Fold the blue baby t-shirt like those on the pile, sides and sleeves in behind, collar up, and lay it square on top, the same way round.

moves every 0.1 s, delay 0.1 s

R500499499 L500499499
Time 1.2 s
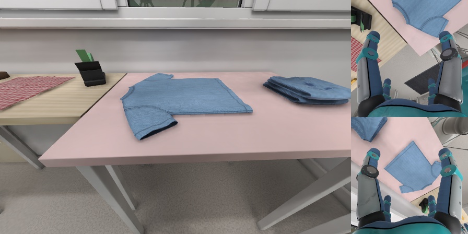C536 R542464321501600500401501488126t500427623i572500623m500572623r428500623e602423284 L453475316499600501599500511126t500573623i573500623m500427623r427500623e395434273 E494536

R500497499 L500497499
R500492499e501498501 L500492499e500499502
R500486498e501493502 L500486498e500496502
R500482498e501488501 L500482498501500500500e500491502
R500478498e500485501 L500478499e501487501
R500474499e499483501 L500474499e502485501
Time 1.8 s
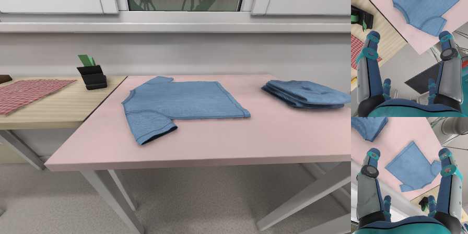C536 R542464320501600500401501488126t500427623i572500623m500572623r428500623e602425284 L453474315499600501599500511126t500573623i573500623m500427623r427500623e395436274 E494536

R501474499e499482500 L500473499e502484501
R500476499e500482500 L501476499e502483500
R500479499e500482500 L500479499e501483500
R500477499e500481500 L500477499e501482500
R500477499e500481500 L500477499e501481500
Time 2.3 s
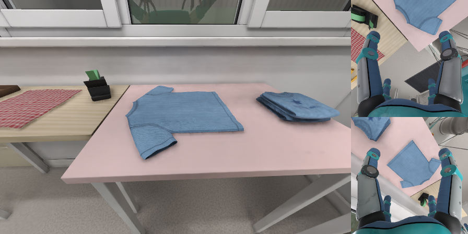C536 R542463321501600501401501488126t500427623i572500623m500572623r428500623e602427285 L453473316499600501599500511126t500573623i573500623m500427623r427500623e396439274 E494536

R500478499e500481500 L500478499e501481500
R500478499e500481500 L500478499e501481500
R500478499e500481500 L500478499e501481500
R500476499e499480500 L500477499e502481500
R500477499e499481500 L500477499e502482500
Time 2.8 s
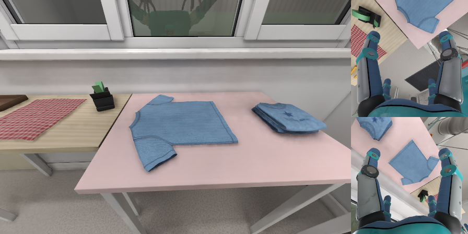C536 R542463321501600500401501488126t500427623i572500623m500572623r428500623e601428285 L453474316499600501599500511126t500573623i573500623m500427623r427500623e397440274 E494536

R500479499e500483500 L500479499e501483500
R500481500e500483501 L500480499e501484501
R500479499e500482501 L500479499e501483501
R500478499e500482501 L500478500e501482501
R500479499e500482501 L500479499e501482501
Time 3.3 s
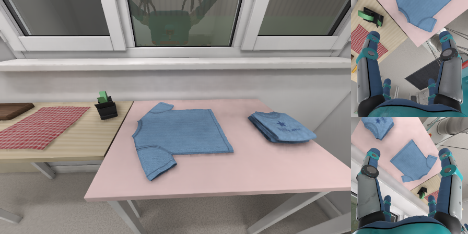C536 R542464321501600500401501488126t500427623i572500623m500572623r428500623e601429285 L453474316499600501599500511126t500573623i573500623m500427623r427500623e398442274 E494536

R500481499e501483501 L501481499e501484501
R500485499e502486502 L500485499e500487502
R500490499e502492502 L500490499e500492502
Re501498502 Le500499500
hold
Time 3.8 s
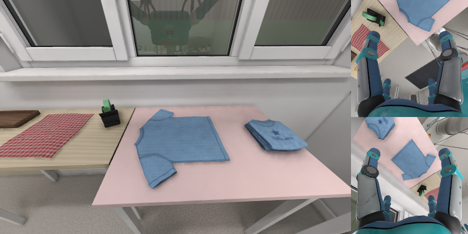C536 R542466321501600501401501488126t500427623i572500623m500572623r428500623e601433287 L453476316499600501599500511126t500573623i573500623m500427623r427500623e397446275 E494536

hold
L500497499500500500500
hold
E497501
E479510
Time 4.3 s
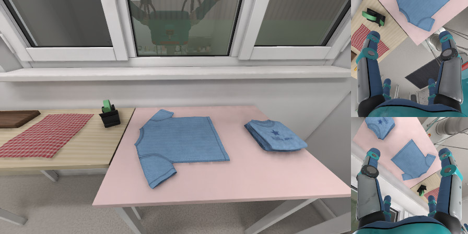C536 R541466321501600500401501488126t500427623i572500623m500572623r428500623e601433287 L453476316499600501599500511126t500573623i573500623m500427623r427500623e397446275 E494536

E451522
E426534
E419537
E436530
hold
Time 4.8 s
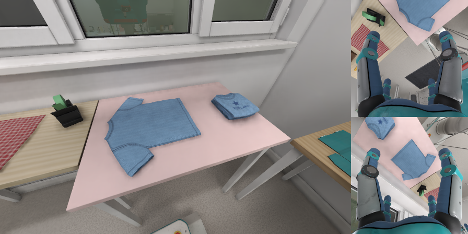C545 R508462330501600501410501456126t500427623i572500623m500572623r428500623e576429317 L426473297499600501590500543126t500573623i573500623m500427623r427500623e387442240 E475544

hold
hold
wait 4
Li501500499r499500499
Li507500497r493500497
Li514500493r486500493
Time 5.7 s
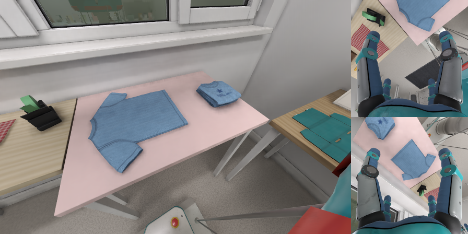C546 R502462331500600501413501451126t500427623i572500623m500572623r428500623e571428321 L422472293499600501588500548126t500573623i573500623m500427623r427500623e387442234 E471546

Li514500492r486500492
Li513500491r487500491
Li511500492r489500492
Li508500494r492500494
Li505500496r495500496
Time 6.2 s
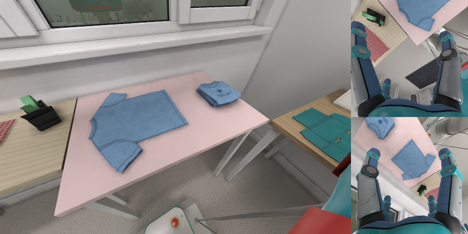C546 R502462331500600501413501451126t500427623i572500623m500572623r428500623e571428321 L422472293499600501588500548126t500573623i593500611m500427623r407500611e387442234 E471546

Li503500498r497500498
Ri502500499r498500499
Ri508500496r492500496
Ri516500491r484500491
Ri516500491r484500491
hold
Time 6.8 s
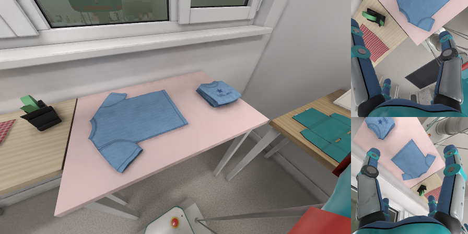C546 R502462331500600501413501451126t500427623i585500617m500572623r415500617e571428321 L422472293499600501588500548126t500573623i596500609m500427623r404500609e387442234 E471546

Ri510500493r490500493
Ri508500494r492500494
hold
hold
E491495
E467481
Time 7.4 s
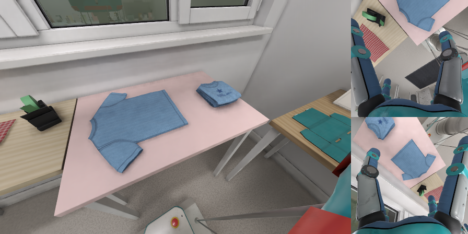C546 R502462331500600501413501451126t500427623i595500609m500572623r405500609e571428321 L422472293499600501588500548126t500573623i596500609m500427623r404500609e387442234 E471546

E435464
E409449
E400445
E412451
E441468
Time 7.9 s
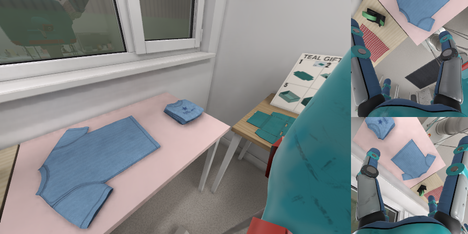C534 R463467323500600501438501422126t500427623i595500609m500572623r405500609e529434340 L403477257499600500563500578126t500573623i596500609m500427623r404500609e393447188 E449533

hold
hold
hold
hold
hold
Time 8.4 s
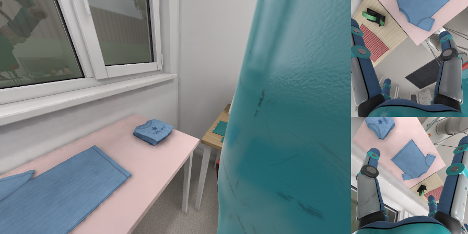C529 R448469315500600501450501413126t500427623i595500609m500572623r405500609e512436343 L400479242499600500550500586126t500573623i596500609m500427623r404500609e400449172 E440529

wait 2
B500500497
B500500491
B500500483
B500500475
R503498500 L502498500 B500499469
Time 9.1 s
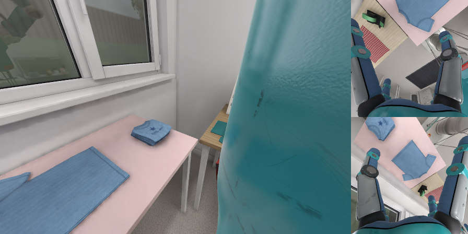C529 R449469315500600501450501413126t500427623i595500609m500572623r405500609e513436343 L400479242499600500550500586126t500573623i596500609m500427623r404500609e399449173 E440529

B500498464
B500496458
L500499501 B500495452
B500493447
R501499501 B500491443
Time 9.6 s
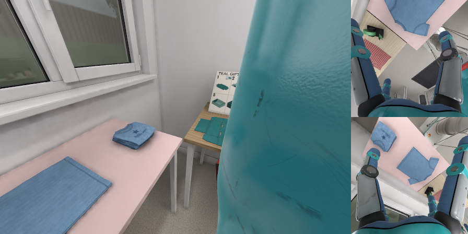C529 R449469316500600501450501413126t500427623i595500609m500572623r405500609e515436343 L400479242499600500550500586126t500573623i596500609m500427623r404500609e399449175 E440529

L501499500 B500489439
B500487435
B501485431
B501483427
L500499501 B502480426
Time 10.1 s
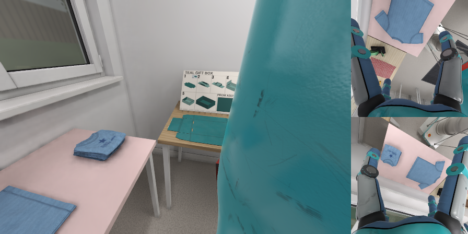C529 R449469316500600501450501413126t500427623i595500609m500572623r405500609e515436343 L400479242499600500550500586126t500573623i596500609m500427623r404500609e398449176 E440529

B503478422
R501499501 B504475422
R500500502 B505472428
B505470427
L501499500 B505467434
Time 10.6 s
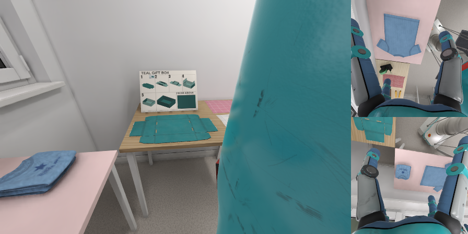C529 R449469316500600501450501413126t500427623i595500609m500572623r405500609e512436343 L400479242499600500550500587126t500573623i596500609m500427623r404500609e400449173 E440529

B504464439
B503461439
B503458441
B503456444
B502453449
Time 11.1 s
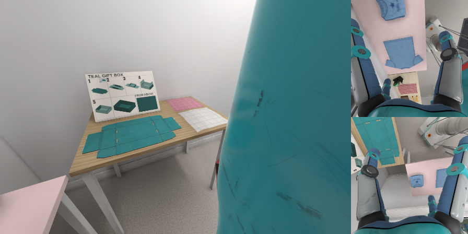C529 R449469316500600501450501413126t500427623i595500609m500572623r405500609e515436343 L400479242499600500550500586126t500573623i596500609m500427623r404500609e398449176 E440529

B502451453
B502448457
B501446462
B500444466
B500441471
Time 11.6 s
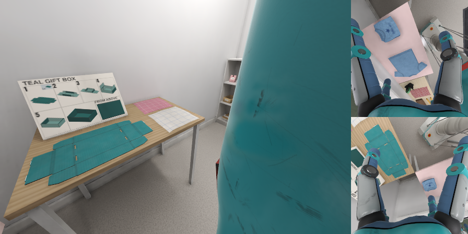C529 R449469316500600501450501413126t500427623i595500609m500572623r405500609e515436343 L400479242499600500550501586126t500573623i596500609m500427623r404500609e398449175 E440529

B500439478
B499437483
R499499500 B498436488
B498434496
L501498498 B497433500
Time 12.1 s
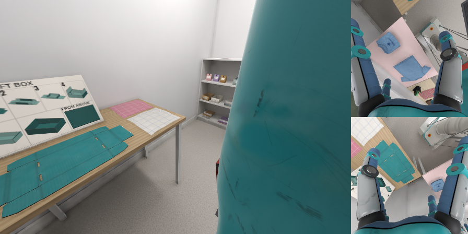C529 R449469316500600501450501413126t500427623i595500609m500572623r405500609e513436343 L400479242499600500550501586126t500573623i596500609m500427623r404500609e399449173 E440529

B496432503
B496432503
B502433497
B515433500
B530433515
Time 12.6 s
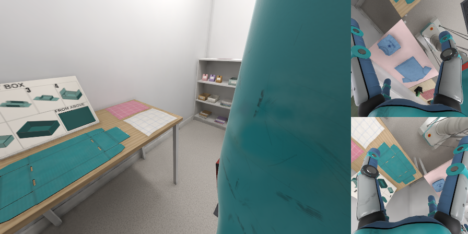C529 R449468316500600501451501413126t500427623i595500609m500572623r405500609e511436344 L400479242499600501550500586126t500573623i596500609m500427623r404500609e399449174 E440529

B541434520
L495501500 B547436521
B550436521
B547437522
L502498498 B539438522
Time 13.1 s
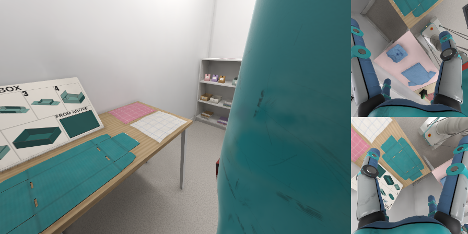C529 R449469316500600501450501413126t500427623i595500609m500572623r405500609e510436344 L400479242499600500550500586126t500573623i596500609m500427623r404500609e398449174 E440529

B526438522
B511438523
B501438527
B497438531
R498499497 B495440523
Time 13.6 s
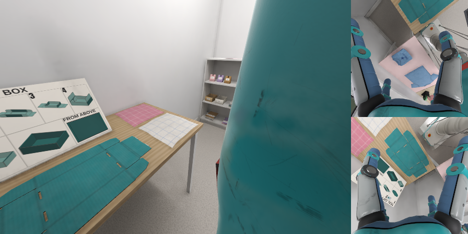C529 R449468316500600501451500413126t500427623i595500609m500572623r405500609e510436343 L400479242499600500550501586126t500573623i596500609m500427623r404500609e400449170 E440529

B494442512
B496442518
B497443530
B498443547
L498499497 B497445555
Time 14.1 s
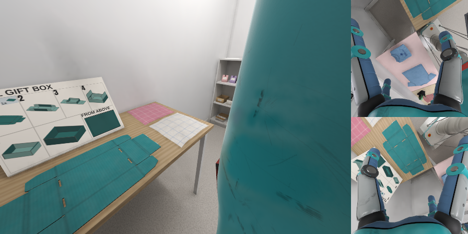C529 R449469316500600501450500413126t500427623i595500609m500572623r405500609e509436343 L400479242499600500550501586126t500573623i596500609m500427623r404500609e400449170 E440529

L499500499 B497447552
B497450548
R502498501 B498452552
B499454565
R498499498 L498499498 B499456573
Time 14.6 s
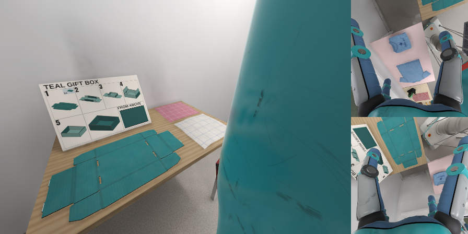C529 R449469316500600501450501413126t500427623i595500609m500572623r405500609e508436343 L400479242499600500550501586126t500573623i596500609m500427623r404500609e401449169 E440529

B500458577
B500462572
B501465577
B502468582
R498499498 L498500498 B503471584
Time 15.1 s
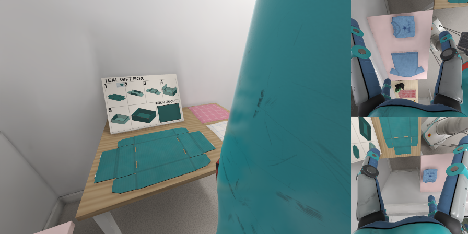C529 R448469316500600501450501413126t500427623i595500609m500572623r405500609e511436343 L400479241499600500550501586126t500573623i596500609m500427623r404500609e399449172 E440529

B503473587
B504477586
B504480581
B505483583
B506486582
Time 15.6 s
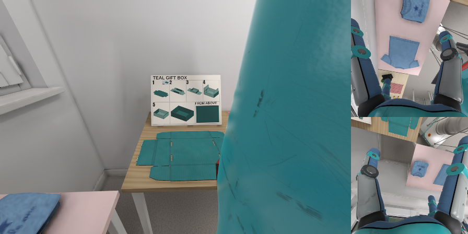C529 R448469315500600501450501413126t500427623i595500609m500572623r405500609e508436343 L400479241499600500550500586126t500573623i596500609m500427623r404500609e401449169 E440529

B507489580
R500499500 B507491579
B507494575
B508496570
B508499565
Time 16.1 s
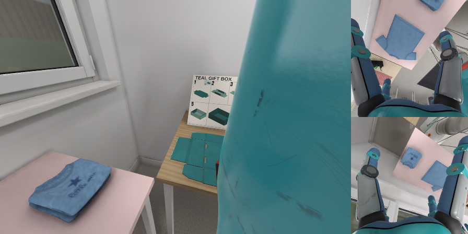C529 R448469315500600501451501413126t500427623i595500609m500572623r405500609e508436343 L400479241499600500550500586126t500573623i596500609m500427623r404500609e400449170 E440529

B507501562
B507503556
B506505548
B505507541
R501499500 B504509534
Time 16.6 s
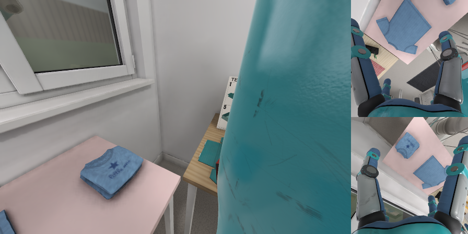C529 R448469315500600501450501413126t500427623i595500609m500572623r405500609e509436343 L400479241499600500550500586126t500573623i596500609m500427623r404500609e400449170 E440529

B503510526
B502512519
L502498500 B501513514
R503498500 L503498500 B500513509
R503498500 L502498500
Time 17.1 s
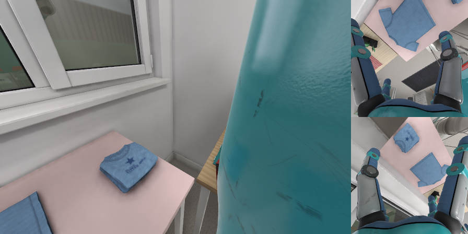C529 R448469315500600501450501413126t500427623i595500609m500572623r405500609e512436343 L400479241499600500550500586126t500573623i596500609m500427623r404500609e400449172 E440529

hold
hold
hold
hold
hold
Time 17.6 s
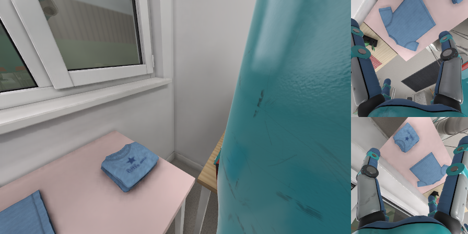C529 R449469316500600501451501413126t500427623i595500609m500572623r405500609e512436343 L400479242499600500550500586126t500573623i596500609m500427623r404500609e400449172 E440529

hold
hold
B500500500 E501500
E512503
E536510
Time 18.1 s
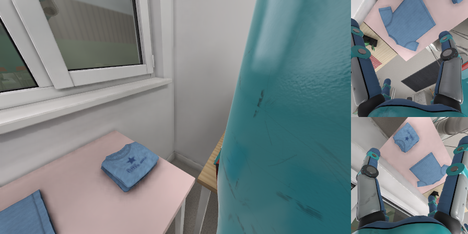C529 R449469316500600501450501413126t500427623i595500609m500572623r405500609e512436343 L400479242499600500551500586126t500573623i596500609m500427623r404500609e400449173 E441529

E568520
E601530
E626537
E642542
E646543
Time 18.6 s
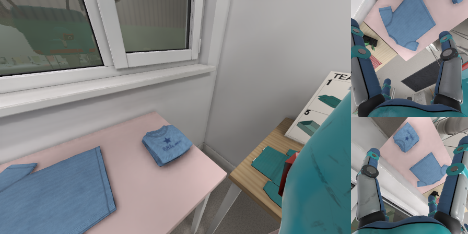C537 R495465330500600501417501445126t500427623i595500609m500572623r405500609e563432325 L418476286499600501584500555126t500573623i596500609m500427623r404500609e386445224 E467536

E639541
E620535
E591527
E555516
hold
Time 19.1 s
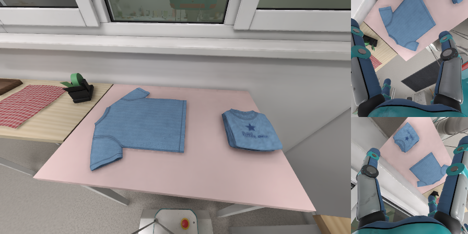C548 R560461313501600500400501508126t500427623i595500609m500572623r405500609e611428267 L472471326500600501600500491126t500573623i596500609m500427623r404500609e409441296 E505548

hold
hold
hold
hold
hold
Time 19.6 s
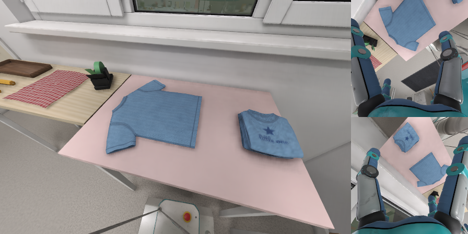C549 R565460309501600500401501514126t500427623i595500609m500572623r405500609e613427260 L478471327500600501599500485126t500573623i596500609m500427623r404500609e414440301 E509549

L500499499
R500503498e501507501 L500503499e501507501
R500511499e502518503 L500511499e501518503
R501519500e502526504 L500519499e501526504
R500523499e502528504 L500523500e501528503
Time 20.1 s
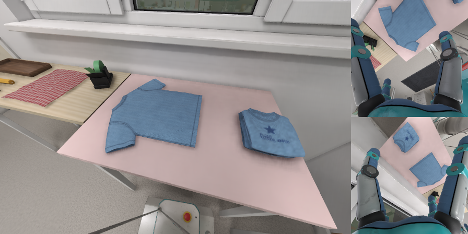C549 R565461309501600501401501514126t500427623i595500609m500572623r405500609e614431261 L478471327500600501599500485126t500573623i596500609m500427623r404500609e414444303 E509549

R499524498e502529504 L500524499e501528503
R499520498e501527504 L500520498e501526503
R500514499e499524504 L500513498e502522502
R500505499e499514503 L499505499e502513501
R499499499
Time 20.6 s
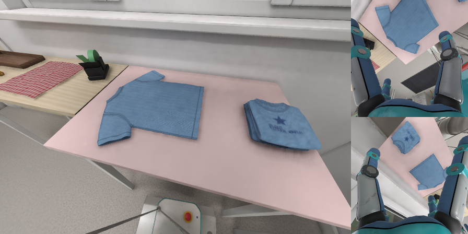C549 R565460309501600500401501514126t500427623i595500609m500572623r405500609e614432263 L478471327500600501599500485126t500573623i596500609m500427623r404500609e414444304 E509549

L500498498
L500499498
hold
R499501499t500503500m500497500 L500500499t500497500m500503500
R493508497500496500500t500507502i500500499m500491503r500500499e500498499 L496508495500496500500t500494502i499500501m500510503r501500501e492500498
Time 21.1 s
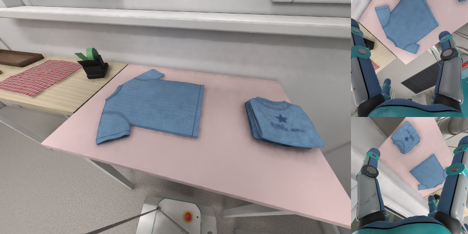C549 R565460309501600500401501514126t500427623i595500609m500572623r405500609e614432263 L478470327500600501599500485126t500573623i596500609m500427623r404500609e414444304 E509549

R485518495500491500500t500502500i501500499m500498500r499500499e498496499 L492516490500491500500t500498500i500500499m500502500r500500499e483498495
R481522495500489500500t500504501m500497501e497500502 L489521489500489500500t500496501i499500500m500505501r500500499e480497494
R481523495500489500500t500512502i500500499m500481503r500500499 L489521489500489500500t500486502i497500502m500520503r503500502e482498494
R483524495500489501500t500503499i502500498m500498499r498500498 L491521489500489500500t500497499i501500499m500502499r499500499e483502495
R483523495500489501500t500500498m500499497 L491521489500489500500t500500498m500499498e485505496
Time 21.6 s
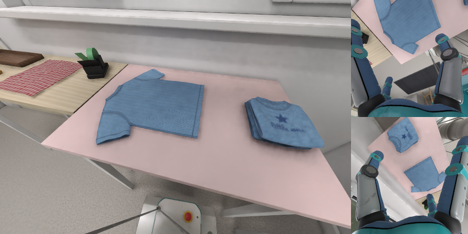C549 R556471307501600500400501497108t500438625i593500611m500559626r407500611e613433265 L473481322499600501600500502106t500561625i594500610m500442626r405500609e405444301 E509549

R482522495500489500500t500498498m500505497 L490521489499488500500t500502498m500495497r498500499
R483523495500489500500t500502499m500500498 L490520490500488500500t500498499m500500498
R484523495500489500500t500505500m500497500 L491521490500489500500t500495500m500503499
R485523495500489500500t500506500m500496500 L492520489500489500500t500494500m500504500
R484522496500489501500m500495500 L492520490500489500500m500505500
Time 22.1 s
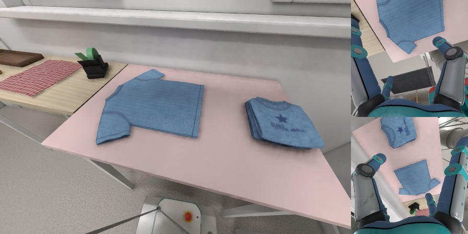C549 R547485305501600500403501476107t500440623i593500611m500560623r407500611e609439271 L468493317500600501597500524106t500560623i596500608m500440623r403500608e398448299 E509549

R484522495500489501500t500506500m500493500 L491520490500489500500t500494500m500505500
R485522495500489500500t500508500m500496500 L491521490499489500500t500493500m500505500
R485523495500489500500t500508500m500495500 L492520490500489500500t500492500m500505500
R486523496500489500500t500507500m500495500 L492520490500489500500t500493500m500505500
R487522496501489500500t500506500m500492500 L493520490500489500500t500494500m500508500
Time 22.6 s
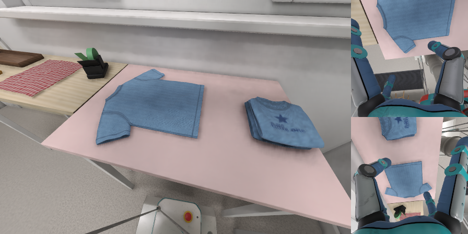C549 R539498303500600500410500456089t500451623i594500611m500553623r406500611e605446276 L464505312500600501590500544089t500549623i596500608m500447623r403500608e392453297 E509549

R487522495501489501500t500505500m500495500 L493520490500489500500t500495500m500505500
R487522495500489501500t500506500m500493500 L493519490500489500500t500495500m500505500
R488522495500489500500t500505500 L493519490500489500500t500495500m500505500
R488521496500489500500t500504500m500492500 L493520490500489500500t500496500m500508500
R488522496500489500500t500505500m500495500 L494519491500489500500t500495500m500505500
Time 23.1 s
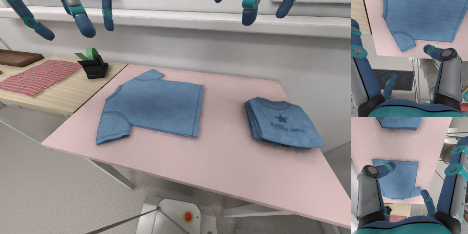C549 R532511301500600500422500437072t500459623i594500611m500544623r406500611e600453280 L460517307500600500578500562073t500541623i596500608m500455623r403500608e388458295 E509549

R489522496500489500500t500505500m500495500 L494519491500489500500t500495500m500505500
R490522496500491500500t500504500m500495500 L494519491500491500500t500495500m500505500
R490521496500492500500t500504500m500495500 L494519491500492500500t500495500m500505500
R490522496500492501500t500503500m500495500 L494520490500492500500m500505500
R490521496501492501500t500506498m500491498 L495519491500493500500t500495499m500507499
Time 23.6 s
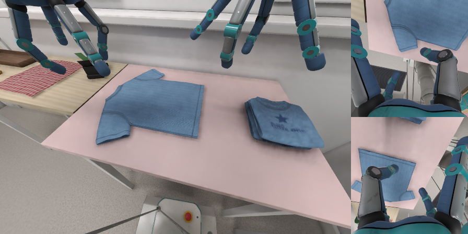C549 R526524300500600499435500424058t500465623i594500611m500536623r406500611e595461283 L457528303500600500565500576058t500534623i596500608m500463623r403500608e385464294 E509549

R491521495501492500500t500503500m500497500 L495518491500493500500t500485496i499500501m500521494r502500502e497507498
R491521496500493500500t500507499m500491498 L495519491500493500500t500497500i501500500m500505500r501500500
R491521496500493500500t500515496i499500500m500480493r501500500 L495518492500493500500t500495499i500500501m500507499r501500501
R491521496500492500500t500501500i502500498m500499500r498500498 L495519491500493500500t500504502i501500500m500495503r499500499
R491521496500492500500t500504499i501500499m500494499r499500499 L495519491500493500500t500502501m500498501r497500497
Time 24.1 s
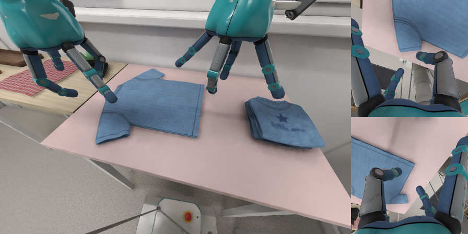C549 R521536298500600499447499415030t500478621i593500612m500521620r407500612e590469285 L454539298500600500554500584037t500526622i597500608m500475622r406500611e383469293 E509549

R492521496501492500500t500495503i504500496m500507504r496500496 L495519492500493500500t500500501m500499501r498500498
R492521496501492500500t500501500i503500497m500498500r497500497 L495518492500493500500t500497499i499500501m500505499r499500499
R492521496500493500500t500499501i504500496m500502502r496500496e491512501 L495518491500493500500t500498500i499500500m500502500r498500498
R493521496500493500500t500504499i503500497m500495499r497500497e490510501 L496518491500492500500t500496499i499500501m500506498r498500498
R494521497500492500500t500500501i504500496m500500501r496500496 L496518492500492500500t500489496i497500503m500515494r501500500
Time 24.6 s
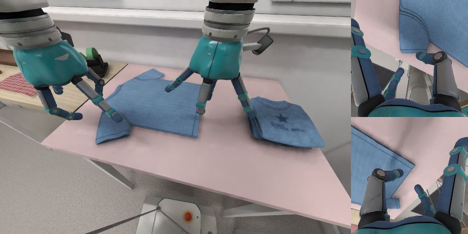C549 R517549296500600499460500408035t500476622i592500612m500524622r408500612e584476286 L451551294500600500542500591036t500525623i595500609m500476622r406500611e382477291 E509549

R494521497500492501500t500503499i504500497m500494498r496500497 L496519492500493500500t500499500i501500499m500501500r498500498
R494521496500492501500t500511496i501500499m500484493r499500499 L496518492500493500500t500493498i498500501m500510497r499500499
R494520496501492500500t500501500i503500497m500499500r497500497 L496518492500493500500t500503503i501500499m500495504r496500496
R495519497501493500500t500508497i501500499m500490496r499500499 L497517493500493500500t500498499m500504499
R496512498500496500500t500496503i503500498m500508504r497500498 L498510495t500489495i501500499m500515492r499500499
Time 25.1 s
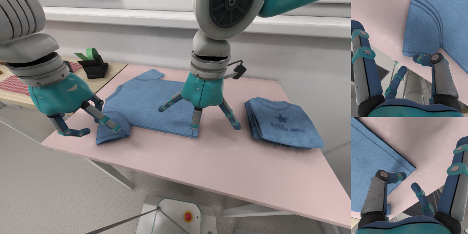C549 R513561295500600500475500403019t500482621i594500610m500514620r406500610e580483286 L449562290500600500529500596022t500519622i592500612m500483621r408500612e381485288 E509549

Rt500502500i501500500m500497500r499500500 Lt500502501i503500497m500496502r497500497
R500499499t500495503i501500499m500508504r499500499 L500499499t500505503
L500499499501499500500i502500498r497500497
hold
L500499499500500500500i504500496
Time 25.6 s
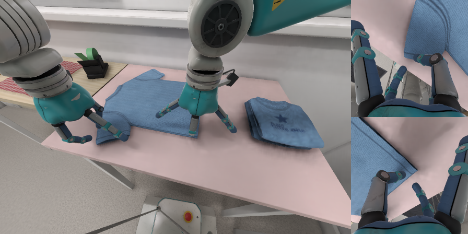C549 R513563294500600499477499403026t500480623i596500609m500519623r404500609e579484286 L449564289500600500526500597026t500520623i592500612m500481623r409500613e380486288 E509549

hold
hold
R500498499 L500498500
L500497500
R500498499
hold
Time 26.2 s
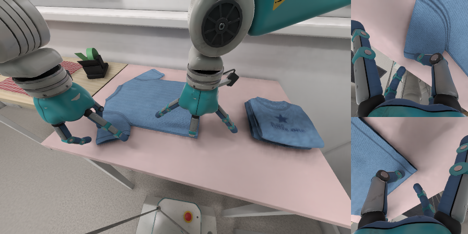C549 R513563294500600499477499403028t500479623i596500608m500521623r404500608e579484286 L449563289500600500526500596028t500521623i592500612m500479623r409500613e380485288 E509549

hold
R500499500 L499500499
R500502500 L500502500
R500504500 L500504500
R500504501 L500504500
R500504501 L500504501
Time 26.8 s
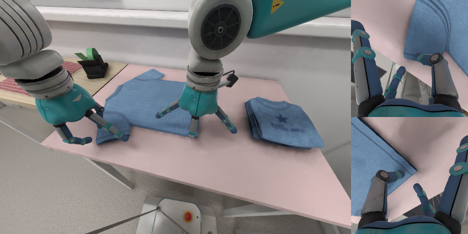C549 R513565295500600499477499403028t500479623i596500608m500521623r404500608e579485285 L449565290500600500526500596028t500521623i592500612m500479623r409500613e381486288 E509549

R500504501501499500500 L500504501
R500504501 L500504500
R500504501 L500504500
R500504501 L500505501
R500504501 L500505501
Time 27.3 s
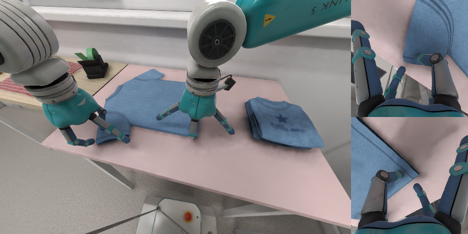C549 R513568296500600500478500403028t500479623i596500608m500521623r404500608e578487285 L449568290500600500526500596028t500521623i592500612m500479623r409500613e381488288 E509549

R500504500 L500504501
R500504500 L501504500
R500504501 L501503500
L500502500
hold
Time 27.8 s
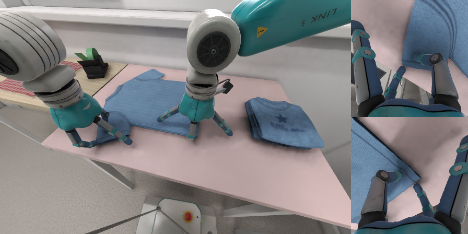C549 R513570296500600500477500403028t500479623i596500608m500521623r404500608e578488285 L449570291500600500526500596028t500521623i592500612m500479623r409500613e382490287 E509549

R500499499
hold
hold
R500500500 L500499500
R500501500 L500501500
R500501499
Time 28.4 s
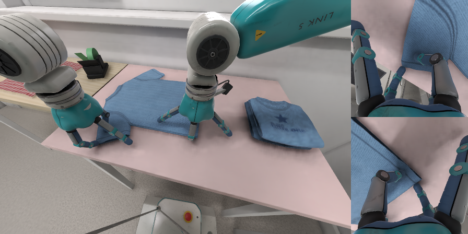C549 R513571297500600500477500403028t500479623i596500608m500521623r404500608e578489285 L449571291500600500526500596028t500521623i592500612m500479623r409500613e382490287 E509549

R500501499 L500501499
R500502499 L500502499
R500502499 L500502499
R500502499 L500502499
L500502499
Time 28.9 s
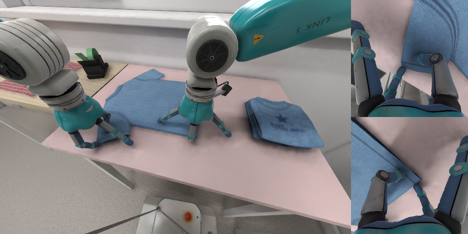C549 R513572297500600501477501403027t500480623i596500608m500521623r404500608e578489285 L449572291500600500526500596027t500520623i592500612m500480623r409500613e382491287 E509549

L499502499
hold
hold
Lt500501501
Rt500498501
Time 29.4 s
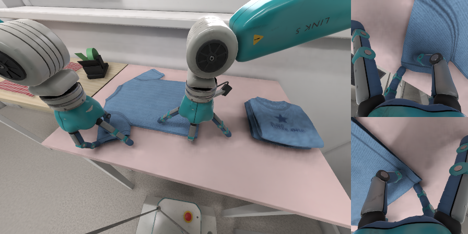C549 R513572297500600501477501403027t500480623i596500608m500521623r404500608e577489285 L449572291500600501527499596027t500520623i592500612m500480623r409500613e382491287 E509549

hold
Lt500502501m500499500
hold
Rt500501501m500498500 Lt500500501m500501501r495500495
Rt500505498i499500501m500491496r501500501 Lt500495498i503500497m500508497r495500496
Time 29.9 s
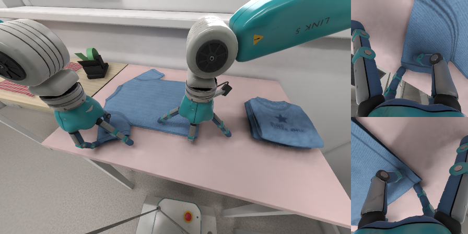C549 R513572297500600501477501403028t500480623i596500608m500521623r404500608e577489285 L449572291500600501527499596027t500520623i592500612m500480623r409500613e382491287 E509549

Rt500511495i495500504m500482492r505500504 L499501499t500488495i501500499m500518492r498500498
Rt500514493m500480489 Lt500485492i498500502m500522488r502500501
Rt500508496i495500504m500488494r505500504 L500500498t500491496i496500503m500513493r505500504
R500500499t500501500i495500504m500498500r505500504 L500500499t500499500i496500503m500502500r505500504
R500500499t500498502i495500504m500503503r505500504 L500501499t500502502i496500503m500497503r506500504
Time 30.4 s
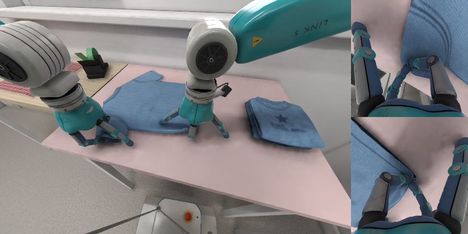C549 R513573296500600500477500403001t500491618i591500613m500505617r409500613e577490284 L449573291500600500526500596001t500509618i588500615m500495617r410500614e382491287 E509549

R500501499t500497502i494500504m500504503r506500504 L500502499t500503502i497500502m500496503r505500504
R500502499t500497503i494500504m500504503r506500504 Lt500503503i499500500m500495504
Ri496500502m500504503r504500502 L499502499i502500499
Lm500497502r499500499
Rt500496503i502500498m500503502r498500498 L499502499t500505503i504500497m500497501r496500497
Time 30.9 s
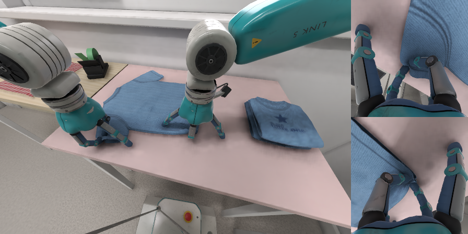C549 R513573297500600501477501403006t500491619i583500618m500510621r417500618e577490285 L449573291500600501527499596004t500508619i588500616m500491620r415500618e382492287 E509549

R500502499t500494504i508500495m500505502r492500495 Lt500507504i506500496m500495502r492500494
Rt500492504i512500492m500507503r488500492 L499501499t500508504i507500494m500493503r490500492
R500501499t500494504i510500492m500505503r490500492 Lt500506504i507500494m500495503
Rt500493504 Lt500506504r495500496
Rt500496504m500502502 Lt500504504m500499502
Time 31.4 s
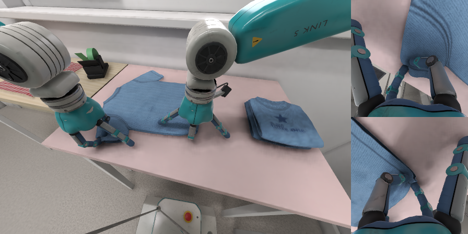C549 R513572297500600500478500403009t500490620i595500610m500512622r405500610e577490285 L449573291500600500527500596008t500510620i595500610m500488621r405500610e382492287 E509549

Rt500502500i501500499m500493497r499500499 Lt500499500i499500501m500507497r501500500
Rt500509495i499500500m500482489r501500500 Lt500490495i495500504m500519489r503500503
Rt500512493i497500502m500478486r503500502 L500502500t500487492m500523485r505500504
R500500499i496500503r504500503 L500500499i495500504r505500504
Rt500515491i497500502m500476482r503500502 Lt500486491i495500504m500523483r506500505
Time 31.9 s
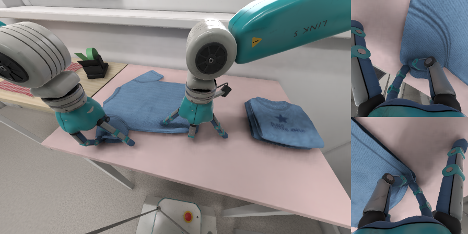C549 R513572297500600500477500403001t500493619i588500616m500507620r412500616e577490284 L449573291500600500526500596000t500506619i591500612m500493620r409500613e382492287 E509549

R500501499t500517487i498500501m500473477r502500501 L499501499t500484489i495500504m500526479r505500503
Rt500521483m500469470 Lt500479484i494500504m500531471r503500502
R500502499t500521483i501500499m500468469r499500499 Lt500479483i494500504m500532470
L499502499i494500504m500532469r504500503
Rt500521483i503500498r497500498 Li494500503
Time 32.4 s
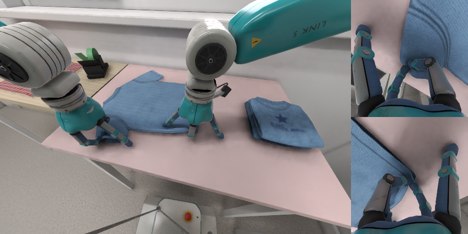C549 R513573297500600500477500403000t500494619i581500620m500507620r418500620e577490284 L449573291500600500527499596000t500506619i584500618m500493620r415500618e382492287 E509549

Lr502500501
Rr497500498 Li497500502r499500499
Li496500502
hold
Li499500500
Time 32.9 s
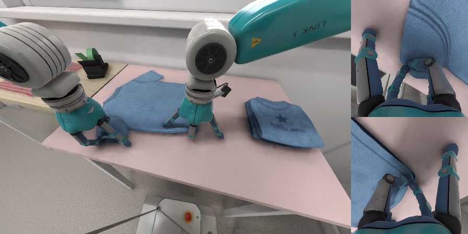C549 R513573297500600500477500403000t500494619i582500619m500507620r418500619e577490284 L449573291500600500527499596000t500506619i577500621m500493620r419500620e382492287 E509549

Li499500500
Li498500501
hold
hold
R500498498 L499498497
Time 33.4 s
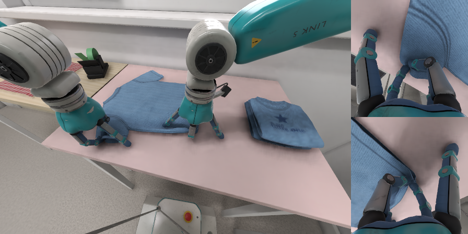C549 R513573297500600500477500403000t500494619i582500619m500507620r418500619e577490284 L449573291500600501527499596000t500506619i577500622m500493620r420500620e382492287 E509549

R501495497 L500494496
R501493498 L501491496
R501492498500499500500 L501490496500499500500
R501493497 L501490496
R501494497 L501491496499499500500
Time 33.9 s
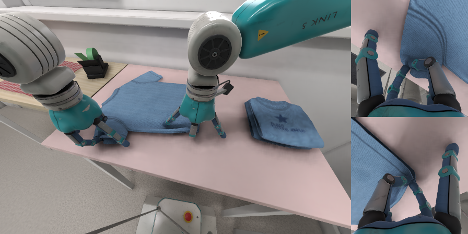C549 R513570295500600500478500402000t500494619i582500619m500507620r418500619e579488285 L450569289500600500525500597000t500506619i576500622m500493620r420500620e382490287 E509549

R501495497500499500500 L501492496499499500500
R501496497500498500500 L502492495500498500500
R501496496500498500500 L502492495500498500500
R502496496500498500500 L502492495500498500500
R503497496500498500500 L503492494500498500500
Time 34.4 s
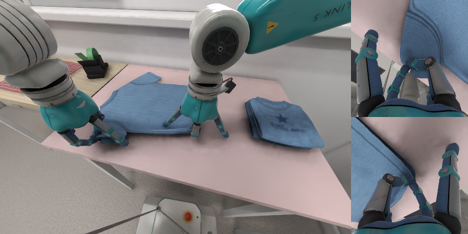C549 R514568294500600500481500402000t500494619i583500619m500507620r418500619e580487285 L451566287500600499522501597000t500506619i575500622m500493620r420500620e381489288 E509549

R503497496500498500500 L504492494500498500500
R502497495500498500500 L504492494500498500500
R502497495500498500500 L503492494500498500500
R503497495500498500500 L504492494500498500500
R504497495500498500500 L504493494500498500500
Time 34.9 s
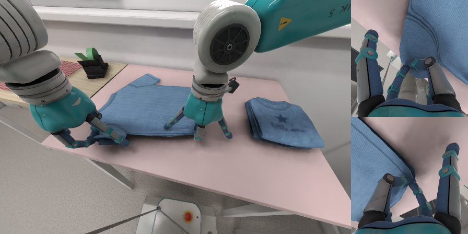C549 R516567292500600500485500401000t500494619i583500619m500507620r418500619e582486285 L453562284500600499518501598000t500506619i575500622m500493620r420500620e383489288 E509549

R504497495500498500500 L505493493500498500500
R503497494500498500500 L505493492500498500500
R503497494500497500500 L505493492500498500500
R504497494 L505493493500498500500
R505497494500498500500 L506493493500498500500
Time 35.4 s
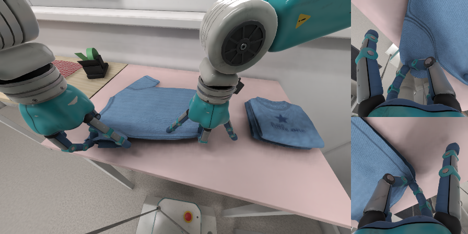C549 R518566289500600500489500401000t500494619i583500619m500507620r417500619e584485285 L455559280500600499515501599000t500506619i575500622m500493620r420500620e385490290 E509549

R505498494500498500500 L506494492500498501500
R505498493500498500500 L506494491500498501500
R505498492500498500500 L507494491500498500500
R505499493500498500500 L507494492500498500500
R505499493500498500500 L506494492500498500500
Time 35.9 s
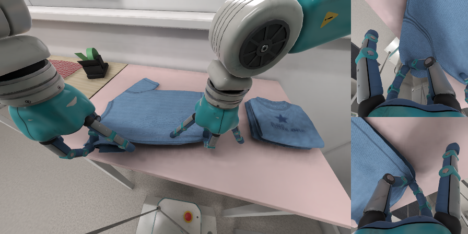C549 R520566286500600500493500400000t500494619i583500619m500507620r417500619e586484284 L459556276500600499511501599000t500506619i575500622m500493620r420500620e388492292 E509549

L504496495
hold
hold
hold
hold
R500497501499501500500 L500495503499499500500
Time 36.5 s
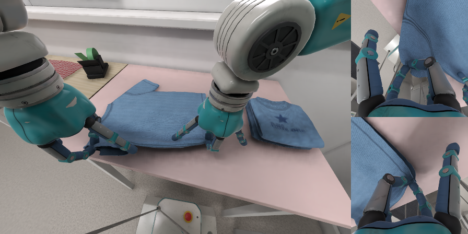C549 R521566284500600500494500400000t500494619i583500619m500507620r417500619e587484284 L460555275500600499510501600000t500506619i575500622m500493620r419500620e390493293 E509549

R500496502498502500500 L501490508498499500500e499488504
R500495503497502500500 L501489511498500500500
R500495503497502500500 L501491511498500500500
R500496504497502499500 L500492511497499500500
R500496504497502499500 L500492511497499500500
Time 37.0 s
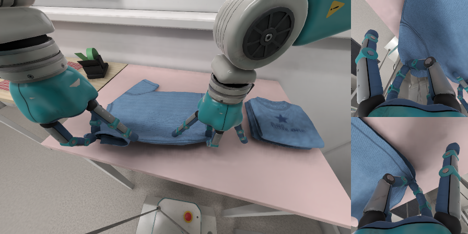C549 R521564286500600495490495401000t500494619i583500619m500507620r417500619e587483284 L461551281500600495508505600000t500506619i575500622m500493620r419500620e389487294 E509549

R500497504497502500500 L500493512498499500500
R500497504498502500500 L501495513498499500500
R500498504497503500500 L501496513497499500500
R500498505496503500500 L501497514496500500500
R500498505496503500500 L501497515496500500500
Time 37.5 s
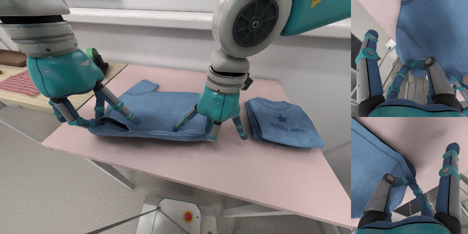C549 R521563289500599488485488402000t500494619i583500619m500507620r417500619e587484284 L461549288500599489507511599000t500506619i575500622m500493620r419500620e389484294 E509549

R500498505496504500500 L501497516496499500500
R501498505496504500500 L501498516496499500500
R501498506496503500500 L501498516497500500500
R500499506496503499500 L500498515497500500500
R500499505496503499500 L500498514496499501500
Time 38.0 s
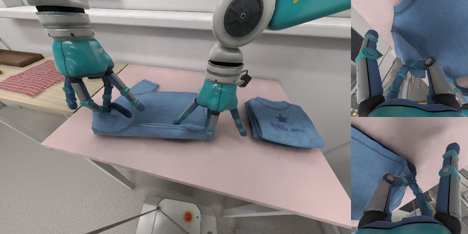C549 R521563292500598481479481404000t500494619i583500619m500507620r417500619e586485284 L461548297500598482506518598000t500506619i575500622m500493620r419500620e390483296 E509549

R500499504497503500500 L500499514496499501500
R501499504497502500500 L501501513497500500500
R500500504496502499500 L501502512497500500500
R499500504496502499500 L500504512496500500500
R500500504496502500500 L500505513496500500500
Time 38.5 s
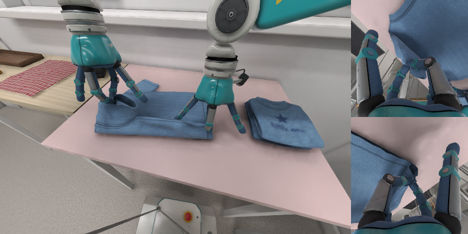C549 R522563295500596474474474407000t500494619i583500619m500507620r417500619e584486284 L462549304499597474506526596000t500506619i575500622m500493620r419500620e393484297 E509549

R501501504497503500500 L501507512497500500500
R501501504497503499500 L501508511497500500500
R500501503496502499500 L500509511496500500500
R500502503496502499500 L500510511496500500500
R500503503496502500500 L500511511497500500500
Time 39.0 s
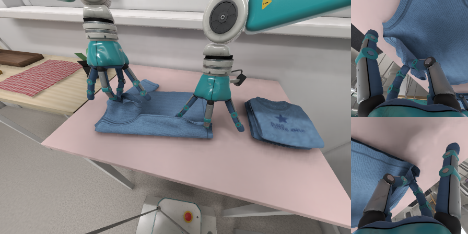C549 R522565297499594467469468410000t500494619i583500619m500507620r417500619e582488284 L462554311499594467505533594000t500506619i575500622m500493620r419500620e398487298 E509549

R500502503497502500500 L501512510497500500500
R500502502497502499500 L501512508497500501500
L500507505
L499501501500500500500
R500499499500500500500
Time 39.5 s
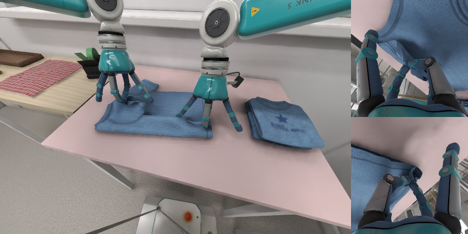C549 R522566298499593462467464413000t500494619i583500619m500507620r417500619e580490284 L462559315498593463505537593000t500506619i575500622m500493620r419500620e402490299 E509549

L500498499
hold
hold
R500500501500500502500 L500502501499500500500
R501501502500500505500 L500506502
R501502502500500506500 L500508503498500500500
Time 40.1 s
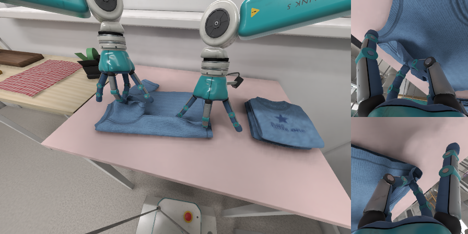C549 R522566298498593462467464413000t500494619i583500619m500507620r417500619e580490284 L462560315499593463505537593000t500506619i575500622m500493620r419500620e402491299 E509549

R501502501500500505500 L500507503
R501502502500501505500 L500507502499500500500
R501502502501501505500 L501507502499500500500
R501502502500500505500 L501508503499500500500
R500502502500500505500 L500508503499500500500
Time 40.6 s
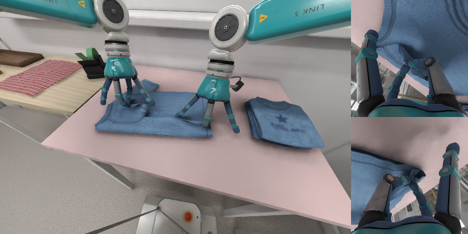C549 R522568300487592463471461413000t500494619i583500619m500507620r417500619e585493282 L462565317499591460506540591000t500506619i575500622m500493620r419500620e406494300 E509549

R500502502500500505500 L500507503499500500500
R501502501500500505500 L500506503499500500500
R501501500 L500503501
hold
L500499499500500500500
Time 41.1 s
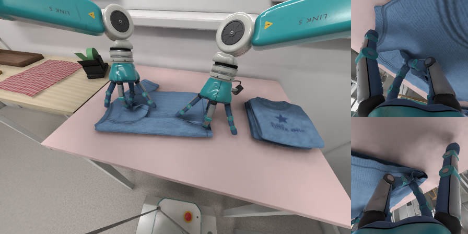C549 R522570301481590462474458413000t500494619i583500619m500507620r417500619e587495281 L462569318498591458506542591000t500506619i575500622m500493620r418500620e408496300 E509549

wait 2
Rm500468470 Lt500480484m500532470
R499498500t500518486i501500499m500470474 L499498500t500482486m500530474
Rt500513491m500476482r499500499 L499498500500500501500t500487491i499500500m500523482
Rt500510493i502500498m500480486r498500499 Lt500490494m500520486r496500498
R500498500501500501500t500506496i502500499m500486491r496500498 L500499500t500494497i505500497m500514491
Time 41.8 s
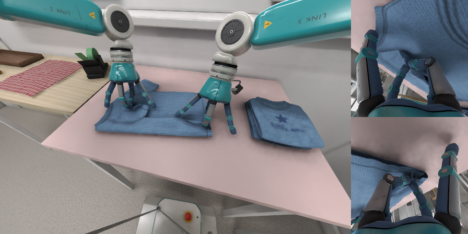C549 R522570301481591462474458413000t500494619i581500620m500507620r418500619e586495281 L462569319498591458505542590000t500506619i575500622m500493620r418500620e408496300 E509549

Rt500497501i509500494m500499499r490500493 Lt500504502i512500494m500501499r492500494
R500498500500500500500t500490503i514500489m500510502r488500490 L500498500t500511503i519500488m500491502r488500491
R500497501t500489504i511500492m500511503 L500497501t500511504m500490503
R499497501t500489503m500514503r494500495 L500497501t500511502i511500492m500487503r493500494
R500497501t500494501m500507501r494500495 L500497501t500505501m500493502
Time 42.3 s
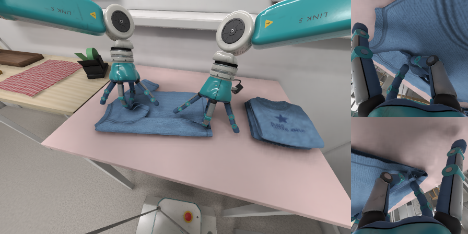C549 R522569302480591463474458413018t500484623i591500613m500515622r409500613e586495281 L462568319498591458505542590017t500516623i592500612m500486622r406500611e409496300 E509549

R500496501t500495500i503500497m500506500 L500496501t500505500m500493500
R500496502i503500497r498500498 L501495502m500496500
R500495503502499499500i503500497 L500495503502500500500
R500494503504497498500 L500494503504500500500
R500493504505497498500 L500493504505500499500
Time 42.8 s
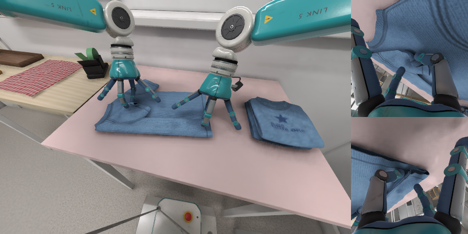C549 R522567303481592464475460412031t500477623i593500612m500522623r404500609e586493282 L462567321498591459505541591031t500522623i596500609m500478623r404500609e408494300 E509549

R500491506505497498500 L501492504505500499500
R501490508504497498500 L500490505505500500500
R501489508504497498500 L500489507505500500500
R500487509505497498500 L500488508505500500500
R500486510505497498500 L501487508505500500500
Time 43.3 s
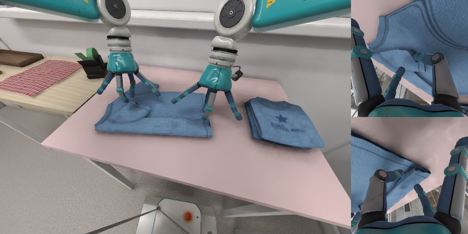C549 R522563307486595470479468408032t500477623i593500611m500522623r404500609e585489283 L462563324498594467506533594031t500522623i596500609m500478623r404500609e406491301 E509549

R500485511505497498500 L501486509505500500500
R500484513505497498500 L500485509505500500500
R500483514504497498500 L500484510505500500500
R501484512504497498500 L500484510505500500500
R501489507 L500489506
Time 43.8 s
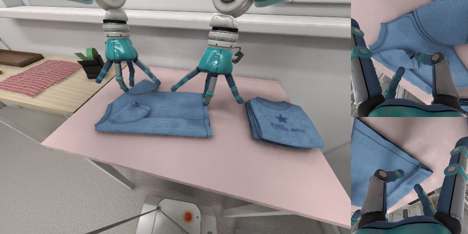C549 R523555315492597479484478404032t500477623i593500611m500522623r404500609e583482285 L463555330498597477506523597031t500522623i596500609m500478623r404500609e405486302 E509549

R500495502
hold
hold
R501499507503499499500t500501500 L501499511502501499500
R502500515505498499500 L502500522505501499500t500499500m500501500
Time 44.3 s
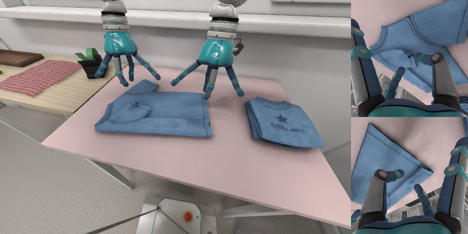C549 R523553317493598481485480403032t500477623i593500611m500522623r404500609e582481286 L463553332498598479506521598031t500522623i596500609m500478623r404500609e406485302 E509549

R501501517505497498500t500504498i502500498m500495498r501500501 L503501525506501499500
R501501516505497498500t500501500i503500497m500499500r499500500 L503501524505501499500
R502501514505497498500t500503499m500495499r501500500 L502501522505501499500
R502503513505497498500t500499501m500501501r500500499 L502502520506502500500m500501500
R501503512505497498500t500503499i503500497m500495498r501500500 L502503518506502500500
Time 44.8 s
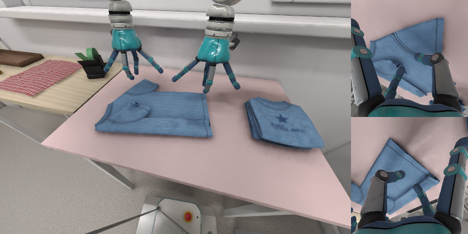C549 R524554325497599489489489401027t500480622i593500612m500520622r404500609e578481286 L464554345500599487508512599029t500521623i596500609m500479623r404500609e411485304 E509549

R501503511505497499500t500499501i502500498m500502501r498500498 L502503516505501499500
R501503510504498499500r498500498 L502503515504500499500
R501505509502499499500i504500496r498500498 L502504513503500500500
R501506508502499500500r496500496 L502506512502500500500
R501508507502499500500 L502508511502500500500
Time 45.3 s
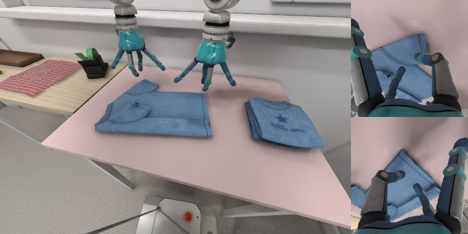C549 R524557333499600496493496400028t500480623i592500613m500520623r408500613e574482286 L465557355500600496510504599029t500521623i596500609m500479623r404500609e418487305 E509549

R501509507502499500500 L501508510502500500500
R501510506502499499500 L501510509502500500500
R500510505502499499500 L501511507502500500500
R500510504502499500500 L501510505502500500500
R500506502 L500506503
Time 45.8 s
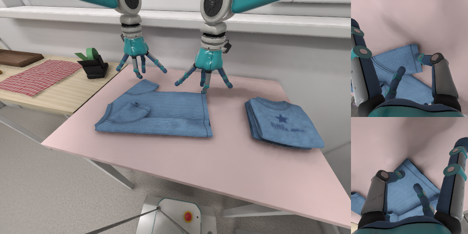C549 R525563336500600500495500400028t500480623i592500612m500521623r408500612e570486286 L466563360500600499510501599029t500521623i596500609m500479623r404500609e424490305 E509549

Rr498500498
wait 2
Rr498500498
hold
R500500500 L500500500
R500503500r496500497 L500503501
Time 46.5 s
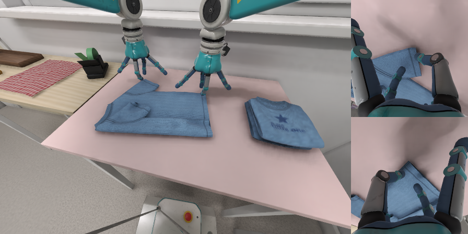C549 R525565337500600500496500400028t500480623i592500612m500521623r410500614e570487286 L466565361500600500510500600029t500521623i596500609m500479623r404500609e425491305 E509549

R500505500 L501504501
R501504500 L501504500
R501503500r497500497 L500504500
R500504500r497500497 L499504501
R500504501r497500497 L500504502
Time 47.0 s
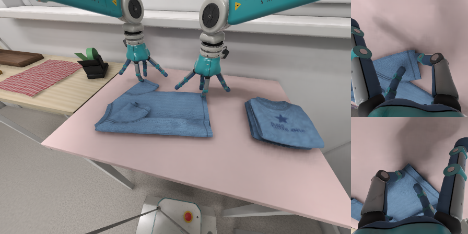C549 R525567337500600500496500400028t500480623i592500612m500521623r406500611e568488285 L466567362500600500510500600029t500521623i596500609m500479623r404500609e427492304 E509549

R500504501 L500504501
R500504500 L500504501
R500504500 L499504501
R500502500 L500502500
R500500499
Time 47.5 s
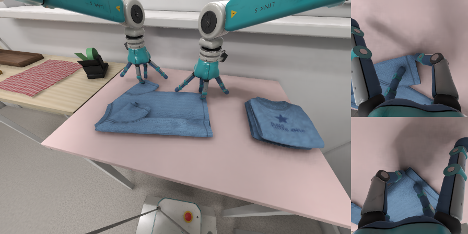C549 R525571338500600500495500400028t500480623i592500612m500521623r407500611e566491284 L466571363500600500510500600029t500521623i596500609m500479623r404500609e431494304 E509549

L500499499
hold
hold
R500499499 L500499499
R500501499 L500500499
R500502499 L500502499
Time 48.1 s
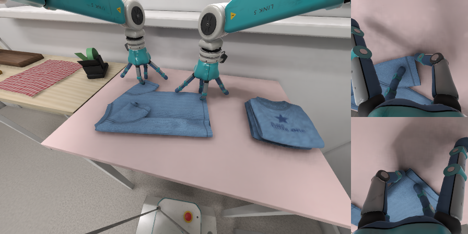C549 R525571338500600500495500400028t500480623i592500612m500521623r407500611e566491284 L466571363500600500510500600029t500521623i596500609m500479623r404500609e431494304 E509549

R500502499 L500502499
R500502500 L500503499
hold
Lt500499500
Rm500501502 Lm500498501
R500502500m500502502
Rt500501500 Lm500498502
Rt500504498m500496499 Lt500496499m500505499
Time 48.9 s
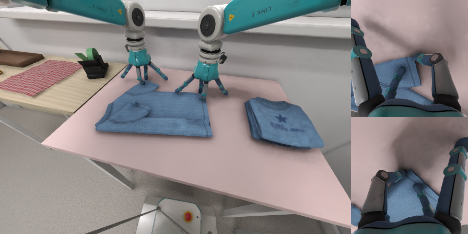C549 R525572338500600500496500400027t500480623i592500612m500520622r407500611e565492285 L466572363500600500510500600027t500521623i596500609m500480622r404500609e432495304 E509549

Rt500511495i502500499m500486494r499500499 Lt500487494i498500502m500517492r504500503
Rt500517491i499500501m500478488r502500502 Lt500480489i495500504m500526484r505500504
Rt500513493i496500503m500482490r505500504 L500501500t500484491i493500505m500521487r505500504
Rt500506498i494500504m500492496r505500504 L500499500501499500500t500494498i494500504m500508497r505500504
R500499499t500501501i494500504m500499501r505500504 L500500499t500499500i495500504m500502500r505500504
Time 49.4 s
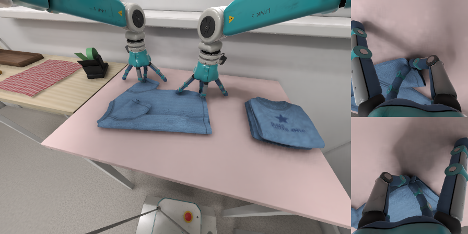C549 R525572338500600500496500400001t500492618i589500614m500506617r411500614e565492284 L466573363500600500509500600001t500508618i589500614m500494616r409500613e432495303 E509549

R500501499t500499502i494500504m500502502r504500503 L499501499t500501502i494500504m500500502r506500504
R500502499t500499502i494500504m500502503 L499503499m500498503r506500504
R500503499t500498502m500503503r501500500 Lt500502502i494500503m500497503r506500504
Ri499500500m500504503r498500498 Lt500502503i496500502m500496503r505500503
Rt500497502i503500498m500504503r496500497 L499503498t500503503i501500500m500495504r501500500
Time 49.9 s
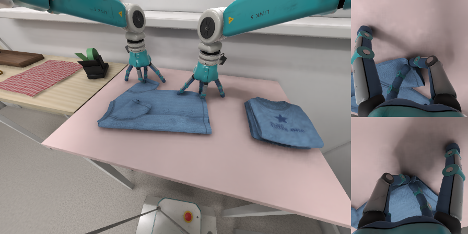C549 R525573339500600501495501400002t500492619i582500619m500507618r416500618e565492284 L466573364500600501509499600001t500508619i582500618m500493618r417500618e432495304 E509549

R500502499t500496503i505500497m500505504r495500497 Li504500498r497500498
Ri505500497m500506504r496500498 L499503498t500505503i505500497m500495504r495500497
Rt500494503i507500495m500507504r497500497 Lt500506503i507500495m500493504r492500495
Rt500492503i508500494m500509504r496500497 L499503499t500508503i510500493m500491504r491500493
Ri509500493m500509504r495500496 Lt500508503i509500493r491500493
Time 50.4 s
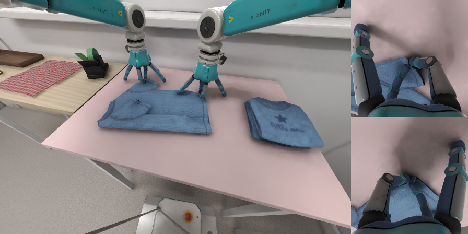C549 R525572339500600501496501400004t500490620i590500613m500508619r413500616e565492284 L466573363500600501509499600004t500510620i590500614m500492619r411500614e432495304 E509549

R500502499t500491503m500511504 Lt500509503i506500495m500489504r493500495
Rt500493504m500509505r493500494 L500502498t500507503m500491504
Rt500499501i501500499m500503502 Lt500502501i501500499m500497502
Rt500505499i498500501m500494498r497500497 L499503499t500495499i497500502m500505499r503500503
R501502499t500510495i496500504m500487493r501500501 Lt500490496i495500504m500513494r505500504
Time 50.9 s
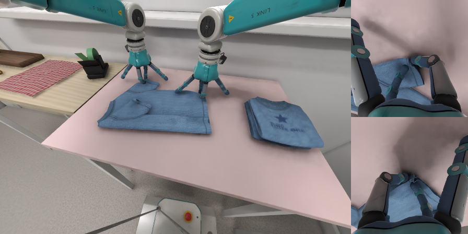C549 R525572339500600501496501400008t500488621i595500609m500510620r407500611e565492284 L466572363500600501509499600009t500512621i595500609m500490620r404500609e431495304 E509549

Rt500510495i495500504m500487493r504500503 Lt500487493i495500504m500516490r505500504
Rt500512493i495500504m500483489r504500503 L500501498t500486491i495500504m500520486r505500504
R500501498i495500504m500484489r505500503 Lt500488492i495500504m500517488r505500504
Rt500511494i495500504m500484490r505500504 L500501498t500489493i494500504m500516489r505500504
R500502499t500510494i494500504m500485491r506500504 L500502498t500490494i494500504m500515490r506500504
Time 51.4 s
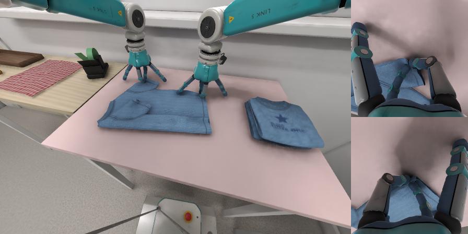C549 R525572338500600501496501400001t500492620i589500615m500506619r414500616e565492284 L466573363500600501509499600000t500508619i587500615m500494618r412500615e432495303 E509549

Rt500509495i494500504m500486492r506500503 Li494500504m500514491r504500503
Rt500508495m500487492r503500502 Lt500491495i494500503
Rt500515490i497500502m500478484r502500501 L500503498t500483488i495500503m500523481r501500501
Rt500517488i497500501m500476481r503500502 Lt500480485i496500502m500527476r500500499
Rt500521483i498500501m500471474r502500501 Lt500479484i496500502m500529474
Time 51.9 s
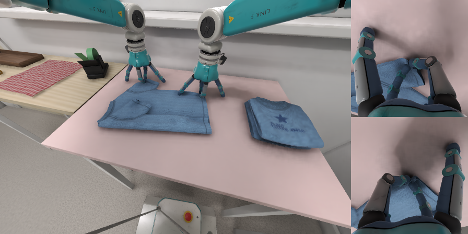C549 R525572339500600501495501400000t500492620i582500619m500506619r419500620e565492284 L466573363500600501509499600000t500507619i580500620m500494618r416500618e432495304 E509549

Rt500522482i498500501m500470472 Lt500479483m500529473
Ri497500502 Lr498500499
Ri497500501r502500501 L500502498i497500501
Ri498500501
hold
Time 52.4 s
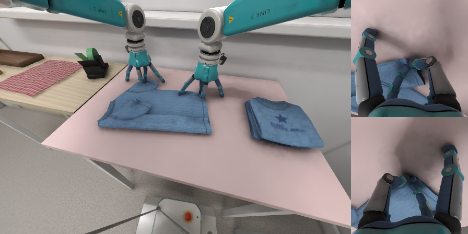C549 R525572339500600501495501400000t500493620i579500620m500506619r419500620e565492284 L466573363500600501509499600000t500507619i578500621m500494618r417500619e432495304 E509549

Ri497500501
Ri498500501 L500503498
Ri498500501
Ri497500501
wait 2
R500499498 L500497497
R500496497 L500492496499501500500
R500493497r502500501 L500488496i498500501
R500492497500499500500 L500485495
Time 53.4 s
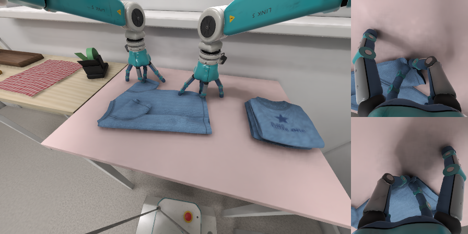C549 R525572338500600500495500400000t500493620i576500621m500506619r420500620e567491284 L466571362500600500510500600000t500507619i576500621m500494618r415500618e429493304 E509549

R500492498 L500485494
R500493498r501500500 L499486494499500500500
R500493497 L499485493
R500493496r502500501 L500484491501500500500
R500494496501499500500r502500501 L499484490501499500500
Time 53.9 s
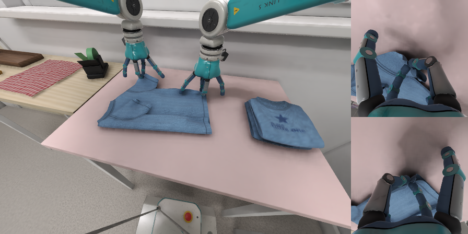C549 R525568337500600500496500400000t500493620i576500622m500506619r422500621e569489285 L466564359500600500510500600000t500507619i575500622m500494618r415500618e421489305 E509549

R499494496 L499484489501499500500
R500494496501500500500 L499484489
R500494496501499500500r501500500 L499485488501500500500
R500495496501499500500 L499486487501499500500
R500496496502499499500 L499487487
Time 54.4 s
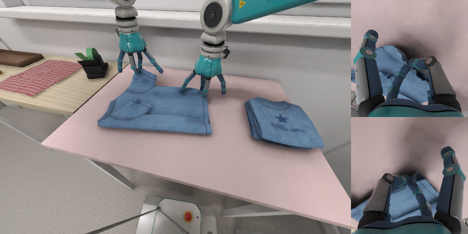C549 R525566335500600502498502400000t500493620i576500622m500506619r425500622e573487286 L466556353500600502509498600000t500507619i575500622m500494618r415500618e412485304 E509549

R499496496 L499489487501500499500
R499496495502499500500 L499490487502500499500
R500496495502498500500 L499490486502500500500
R500497495502498500500 L499490486502500500500
R499497495503498500500 L499491486502500500500
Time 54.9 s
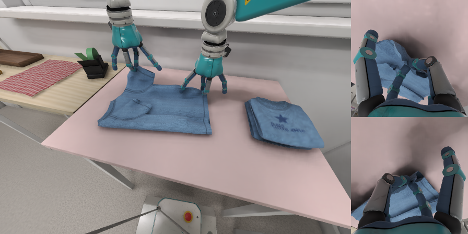C549 R525564333501600506500506400000t500493620i576500622m500506619r425500622e575485286 L465551346500600505508495600000t500507619i575500622m500494618r415500618e405482303 E509549

R499497495 L499492485502500500500
R500497495502499500500 L499494484502500500500
R500497495503498500500 L499496485502500500500
R500498495503497500500 L499498484503500500500
R500498495504497500500 L498498484504500499500
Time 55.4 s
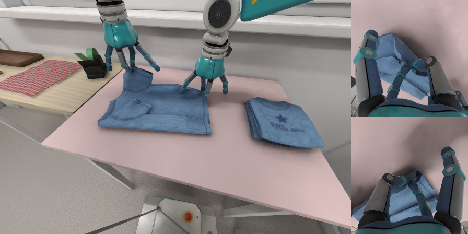C549 R525564331500599511504511401000t500493620i576500622m500506619r425500622e579483286 L465548339501600510508490599000t500507619i575500622m500494618r415500618e400480301 E509549

R500498494504497500500 L499498483504499499500
R499498494504497500500 L499498483504499500500
R500498495504498501500 L499499483504500500500
R500498495504498501500 L498499483504499500500
R499499494504497500500 L499499483504499500500
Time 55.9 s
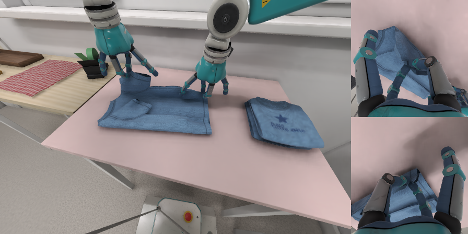C549 R525563328499598518509518402000t500492620i576500622m500506619r425500622e582482285 L464548330501598518507482598000t500507619i575500622m500494618r415500618e395480299 E509549

R499499494504497500500 L499499484504500499500
R500499494504497501500 L499500486503500499500
R500499494503497501500 L499501486503500500500
R500499495503498501500 L499503486503500500500
R500500495503498501500 L499504487503500500500
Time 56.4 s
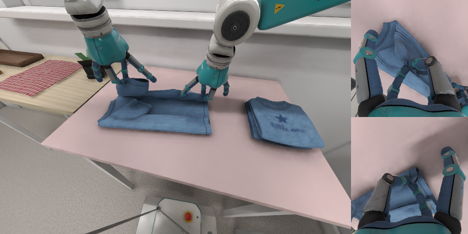C549 R524564326497597525514525404000t500492620i576500622m500506619r425500622e585481285 L464549322502597524506476597000t500507619i575500622m500494618r415500618e392482297 E509549

R500501494503498501500 L499505487504500500500
R500501495504498501500 L499506487504500500500
R499500495504497501500 L499507488503500500500
R499501495503497501500 L499508488503500500500
R500502494503498501500 L499509488503500500500
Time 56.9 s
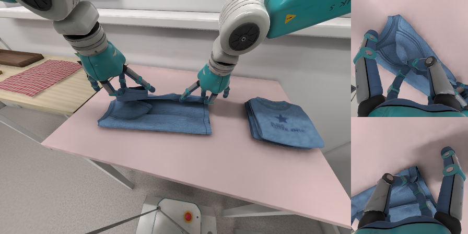C549 R524565323493595531518531407000t500492620i576500622m500506619r425500622e588482284 L463553316502595531506469595000t500507619i575500622m500494618r415500618e391486295 E509549

R501502494503498501500 L500510489504500499500
R500502495503498501500 L500511490504500499500e501508498
R499502495503498501500 L499510491503500500500e501508498
L499505494e501506498
R500499499501499500500 Le500503499
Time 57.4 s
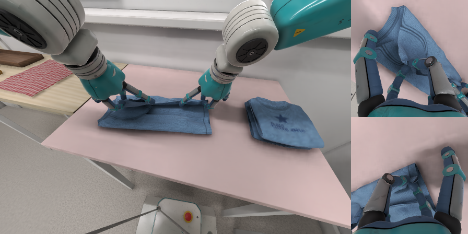C549 R524566321491593535520536409000t500492620i576500622m500506619r425500622e590483283 L463558311503593536506464593000t500507619i575500622m500494618r415500618e391490294 E509549

L500499499
hold
hold
hold
R500500498501501501500 L500502498501500500500
R500501498 L500506497502500500500
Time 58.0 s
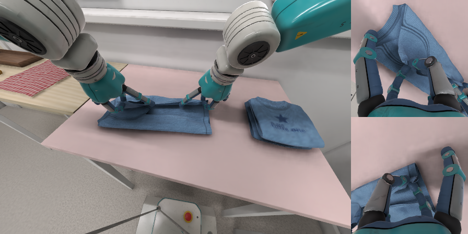C549 R524566321490593536521537410000t500492620i576500622m500506619r425500622e590484283 L463559311503593537506463593000t500507619i575500622m500494618r415500618e391491294 E509549

R500502497501500502500 L500507496502500500500
R500502497501500502500 L500506496502500500500
R501502498501501502500 L500507495502500500500
R500501498501501502500 L499507495
R500501498501500502500 L499506496502500500500
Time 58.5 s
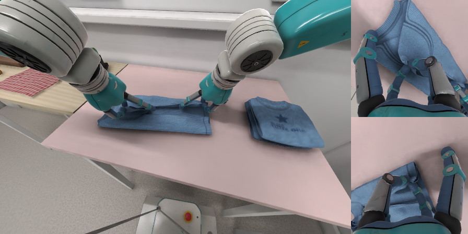C549 R524568320488592538518539410000t500492620i576500622m500506619r425500622e592486282 L463563309503592540506460592000t500507619i575500622m500494618r415500618e391495292 E509549

R500501497501500502500 L500506496
R500501497 L500507496502499500500
R499501498501501501500 L500506497
L500503497501500500500
R500499499501500501500
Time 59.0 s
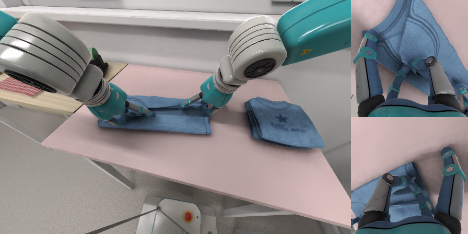C549 R524569319485591539516541410000t500492620i576500622m500506619r425500622e593488281 L463567307502591542505458590000t500507619i575500622m500494618r415500618e392498291 E509549

R500499499
hold
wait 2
Rt500522483m500471473 Lt500479484m500528474
R500498498t500518488m500476481 L499498499t500483487m500524480
Rt500515490m500480485 L499498498t500485490m500522484
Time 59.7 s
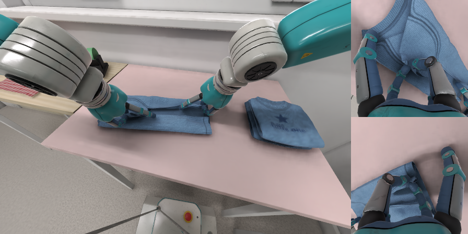C549 R524569319485590540516542411000t500492620i576500622m500505619r425500622e594488281 L463567307502590543505457590000t500507619i575500622m500494618r415500618e392498291 E509549

R500498498500499499500t500512493i503500499m500483489r497500499 Lt500488492i503500499m500518487r498500499
Rt500503498i510500495m500495497r488500494 L500499498499500499500t500497498i510500495m500506497r496500497
Rt500492502i515500491m500509503r485500491 L500498498t500508502i517500490m500491503r491500493
R499498498t500493503i511500493m500509504r483500488 L500497498500500500500t500508503i515500490m500490504
R500497497t500487502i511500492m500517504r489500492 L500497498t500513504i511500492m500483505
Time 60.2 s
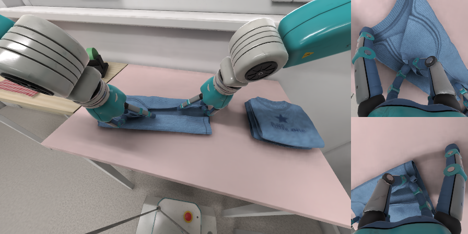C549 R524569319485591540517542411007t500489621i586500616m500509620r413500616e594488281 L463567306503591542505458591006t500511621i587500615m500492620r412500615e391498291 E509549

R500497497t500496501i508500494m500507502r493500494 L500497497t500505502i507500494m500492503
R500496498t500493500m500508501e500496501 L500497497t500507501i504500497m500492501
R499496497i503500497e500495501 L500496497r497500497
R500494497499501500500 L499494497499501500500t500503500r497500497
R500492496497503499500t500499500i501500499m500502500r498500498 L499492496498501501500
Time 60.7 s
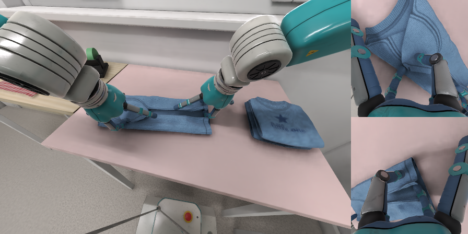C549 R524568317485591540517542411029t500478623i595500609m500521623r406500611e594486281 L463566305503591542505458591030t500522624i596500608m500479623r408500613e391498291 E509549

R500488495496504499500r498500498 L499490496497501501500e500490505
R499486495496504499500r498500498 L498487496496501501500
R499484495497504499500r498500498 L498485496496501501500
R499483494497504498500r496500496 L498485497496502501500
R499483494495505499500 L498485499495504501500
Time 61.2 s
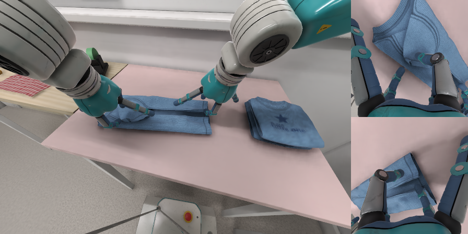C549 R524562315489593534511536407032t500477623i596500608m500523623r408500613e593481283 L462560303502593536508464593032t500523624i596500608m500477623r409500613e390492293 E509549

R498484495494507499500 L497485501494506501500
R498485495493509499500 L497485503494507502500
R497483495493509500500 L497485504494508503500
R497483494493509500500 L497485505494508502500
R496483494493509499500 L496484506493508502500
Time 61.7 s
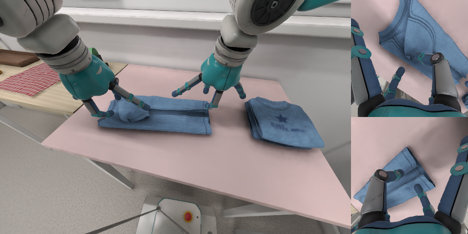C549 R523554312494597525499525403032t500477623i596500608m500523623r408500612e592477284 L460553304502597526519474595032t500523623i596500608m500477623r409500613e388484294 E509549

R495483495493509499500e491489504 L494484508493508503500
R495482495493509499500 L495484510494507502500
R497487495495506500500 L497488507496505501500
L498495502498502501500
hold
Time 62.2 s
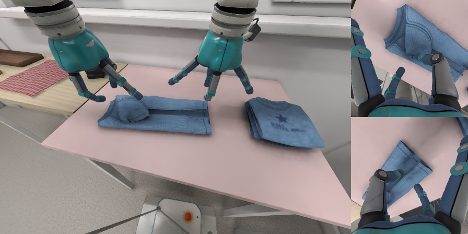C549 R521546309498599514484513402032t500477623i596500608m500523623r408500612e589473285 L458546308502599514533486593032t500523624i596500608m500477623r409500613e387476294 E509549

L500499499
hold
R497499499500505500500 L499498502500503500500
R492499499499512500500 L497498506499508500500
R489498498499515501500 L496499509499510501500
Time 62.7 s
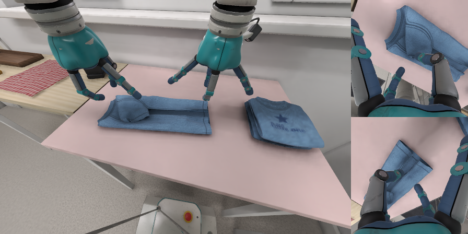C549 R520546309499599513478513403032t500477623i596500608m500523623r408500612e588473285 L458546309501599513536487592032t500523623i596500608m500477623r409500613e386476294 E509549

R489498498499516501500 L496499509499511501500
R490499498499516501500 L497499509499511501500
R489499497499516501500 L496499509499510501500e501493501
R489499498499516501500 L496499509499510500500
R490498498498516501500t500501500m500499500 L496498509499511500500t500499500m500501500
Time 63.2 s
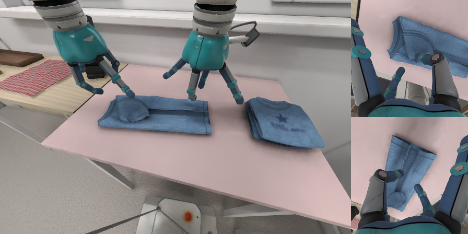C549 R513546308501599511447510416032t500477623i596500608m500523623r408500612e581475287 L455546315502599510556490582032t500523623i596500608m500477623r409500613e386472294 E509549

R490498498498516501500 L496498509499511501500
R489499498499516501500 L496498509499510501500
R490499498499516501500 L497499509499510501500
R490499497499516501500 L496499509499510501500
R490499497499516501500 L496499509499511501500
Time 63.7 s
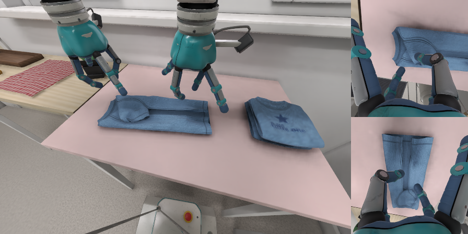C549 R508546307502600508424506436030t500478623i596500608m500522623r408500612e576478287 L453546320502600507572493569030t500522623i596500608m500478623r409500613e386471294 E509549

R489498498498516500500 L496499509499511500500
R489498498498515500500 L497499509499510500500
R489498498499515501500t500501500 L496498509499510501500m500501500
R490499498499516501500 L496498509499510501500
R490499498499516501500 L497499509499511501500
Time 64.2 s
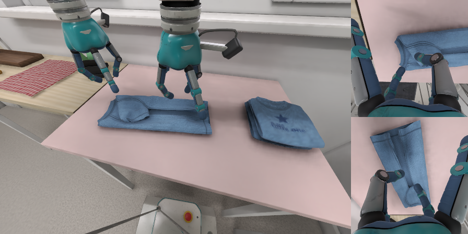C549 R502546306502600505408504462030t500479623i596500608m500522623r408500612e570479287 L451546326502600505584496554030t500522623i596500608m500479623r409500613e386471295 E509549

R490499498499516501500 L497499509499511501500
R490499498499516501500m500499500 L496499509499510501500t500499500
R490498498499516501500 L496498509499510501500
R490498498499516501500 L496498508499510501500
R491499497499514501500 L497498508499509500500
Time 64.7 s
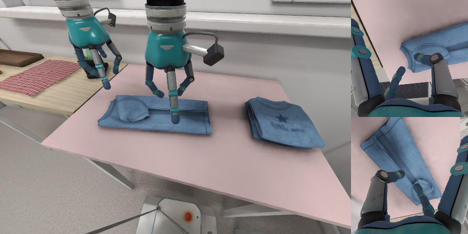C549 R497546306501600502401502489029t500479623i596500608m500521623r408500612e566481287 L449546331501600502593499537029t500521623i596500608m500479623r409500613e388471296 E509549

R491499497499510501500e494512497 L498499507499508500500
R489498497499508501500e492546487 L498499506499507501500
R496499498499508500500e492558481 L498498504500505501500
Re496534487 L499498501500502500500
R502499500
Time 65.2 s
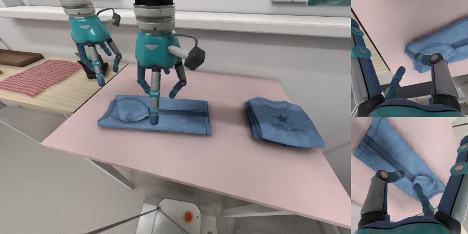C549 R493546305500600500400500508029t500479623i596500608m500521623r408500612e561499281 L448545334500600500597500525028t500521623i596500608m500479623r409500613e389471296 E509549

R500499500500500500500
hold
hold
L501499499 B500500501
R499498499 B500500503
R498499499 B500500504
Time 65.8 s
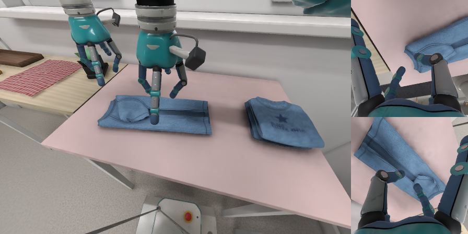C549 R493546305500600500400500508029t500479623i596500608m500521623r408500612e561499281 L448546334500600500597500525028t500521623i596500608m500479623r409500613e389471296 E509549

R498499499
L500498499 B500500503
L502498500500501500500 B500500504
R499499499 L503499501 B500500505
R498499499501499500500 L503499500500501500500 B500501507
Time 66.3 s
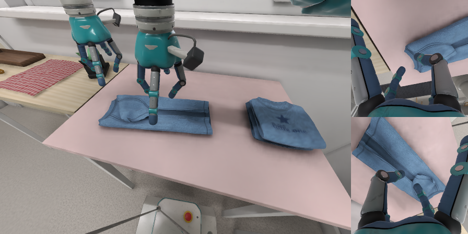C549 R493546305500600500400500508029t500479623i596500608m500521623r408500612e560499281 L449546334500600500597500525028t500521623i596500608m500479623r409500613e390471296 E509549

R498498498 L504498500 B500501508
R498498499500499500500 L505498501500501500500 B500501509
R498499500 L506498502500502500500 B500501511
R497499499 L507499502501502500500 B500502513
R496498498 L508499502501502500500 B500502513
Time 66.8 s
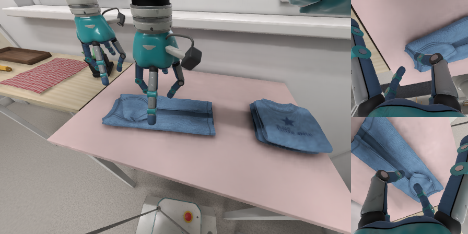C549 R492546305500600500400500506029t500479623i596500608m500521623r408500612e559498281 L452546335500600500598500522028t500521623i596500608m500479623r409500613e392472298 E509549

R497498499500499500500 L509499503500502500500 B500503514
R498499499 L510498504500503500500 B500504515
R497499499 L511498503500503500500 B500504516
R497499499 L512498503500503500500 B500505516
R497499500 L513499504500503500500 B500506517
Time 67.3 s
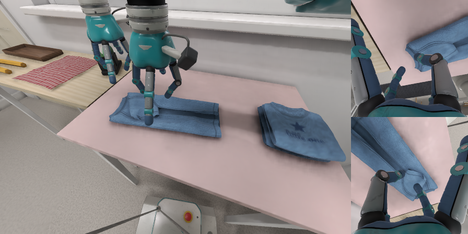C549 R490546305500600500400500505029t500479623i596500608m500521623r408500612e557498281 L457546337500600500598500517028t500521623i596500608m500479623r409500613e397473300 E509549

R498499500 L513499504500503500500 B500506517
R498498499 L513499503500503499500 B500507517
R497498499 L513498503500503499500 B501508518
R497498499 L513498503501504500500 B501509519
R498499500 L513499503501504500500 B501510516
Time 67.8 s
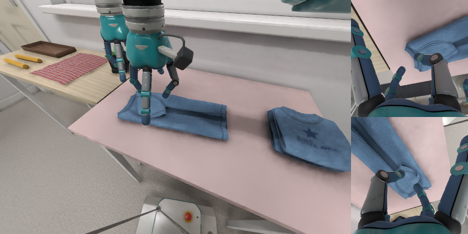C549 R489546305500600500400500505029t500479623i596500608m500521623r408500612e556498281 L464546340500600500599500511028t500521623i596500608m500479623r409500613e404474303 E509549

L514499503500503500500 B501510517
R498498499 L514498503500503500500 B501511517
L513498502500503500500 B502512516
L512498501500503500500 B502512515
R500499500 L512499502500503500500 B502513513
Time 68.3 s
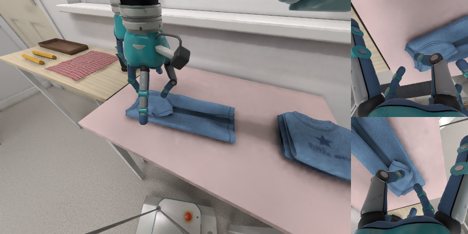C549 R488546305500600500400500505029t500479623i596500608m500521623r408500612e556497281 L472546342500600500600500505028t500521623i596500608m500479623r409500613e411475305 E509549

L512499501500503500500 B503514514
L509498501501503500500 B503514512
R500499500500501500500 L509498502501502500500 B503515508
L510498500500502500500 B504515508
R501499499 L508499500500502500500 B504516506
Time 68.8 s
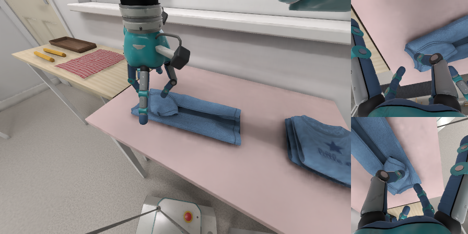C549 R488546305500600500400500506029t500479623i596500608m500521623r408500612e556497281 L477546343500600500600500500028t500521623i596500608m500479623r409500613e416475306 E509549

R502499500500501500500 L506499501500502500500 B504516503
R503498500 L506498500
R502498499 L504498500500501500500
R502499499500501500500 L503499499 B503517500
L503499499
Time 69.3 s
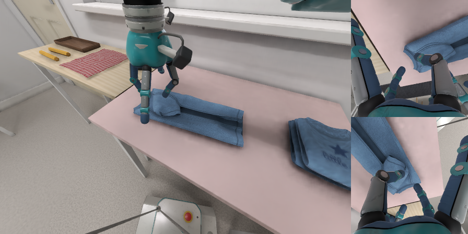C549 R489546306500600500400500507029t500479623i596500608m500521623r408500612e557498281 L481546344500600500600500497028t500521623i596500608m500479623r409500613e420476307 E509549

R500499500 L503499500 B503517502
R498498499 L502499500500501500500 B504517504
R497498499500499500500 L501498499 B504517506
L501498499 B503517504
L504498499501501500500 B503517505
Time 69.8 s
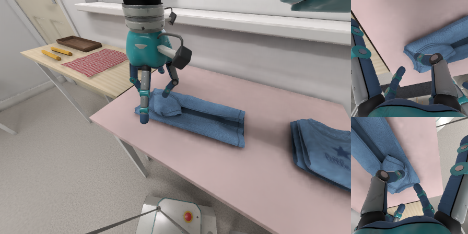C549 R489546306500600500400500507029t500479623i596500608m500521623r408500612e556497281 L482546344500600500600500496028t500521623i596500608m500479623r409500613e421476307 E509549

R498499499 L505499499 B504517508
R497499499 L503499500500501500500 B504517509
R497498499501499500500 L504498500 B503518507
L507498499500502500500 B503518508
R499499499 L507498499 B503518510
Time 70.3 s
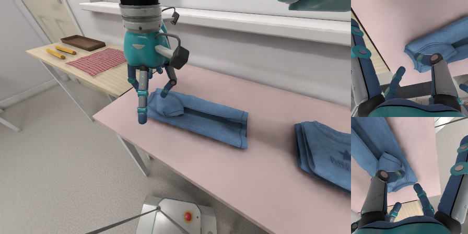C549 R488546306500600500400500506029t500479623i596500608m500521623r408500612e556497281 L484546344500600500600500495028t500521623i596500608m500479623r409500613e423476307 E509549

L505499500500501500500 B504519509
R499499499 L506499499500502499500 B504519510
L508498499r496500496 B503520506
Rr495500496 L511498500500502500500r495500496 B503520506
R499498499r495500495 L510498500r494500495 B503520509
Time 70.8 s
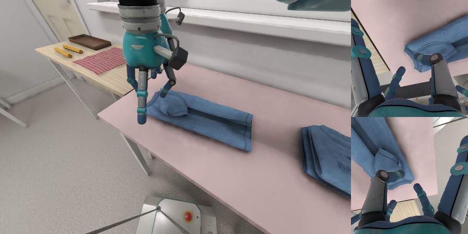C549 R488546306500600501400500507029t500479623i596500608m500521623r408500612e555497281 L488546344500600500600500490028t500521623i596500608m500479623r409500613e427477307 E509549

R496498499r495500495 L508498499500500500500 B503521508
Rr495500495 L509497497500500500500r495500495 B503521508
L510497497500500499500 B503521507
Rr495500494 L511497497500499499500r495500495 B503522505
R495498498499497500500r495500494 L511498497500498500500r494500494 B503522505
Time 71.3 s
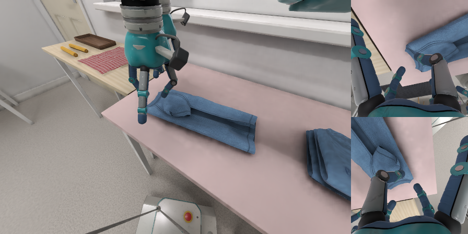C549 R488546306500600501400500510029t500479623i596500608m500521623r406500611e556498281 L491546345500600500599500485028t500521623i596500608m500479623r406500611e429477307 E509549

Rr494500494 L511497497500498500500 B503522504
R495497498 L511497497500498500500r494500494 B503522503
Rr495500494 L511497496r494500493 B503523502
R495498498500495500500r495500494 L511497496r494500493
Rr495500493 Lr493500493
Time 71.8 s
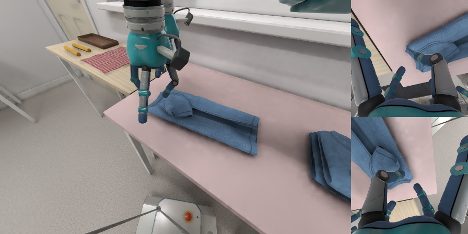C549 R489546306500600500401500512029t500479623i596500608m500521623r405500610e557498281 L493546345500600500598500482028t500521623i596500608m500479623r406500610e432477308 E509549

R494497498500495500500r495500493 L509497496500496500500r493500492
Rr495500493
R494498499r495500493 Lr493500492
Rr495500492 Lr493500491
Rr494500492 Lr493500491
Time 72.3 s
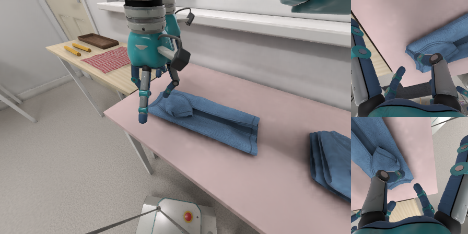C549 R489546306500600501401500513029t500479623i596500608m500521623r405500610e557498281 L493546345500600501598500482028t500521623i596500608m500479623r404500609e432477308 E509549

Rr494500491 Lr492500490
Rr493500490 Lr492500490
Rr495500493 Lr491500489
Rr495500492 Lr491500488
R494500499r494500491 L508500495r491500488 B500500500
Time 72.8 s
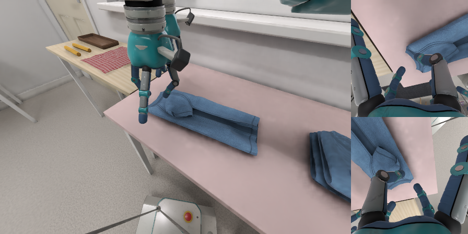C549 R489546306500600501401500513029t500479623i596500608m500521623r404500609e557498281 L493546345500600501598500482028t500521623i596500608m500479623r403500608e432477308 E509549

R494507499r493500491e495502503 L508507495r491500488e506509500
R493515497r493500490e496508505 L507515494r491500488e505518501
R495520500r492500489e497512505 L510520495499496500500r491500487e507523502
R496521502r492500488e496513505 L510520496r491500487e507522502
R495516500r492500488e495517503 L509516494r490500486e505520502
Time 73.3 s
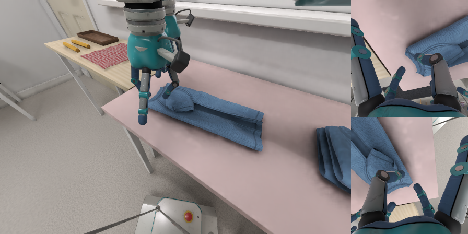C549 R489547306500600501401500512029t500479623i596500608m500521623r403500607e558496283 L493547345500600500598500481028t500521623i596500608m500479623r401500606e432479308 E509549

R494509499r492500488e494514501 L509508493r490500486e506513501
R494501500r492500488 L508500494500495500500r490500486
Rr492500487 Lr491500486
Rr492500487 Lr491500487
Rr492500487 Lr491500487
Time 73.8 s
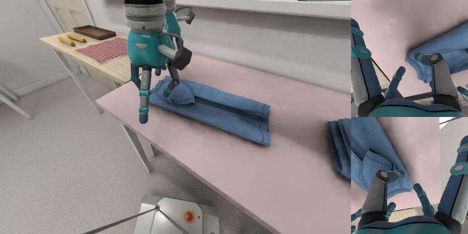C549 R489546306500600501401500511029t500479623i596500608m500521623r401500606e558495283 L493545346500600500598500481028t500521623i596500608m500479623r400500605e432477309 E509549

R494498500r492500488e493493502 L507498494r491500487
Rr492500488 Lr491500487
Rr493500489 Lr491500487
R495498500r493500489 L508497494r492500487
R498497499498497500500r493500489 L507497496501494500500r492500487
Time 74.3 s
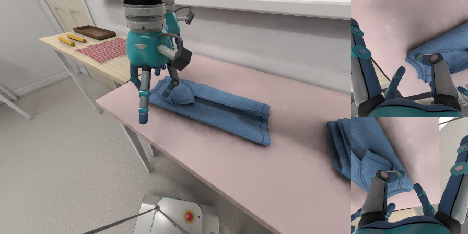C549 R489546305500600501401500511029t500479623i596500608m500521623r400500605e558494284 L493545346500600500598500481028t500521623i596500608m500479623r400500604e431477309 E509549

R501497497r493500489e499504498 L505497499502494500500r492500487
R501497496497497500500r494500489 L504497501502494500500r492500488
R500498496r495500490 L504497503503495500500r494500490
R499498496497496500500r496500492 L504497505504496499500r495500491
R497497494496496500500r497500493 L504496507505496498500r496500493
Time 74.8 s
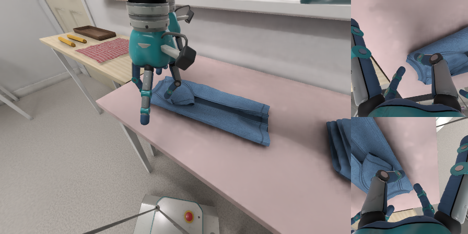C549 R490545304499600498401499511029t500479623i596500608m500521623r396500600e560496283 L494545347502600504599499484028t500521623i596500608m500479623r395500599e431477309 E509549

R495497492496496501500r497500493 L505496509506496497500r497500494
R493497490497496501500r498500494 L506496512507497497500r497500494
R492496488497496502500r498500495 L508496514506496498500r498500495
R494496491498496501500r499500496 L508497511505496498500r498500496
Rr499500497 L507497509r499500497
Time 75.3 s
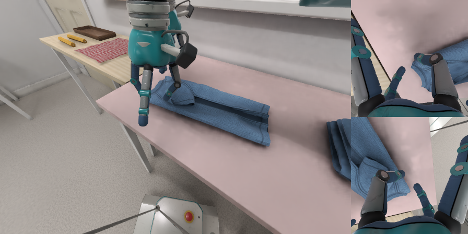C549 R490545302497600492401498511029t500479623i596500608m500521623r395500599e560497283 L495544352506599513599496485028t500521623i596500608m500479623r394500598e431476309 E509549

R491496490r500500498 Lr500500498
Rr501500498 Lr501500499
R491497490r502500499 Lr501500500
R493497491r502500500 Lr502500500
R495497491r503500501 L504497503r502500501
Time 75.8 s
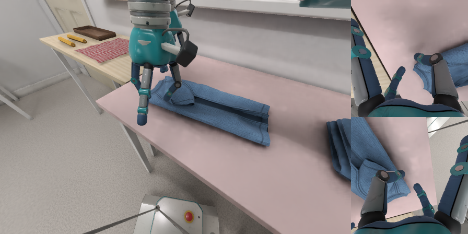C549 R490545302497600491401498512029t500479623i596500608m500521623r395500598e560497283 L495544354506599514599496484028t500521623i596500608m500479623r395500598e431476309 E509549

R498497491r503500501 L502497503r503500502
R501498493r504500502e504505498 L501498502r503500502
R504499495r504500503e504507498 L499498500r502500501
R507499497r505500504e505506498 L496498500r503500503
R507499498r504500503e506505498 L496498500r502500502
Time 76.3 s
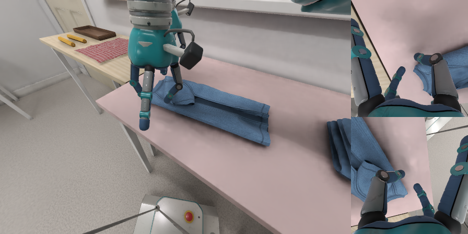C549 R491544299497600491400497507029t500479623i596500608m500521623r401500605e562499282 L495544355507599516599495487028t500521623i596500608m500479623r400500605e431476309 E509549

R506499498e506505498 L496499500r501500501
R506499498e505505498 L497499500
Rr498500498 Lr499500499
Rr498500498 L499498499
Rr498500498
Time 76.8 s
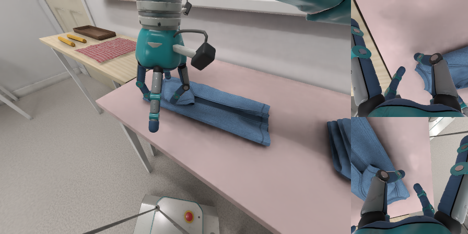C549 R494544298497600492400498506029t500479623i596500608m500521623r407500611e564501281 L494544355507599516599495488028t500521623i596500608m500479623r404500609e430476309 E509549

Rr498500498 Lr499500499
Rr498500498 L501499499 B500500501
R499498499r496500496 L503499499500501500500 B500500504
R497498499500499500500 L505499499 B500500510
R494499499500498500500 L505498499500501500500 B500500516
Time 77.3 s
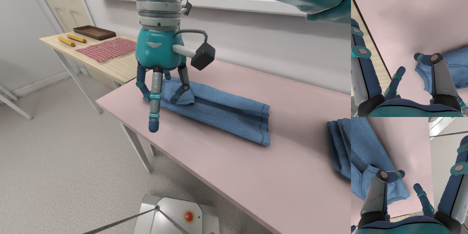C549 R494544298497600491400498506029t500479623i596500608m500521623r408500612e563501281 L495544355507599516599495488028t500521623i596500608m500479623r405500609e430476308 E509549

R492499498500498500500 L505498499 B500501519
R494498498500498500500 L507498499501502500500 B500501519
R496499499 L510498500 B500502518
L511498500500502500500 B500503515
R501498500500501500500 L510499499500503500500 B500504510
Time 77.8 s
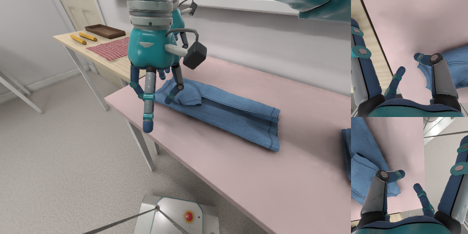C549 R491544298497600491400498503029t500479623i596500608m500521623r408500612e560500281 L499544355507598516599495485028t500521623i596500608m500479623r405500609e435476308 E509549

R504498500500502500500 L509499499500503500500
R505499499500502500500 L509499499500502500500
R504499499 L508498498500501500500
R502499500500501500500 L505498499500501500500
hold
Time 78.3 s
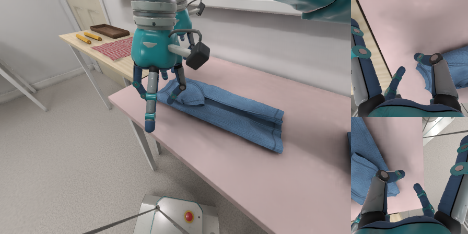C549 R492544298497600491400498505029t500479623i596500608m500521623r408500612e562501281 L504544355508599515598495481028t500521623i596500608m500479623r405500609e440477308 E509549

hold
hold
R496499504 L502499500500501500500 B500500500
R491499508501499500500 L505499500500502500500
R489498508 L506498498500503500500
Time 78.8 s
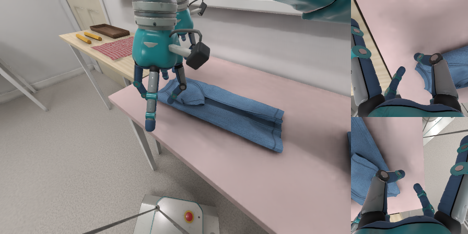C549 R491545300497600491400498506029t500479623i596500608m500521623r408500612e560500281 L505544355508599515598495480028t500521623i596500608m500479623r405500609e441477308 E509549

R491499510501499500500 L506499498500503500500
R492500510 L505499499500502501500
R492499508 L503498499500502501500
R493499507502499501500 L503499498500503500500
R494500507 L503500497500503500500
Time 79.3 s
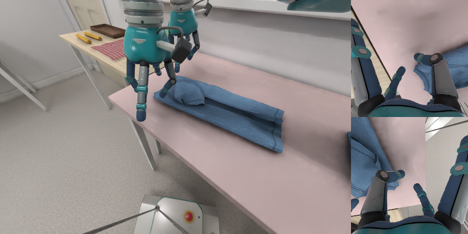C549 R486545305497600492400497504029t500479623i596500608m500521623r408500612e554497282 L507544355507599514597496475028t500521623i596500608m500479623r405500609e444477308 E509549

R496500507 L503500497500503500500
R497500506501499500500 L502500498500503500500
R498500505501500500500 L501500498499503501500
R499500505501501499500 L501500497498504502500
R499500505502501499500 L501500496498504502500
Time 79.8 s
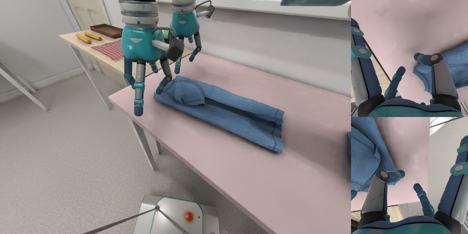C549 R485545309497600494400497504029t500479623i596500608m500521623r408500612e552496282 L508545354507599513595497469028t500521623i596500608m500479623r405500609e445478307 E509549

R499501504502501499500 L500500495497504501500
R500502504501502499500 L498501495497504501500
R501502505 L498502494498504502500
R501501505501501500500 L497502493498504502500
R500501504502501499500 L497502492498504502500
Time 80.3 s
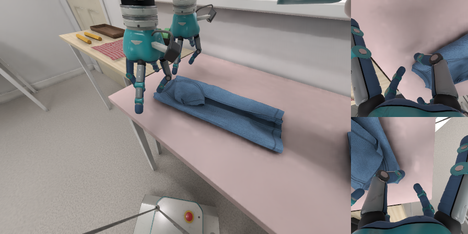C549 R485547312498600496400498506029t500479623i596500608m500521623r408500612e550495282 L508546351505600507592498462028t500521623i596500608m500479623r405500609e446479307 E509549

R501502504502501499500 L496503492498504502500
R501503505501501499500 L495503491498505502500
R503503505501502500500 L495503490498504501500
R502502504501502500500 L494503490497504501500
R503503504501501499500 L494504490497504502500
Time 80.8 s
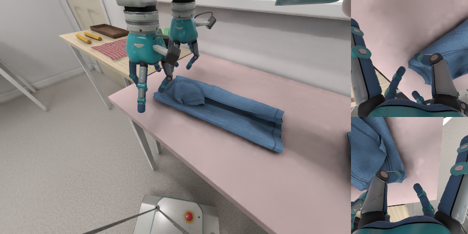C549 R486549315499600499400499509029t500479623i596500608m500521623r408500612e550495281 L506549347502600503589499455028t500521623i596500608m500479623r405500609e444480307 E509549

R503503504501501499500 L494503490498504502500
L496501494e497497501
hold
R500499500501500500500 L500498499
hold
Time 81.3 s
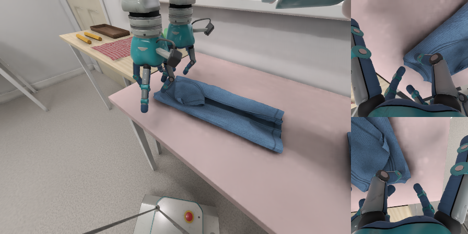C549 R486550317500600500400500510029t500479623i596500608m500521623r408500612e550495281 L504550344500600500587500451028t500521623i596500608m500479623r405500609e442479307 E509549

hold
L500499499e503493501
Le506485502
Le507483502
Le507484501
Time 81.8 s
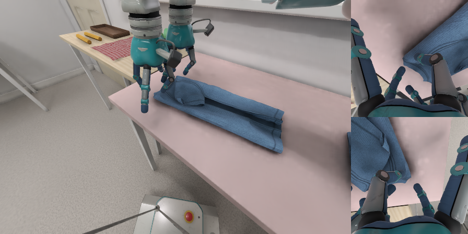C549 R486550317500600500400500510029t500479623i596500608m500521623r408500612e550495281 L503550344500600500587500451028t500521623i596500608m500479623r405500609e444474308 E509549

Le508483500
L500499498500501500500e508484499
R500501501 L500500498500503500500
R500502502500499500500 L501502498499505500500
R500503503 L501503498500506500500
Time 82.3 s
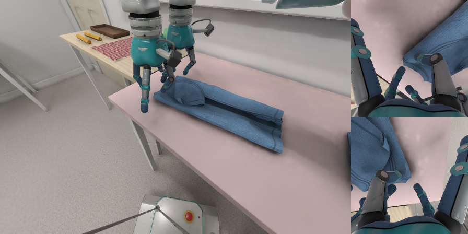C549 R487551317500600500400500510029t500479623i596500608m500521623r408500612e549495281 L503551343500600500585500448028t500521623i596500608m500479623r405500609e447469308 E509549

R500503503 L500503498500506500500
R500503501 L500503498500506500500
R500504500500499500500 L500503498500506500500e503499499
R500504500 L500504499
R500504500 L500504499
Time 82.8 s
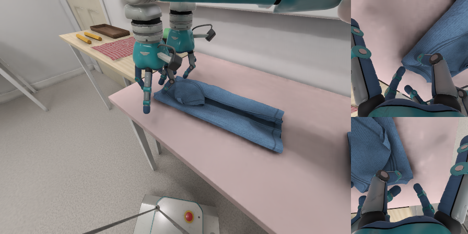C549 R487554319500600500400500508029t500479623i596500608m500521623r408500612e548496281 L504553343500600500579500439028t500521623i596500608m500479623r405500609e448470307 E509549

R500504499 L500504499
R500504499 L500504499
R500504499 L500504499
R500504499 L500504499
R500504499 L500503500
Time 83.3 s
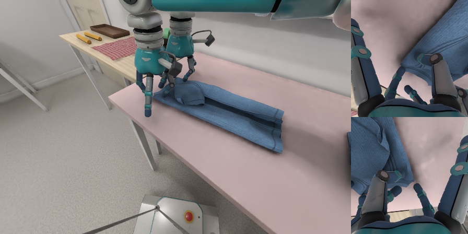C549 R487556319500600500400500508029t500479623i596500608m500521623r408500612e548497280 L504556343500600500579500439028t500521623i596500608m500479623r405500609e449471307 E509549

hold
hold
hold
L500499499
R500500500 L500501499
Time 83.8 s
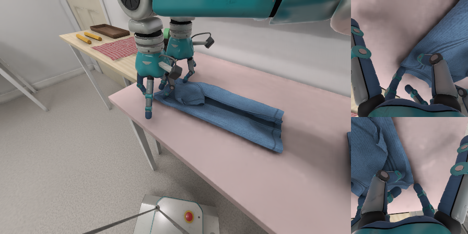C549 R487558319500600500400500508028t500479623i596500608m500521623r408500612e547497280 L504557343500600500579500439028t500521623i596500608m500479623r405500609e449472307 E509549

R500501500 L500502499
R500502499 L499502499
R500502499 L499502499
hold
Lt500501500
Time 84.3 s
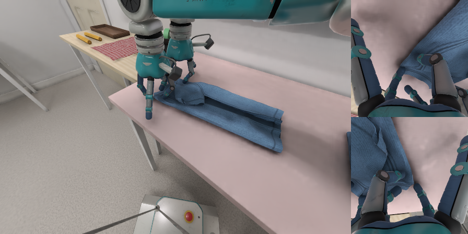C549 R487558319500600500400500508028t500480623i596500608m500521623r408500612e547498280 L504558343500600500579500439028t500520623i596500608m500479623r405500609e449473307 E509549

R500502499t500499501 L499502500
hold
L499502499
Rt500500501m500497499 Lt500499500m500503499r499500499
Rt500505498i498500502m500490496r497500498 Lt500491496i498500502m500515493r501500501
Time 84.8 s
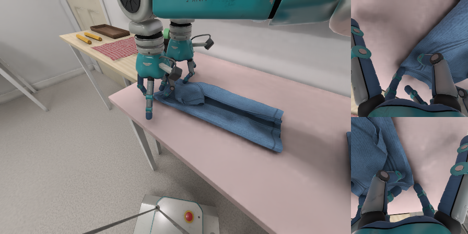C549 R487558319500600500400500508028t500480623i596500608m500521623r408500612e547498280 L504559343501600500579499439028t500520622i596500608m500479623r405500609e449473307 E509549

Rt500501500i500500501m500497499r496500497 Lt500484492i496500504m500525486r503500503
R499501499t500505498i497500502m500491497r498500498 L499502500t500482490i494500505m500526484r506500505
Rt500508496i495500504m500488494r503500502 Lt500489495i494500505m500515492r507500505
R499501499i493500505m500488494r506500505 L500500499t500495499i495500504m500505499r506500505
R500501499t500504499i495500504m500495498r505500504 L500500499t500498500i495500504m500501501r505500504
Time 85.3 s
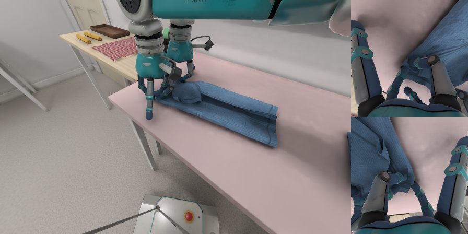C549 R487559319500600500400500508007t500488619i590500614m500508618r409500613e547498280 L504559343500600500579500439000t500509618i591500613m500496616r411500615e449474307 E509549

Rt500499502i497500502m500502502r504500503 L500501499t500500501i495500503m500499503r506500504
R500501500t500497502m500505503 L499502500t500499501m500498503r503500502
Rt500497502i501500499m500505503r501500500 L499502500t500500502i499500501m500498503r500500499
Rt500497503r498500498 Lt500501502i498500501m500498502r495500497
Rt500496503m500503502r496500497 Lt500502503i499500500m500498502r493500495
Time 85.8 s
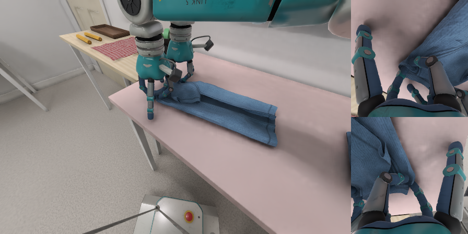C549 R487559319500600500400500508008t500489619i586500617m500510620r414500617e547498280 L504559343500600500579500439002t500509620i586500617m500493620r418500619e449474307 E509549

R500502500i501500499r493500495 Li501500499m500498501r492500495
Ri504500497m500503502r494500496 Lt500505503i506500496m500496502
Rt500494503i508500494m500504501r492500493 Lt500508503i510500493m500493502r491500493
R500501499i509500493m500504501r494500495 L499502500t500509503i510500492m500492502r492500493
Rt500493504m500503501r495500495 Lt500510503m500492502r494500495
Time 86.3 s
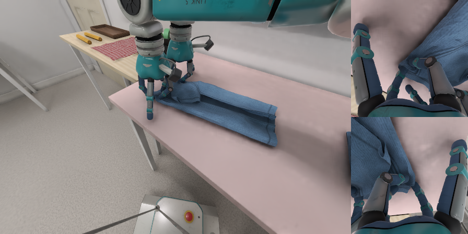C549 R487559319500600500400500508011t500489620i590500614m500514622r409500613e547498280 L504559343500600500579500439005t500508620i589500614m500490621r410500614e449474307 E509549

R501502500t500493504 Lt500510504m500492503
Rt500496502m500498499 Lt500504502m500498501
Rt500504499i499500501m500487494r500500499 Lt500498500i499500501m500506498r501500500
Rt500510495i496500504m500477487r501500501 Lt500492497i496500503m500514493r503500503
Rt500512494i493500505m500478486r503500503 Lt500489495i495500504m500518490r505500504
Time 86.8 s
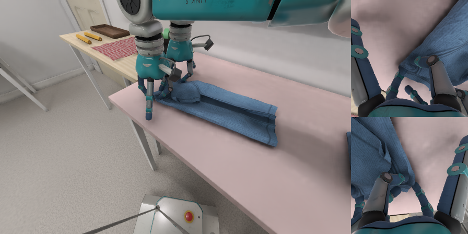C549 R487559319500600500400500508006t500491619i596500609m500510620r408500612e547498280 L504559343500600500579500439007t500510620i595500609m500490621r406500610e449474307 E509549

Rt500514491i494500505m500478483r504500503 Lt500487492i495500504m500520486r505500504
Ri495500504r505500503 Lt500489494i495500504m500517488r505500504
Rt500518486i494500504m500472475r504500503 Lt500484489i495500504m500524480r505500504
R499501499t500519485m500471473r505500503 L499502499t500481486i494500504m500528476r506500504
R499502499t500520485r505500503 Li494500504r506500504
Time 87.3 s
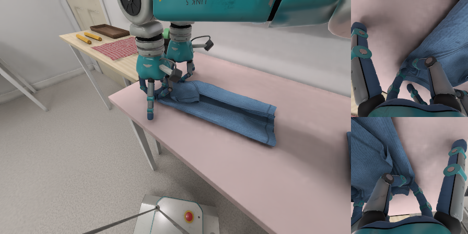C549 R487559319500600500400500508000t500493618i588500615m500507619r413500616e547498280 L504559343500600500579500439000t500507619i588500614m500494619r411500615e449474307 E509549

Ri495500503r503500502 Li494500503r504500502
Ri494500503m500470473r503500502 Li494500503m500527476r504500502
Rr503500502 Lt500482487i494500503m500527477r504500502
Ri496500502r501500501 Lt500480485i495500502m500529474r505500503
Ri496500502 Lt500480484i496500502m500529473r505500502
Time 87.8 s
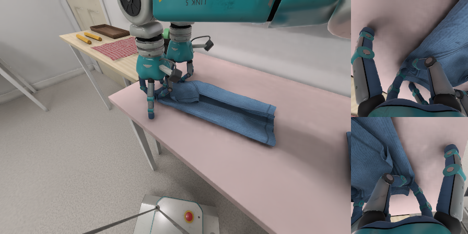C549 R487559319500600500400500508000t500493618i579500620m500507619r419500620e547498280 L504559343500600500579500439000t500506619i579500620m500494619r419500619e449474307 E509549

Rr499500499 Lr504500502
Rr497500498 Li498500501
Lr504500502
hold
R499501499
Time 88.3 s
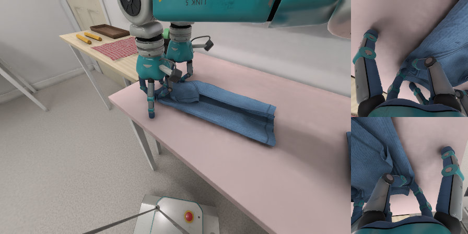C549 R487559319500600500400500508000t500493618i576500622m500507619r418500620e547498280 L504559343500600500579500439000t500506619i575500621m500494619r421500621e449474307 E509549

hold
hold
hold
hold
hold
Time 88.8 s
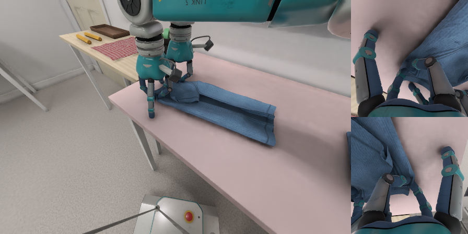C549 R487559319500600500400500508000t500493618i576500622m500507619r417500619e547498280 L504559343500600500579500439000t500506619i575500621m500494619r422500621e449474307 E509549

hold
hold
hold
hold
hold
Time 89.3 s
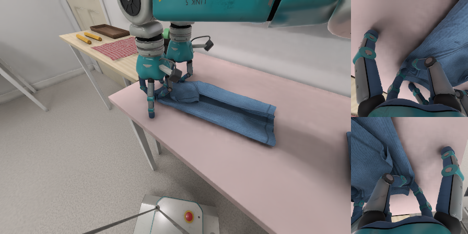C549 R487559319500600500400500508000t500493618i576500622m500507619r417500619e547498280 L504559343500600500579500439000t500506619i575500621m500494619r422500621e449474307 E509549

hold
hold
hold
R500497499 L500499499
R500493499 L500494499
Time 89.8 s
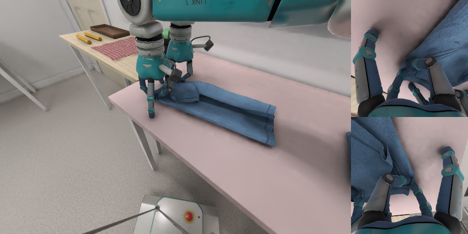C549 R487559319500600500400500508000t500493619i576500622m500507619r417500619e547498280 L504559343500600500579500439000t500506619i575500621m500494619r422500621e449474307 E509549

R500491499m500470472 L501491499
R501489498t500520484 L501489499m500529473
R501488498 L501488499
R502489499 L502488499
R502489498 L502489498t500479484
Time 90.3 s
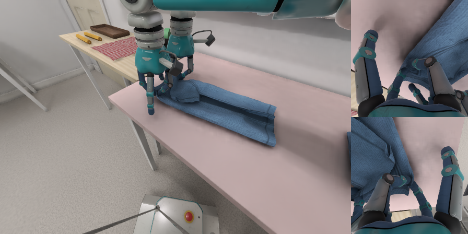C549 R487554318500600500400500508000t500493619i576500622m500507619r417500619e549496281 L504555343500600500579500439000t500506619i575500621m500495618r425500622e449470307 E509549

R503489497 L502489497
R503488497 L503488497
R504488497 L504488497t500479483
R505488497 L505488497m500530472
R506489496 L506489496500501500500
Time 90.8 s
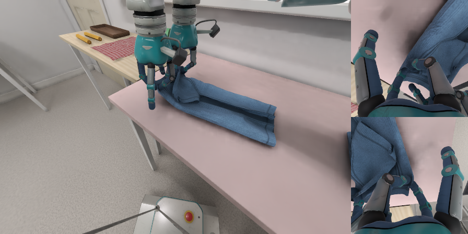C549 R489549317500600500400500508000t500493619i576500622m500507619r417500619e553495282 L506549341500600500579500439000t500506619i575500621m500494618r425500622e449466307 E509549

R506489495 L507489495
R506489496 L507489495
R506490496 L507489495
R507490495 L506490495
R507491495 L507491495
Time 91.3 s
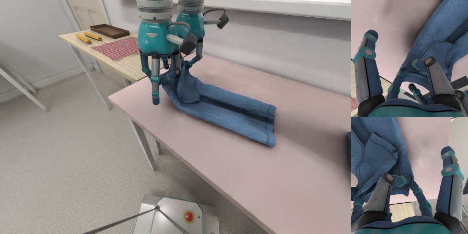C549 R492544316500600500400500508000t500493619i576500622m500507619r417500619e557494283 L509544340500600500579500438000t500506619i575500621m500495619r425500622e450464307 E509549

R508492495500500501500 L508492495
R509492494501500501500 L508492495
R509492493501500501500 L509491494
R509492494 L509492493
R510492494500500501500 L510492493
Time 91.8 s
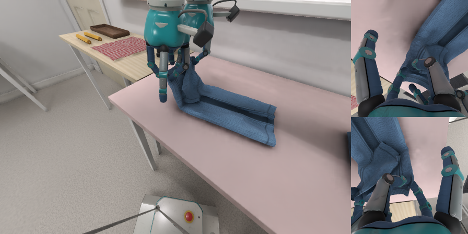C549 R497540312498600501400498508000t500493619i576500622m500507619r417500619e565494284 L514540337500600500579500438000t500506619i575500621m500495619r425500622e454461306 E509549

R510493493501500502500 L511493493
R511494493 L511494494
R511495493 L510495493
R510495493500500501500 L510495493
R510496493501500502500 L510496493
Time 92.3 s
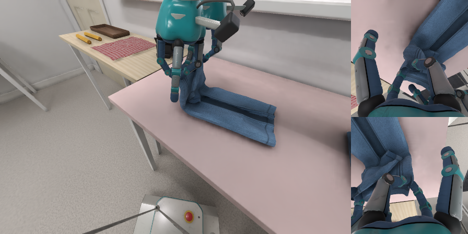C549 R503537310497600502400496508000t500493619i576500622m500507619r417500619e571495284 L520538334500600500579500438000t500506619i575500621m500495619r425500622e457460305 E509549

R511497493 L511497493501500501500
R511497493501500501500 L511497493
R511497493 L511497493
R511498494501500501500e512508495 L511498493
R511498493e512512493 L511498493
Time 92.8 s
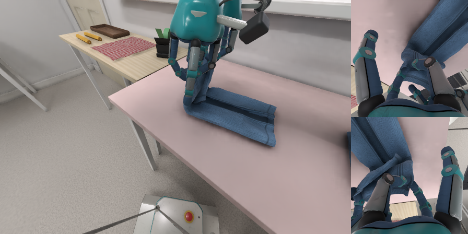C549 R509536306494600504401494508000t500493619i576500622m500507619r417500619e579496282 L526536330499600501579501438000t500506619i575500621m500495619r425500622e463460303 E509549

R512498492500500501500e512511493 L511497492
R511497493501500502500e512510493 L511497492
R511498493e512509493 L512498492
R512498492501500501500e512508493 L512498492500500501500
R512498492e513508492 L512498493
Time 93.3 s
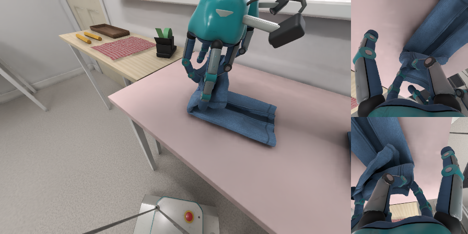C549 R515535302491599506401491508000t500493619i576500622m500507619r417500619e587503278 L533536326499600500579501438000t500506619i575500621m500495619r425500622e469461299 E509549

R511499493500500501500 L511498493501500500500
R506499495 L506499495
hold
hold
hold
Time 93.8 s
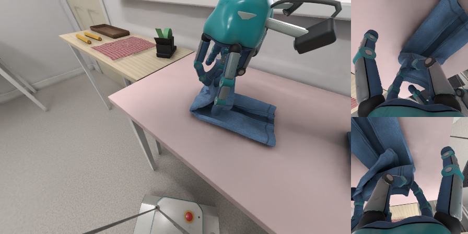C549 R519535300490599506401490508000t500493619i576500622m500507619r417500619e590504276 L536536324498600501579502438000t500506619i575500621m500495619r425500622e472462298 E509549

R500498499 L500498499
hold
hold
hold
hold
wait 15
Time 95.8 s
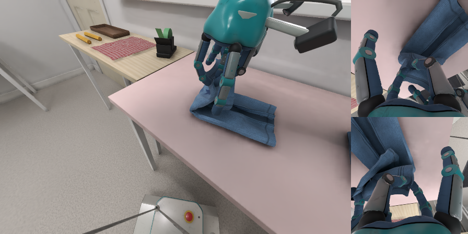C549 R519535300490599506401490508000t500493619i576500622m500507619r417500619e590504276 L536536324498600501579502438000t500506619i575500621m500495619r425500622e472462298 E509549

hold
hold
hold
hold
hold
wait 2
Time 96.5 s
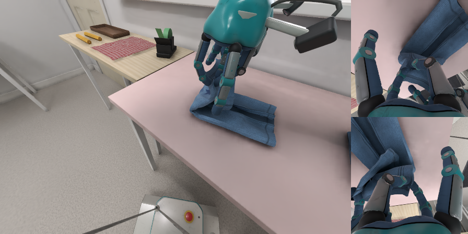C549 R519535300490599506401490508000t500493619i576500622m500507619r417500619e590504276 L536536324498600501579502438000t500506619i575500621m500495619r425500622e472462298 E509549

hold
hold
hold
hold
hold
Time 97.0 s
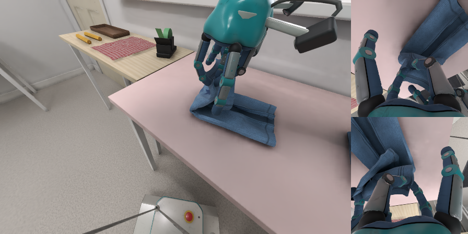C549 R519535300490599506401490508000t500493619i576500622m500507619r417500619e590504276 L536536324498600501579502438000t500506619i575500621m500495619r425500622e472462298 E509549

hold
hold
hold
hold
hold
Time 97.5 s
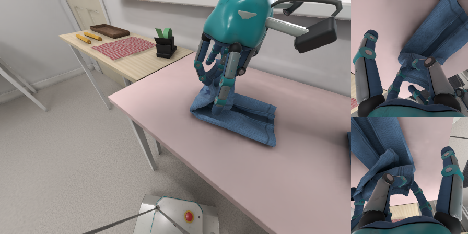C549 R519535300490599506401490508000t500493619i576500622m500507619r417500619e590504276 L536536324498600501579502438000t500506619i575500621m500495619r425500622e472462298 E509549

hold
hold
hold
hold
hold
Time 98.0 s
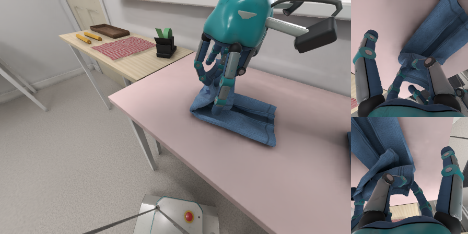C549 R519535300490599506401490508000t500493619i576500622m500507619r417500619e590504276 L536536324498600501579502438000t500506619i575500621m500495619r425500622e472462298 E509549

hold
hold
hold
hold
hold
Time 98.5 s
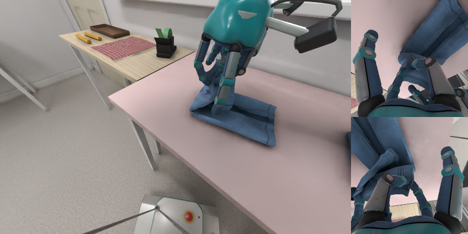C549 R519535300490599506401490508000t500493619i576500622m500507619r417500619e590504276 L536536324498600501579502438000t500506619i575500621m500495619r425500622e472462298 E509549

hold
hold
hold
R499499500 L499499500
B500500498
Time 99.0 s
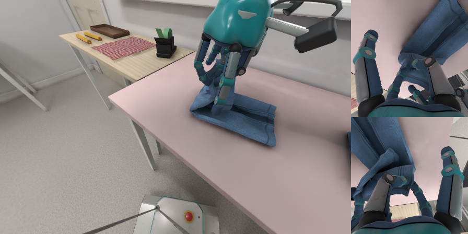C549 R519535300490599506401490508000t500493619i576500622m500507619r417500619e590504276 L536536324498600501579502438000t500506619i575500621m500495619r425500622e472462298 E509549

R498499499 L498498500 B500500495
R498498499501499500500 L498498500500499500500 B500500492
R498498499 L498498499 B500500490
R498498499 L496498499500499500500 B500500488
R496499500500499501500 L494499501 B500499487
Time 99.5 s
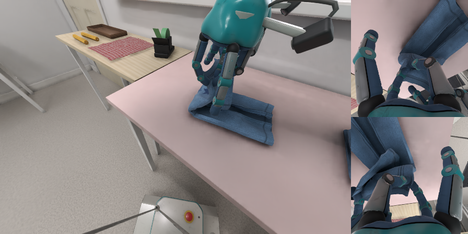C549 R518535300490599506401489506000t500493619i576500622m500507619r417500619e589504276 L535536324498600501580502439000t500506619i575500621m500495619r425500622e471461298 E509549

R494499501500498501500 L493499502500498500500 B500499486
R494499501500498500500 L492499501500497500500 B500498484
R493498501500497500500 L491498502500497500500 B500497483
R491498500500497500500 L489498503500497500500 B500497483
R491499501500497500500 L487498502500497500500 B500496481
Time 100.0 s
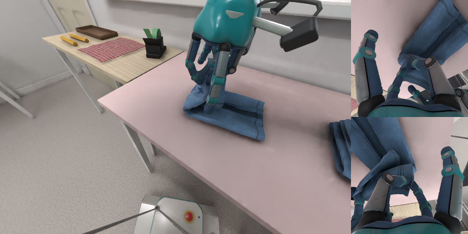C549 R515535301489599506401489502000t500493619i576500622m500507619r417500619e587504278 L531536326498600501582502443000t500506619i575500621m500495619r425500622e467460300 E509549

R490499501500497500500 L487498502500497500500 B500495480
R490498500500496500500 L487499503500496500500 B500494480
R489499500500496500500 L485499503500496500500 B500493479
R488499501500496500500 L484499503500496500500 B500492478
R488499501501496500500 L484498502500496501500 B499491478
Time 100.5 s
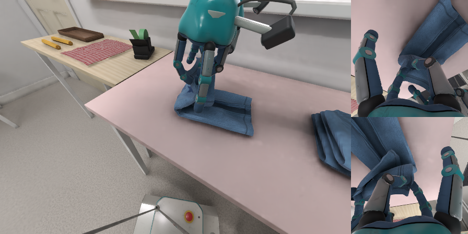C549 R509535302489599504401489495000t500493619i576500622m500507619r417500619e581502280 L522536328498600501586502449000t500506619i575500621m500495619r425500622e459457304 E509549

R487498500501495500500 L483498502500495501500 B498490479
R486498499500495500500 L482498502500495500500e485493504 B497489478
R487498499500496500500 L483498501500496500500e487492503 B497488476
R488499499500496500500 L484499501500496500500 B497487475
R489499499500495500500 L485498501500495500500 B497486476
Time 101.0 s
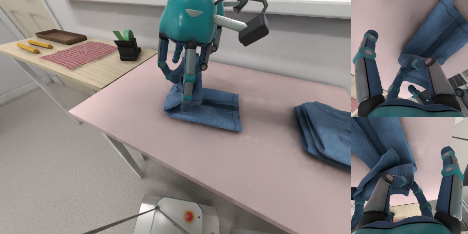C549 R502535302489599504401489487000t500493619i576500622m500507619r417500619e575501282 L514536329498600501590502456000t500506619i575500621m500495619r425500622e452454305 E509549

R487499499500495500500 L482499500500495500500 B496485477
R487498498500495500500 L482498500500496500500 B496484477
R487498497500495500500 L482498499500496500500 B496483476
R488499498500496501500 L484499499500495500500 B497481478
R488499499500496501500 L483499500500495500500 B496480479
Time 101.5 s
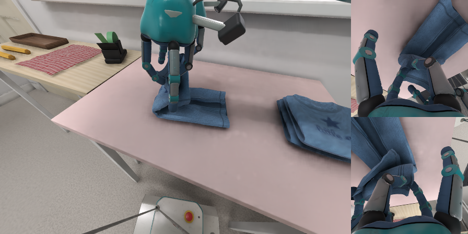C549 R495535301488599502403489477000t500493619i576500622m500507619r417500619e569499282 L504536329498600500594502466000t500506619i575500621m500495619r425500622e443451307 E509549

R488499498501496500500 L484498499500496500500 B496479484
R487498496501496500500 L482498498500496500500 B496479481
R489498497500496500500 L486498498500496500500 B496478482
R491499498500496500500 L487499499500496500500 B495477484
R491499497500496500500 L488498498500497500500 B496476484
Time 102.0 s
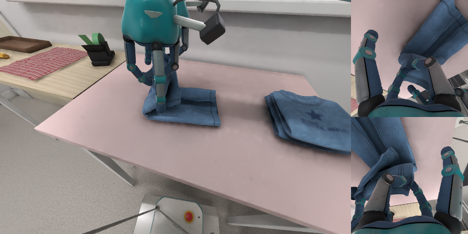C549 R489535301488599502405489469000t500493619i576500622m500507619r417500619e563498282 L495536329498600500596502473000t500506619i575500621m500495619r425500622e435449307 E509549

R492498496500497500500 L490498497500497500500 B496475482
R494499498500498500500 L492499498500497501500 B496474489
R492499498500497500500 L488499498500497500500 B496474490
R493498496 L490498497500498500500 B496474490
R495498497500498500500 L493498498500498500500 B496473492
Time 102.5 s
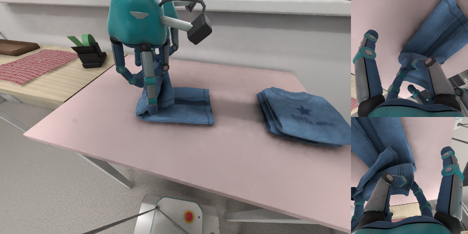C549 R484535299488599501407489464000t500493619i576500622m500507619r417500619e560497282 L490536328498600500598502478000t500506619i575500621m500495619r425500622e431447307 E509549

R496498499 L495498499 B497473493
R497499499 L496499498500499500500 B497472495
R497499498501499500500 L496499498500499500500
R497499497501498500500 L495498498500499500500
R497498499 L496499499500499500500
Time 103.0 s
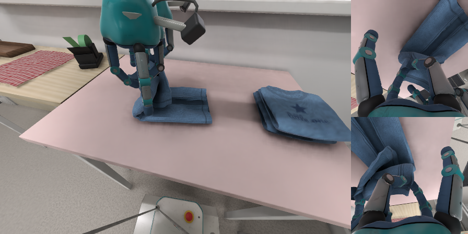C549 R483535299488599501408489462000t500493619i576500622m500507619r417500619e558497283 L487536328498600500598502480000t500506619i575500621m500495619r425500622e428447307 E509549

R499499500
hold
hold
hold
R501499499 L501499499 B500500500
R505499498 L505499499500499501500
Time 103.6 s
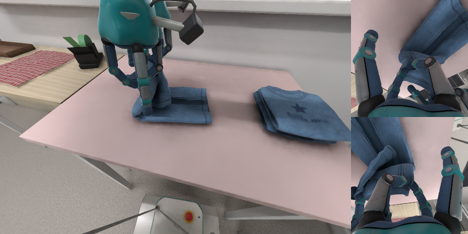C549 R482535299488599501408489462000t500493619i576500622m500507619r417500619e558497282 L487536328498600500598502481000t500506619i575500621m500495619r425500622e428447307 E509549

R511500498500501501500 L510499499
R514500496500501502500 L514498497501499502500
R513500497 L514499497501499502500
R512501499500500501500 L512501499
R512501499500500501500 L511501499500498501500
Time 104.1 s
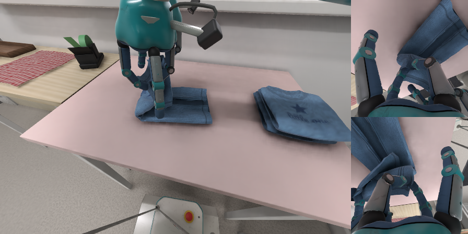C549 R489536298486599501408487463000t500493619i576500622m500507619r417500619e565499282 L493536327495600500598505483000t500506619i575500621m500495619r425500622e435448307 E509549

R512501497500501502500 L511500498500498502500
R512501497 L512500498500499502500
R512501498500500501500 L511502499501498502500
R512502498500500501500 L511502499
R512502498500501502500 L511501498501499502500
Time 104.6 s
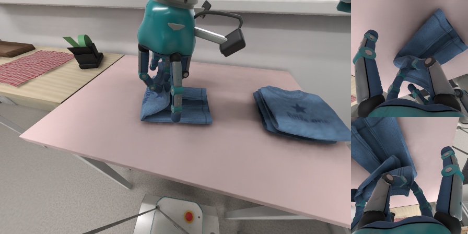C549 R495537297483599501408485463000t500493619i576500622m500507619r417500619e572501281 L499538327492600500599508486000t500506619i575500621m500495619r425500622e442450307 E509549

R512502498500500502500 L512502498500498502500
R513503498500500502500 L512503498500498503500
R513503498 L511503499501498503500
R512503499500500501500 L511503499501498502500
R512504498500500502500 L511503498501499502500
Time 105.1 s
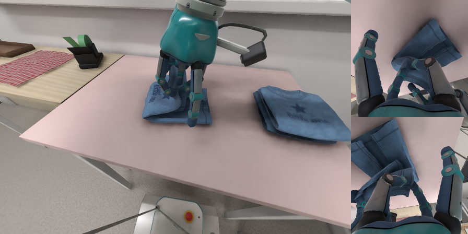C549 R503540297480598501409482463000t500493619i576500622m500507619r417500619e581505278 L506540327487599501599513490000t500506619i575500621m500495619r425500622e451453306 E509549

R512504498500500502500 L512504498500499503500
R512504499500500502500 L512504499500498503500
R511505499 L511505499501498503500
R511505498500500502500 L510505498501498503500
R511505498 L509505498501498502500
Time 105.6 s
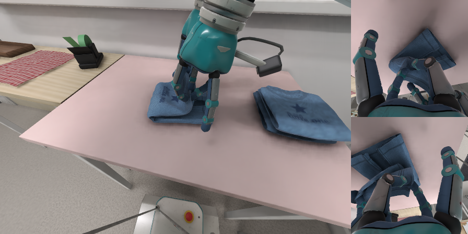C549 R508543296477597501409479463000t500493619i576500622m500507619r417500619e587507276 L511543326482598501598518493000t500506619i575500621m500495619r425500622e459457304 E509549

R510505499501500501500 L509505499501498502500
R509505499501500501500 L509505499501499502500
R510506498500500501500 L509505498500499502500
R510506498500500501500 L509506499501498502500
R509506499500500501500 L508507499501498502500
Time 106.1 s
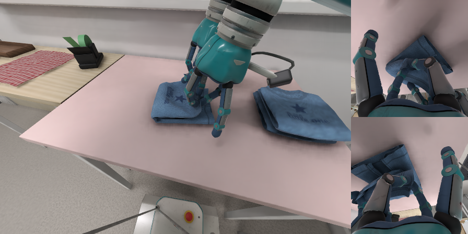C549 R514547296474597502410476463000t500493618i576500622m500507619r417500619e595510271 L517547326477597502597523497000t500506619i575500621m500495619r425500622e468464300 E509549

R508506499500500501500 L508507499501499502500
R508506499500500501500 L507506498501499502500
R505504499 L504503498
hold
L500498500500500500500
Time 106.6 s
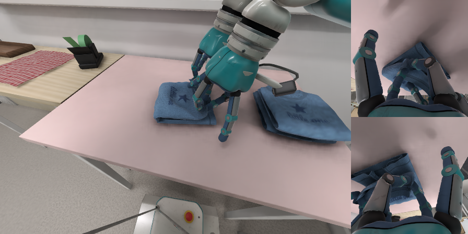C549 R518550296473596501410475463000t500493618i576500622m500507619r417500619e598511269 L520550326475597502597525499000t500506619i575500621m500495619r425500622e473468297 E509549

hold
hold
hold
R499498499 L498499500 B500500499
R498498499 L497499500500499500500 B500500497
R497499500 L497499500 B500500493
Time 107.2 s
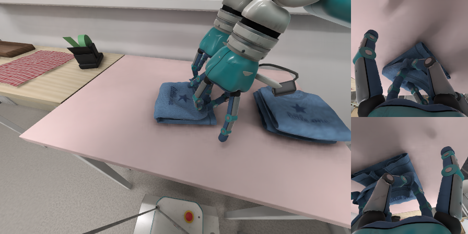C549 R517550296473596501410475463000t500493618i576500622m500507619r417500619e598511269 L519550326475597502597525499000t500506619i575500621m500495619r425500622e472468298 E509549

R497499500500499500500 L497499499 B500500488
R497498499 L496498499500499500500 B500500484
R496498499501498500500 L494498500500498500500 B500499483
R493499501501497500500 L491498501500497500500 B500498481
R491499501500497500500 L488498501500497500500 B500498479
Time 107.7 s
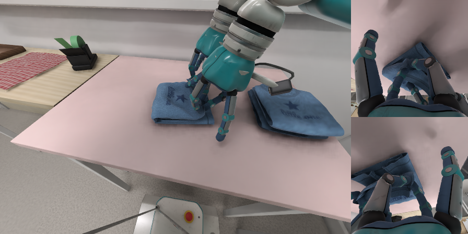C549 R515550296473596501411475461000t500493618i576500622m500507619r417500619e596511269 L517550326475597501597525502000t500506619i575500621m500495619r425500622e470467299 E509549

R491499501500497500500 L487498501500497500500 B500497478
R490499501500496500500 L486499501500496500500 B500496479
R489499501500496500500 L485499501500496500500 B500495478
R489498501500496500500 L484498501500496500500 B500494478
R489498500500496501500 L485498500500496500500 B500493479
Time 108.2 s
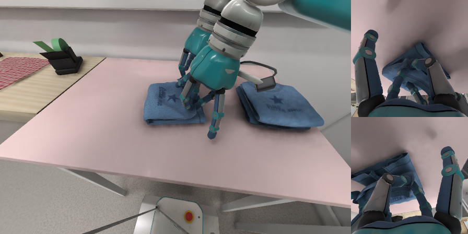C549 R510550297473596499414475455000t500493618i576500622m500507619r417500619e592510272 L510550327475597499596525507000t500506619i575500621m500495619r425500622e464464302 E509549

R489499500500496500500 L485498500500496500500 B499492480
R490499500500496500500 L485498499500496500500 B499491481
R491498499500496500500 L486498499500496501500 B500490482
R492499499500497500500 L489499500500496501500 B501489485
R492499500500497500500 L489499499500497500500 B500488489
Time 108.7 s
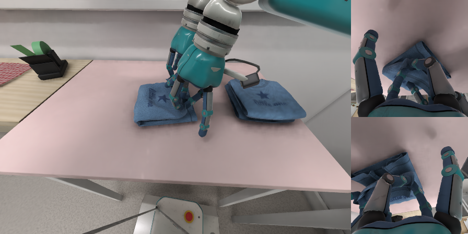C549 R504550297473596497418475448000t500493618i576500622m500507619r417500619e586509274 L501550327474597497595526516000t500506619i575500621m500495619r425500622e457461305 E509549

R493498499501497500500 L489498499500497500500 B500488493
R494498499501498500500 L492498498500498500500 B501487494
R497499500500499500500 L496499499500498500500
R497499500500499500500 L496499500
R497498499500499500500 L495498499500499500500
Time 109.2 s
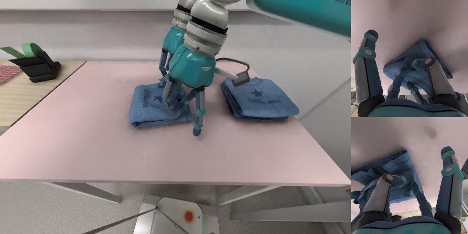C549 R501550297473596496420475445000t500493618i576500622m500507619r417500619e583509275 L497550327474597496594526520000t500506619i575500621m500495619r425500622e453460306 E509549

R498499499500499500500
L499499499
hold
hold
hold
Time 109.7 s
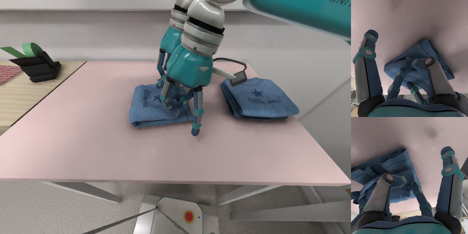C549 R501550297473596496421475444000t500493618i576500622m500507619r417500619e582509276 L496550327474597496594526521000t500506619i575500621m500495619r425500622e452460306 E509549

B500500500
R501500499500500501500 L501499499500500501500
R503501499500500502500 L503501499500500502500
R505502501500500503500 L505503501499500504500
R505502501499501504500 L505503501499500504500
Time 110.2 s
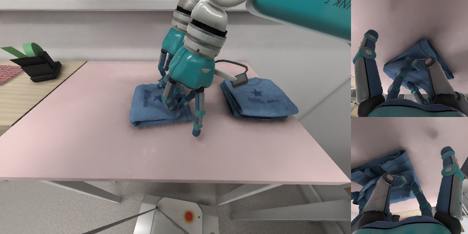C549 R502551298470595495422473444000t500493618i576500622m500507619r417500619e584510274 L497551327471596495593529520000t500506619i575500621m500495619r425500622e455462305 E509549

R504502499499501504500 L505502500500500504500
R504502499500500504500 L505502500500501504500
R505502500500500504500 L505503500500501504500
R505503500499500503500 L505503500500500504500
R505502500499500503500 L505502500500500504500
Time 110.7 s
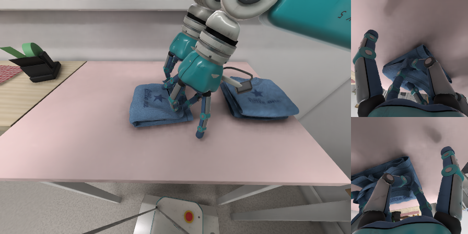C549 R504553298464593494423467445000t500494618i576500622m500507619r417500619e588512272 L500553328465593494591536520000t500506619i575500621m500495619r425500622e461466303 E509549

R505502500500501504500 L505502500500500504500
R504502500500501503500 L504502500500500503500
hold
hold
hold
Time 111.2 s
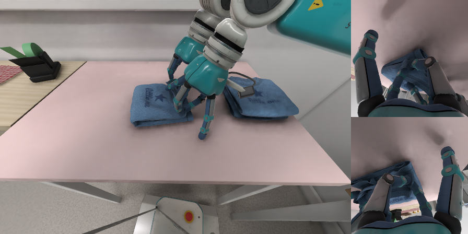C549 R506554298460591494424463446000t500494618i576500622m500507619r417500619e591514270 L501554328460591494589540520000t500506619i575500621m500495618r425500622e467470301 E509549

hold
hold
hold
R501498499 L501498499499501500500m500529473
R501498499500499500500t500518487m500471475 Lt500482486m500527477
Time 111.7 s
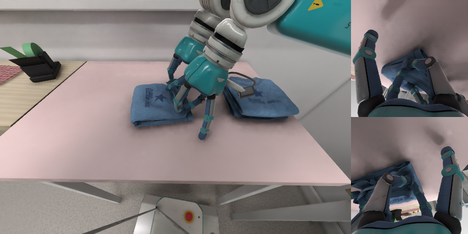C549 R506554298460591494424463446000t500494618i576500622m500507619r417500619e592514270 L502554328460591494590540519000t500506619i575500621m500495618r425500622e467470301 E509549

R502498500t500515490m500475480 L502498499t500487491i499500501m500520485
R502498500t500514491m500476482 L503498499500501500500t500489493m500517488
R503498499t500509495i505500497m500483488r496500497 L503498499t500494496i505500498m500511493r495500497
R503498499t500498501i512500493m500498498r493500495 L502498499t500503501i512500494m500498501r488500494
R502498500t500490504i515500491m500509503r488500491 L502497500500501500500t500510503i515500491m500489504r485500491
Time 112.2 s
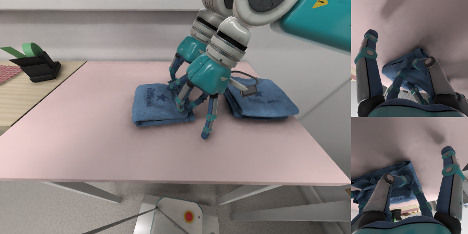C549 R507553298460591494425463445001t500493619i580500620m500507620r416500618e593514269 L503553328460591494590541518000t500508620i580500620m500495619r420500620e468471300 E509549

R502498499t500488504i514500490m500511503 L503497500t500511504i513500492m500487505r487500491
R503498499500500499500t500488503i511500492m500513504 L503498500t500511503i510500493m500486504
R503498499t500494501m500507502 L503498500500500499500t500505501i508500494m500493502r495500496
R503498500t500496500m500505501r497500497 L503498500499501499500t500504500m500494500r495500496
R504498500501500499500m500503500r498500498 L503498501500501499500m500497500
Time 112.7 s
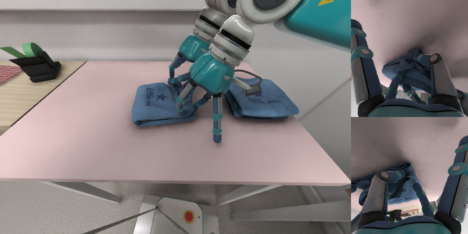C549 R509553298461592493425464445027t500479623i596500608m500520623r405500610e594513269 L505553328461592494590540516026t500520623i595500610m500481623r410500614e469472299 E509549

R505498500501500498500t500499500 L505498500500500498500
R505498500500500497500r497500498 L505498500501500497500r497500497
R506498500500500496500 L506498500501500497500r497500497
R507498500501500496500r499500499 L507498501501500496500
R508499500501500497500 L509498501500500496500r498500498
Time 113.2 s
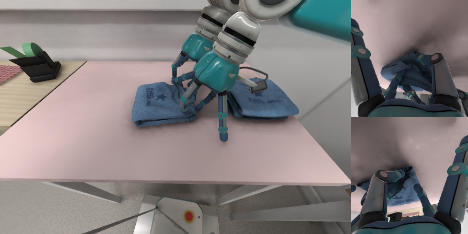C549 R512553299466594495423469445030t500478623i596500608m500522623r404500608e595511270 L508553329466594495592535516030t500522623i596500608m500479623r409500613e469471299 E509549

R508499499500500497500 L508498501500500497500
R509498500500500497500 L508499501501500497500
R509498500501500497500 L508499501501500496500
R508499500501500496500 L508499501501500496500r496500497
R507499500501500496500 L507498501500500497500
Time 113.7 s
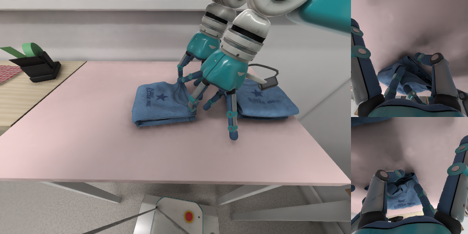C549 R517553299472596496421474445030t500478623i596500608m500522623r404500609e597510270 L513553330472596496594528516030t500522623i596500608m500479623r410500614e470472299 E509549

R506498500501500497500 L506498500500500497500
R505498500500500497500 L505498500501500496500r497500497
R504496500500499496500 L504496501501500496500r497500497
R503494499501499495500 L503494501501500496500r497500497
R503492498501499495500 L503492501501500496500
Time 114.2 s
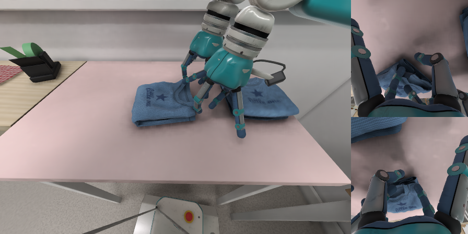C549 R520552300478598496420480444030t500478623i596500608m500522623r404500609e597508271 L515552331478597496596523517030t500522623i596500608m500479623r407500612e470472299 E509549

R503490499501500496500 L503489501501500495500
R503487499501500496500 L503486501501500495500
R502485498501499495500 L502485501500500496500
R502484498501499495500 L501484501500500496500
R501485498500499496500 L501484500501500495500
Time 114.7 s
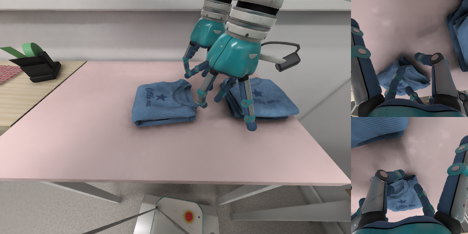C549 R522545299488599498419489443030t500478623i596500608m500522623r404500609e595503275 L517545332487599498598514517030t500522623i596500608m500479623r407500611e464465302 E509549

R500489498 L500489500
R500495499500500499500
hold
R500499499
R499499498501499500500 L500498499500499500500
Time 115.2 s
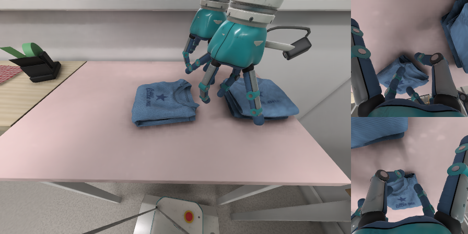C549 R522543299490599498419491443030t500478623i596500608m500522623r404500609e595501276 L517543332489599498598511517030t500522623i596500608m500479623r407500611e462462303 E509549

R497498496502495499500 L497497501499494500500
R494496494503491498500 L494496502499488499500
R492495493503490498500 L492496502499486499500
R493496493504489498500 L493496502498486499500
R494496494504489498500 L493496502498486499500
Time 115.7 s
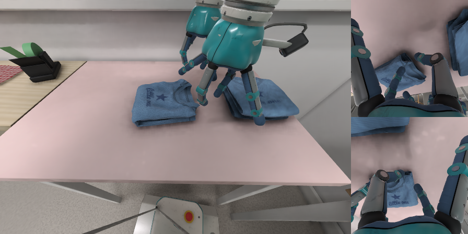C549 R519542296493600502428496430030t500478623i596500608m500522623r404500609e592499278 L515542333492599494593510536030t500522623i596500608m500479623r407500611e460462304 E509549

R493496494503489498500 L493496502499486499500
R492497494503489498500 L492497501499486499500
R492498494504490498500 L493497500498486499500
R493498495504490498500 L492497500498486499500
R493497496504489498500 L492498499498486499500
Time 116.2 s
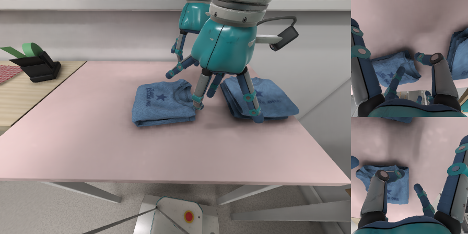C549 R515541294496600508444504417030t500478623i596500608m500522623r404500609e588497280 L511541334496599489580509559030t500522623i596500608m500479623r407500611e454460306 E509549

R493498496504489498500 L492498500499486499500
R492498496504489498500 L493498500499486499500
R492498497503489498500 L493498499498486499500
R492499498503490498500 L492499499498486499500
R493499498503491499500 L492499499498487501500
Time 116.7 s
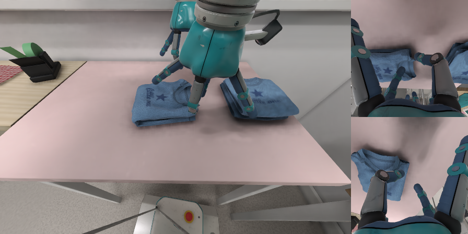C549 R511541293498599513463512408030t500478623i596500608m500522623r404500609e584495282 L507540334502599486562510578030t500522623i596500608m500479623r407500611e448459307 E509549

R493499498503491499500 L492499498498487502500
R493499499503492499500 L493499498497487502500e498495500
R492500499503492499500 L493500498497488503500e499497499
R492501499503492498500 L493500497497488503500
R493501499503492498500 L492501496497487503500
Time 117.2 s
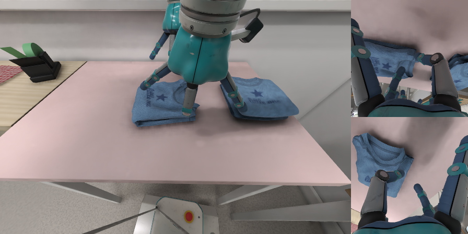C549 R507541293498598519478518404030t500478623i596500608m500522623r404500609e580493284 L503541333502598481540517590030t500522623i596500608m500479623r407500611e446458308 E509549

R492501499503492499500 L492501496497488503500
R492502499503492499500 L492501496497488502500
R492502500503492499500 L492502495497487502500
R492502501503491499500 L492503495498487503500
R493503501503491498500 L492503494498488503500
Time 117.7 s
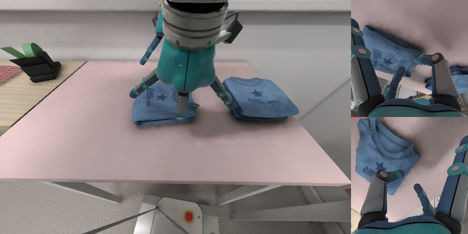C549 R503543293497597523493523403030t500478623i596500608m500522623r404500609e577493284 L499543331502597477519522596030t500522623i596500608m500479623r407500611e443458308 E509549

R493503500503492498500 L492503494497488502500
R491503500503492499500 L492503494497487502500
R492504502503492499500 L492504494497487503500
R492504502503492499500 L492504493497488503500
R492504502503492499500 L493504493497489502500
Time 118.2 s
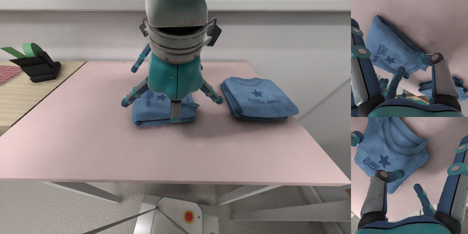C549 R499546294496596528511528405030t500478623i596500608m500522623r404500609e572492285 L494546328504596472492528596030t500522623i596500608m500479623r407500611e439458309 E509549

L495501496499493501500
R499500500
R500499499500500500500
L500499500500500500500
hold
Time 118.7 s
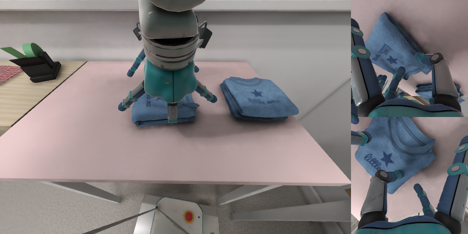C549 R498547295495595529515530406030t500478623i596500608m500522623r404500609e572492285 L493546327505596471486529595030t500522623i596500608m500479623r407500611e438458309 E509549

hold
R500501500 L501500499
R500503500 L500503499
R500504499 L500505499
R500504499499500500500 L500504499
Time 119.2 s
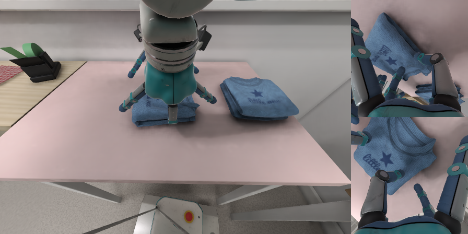C549 R498548295495596529515530406030t500478623i596500608m500522623r404500609e572492285 L493548327505596471485529594030t500522623i596500608m500479623r407500611e438458309 E509549

R500505500 L500504499
R500505500 L500505500
R499504500 L500505500
R499504500 L499504499501500501500
R500504500 L499504499
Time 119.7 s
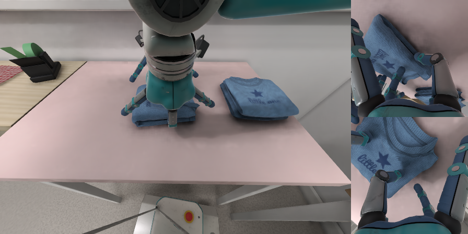C549 R497551295495596528515529405030t500478623i596500608m500522623r404500609e571494284 L493551327504596471485529595030t500522623i596500608m500479623r407500611e439461309 E509549

R500504500 L500503500
R500504500 L500504500
R500504500499500500500 L500504499
R500504500 L500504499
R500504500 L500504499
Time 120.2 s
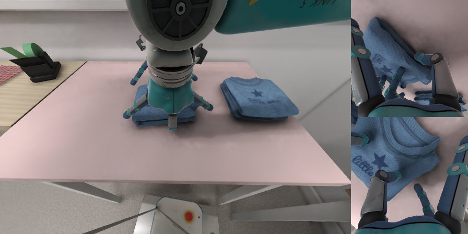C549 R497554296495596527514528405030t500478623i596500608m500522623r404500609e571496284 L493554327504596472485529595030t500522623i596500608m500479623r407500611e440463309 E509549

R500504499 L500505499
R500504499 L500505500
R500504500 L500503500501500500500
L499501499
hold
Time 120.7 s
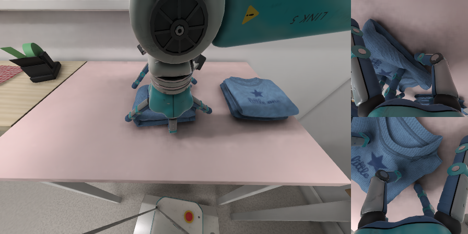C549 R497557296495596527515528405030t500478623i596500608m500522623r404500609e571497283 L493557327504596472485528595030t500522623i596500608m500479623r407500611e440465309 E509549

hold
hold
L500499500
R500500500 L500500499
R500501500 L500501498
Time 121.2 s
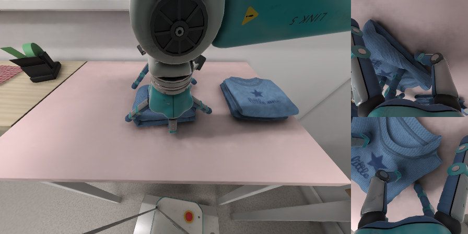C549 R497557296495596527515528405030t500478623i596500608m500522623r404500609e571497283 L493557327504596472485528595030t500522623i596500608m500478623r407500611e440465309 E509549

L500501499
R500501500 L500501499
R500501500
R500501500 L500501498m500500499
hold
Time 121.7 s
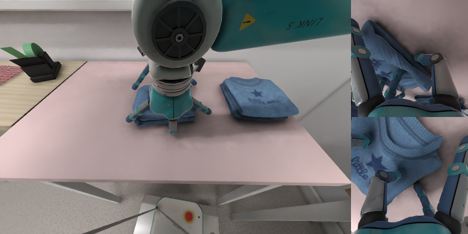C549 R497558296495596527515528405030t500478623i596500608m500521623r404500609e571497283 L493558327504596473485528595029t500521623i596500608m500478623r407500611e440466309 E509549

hold
R500501500
Lt500502500
Lt500502501m500500501
R500500500m500502501
Lt500502501
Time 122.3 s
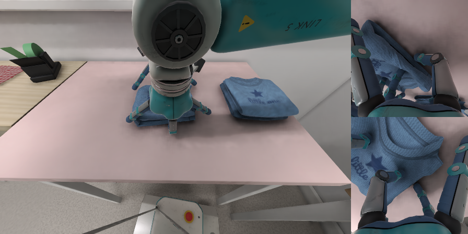C549 R497558296495596527515528405029t500478623i596500608m500521622r404500609e571498283 L493558327504596473485528595029t500521623i596500608m500478623r407500611e440466309 E509549

Lt500503501
hold
Rt500501500m500501501 Lt500501501m500501500
Rt500503499m500498500 L500501498499500500500t500498499i499500501m500505498r497500498
R500501500501500500500t500507497i498500502m500491497r503500502 L500501498498500500500t500494498i497500502m500511496r499500499
R500501501t500512495i495500504m500484493r505500504 L500500497t500489495i495500504m500517492r502500502
R500500500502500500500t500516492i493500505m500479488r505500504 L500500498498500499500t500487494i495500504m500520490r505500504
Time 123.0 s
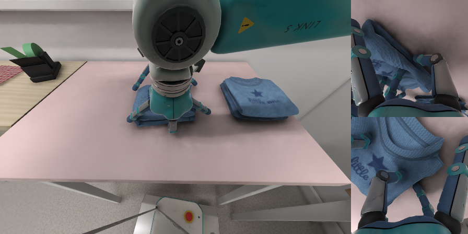C549 R497558297495596528515529405016t500484621i595500610m500513620r407500611e571498283 L493558327504596471485529594016t500515621i593500611m500486620r406500611e441466309 E509549

R500499500i494500504r505500504 L500499499t500489495i495500504m500517491r505500504
R499500500502500500500t500510495i495500504m500490494r505500504 L500500498499500500500t500492497i495500504r505500504
R499501500t500509496i494500504r506500504 L500500498498500500500t500493497i494500504m500511494r505500504
R500501500501500500500r506500504 L500500498t500493496i494500504m500512493r506500504
R500500500502500500500t500510495i494500504m500489494r506500504 L500500498499500500500t500492496i494500504m500513493r503500502
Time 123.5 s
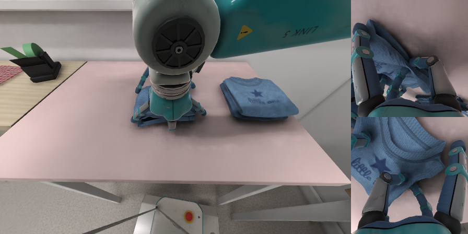C549 R497559298495595532514532406004t500489620i585500617m500506617r414500616e571498283 L493559326505595468485533593002t500509619i586500616m500493618r414500617e440468309 E509549

R500500500i494500503r506500503 L501500498498500500500t500491496i494500503m500513493
R500501501501500500500t500511495i494500503m500488494r506500503 L501501498498500499500i494500503r502500501
R499501501502500500500t500511494r505500503 L500501498t500490495i495500503m500514492
R500501501t500511494i496500502m500487493r506500503 L500501498498500500500i494500503m500515491r503500502
R500501501502500500500 L500501497498500500500t500490494r503500502
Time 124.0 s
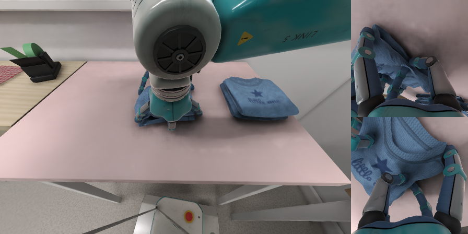C549 R497559298495594535514535407003t500490620i578500621m500506618r421500620e571498283 L493559326505593465486535592002t500508620i580500620m500493619r417500619e441469309 E509549

Rt500512494m500486492r503500501 L500501497498500500500i497500501
R500501501501500500500t500512493r502500501 L500501498498500499500i497500501r501500500
R500501501501500500500r502500501 Lr499500499
Rt500512493 Lr500500499
Ri499500500 Lm500516490r502500501
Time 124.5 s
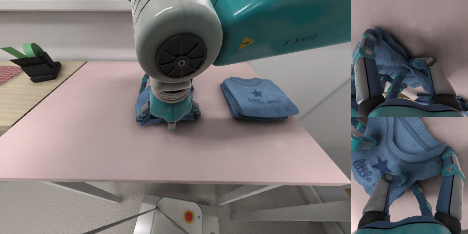C549 R497559298494593537514537408003t500490621i576500622m500506619r423500621e571498283 L493559325506593463486538592002t500508620i577500621m500493619r419500620e441470309 E509549

Lr504500502
Lr504500502
hold
R501500500
Lr502500501
R500501500
Rm500485491 Lr501500500
L499500499
hold
L500501499
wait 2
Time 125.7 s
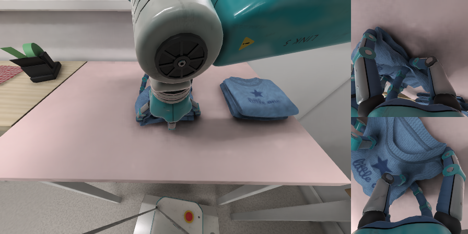C549 R497559298494593537514537408003t500490621i575500622m500506619r423500621e571498283 L493559325506593463486538591002t500508620i577500621m500493619r425500622e440470309 E509549

hold
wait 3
R501497500 L500498499
R501494500 L500494499
R500493501t500513492 L500492499t500489494
R500492500 L500492499
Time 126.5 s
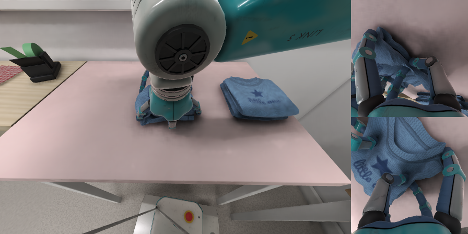C549 R497557298494593537514537408003t500490621i575500622m500506619r424500622e571497283 L493557325506593462486538591002t500509620i576500621m500494619r425500622e440469309 E509549

R500491499 L500492499
R500491500 L500491499
R500491500 L500491499m500517489
R500491499 L500491500t500489493
R500491499 L500491500
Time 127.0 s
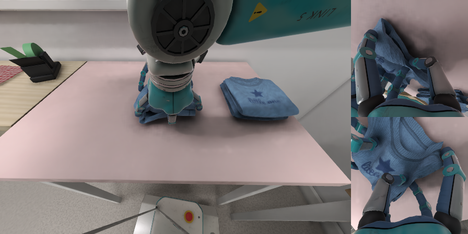C549 R497553298494593537514537408003t500490621i575500622m500506619r424500622e571495284 L493553325506593463486538591001t500508621i576500622m500494620r425500622e439466309 E509549

R500491500 L500491499t500488493
R500492500 L500492499
R499492499 L500492499
R499491499 L499491499
R500492499 L499491499
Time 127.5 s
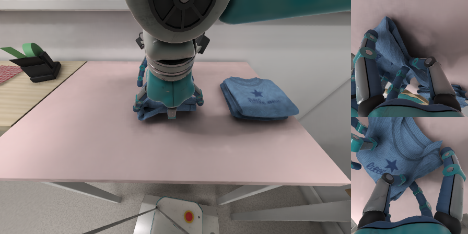C549 R497549298494593537514537408003t500490621i575500622m500506619r424500622e571493285 L493549325506593463486538591001t500508621i575500622m500493620r425500622e438463309 E509549

R500495499
hold
hold
hold
hold
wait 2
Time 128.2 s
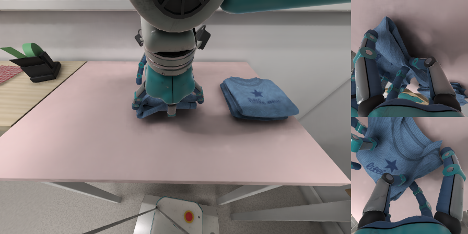C549 R497548298494593537514537408003t500490621i575500622m500506619r424500622e571493285 L493548325506593463486538591001t500508621i575500622m500493620r425500622e438462309 E509549

R500498499
Le497506501
Le493511501
R501497500 L501496500
R504493500500498500500 L502492500500498500500
R508490499500496500500 L504489499500496500500
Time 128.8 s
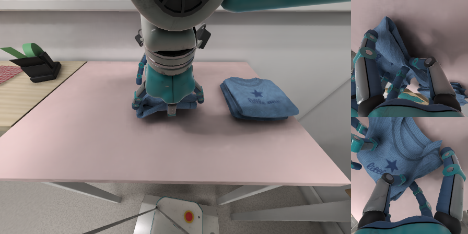C549 R498547298494593537515537408003t500490621i575500622m500506619r424500622e573492285 L493548325506592462486538591001t500508621i575500622m500493620r425500622e436465309 E509549

R509488500500496500500 L505487500500495500500
R509488500500496500500 L505488500500495500500
R510488501500495500500 L505488499500495500500
R511488501500495500500 L506488499500495500500
R511489501501494500500 L506489499500495500500
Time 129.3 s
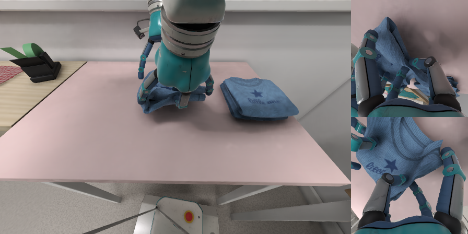C549 R503542299491593536523537410003t500490621i575500622m500506619r424500622e580488285 L496542325509592463477538590001t500508621i575500622m500493620r425500622e436461309 E509549

R512490501501494500500 L506490499500495500500
R512490500500494500500 L507490499500494500500
R513491501500494500500 L507491499500493500500
R514493501500493500500 L507492499500493500500
R514494501500493500500 L508493499500493500500
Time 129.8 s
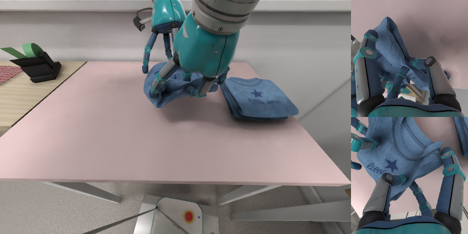C549 R509537300487593535533537413003t500490621i575500622m500506619r424500622e589484284 L500537325514592464467538586001t500508621i575500622m500493620r425500622e436458309 E509549

R514495502500493501500 L508495498500493500500
R515496502500493500500 L508496498500493500500
R516498502500492500500 L509497498500492500500
R516498502500492500500 L509498498500492500500
R516498502500492500500 L509499498500492501500
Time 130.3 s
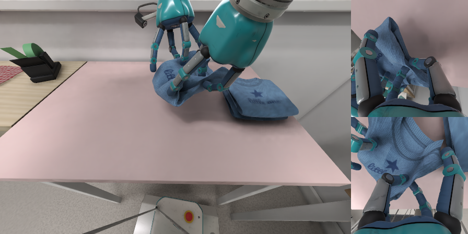C549 R518536301482593533545537419003t500490621i575500622m500506619r424500622e600481281 L505536324519592467455538581001t500508621i575500622m500494620r425500622e438457309 E509549

R516499502500492500500 L509499498501492500500
R517499502501492500500 L509499498501492500500
R517499502501491500500 L509499498500491500500
R517499503500491500500 L510499498500491500500
R517499503500491500500e518491490 L510498497500491500500
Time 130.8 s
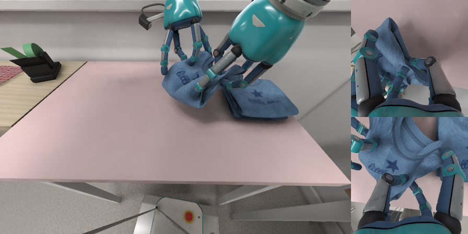C549 R527536303477593530558538427003t500490621i575500622m500506619r424500622e611478275 L510536324523593470442538573001t500508621i575500622m500494620r425500622e440455308 E509549

R517498503500491500500m500485490 L511498497500491500500
R517498503500491500500 L511498497500491500500
R517498504500491500500 L511498497500491500500
R517499504500491500500 L511499497500491500500
R517499504501491500500 L511499497500491500500
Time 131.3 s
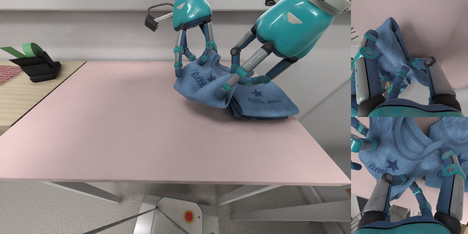C549 R536535305472593525569537438003t500490621i575500622m500506619r424500622e619474269 L516535323528593475431538562001t500508621i575500622m500494620r425500622e443454308 E509549

R517499504501491500500 L511498497500491500500
R517498504500491500500 L511498496500491500500
R517498504500492500500 L511499496500491500500
R516499504500492500500 L511499496500492500500
R516499504500491500500 L511498497500492500500
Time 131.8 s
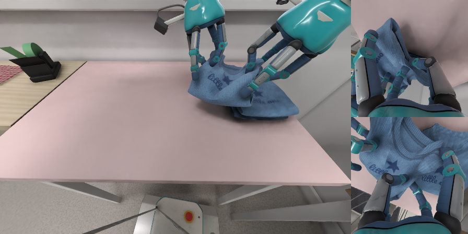C549 R545535307468593520579537451003t500490621i575500622m500506619r424500622e626472264 L523536321532593480421538549001t500508621i575500622m500494620r425500622e447452306 E509549

R516499503500491500500 L511498497500491500500
R515499504500491500500 L512499496500491500500
R515498504501492500500 L512499496501492500500
R515498504501492500500 L511499497501492500500e509497497
R514499504500492500500 L510498496500492500500e508499498
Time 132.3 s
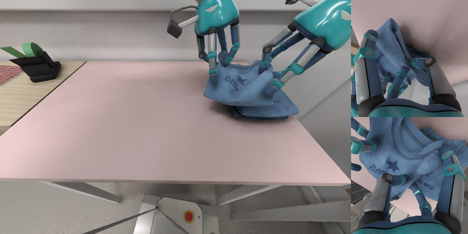C549 R554535310465593515586538465003t500490621i575500622m500506619r424500622e629470260 L529536320535593486415538536001t500508621i575500622m500494620r425500622e453449305 E509549

R513499504500492500500 L511498496500492500500
R513499503500492500500 L511499497500492500500
R513498503500492500500 L510499497500492500500
R512498503500493500500 L509498497500493500500
R511499503501493500500 L510498496500494500500
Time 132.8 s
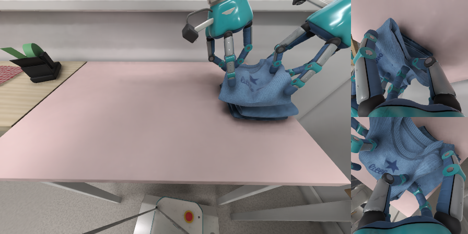C549 R560536312464593509590538477003t500490621i575500622m500506619r424500622e630471258 L535536319537593491410538523001t500508621i575500622m500494620r425500622e457448303 E509549

R511499503501494500500 L510499496500493500500
R511500503500494500500 L509500496500493500500
R510500503500494500500 L508500497500494500500
R509501503500494500500 L509500497500495500500
R508501502500494500500 L508501497500495500500
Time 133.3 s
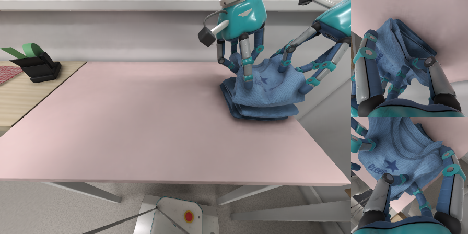C549 R567536314462593505592538489003t500490621i575500622m500506619r424500622e631472257 L541537317538593496408538511001t500508621i575500622m500494620r425500622e464447300 E509549

R508501502500495500500 L507501498500495500500
R508501502500496500500 L507501498500495500500
R507502502500496500500 L507501497501495500500
R506502502500496499500 L506502497501496501500
R505501501500496500500 L505501498500497500500e505505499
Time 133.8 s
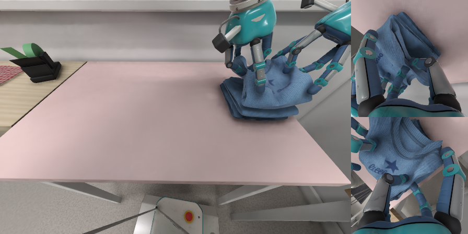C549 R571538316462593501593538497003t500490621i575500622m500506619r424500622e631473257 L545538317538593500407538503001t500508621i575500622m500494620r425500622e469447297 E509549

R502499500501498500500e500498501 Le501504501
hold
R500498499
hold
L500499499
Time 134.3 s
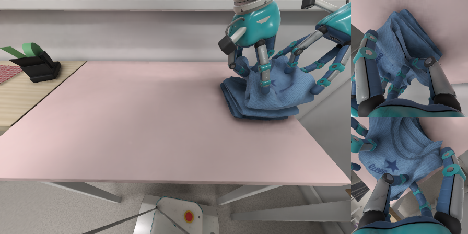C549 R572538316462593501593538500003t500490621i575500622m500506619r424500622e631472257 L546538316538593500407538501001t500508621i575500622m500494620r425500622e469447297 E509549

hold
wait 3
R500500500 L500500500
R500502500 L500502500
R499503500 L499504500
R499504500 L499504500
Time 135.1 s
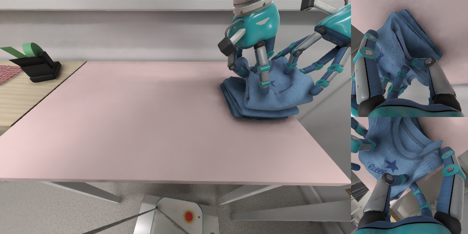C549 R572539316462593501593538500003t500490621i575500622m500506619r424500622e631473257 L546539316538593500407538501001t500508621i575500622m500494620r425500622e469448297 E509549

R500504500 L500504500
R500504500 L500504500
R500504500 L500504500
R500504500 L500504500
R500504500 L500504500
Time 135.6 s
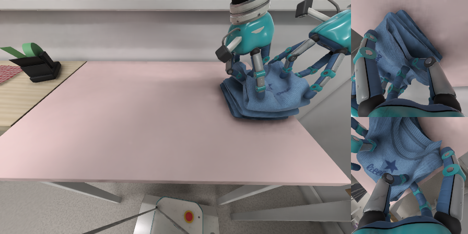C549 R572542317462593501593538500003t500490621i575500622m500506619r424500622e630474258 L546542317538593500407538501001t500508621i575500622m500494620r425500622e470451298 E509549

R499504499 L499504500
R499504499 L499504500
R500504500 L500504500
R500505501 L500504500
R500504500 L499504500
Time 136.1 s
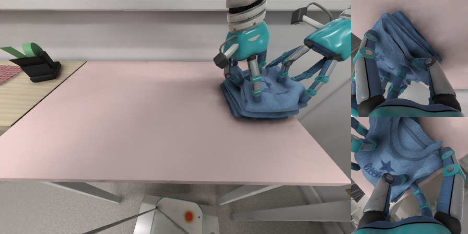C549 R572545317462593501593538500003t500490621i575500622m500506619r424500622e630476258 L546545317538593500407538501001t500508621i575500622m500494620r425500622e470453298 E509549

R500503500 L499503500
R500502500 L500502500
hold
hold
hold
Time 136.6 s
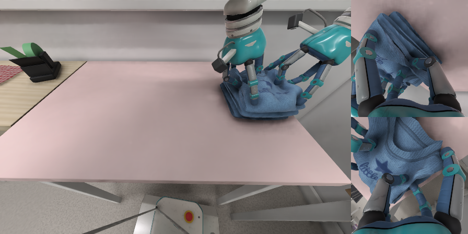C549 R572547317462593501593538500003t500490621i575500622m500506619r424500622e629477258 L545547318538593500407538501001t500508621i575500622m500494620r425500622e470454298 E509549

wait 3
R501498498 L499499499
R502499498 L498499498
R502499498 L497498498
R502499498 L497498499
R502498499 L498499499
R502498499 L498499498m500516490
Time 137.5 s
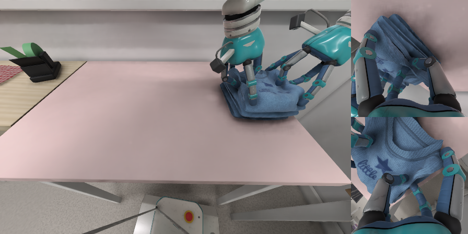C549 R573547317462593501593538500003t500490621i575500622m500506619r424500622e630477258 L544547317538593500407538501001t500508621i575500622m500494620r425500622e470453298 E509549

R502498499 L498498498t500490494m500514491
R502498499 L498498499t500491495m500513492
R502498499t500509495i506500498m500490494r495500497 L498498499t500494497i505500498m500509495r494500498
Rt500501500i514500493m500501501r487500493 Lt500502500i514500492m500498500r486500492
R502498498t500495502i516500491m500509504r485500491 L498498499t500506502i516500491m500491503r485500491
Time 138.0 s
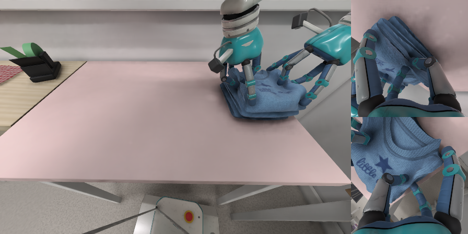C549 R574546317462593501593538500004t500490622i581500619m500506620r420500619e630477257 L544547317538593500407538501002t500509621i580500619m500493620r419500619e469452298 E509549

Rt500492502i512500492m500512504 L498498499t500508502i514500491m500490503
R502498499t500491501m500513503r490500492 L498498499t500508502i510500492m500488503r490500492
R502497500t500495500i504500497m500507501 L497497499t500505500m500493501
R503497500t500496500i503500497m500505500 L497497499t500505500m500494500
R503497499t500497500i503500497m500503500 L497497500t500503500i502500498m500497500
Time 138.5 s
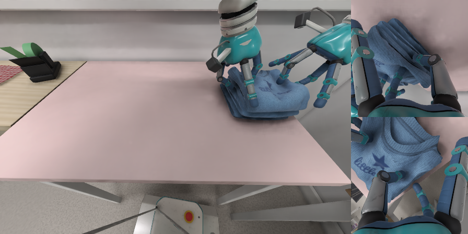C549 R575546317462593501593538500026t500480623i593500611m500520623r405500609e631476257 L542546317538593500407538501025t500519623i594500611m500481623r405500609e468451299 E509549

R503497499t500496500i503500497m500504500 L497497500t500505500m500495500
R502496499t500497500i502500498m500504500 L497496499i502500498
R503496499500500499500t500496500m500504500 L496496499500500501500t500504500m500496500
R503495499500500498500m500504500 L496495499500500502500t500503500m500496500
R503494499500500498500t500497500i502500498m500504500 L496494499500500503500t500504500i502500498m500496500
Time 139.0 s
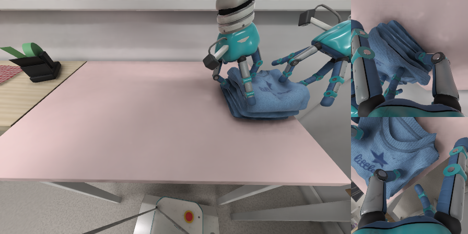C549 R577545316464593501593536500037t500475623i592500613m500525623r404500609e632475256 L540545317537593500407537501036t500525623i593500611m500475623r404500608e467449299 E509549

R504493499500500498500t500496500i502500498m500504500 L496493499500500503500m500496500
R504492499500500497500i502500498 L496493499500500502500t500503500m500497500
R503492500500500497500m500502500 L497492499500500502500t500502500i502500498
R503492500500500497500i504500497 L496491499500500503500
R504491499500500497500 L496491499500500503500i502500498
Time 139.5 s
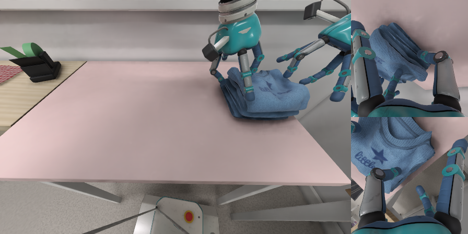C549 R579542317468595501595532500044t500471623i590500614m500529623r404500609e632473256 L538542317532595500405532501044t500529623i592500613m500471623r404500608e467447298 E509549

R503490499500500497500 L497490500500500503500i502500498
R503489499500500497500i503500497 L497490500500500503500
R504489499500500497500i503500497 L496489499500500503500
R504489499500500497500i503500497 L496488499500500503500i504500497
R503488500500500497500 L497487499501500503500
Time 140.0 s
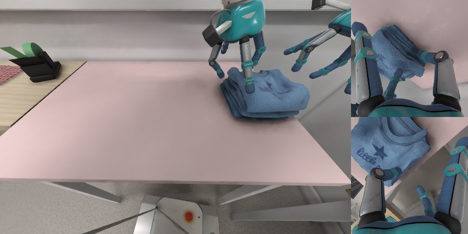C549 R581536316474597500597526500045t500471623i593500611m500529623r404500609e632469256 L536536317526596500404526501044t500529623i590500614m500471623r404500608e467441297 E509549

R503487499500500497500 L496488499500500504500e500494498
R503486499500500497500 L496487499500500504500i503500497e498494499
R503487499500500497500 L497487500500500503500i503500497
R502491499 L498491499i503500497
hold
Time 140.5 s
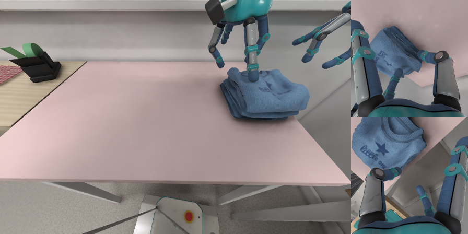C549 R583531316479598500598521499045t500471623i593500611m500529623r404500609e632466256 L534531317521598500402521501044t500529623i593500612m500471623r404500608e467438296 E509549

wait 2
Rt500498501i502500498m500502501r501500501
Rt500487503i497500502m500513503r506500505
Rt500475503i488500507m500528503r514500510
Rt500464500i483500510m500537500r520500513
Rt500472498i485500507m500532497r518500510
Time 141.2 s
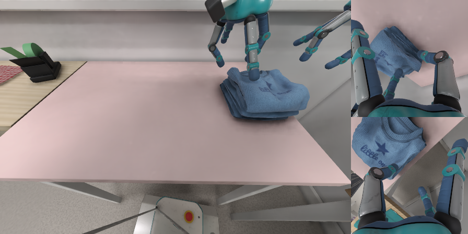C549 R583531316479598500598521499081t500453627i584500618m500547627r413500615e632465256 L534531317521598500402521500044t500529623i593500611m500471623r404500608e467438295 E509549

Rt500482497i492500503
Rt500491497
Rr502500501
Rt500498499
R498498499500501499500 L493496498501502501500t500505500m500495500
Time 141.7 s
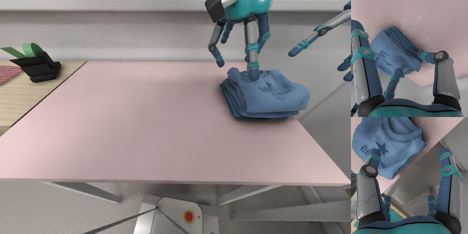C549 R583531316479598500598521499126t500427623i573500623m500572624r427500623e632465256 L534531317521598500402521500044t500529623i593500611m500471623r404500608e467438296 E509549

R496496499499505498500 L482492496501504502500
R494494499499507498500 L474489494501506502500t500507500m500493500
R493494499499508498500 L472489494501506503500t500506500m500493500
R493496499498508497500 L473489493501506503500t500506500m500493500
R493496499498508497500 L473489493501507503500t500507500m500493500
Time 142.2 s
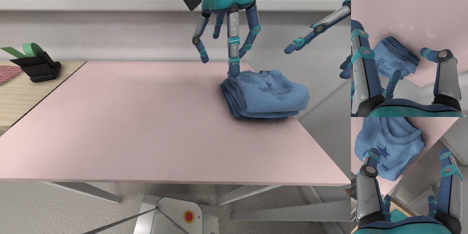C549 R581529316482598501598518488126t500427623i573500623m500572624r427500623e631464258 L523527315517599500402517509060t500537623i593500611m500463623r404500608e459429295 E509549

R492496500499508498500 L473489493501507503500t500506500m500493500
R492497499499508498500 L474489493501506503500t500508500m500492500
R492498499499508498500 L475489493500506503500m500493500
R492498499499508497500 L474489493500506504500t500508500m500492500
R491498499499508497500 L475489493501506503500t500506500m500493500
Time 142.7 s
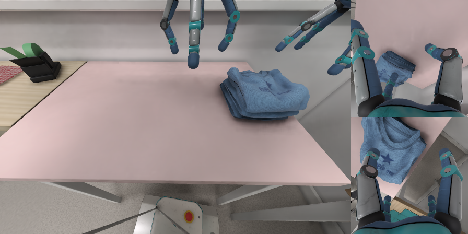C549 R577528316486599501596514474126t500427623i573500623m500573624r427500623e629463260 L510522312512599500403512520079t500546623i593500611m500454623r404500608e451422294 E509549

R491498499499508498500e494495507 L476489493501507503500t500508500m500491500
R491499499499508498500 L476489493501507503500t500506500
R491499499499509498500 L476489493501508502500t500507500m500493500
R490499499499509498500 L476489493500509502500t500506500m500494500
R490500499499508498500 L477490493500510502500t500505500m500495500
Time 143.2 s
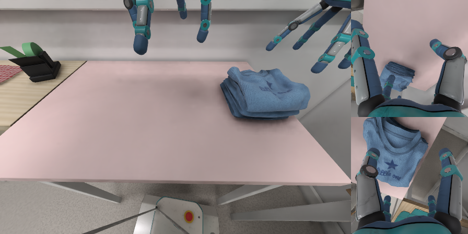C549 R572528316491600500590508457126t500427623i573500623m500573624r427500623e625461265 L495516308507600500407506535102t500558623i593500611m500442624r404500608e439414290 E509549

R489502499500508498500 L477489493500510501500t500505500m500495500
R489503499500509497500 L477489492501509501500t500504500m500495500
R488503498500509497500 L477490492501509502500t500505500m500494500
R489503499500509498500 L478489493500509502500t500504500
R488505499499508498500 L479489493500510502500t500505500m500495500
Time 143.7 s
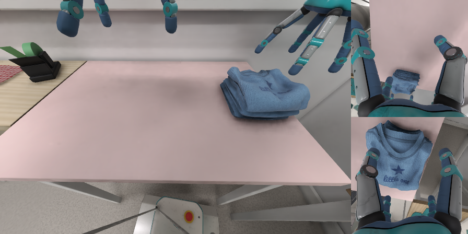C549 R567530316496600501583504444126t500427623i573500623m500573624r427500623e621462268 L483511304504600500414503550117t500565623i593500611m500435624r404500608e429410288 E509549

R487505499499508498500 L479490492500510502500
R487505499500509498500 L479490492501509501500t500505500m500495500
R487506499500509498500 L479489492501509501500
R490505499500507498500 L484491494500507501500
R495501499 L493496497
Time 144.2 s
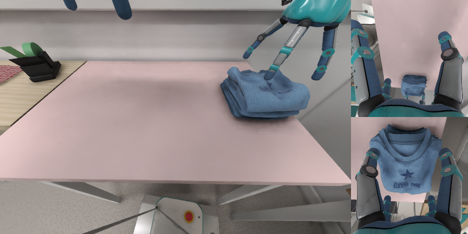C549 R559534316500600500572500430126t500427623i573500623m500573624r427500623e615464274 L470505300501600501425500566126t500573623i593500611m500427623r404500608e415407282 E509549

L499499499500501501500
Li503500497
R500499499
R500500499
R500503499
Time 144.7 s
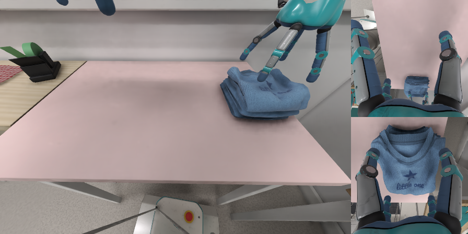C549 R559534316501600500571500429126t500427623i573500623m500573624r427500623e615464274 L469505300500600500426500567126t500573623i593500611m500427624r404500608e415407282 E509549

R500504499
R500504499
R500504499
R500505499
R500505499
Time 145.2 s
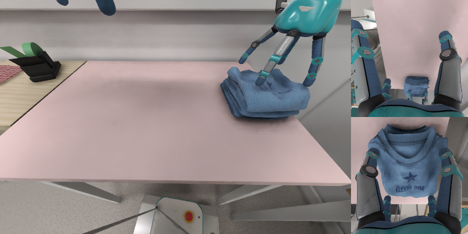C549 R559537316500600500571500429126t500427623i573500623m500573624r427500623e615466274 L469505300500600500426500567126t500573623i593500611m500427624r404500608e415407282 E509549

R499504499
R499504499
R500504499
R500504500499500501500
R500504500
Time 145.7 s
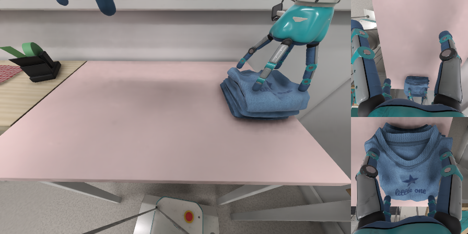C549 R559540316500600500571500429126t500427623i573500623m500573624r427500623e614468274 L469505300500600500426500567126t500573623i593500611m500427624r404500608e415407282 E509549

R500504499500500500500
R500504499
R500504499
R500505499
R500505499
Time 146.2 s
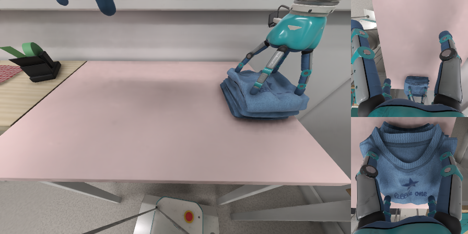C549 R559543316500600500571500429126t500427623i573500623m500573623r427500623e614470274 L469505300500600500426500567126t500573623i593500611m500427624r404500608e415407282 E509549

R500504499
R500504499
R500504499
hold
hold
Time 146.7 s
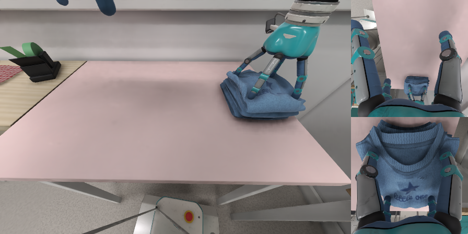C549 R559546316500600500571500429126t500427623i573500623m500573623r427500623e614471274 L469505300500600500426500567126t500573623i593500611m500427624r404500608e415407282 E509549

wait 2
R500501500
hold
R500501499
R500501499m500499499
hold
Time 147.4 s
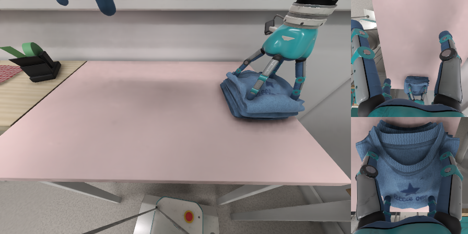C549 R559547316500600500571500429126t500427623i573500623m500573623r427500623e614472275 L469505300500600500426500567126t500573623i593500611m500427624r404500608e415407282 E509549

R500501499
R500501499t500501501
R500501499
R500501500i499500500m500500501
R500501500
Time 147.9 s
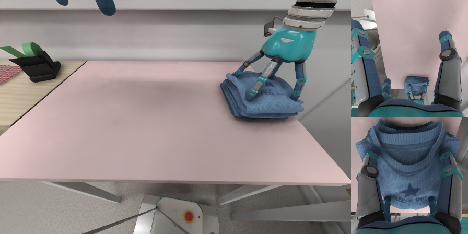C549 R559547316500600500571500429126t500427623i573500623m500573622r427500623e613472275 L469505300500600500426500567126t500573623i593500611m500427624r404500608e415407282 E509549

R500501499t500501500
R500502499
Rm500498501
hold
R500501499
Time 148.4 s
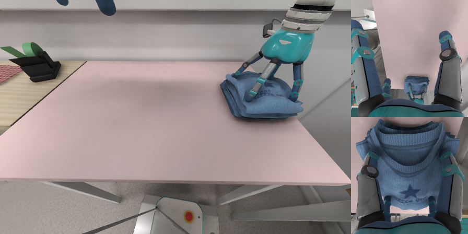C549 R559548316500600500571500429126t500427623i573500623m500573623r427500623e613472275 L469505300500600500426500567126t500573623i594500611m500427624r404500608e415407282 E509549

Ri500500501
R500502499
hold
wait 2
R500496500 Li503500497
R501494500
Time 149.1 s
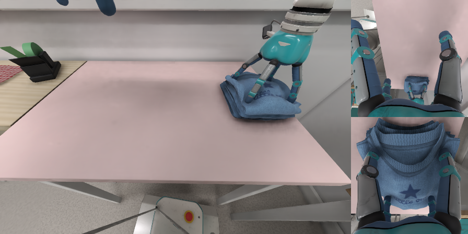C549 R559549316500600500571500429126t500428623i573500624m500573623r427500623e613473275 L469505300500600500426500567126t500573623i594500611m500427624r404500608e415407282 E509549

R501492500
R500491499i500500499
R500489499m500501500
R500488500t500499500
R500487500
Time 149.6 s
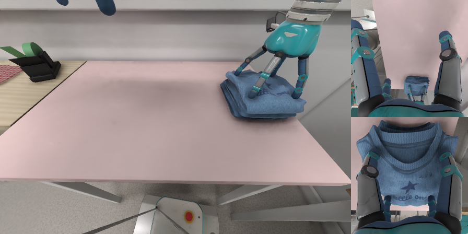C549 R559544316500600500571500429126t500428623i572500623m500573623r427500623e614471274 L469505300500600500426500567126t500573623i594500611m500427624r404500608e415407282 E509549

R500487500
R500486499m500499500
R500485499t500501500
R500484499
R500484499
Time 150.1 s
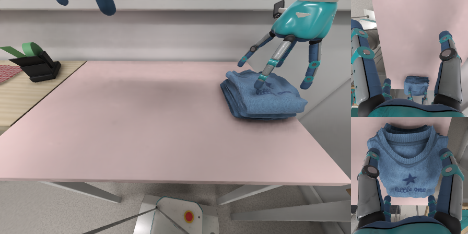C549 R559537316500600500571500429126t500428623i573500623m500572623r427500623e615466274 L469505300500600500426500567126t500573623i594500611m500427624r404500608e415407282 E509549

R500482499
R499480498
R500478498
R500478497
R500477497
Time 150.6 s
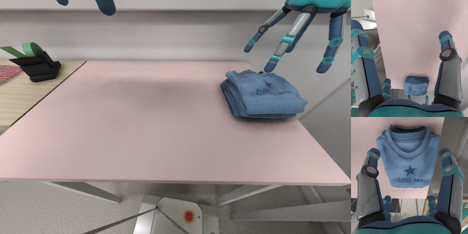C549 R559527315500600500571500429126t500428623i573500623m500572623r427500623e616462273 L469505300500600500426500567126t500573623i594500611m500427624r404500608e415407282 E509549

R500477497
R500485498
hold
hold
hold
R500497499 L500497499
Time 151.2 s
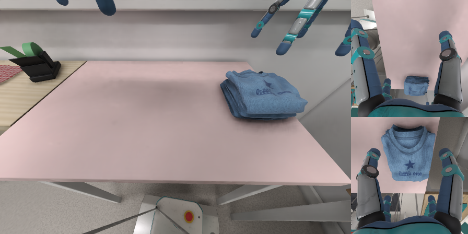C549 R559520315500600500571500429126t500428623i573500623m500572623r427500623e616458272 L469505300500600500426500567126t500573623i594500611m500427624r404500608e415407282 E509549

R500492499e501497499 L500492499e497496501
R500486499e501493499 L500486499e496491502
R500481499e500488499 L500480499e496486501
R500476499e500486499 L500476499e495484500
R500474499e500485498 L499475499e494483499
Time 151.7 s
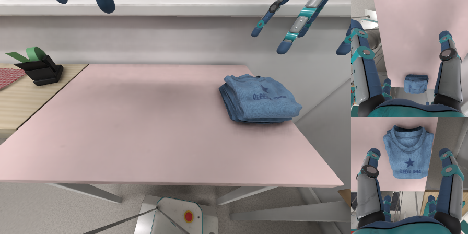C549 R559519315500600500571500429126t500428623i573500623m500572623r427500623e616459271 L470504300500600500426500567126t500573623i594500611m500427624r404500608e413407282 E509549

R500477499e500485499 L499477499e496483500
R499479500e500484499 L500479499e498483501
R500480500e500484499 L500479499e498483501
R500481499e500484499 L500480499e498484502
R500480499e500484499 L500480499e498484502
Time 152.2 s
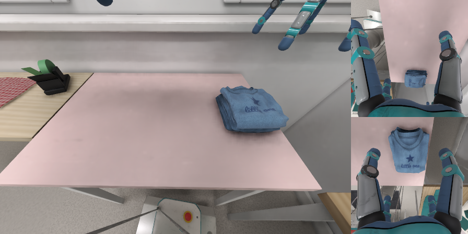C549 R559519315500600500571500429126t500428623i573500623m500572623r427500623e616461271 L469503300500600500426500567126t500573623i594500611m500427624r404500608e412410282 E509549

R500479499e500483499 L500480499e498483501
R500479499e500483499 L500479499e498483501
R499479499e500484499 L500479499e497484502
R499479499e500484499 L500479500e497484502
R500480499e500484499 L500481500e498485502
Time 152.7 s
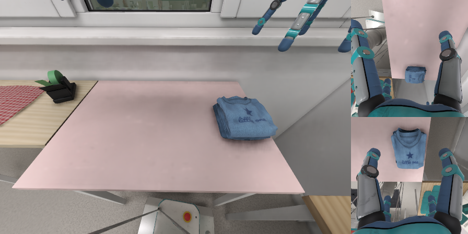C549 R559519315500600500571500429126t500428623i573500623m500572623r427500623e616463271 L470504300500600500426500567126t500573623i594500611m500427624r404500608e410411284 E509549

R500482499e500485499 L500482499i503500497e497486503
R500481499e500485499 L500480499e496486503
R500481499e500486499 L499481499e496487504
R500486499e500489499 L500486499e497490506
R500493499 L500493499e496498506
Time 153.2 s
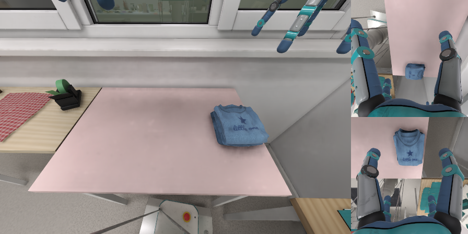C549 R559520315500600500571500429126t500428623i573500623m500572623r427500623e616465271 L469505300500600500426500567126t500573623i594500611m500427624r404500608e408415286 E509549

Le497503504
hold
hold
hold
hold
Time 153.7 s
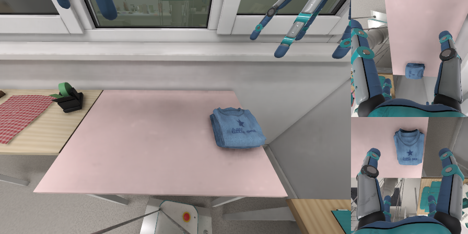C549 R559521315500600500571500429126t500428623i573500623m500572623r427500623e616467271 L469506300500600500426500567126t500573623i594500611m500427624r404500608e407417287 E509549

hold
hold
hold
hold
hold
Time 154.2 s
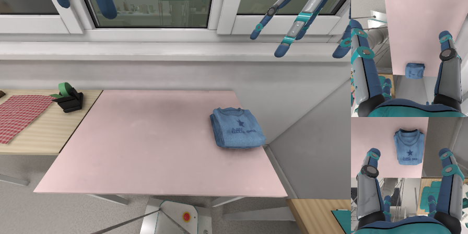C549 R559521315500600500571500429126t500428623i573500623m500572623r427500623e616467271 L469506300500600500426500567126t500573623i594500611m500427624r404500608e407417287 E509549

hold
hold
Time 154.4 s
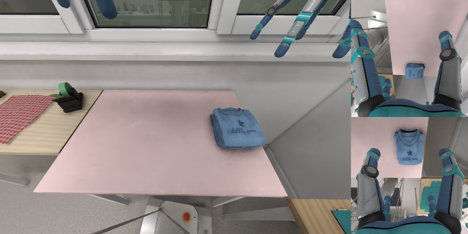C549 R559521315500600500571500429126t500428623i573500623m500572623r427500623e616467271 L469506300500600500426500567126t500573623i594500611m500427624r404500608e407417287 E509549

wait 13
Li503500497
done
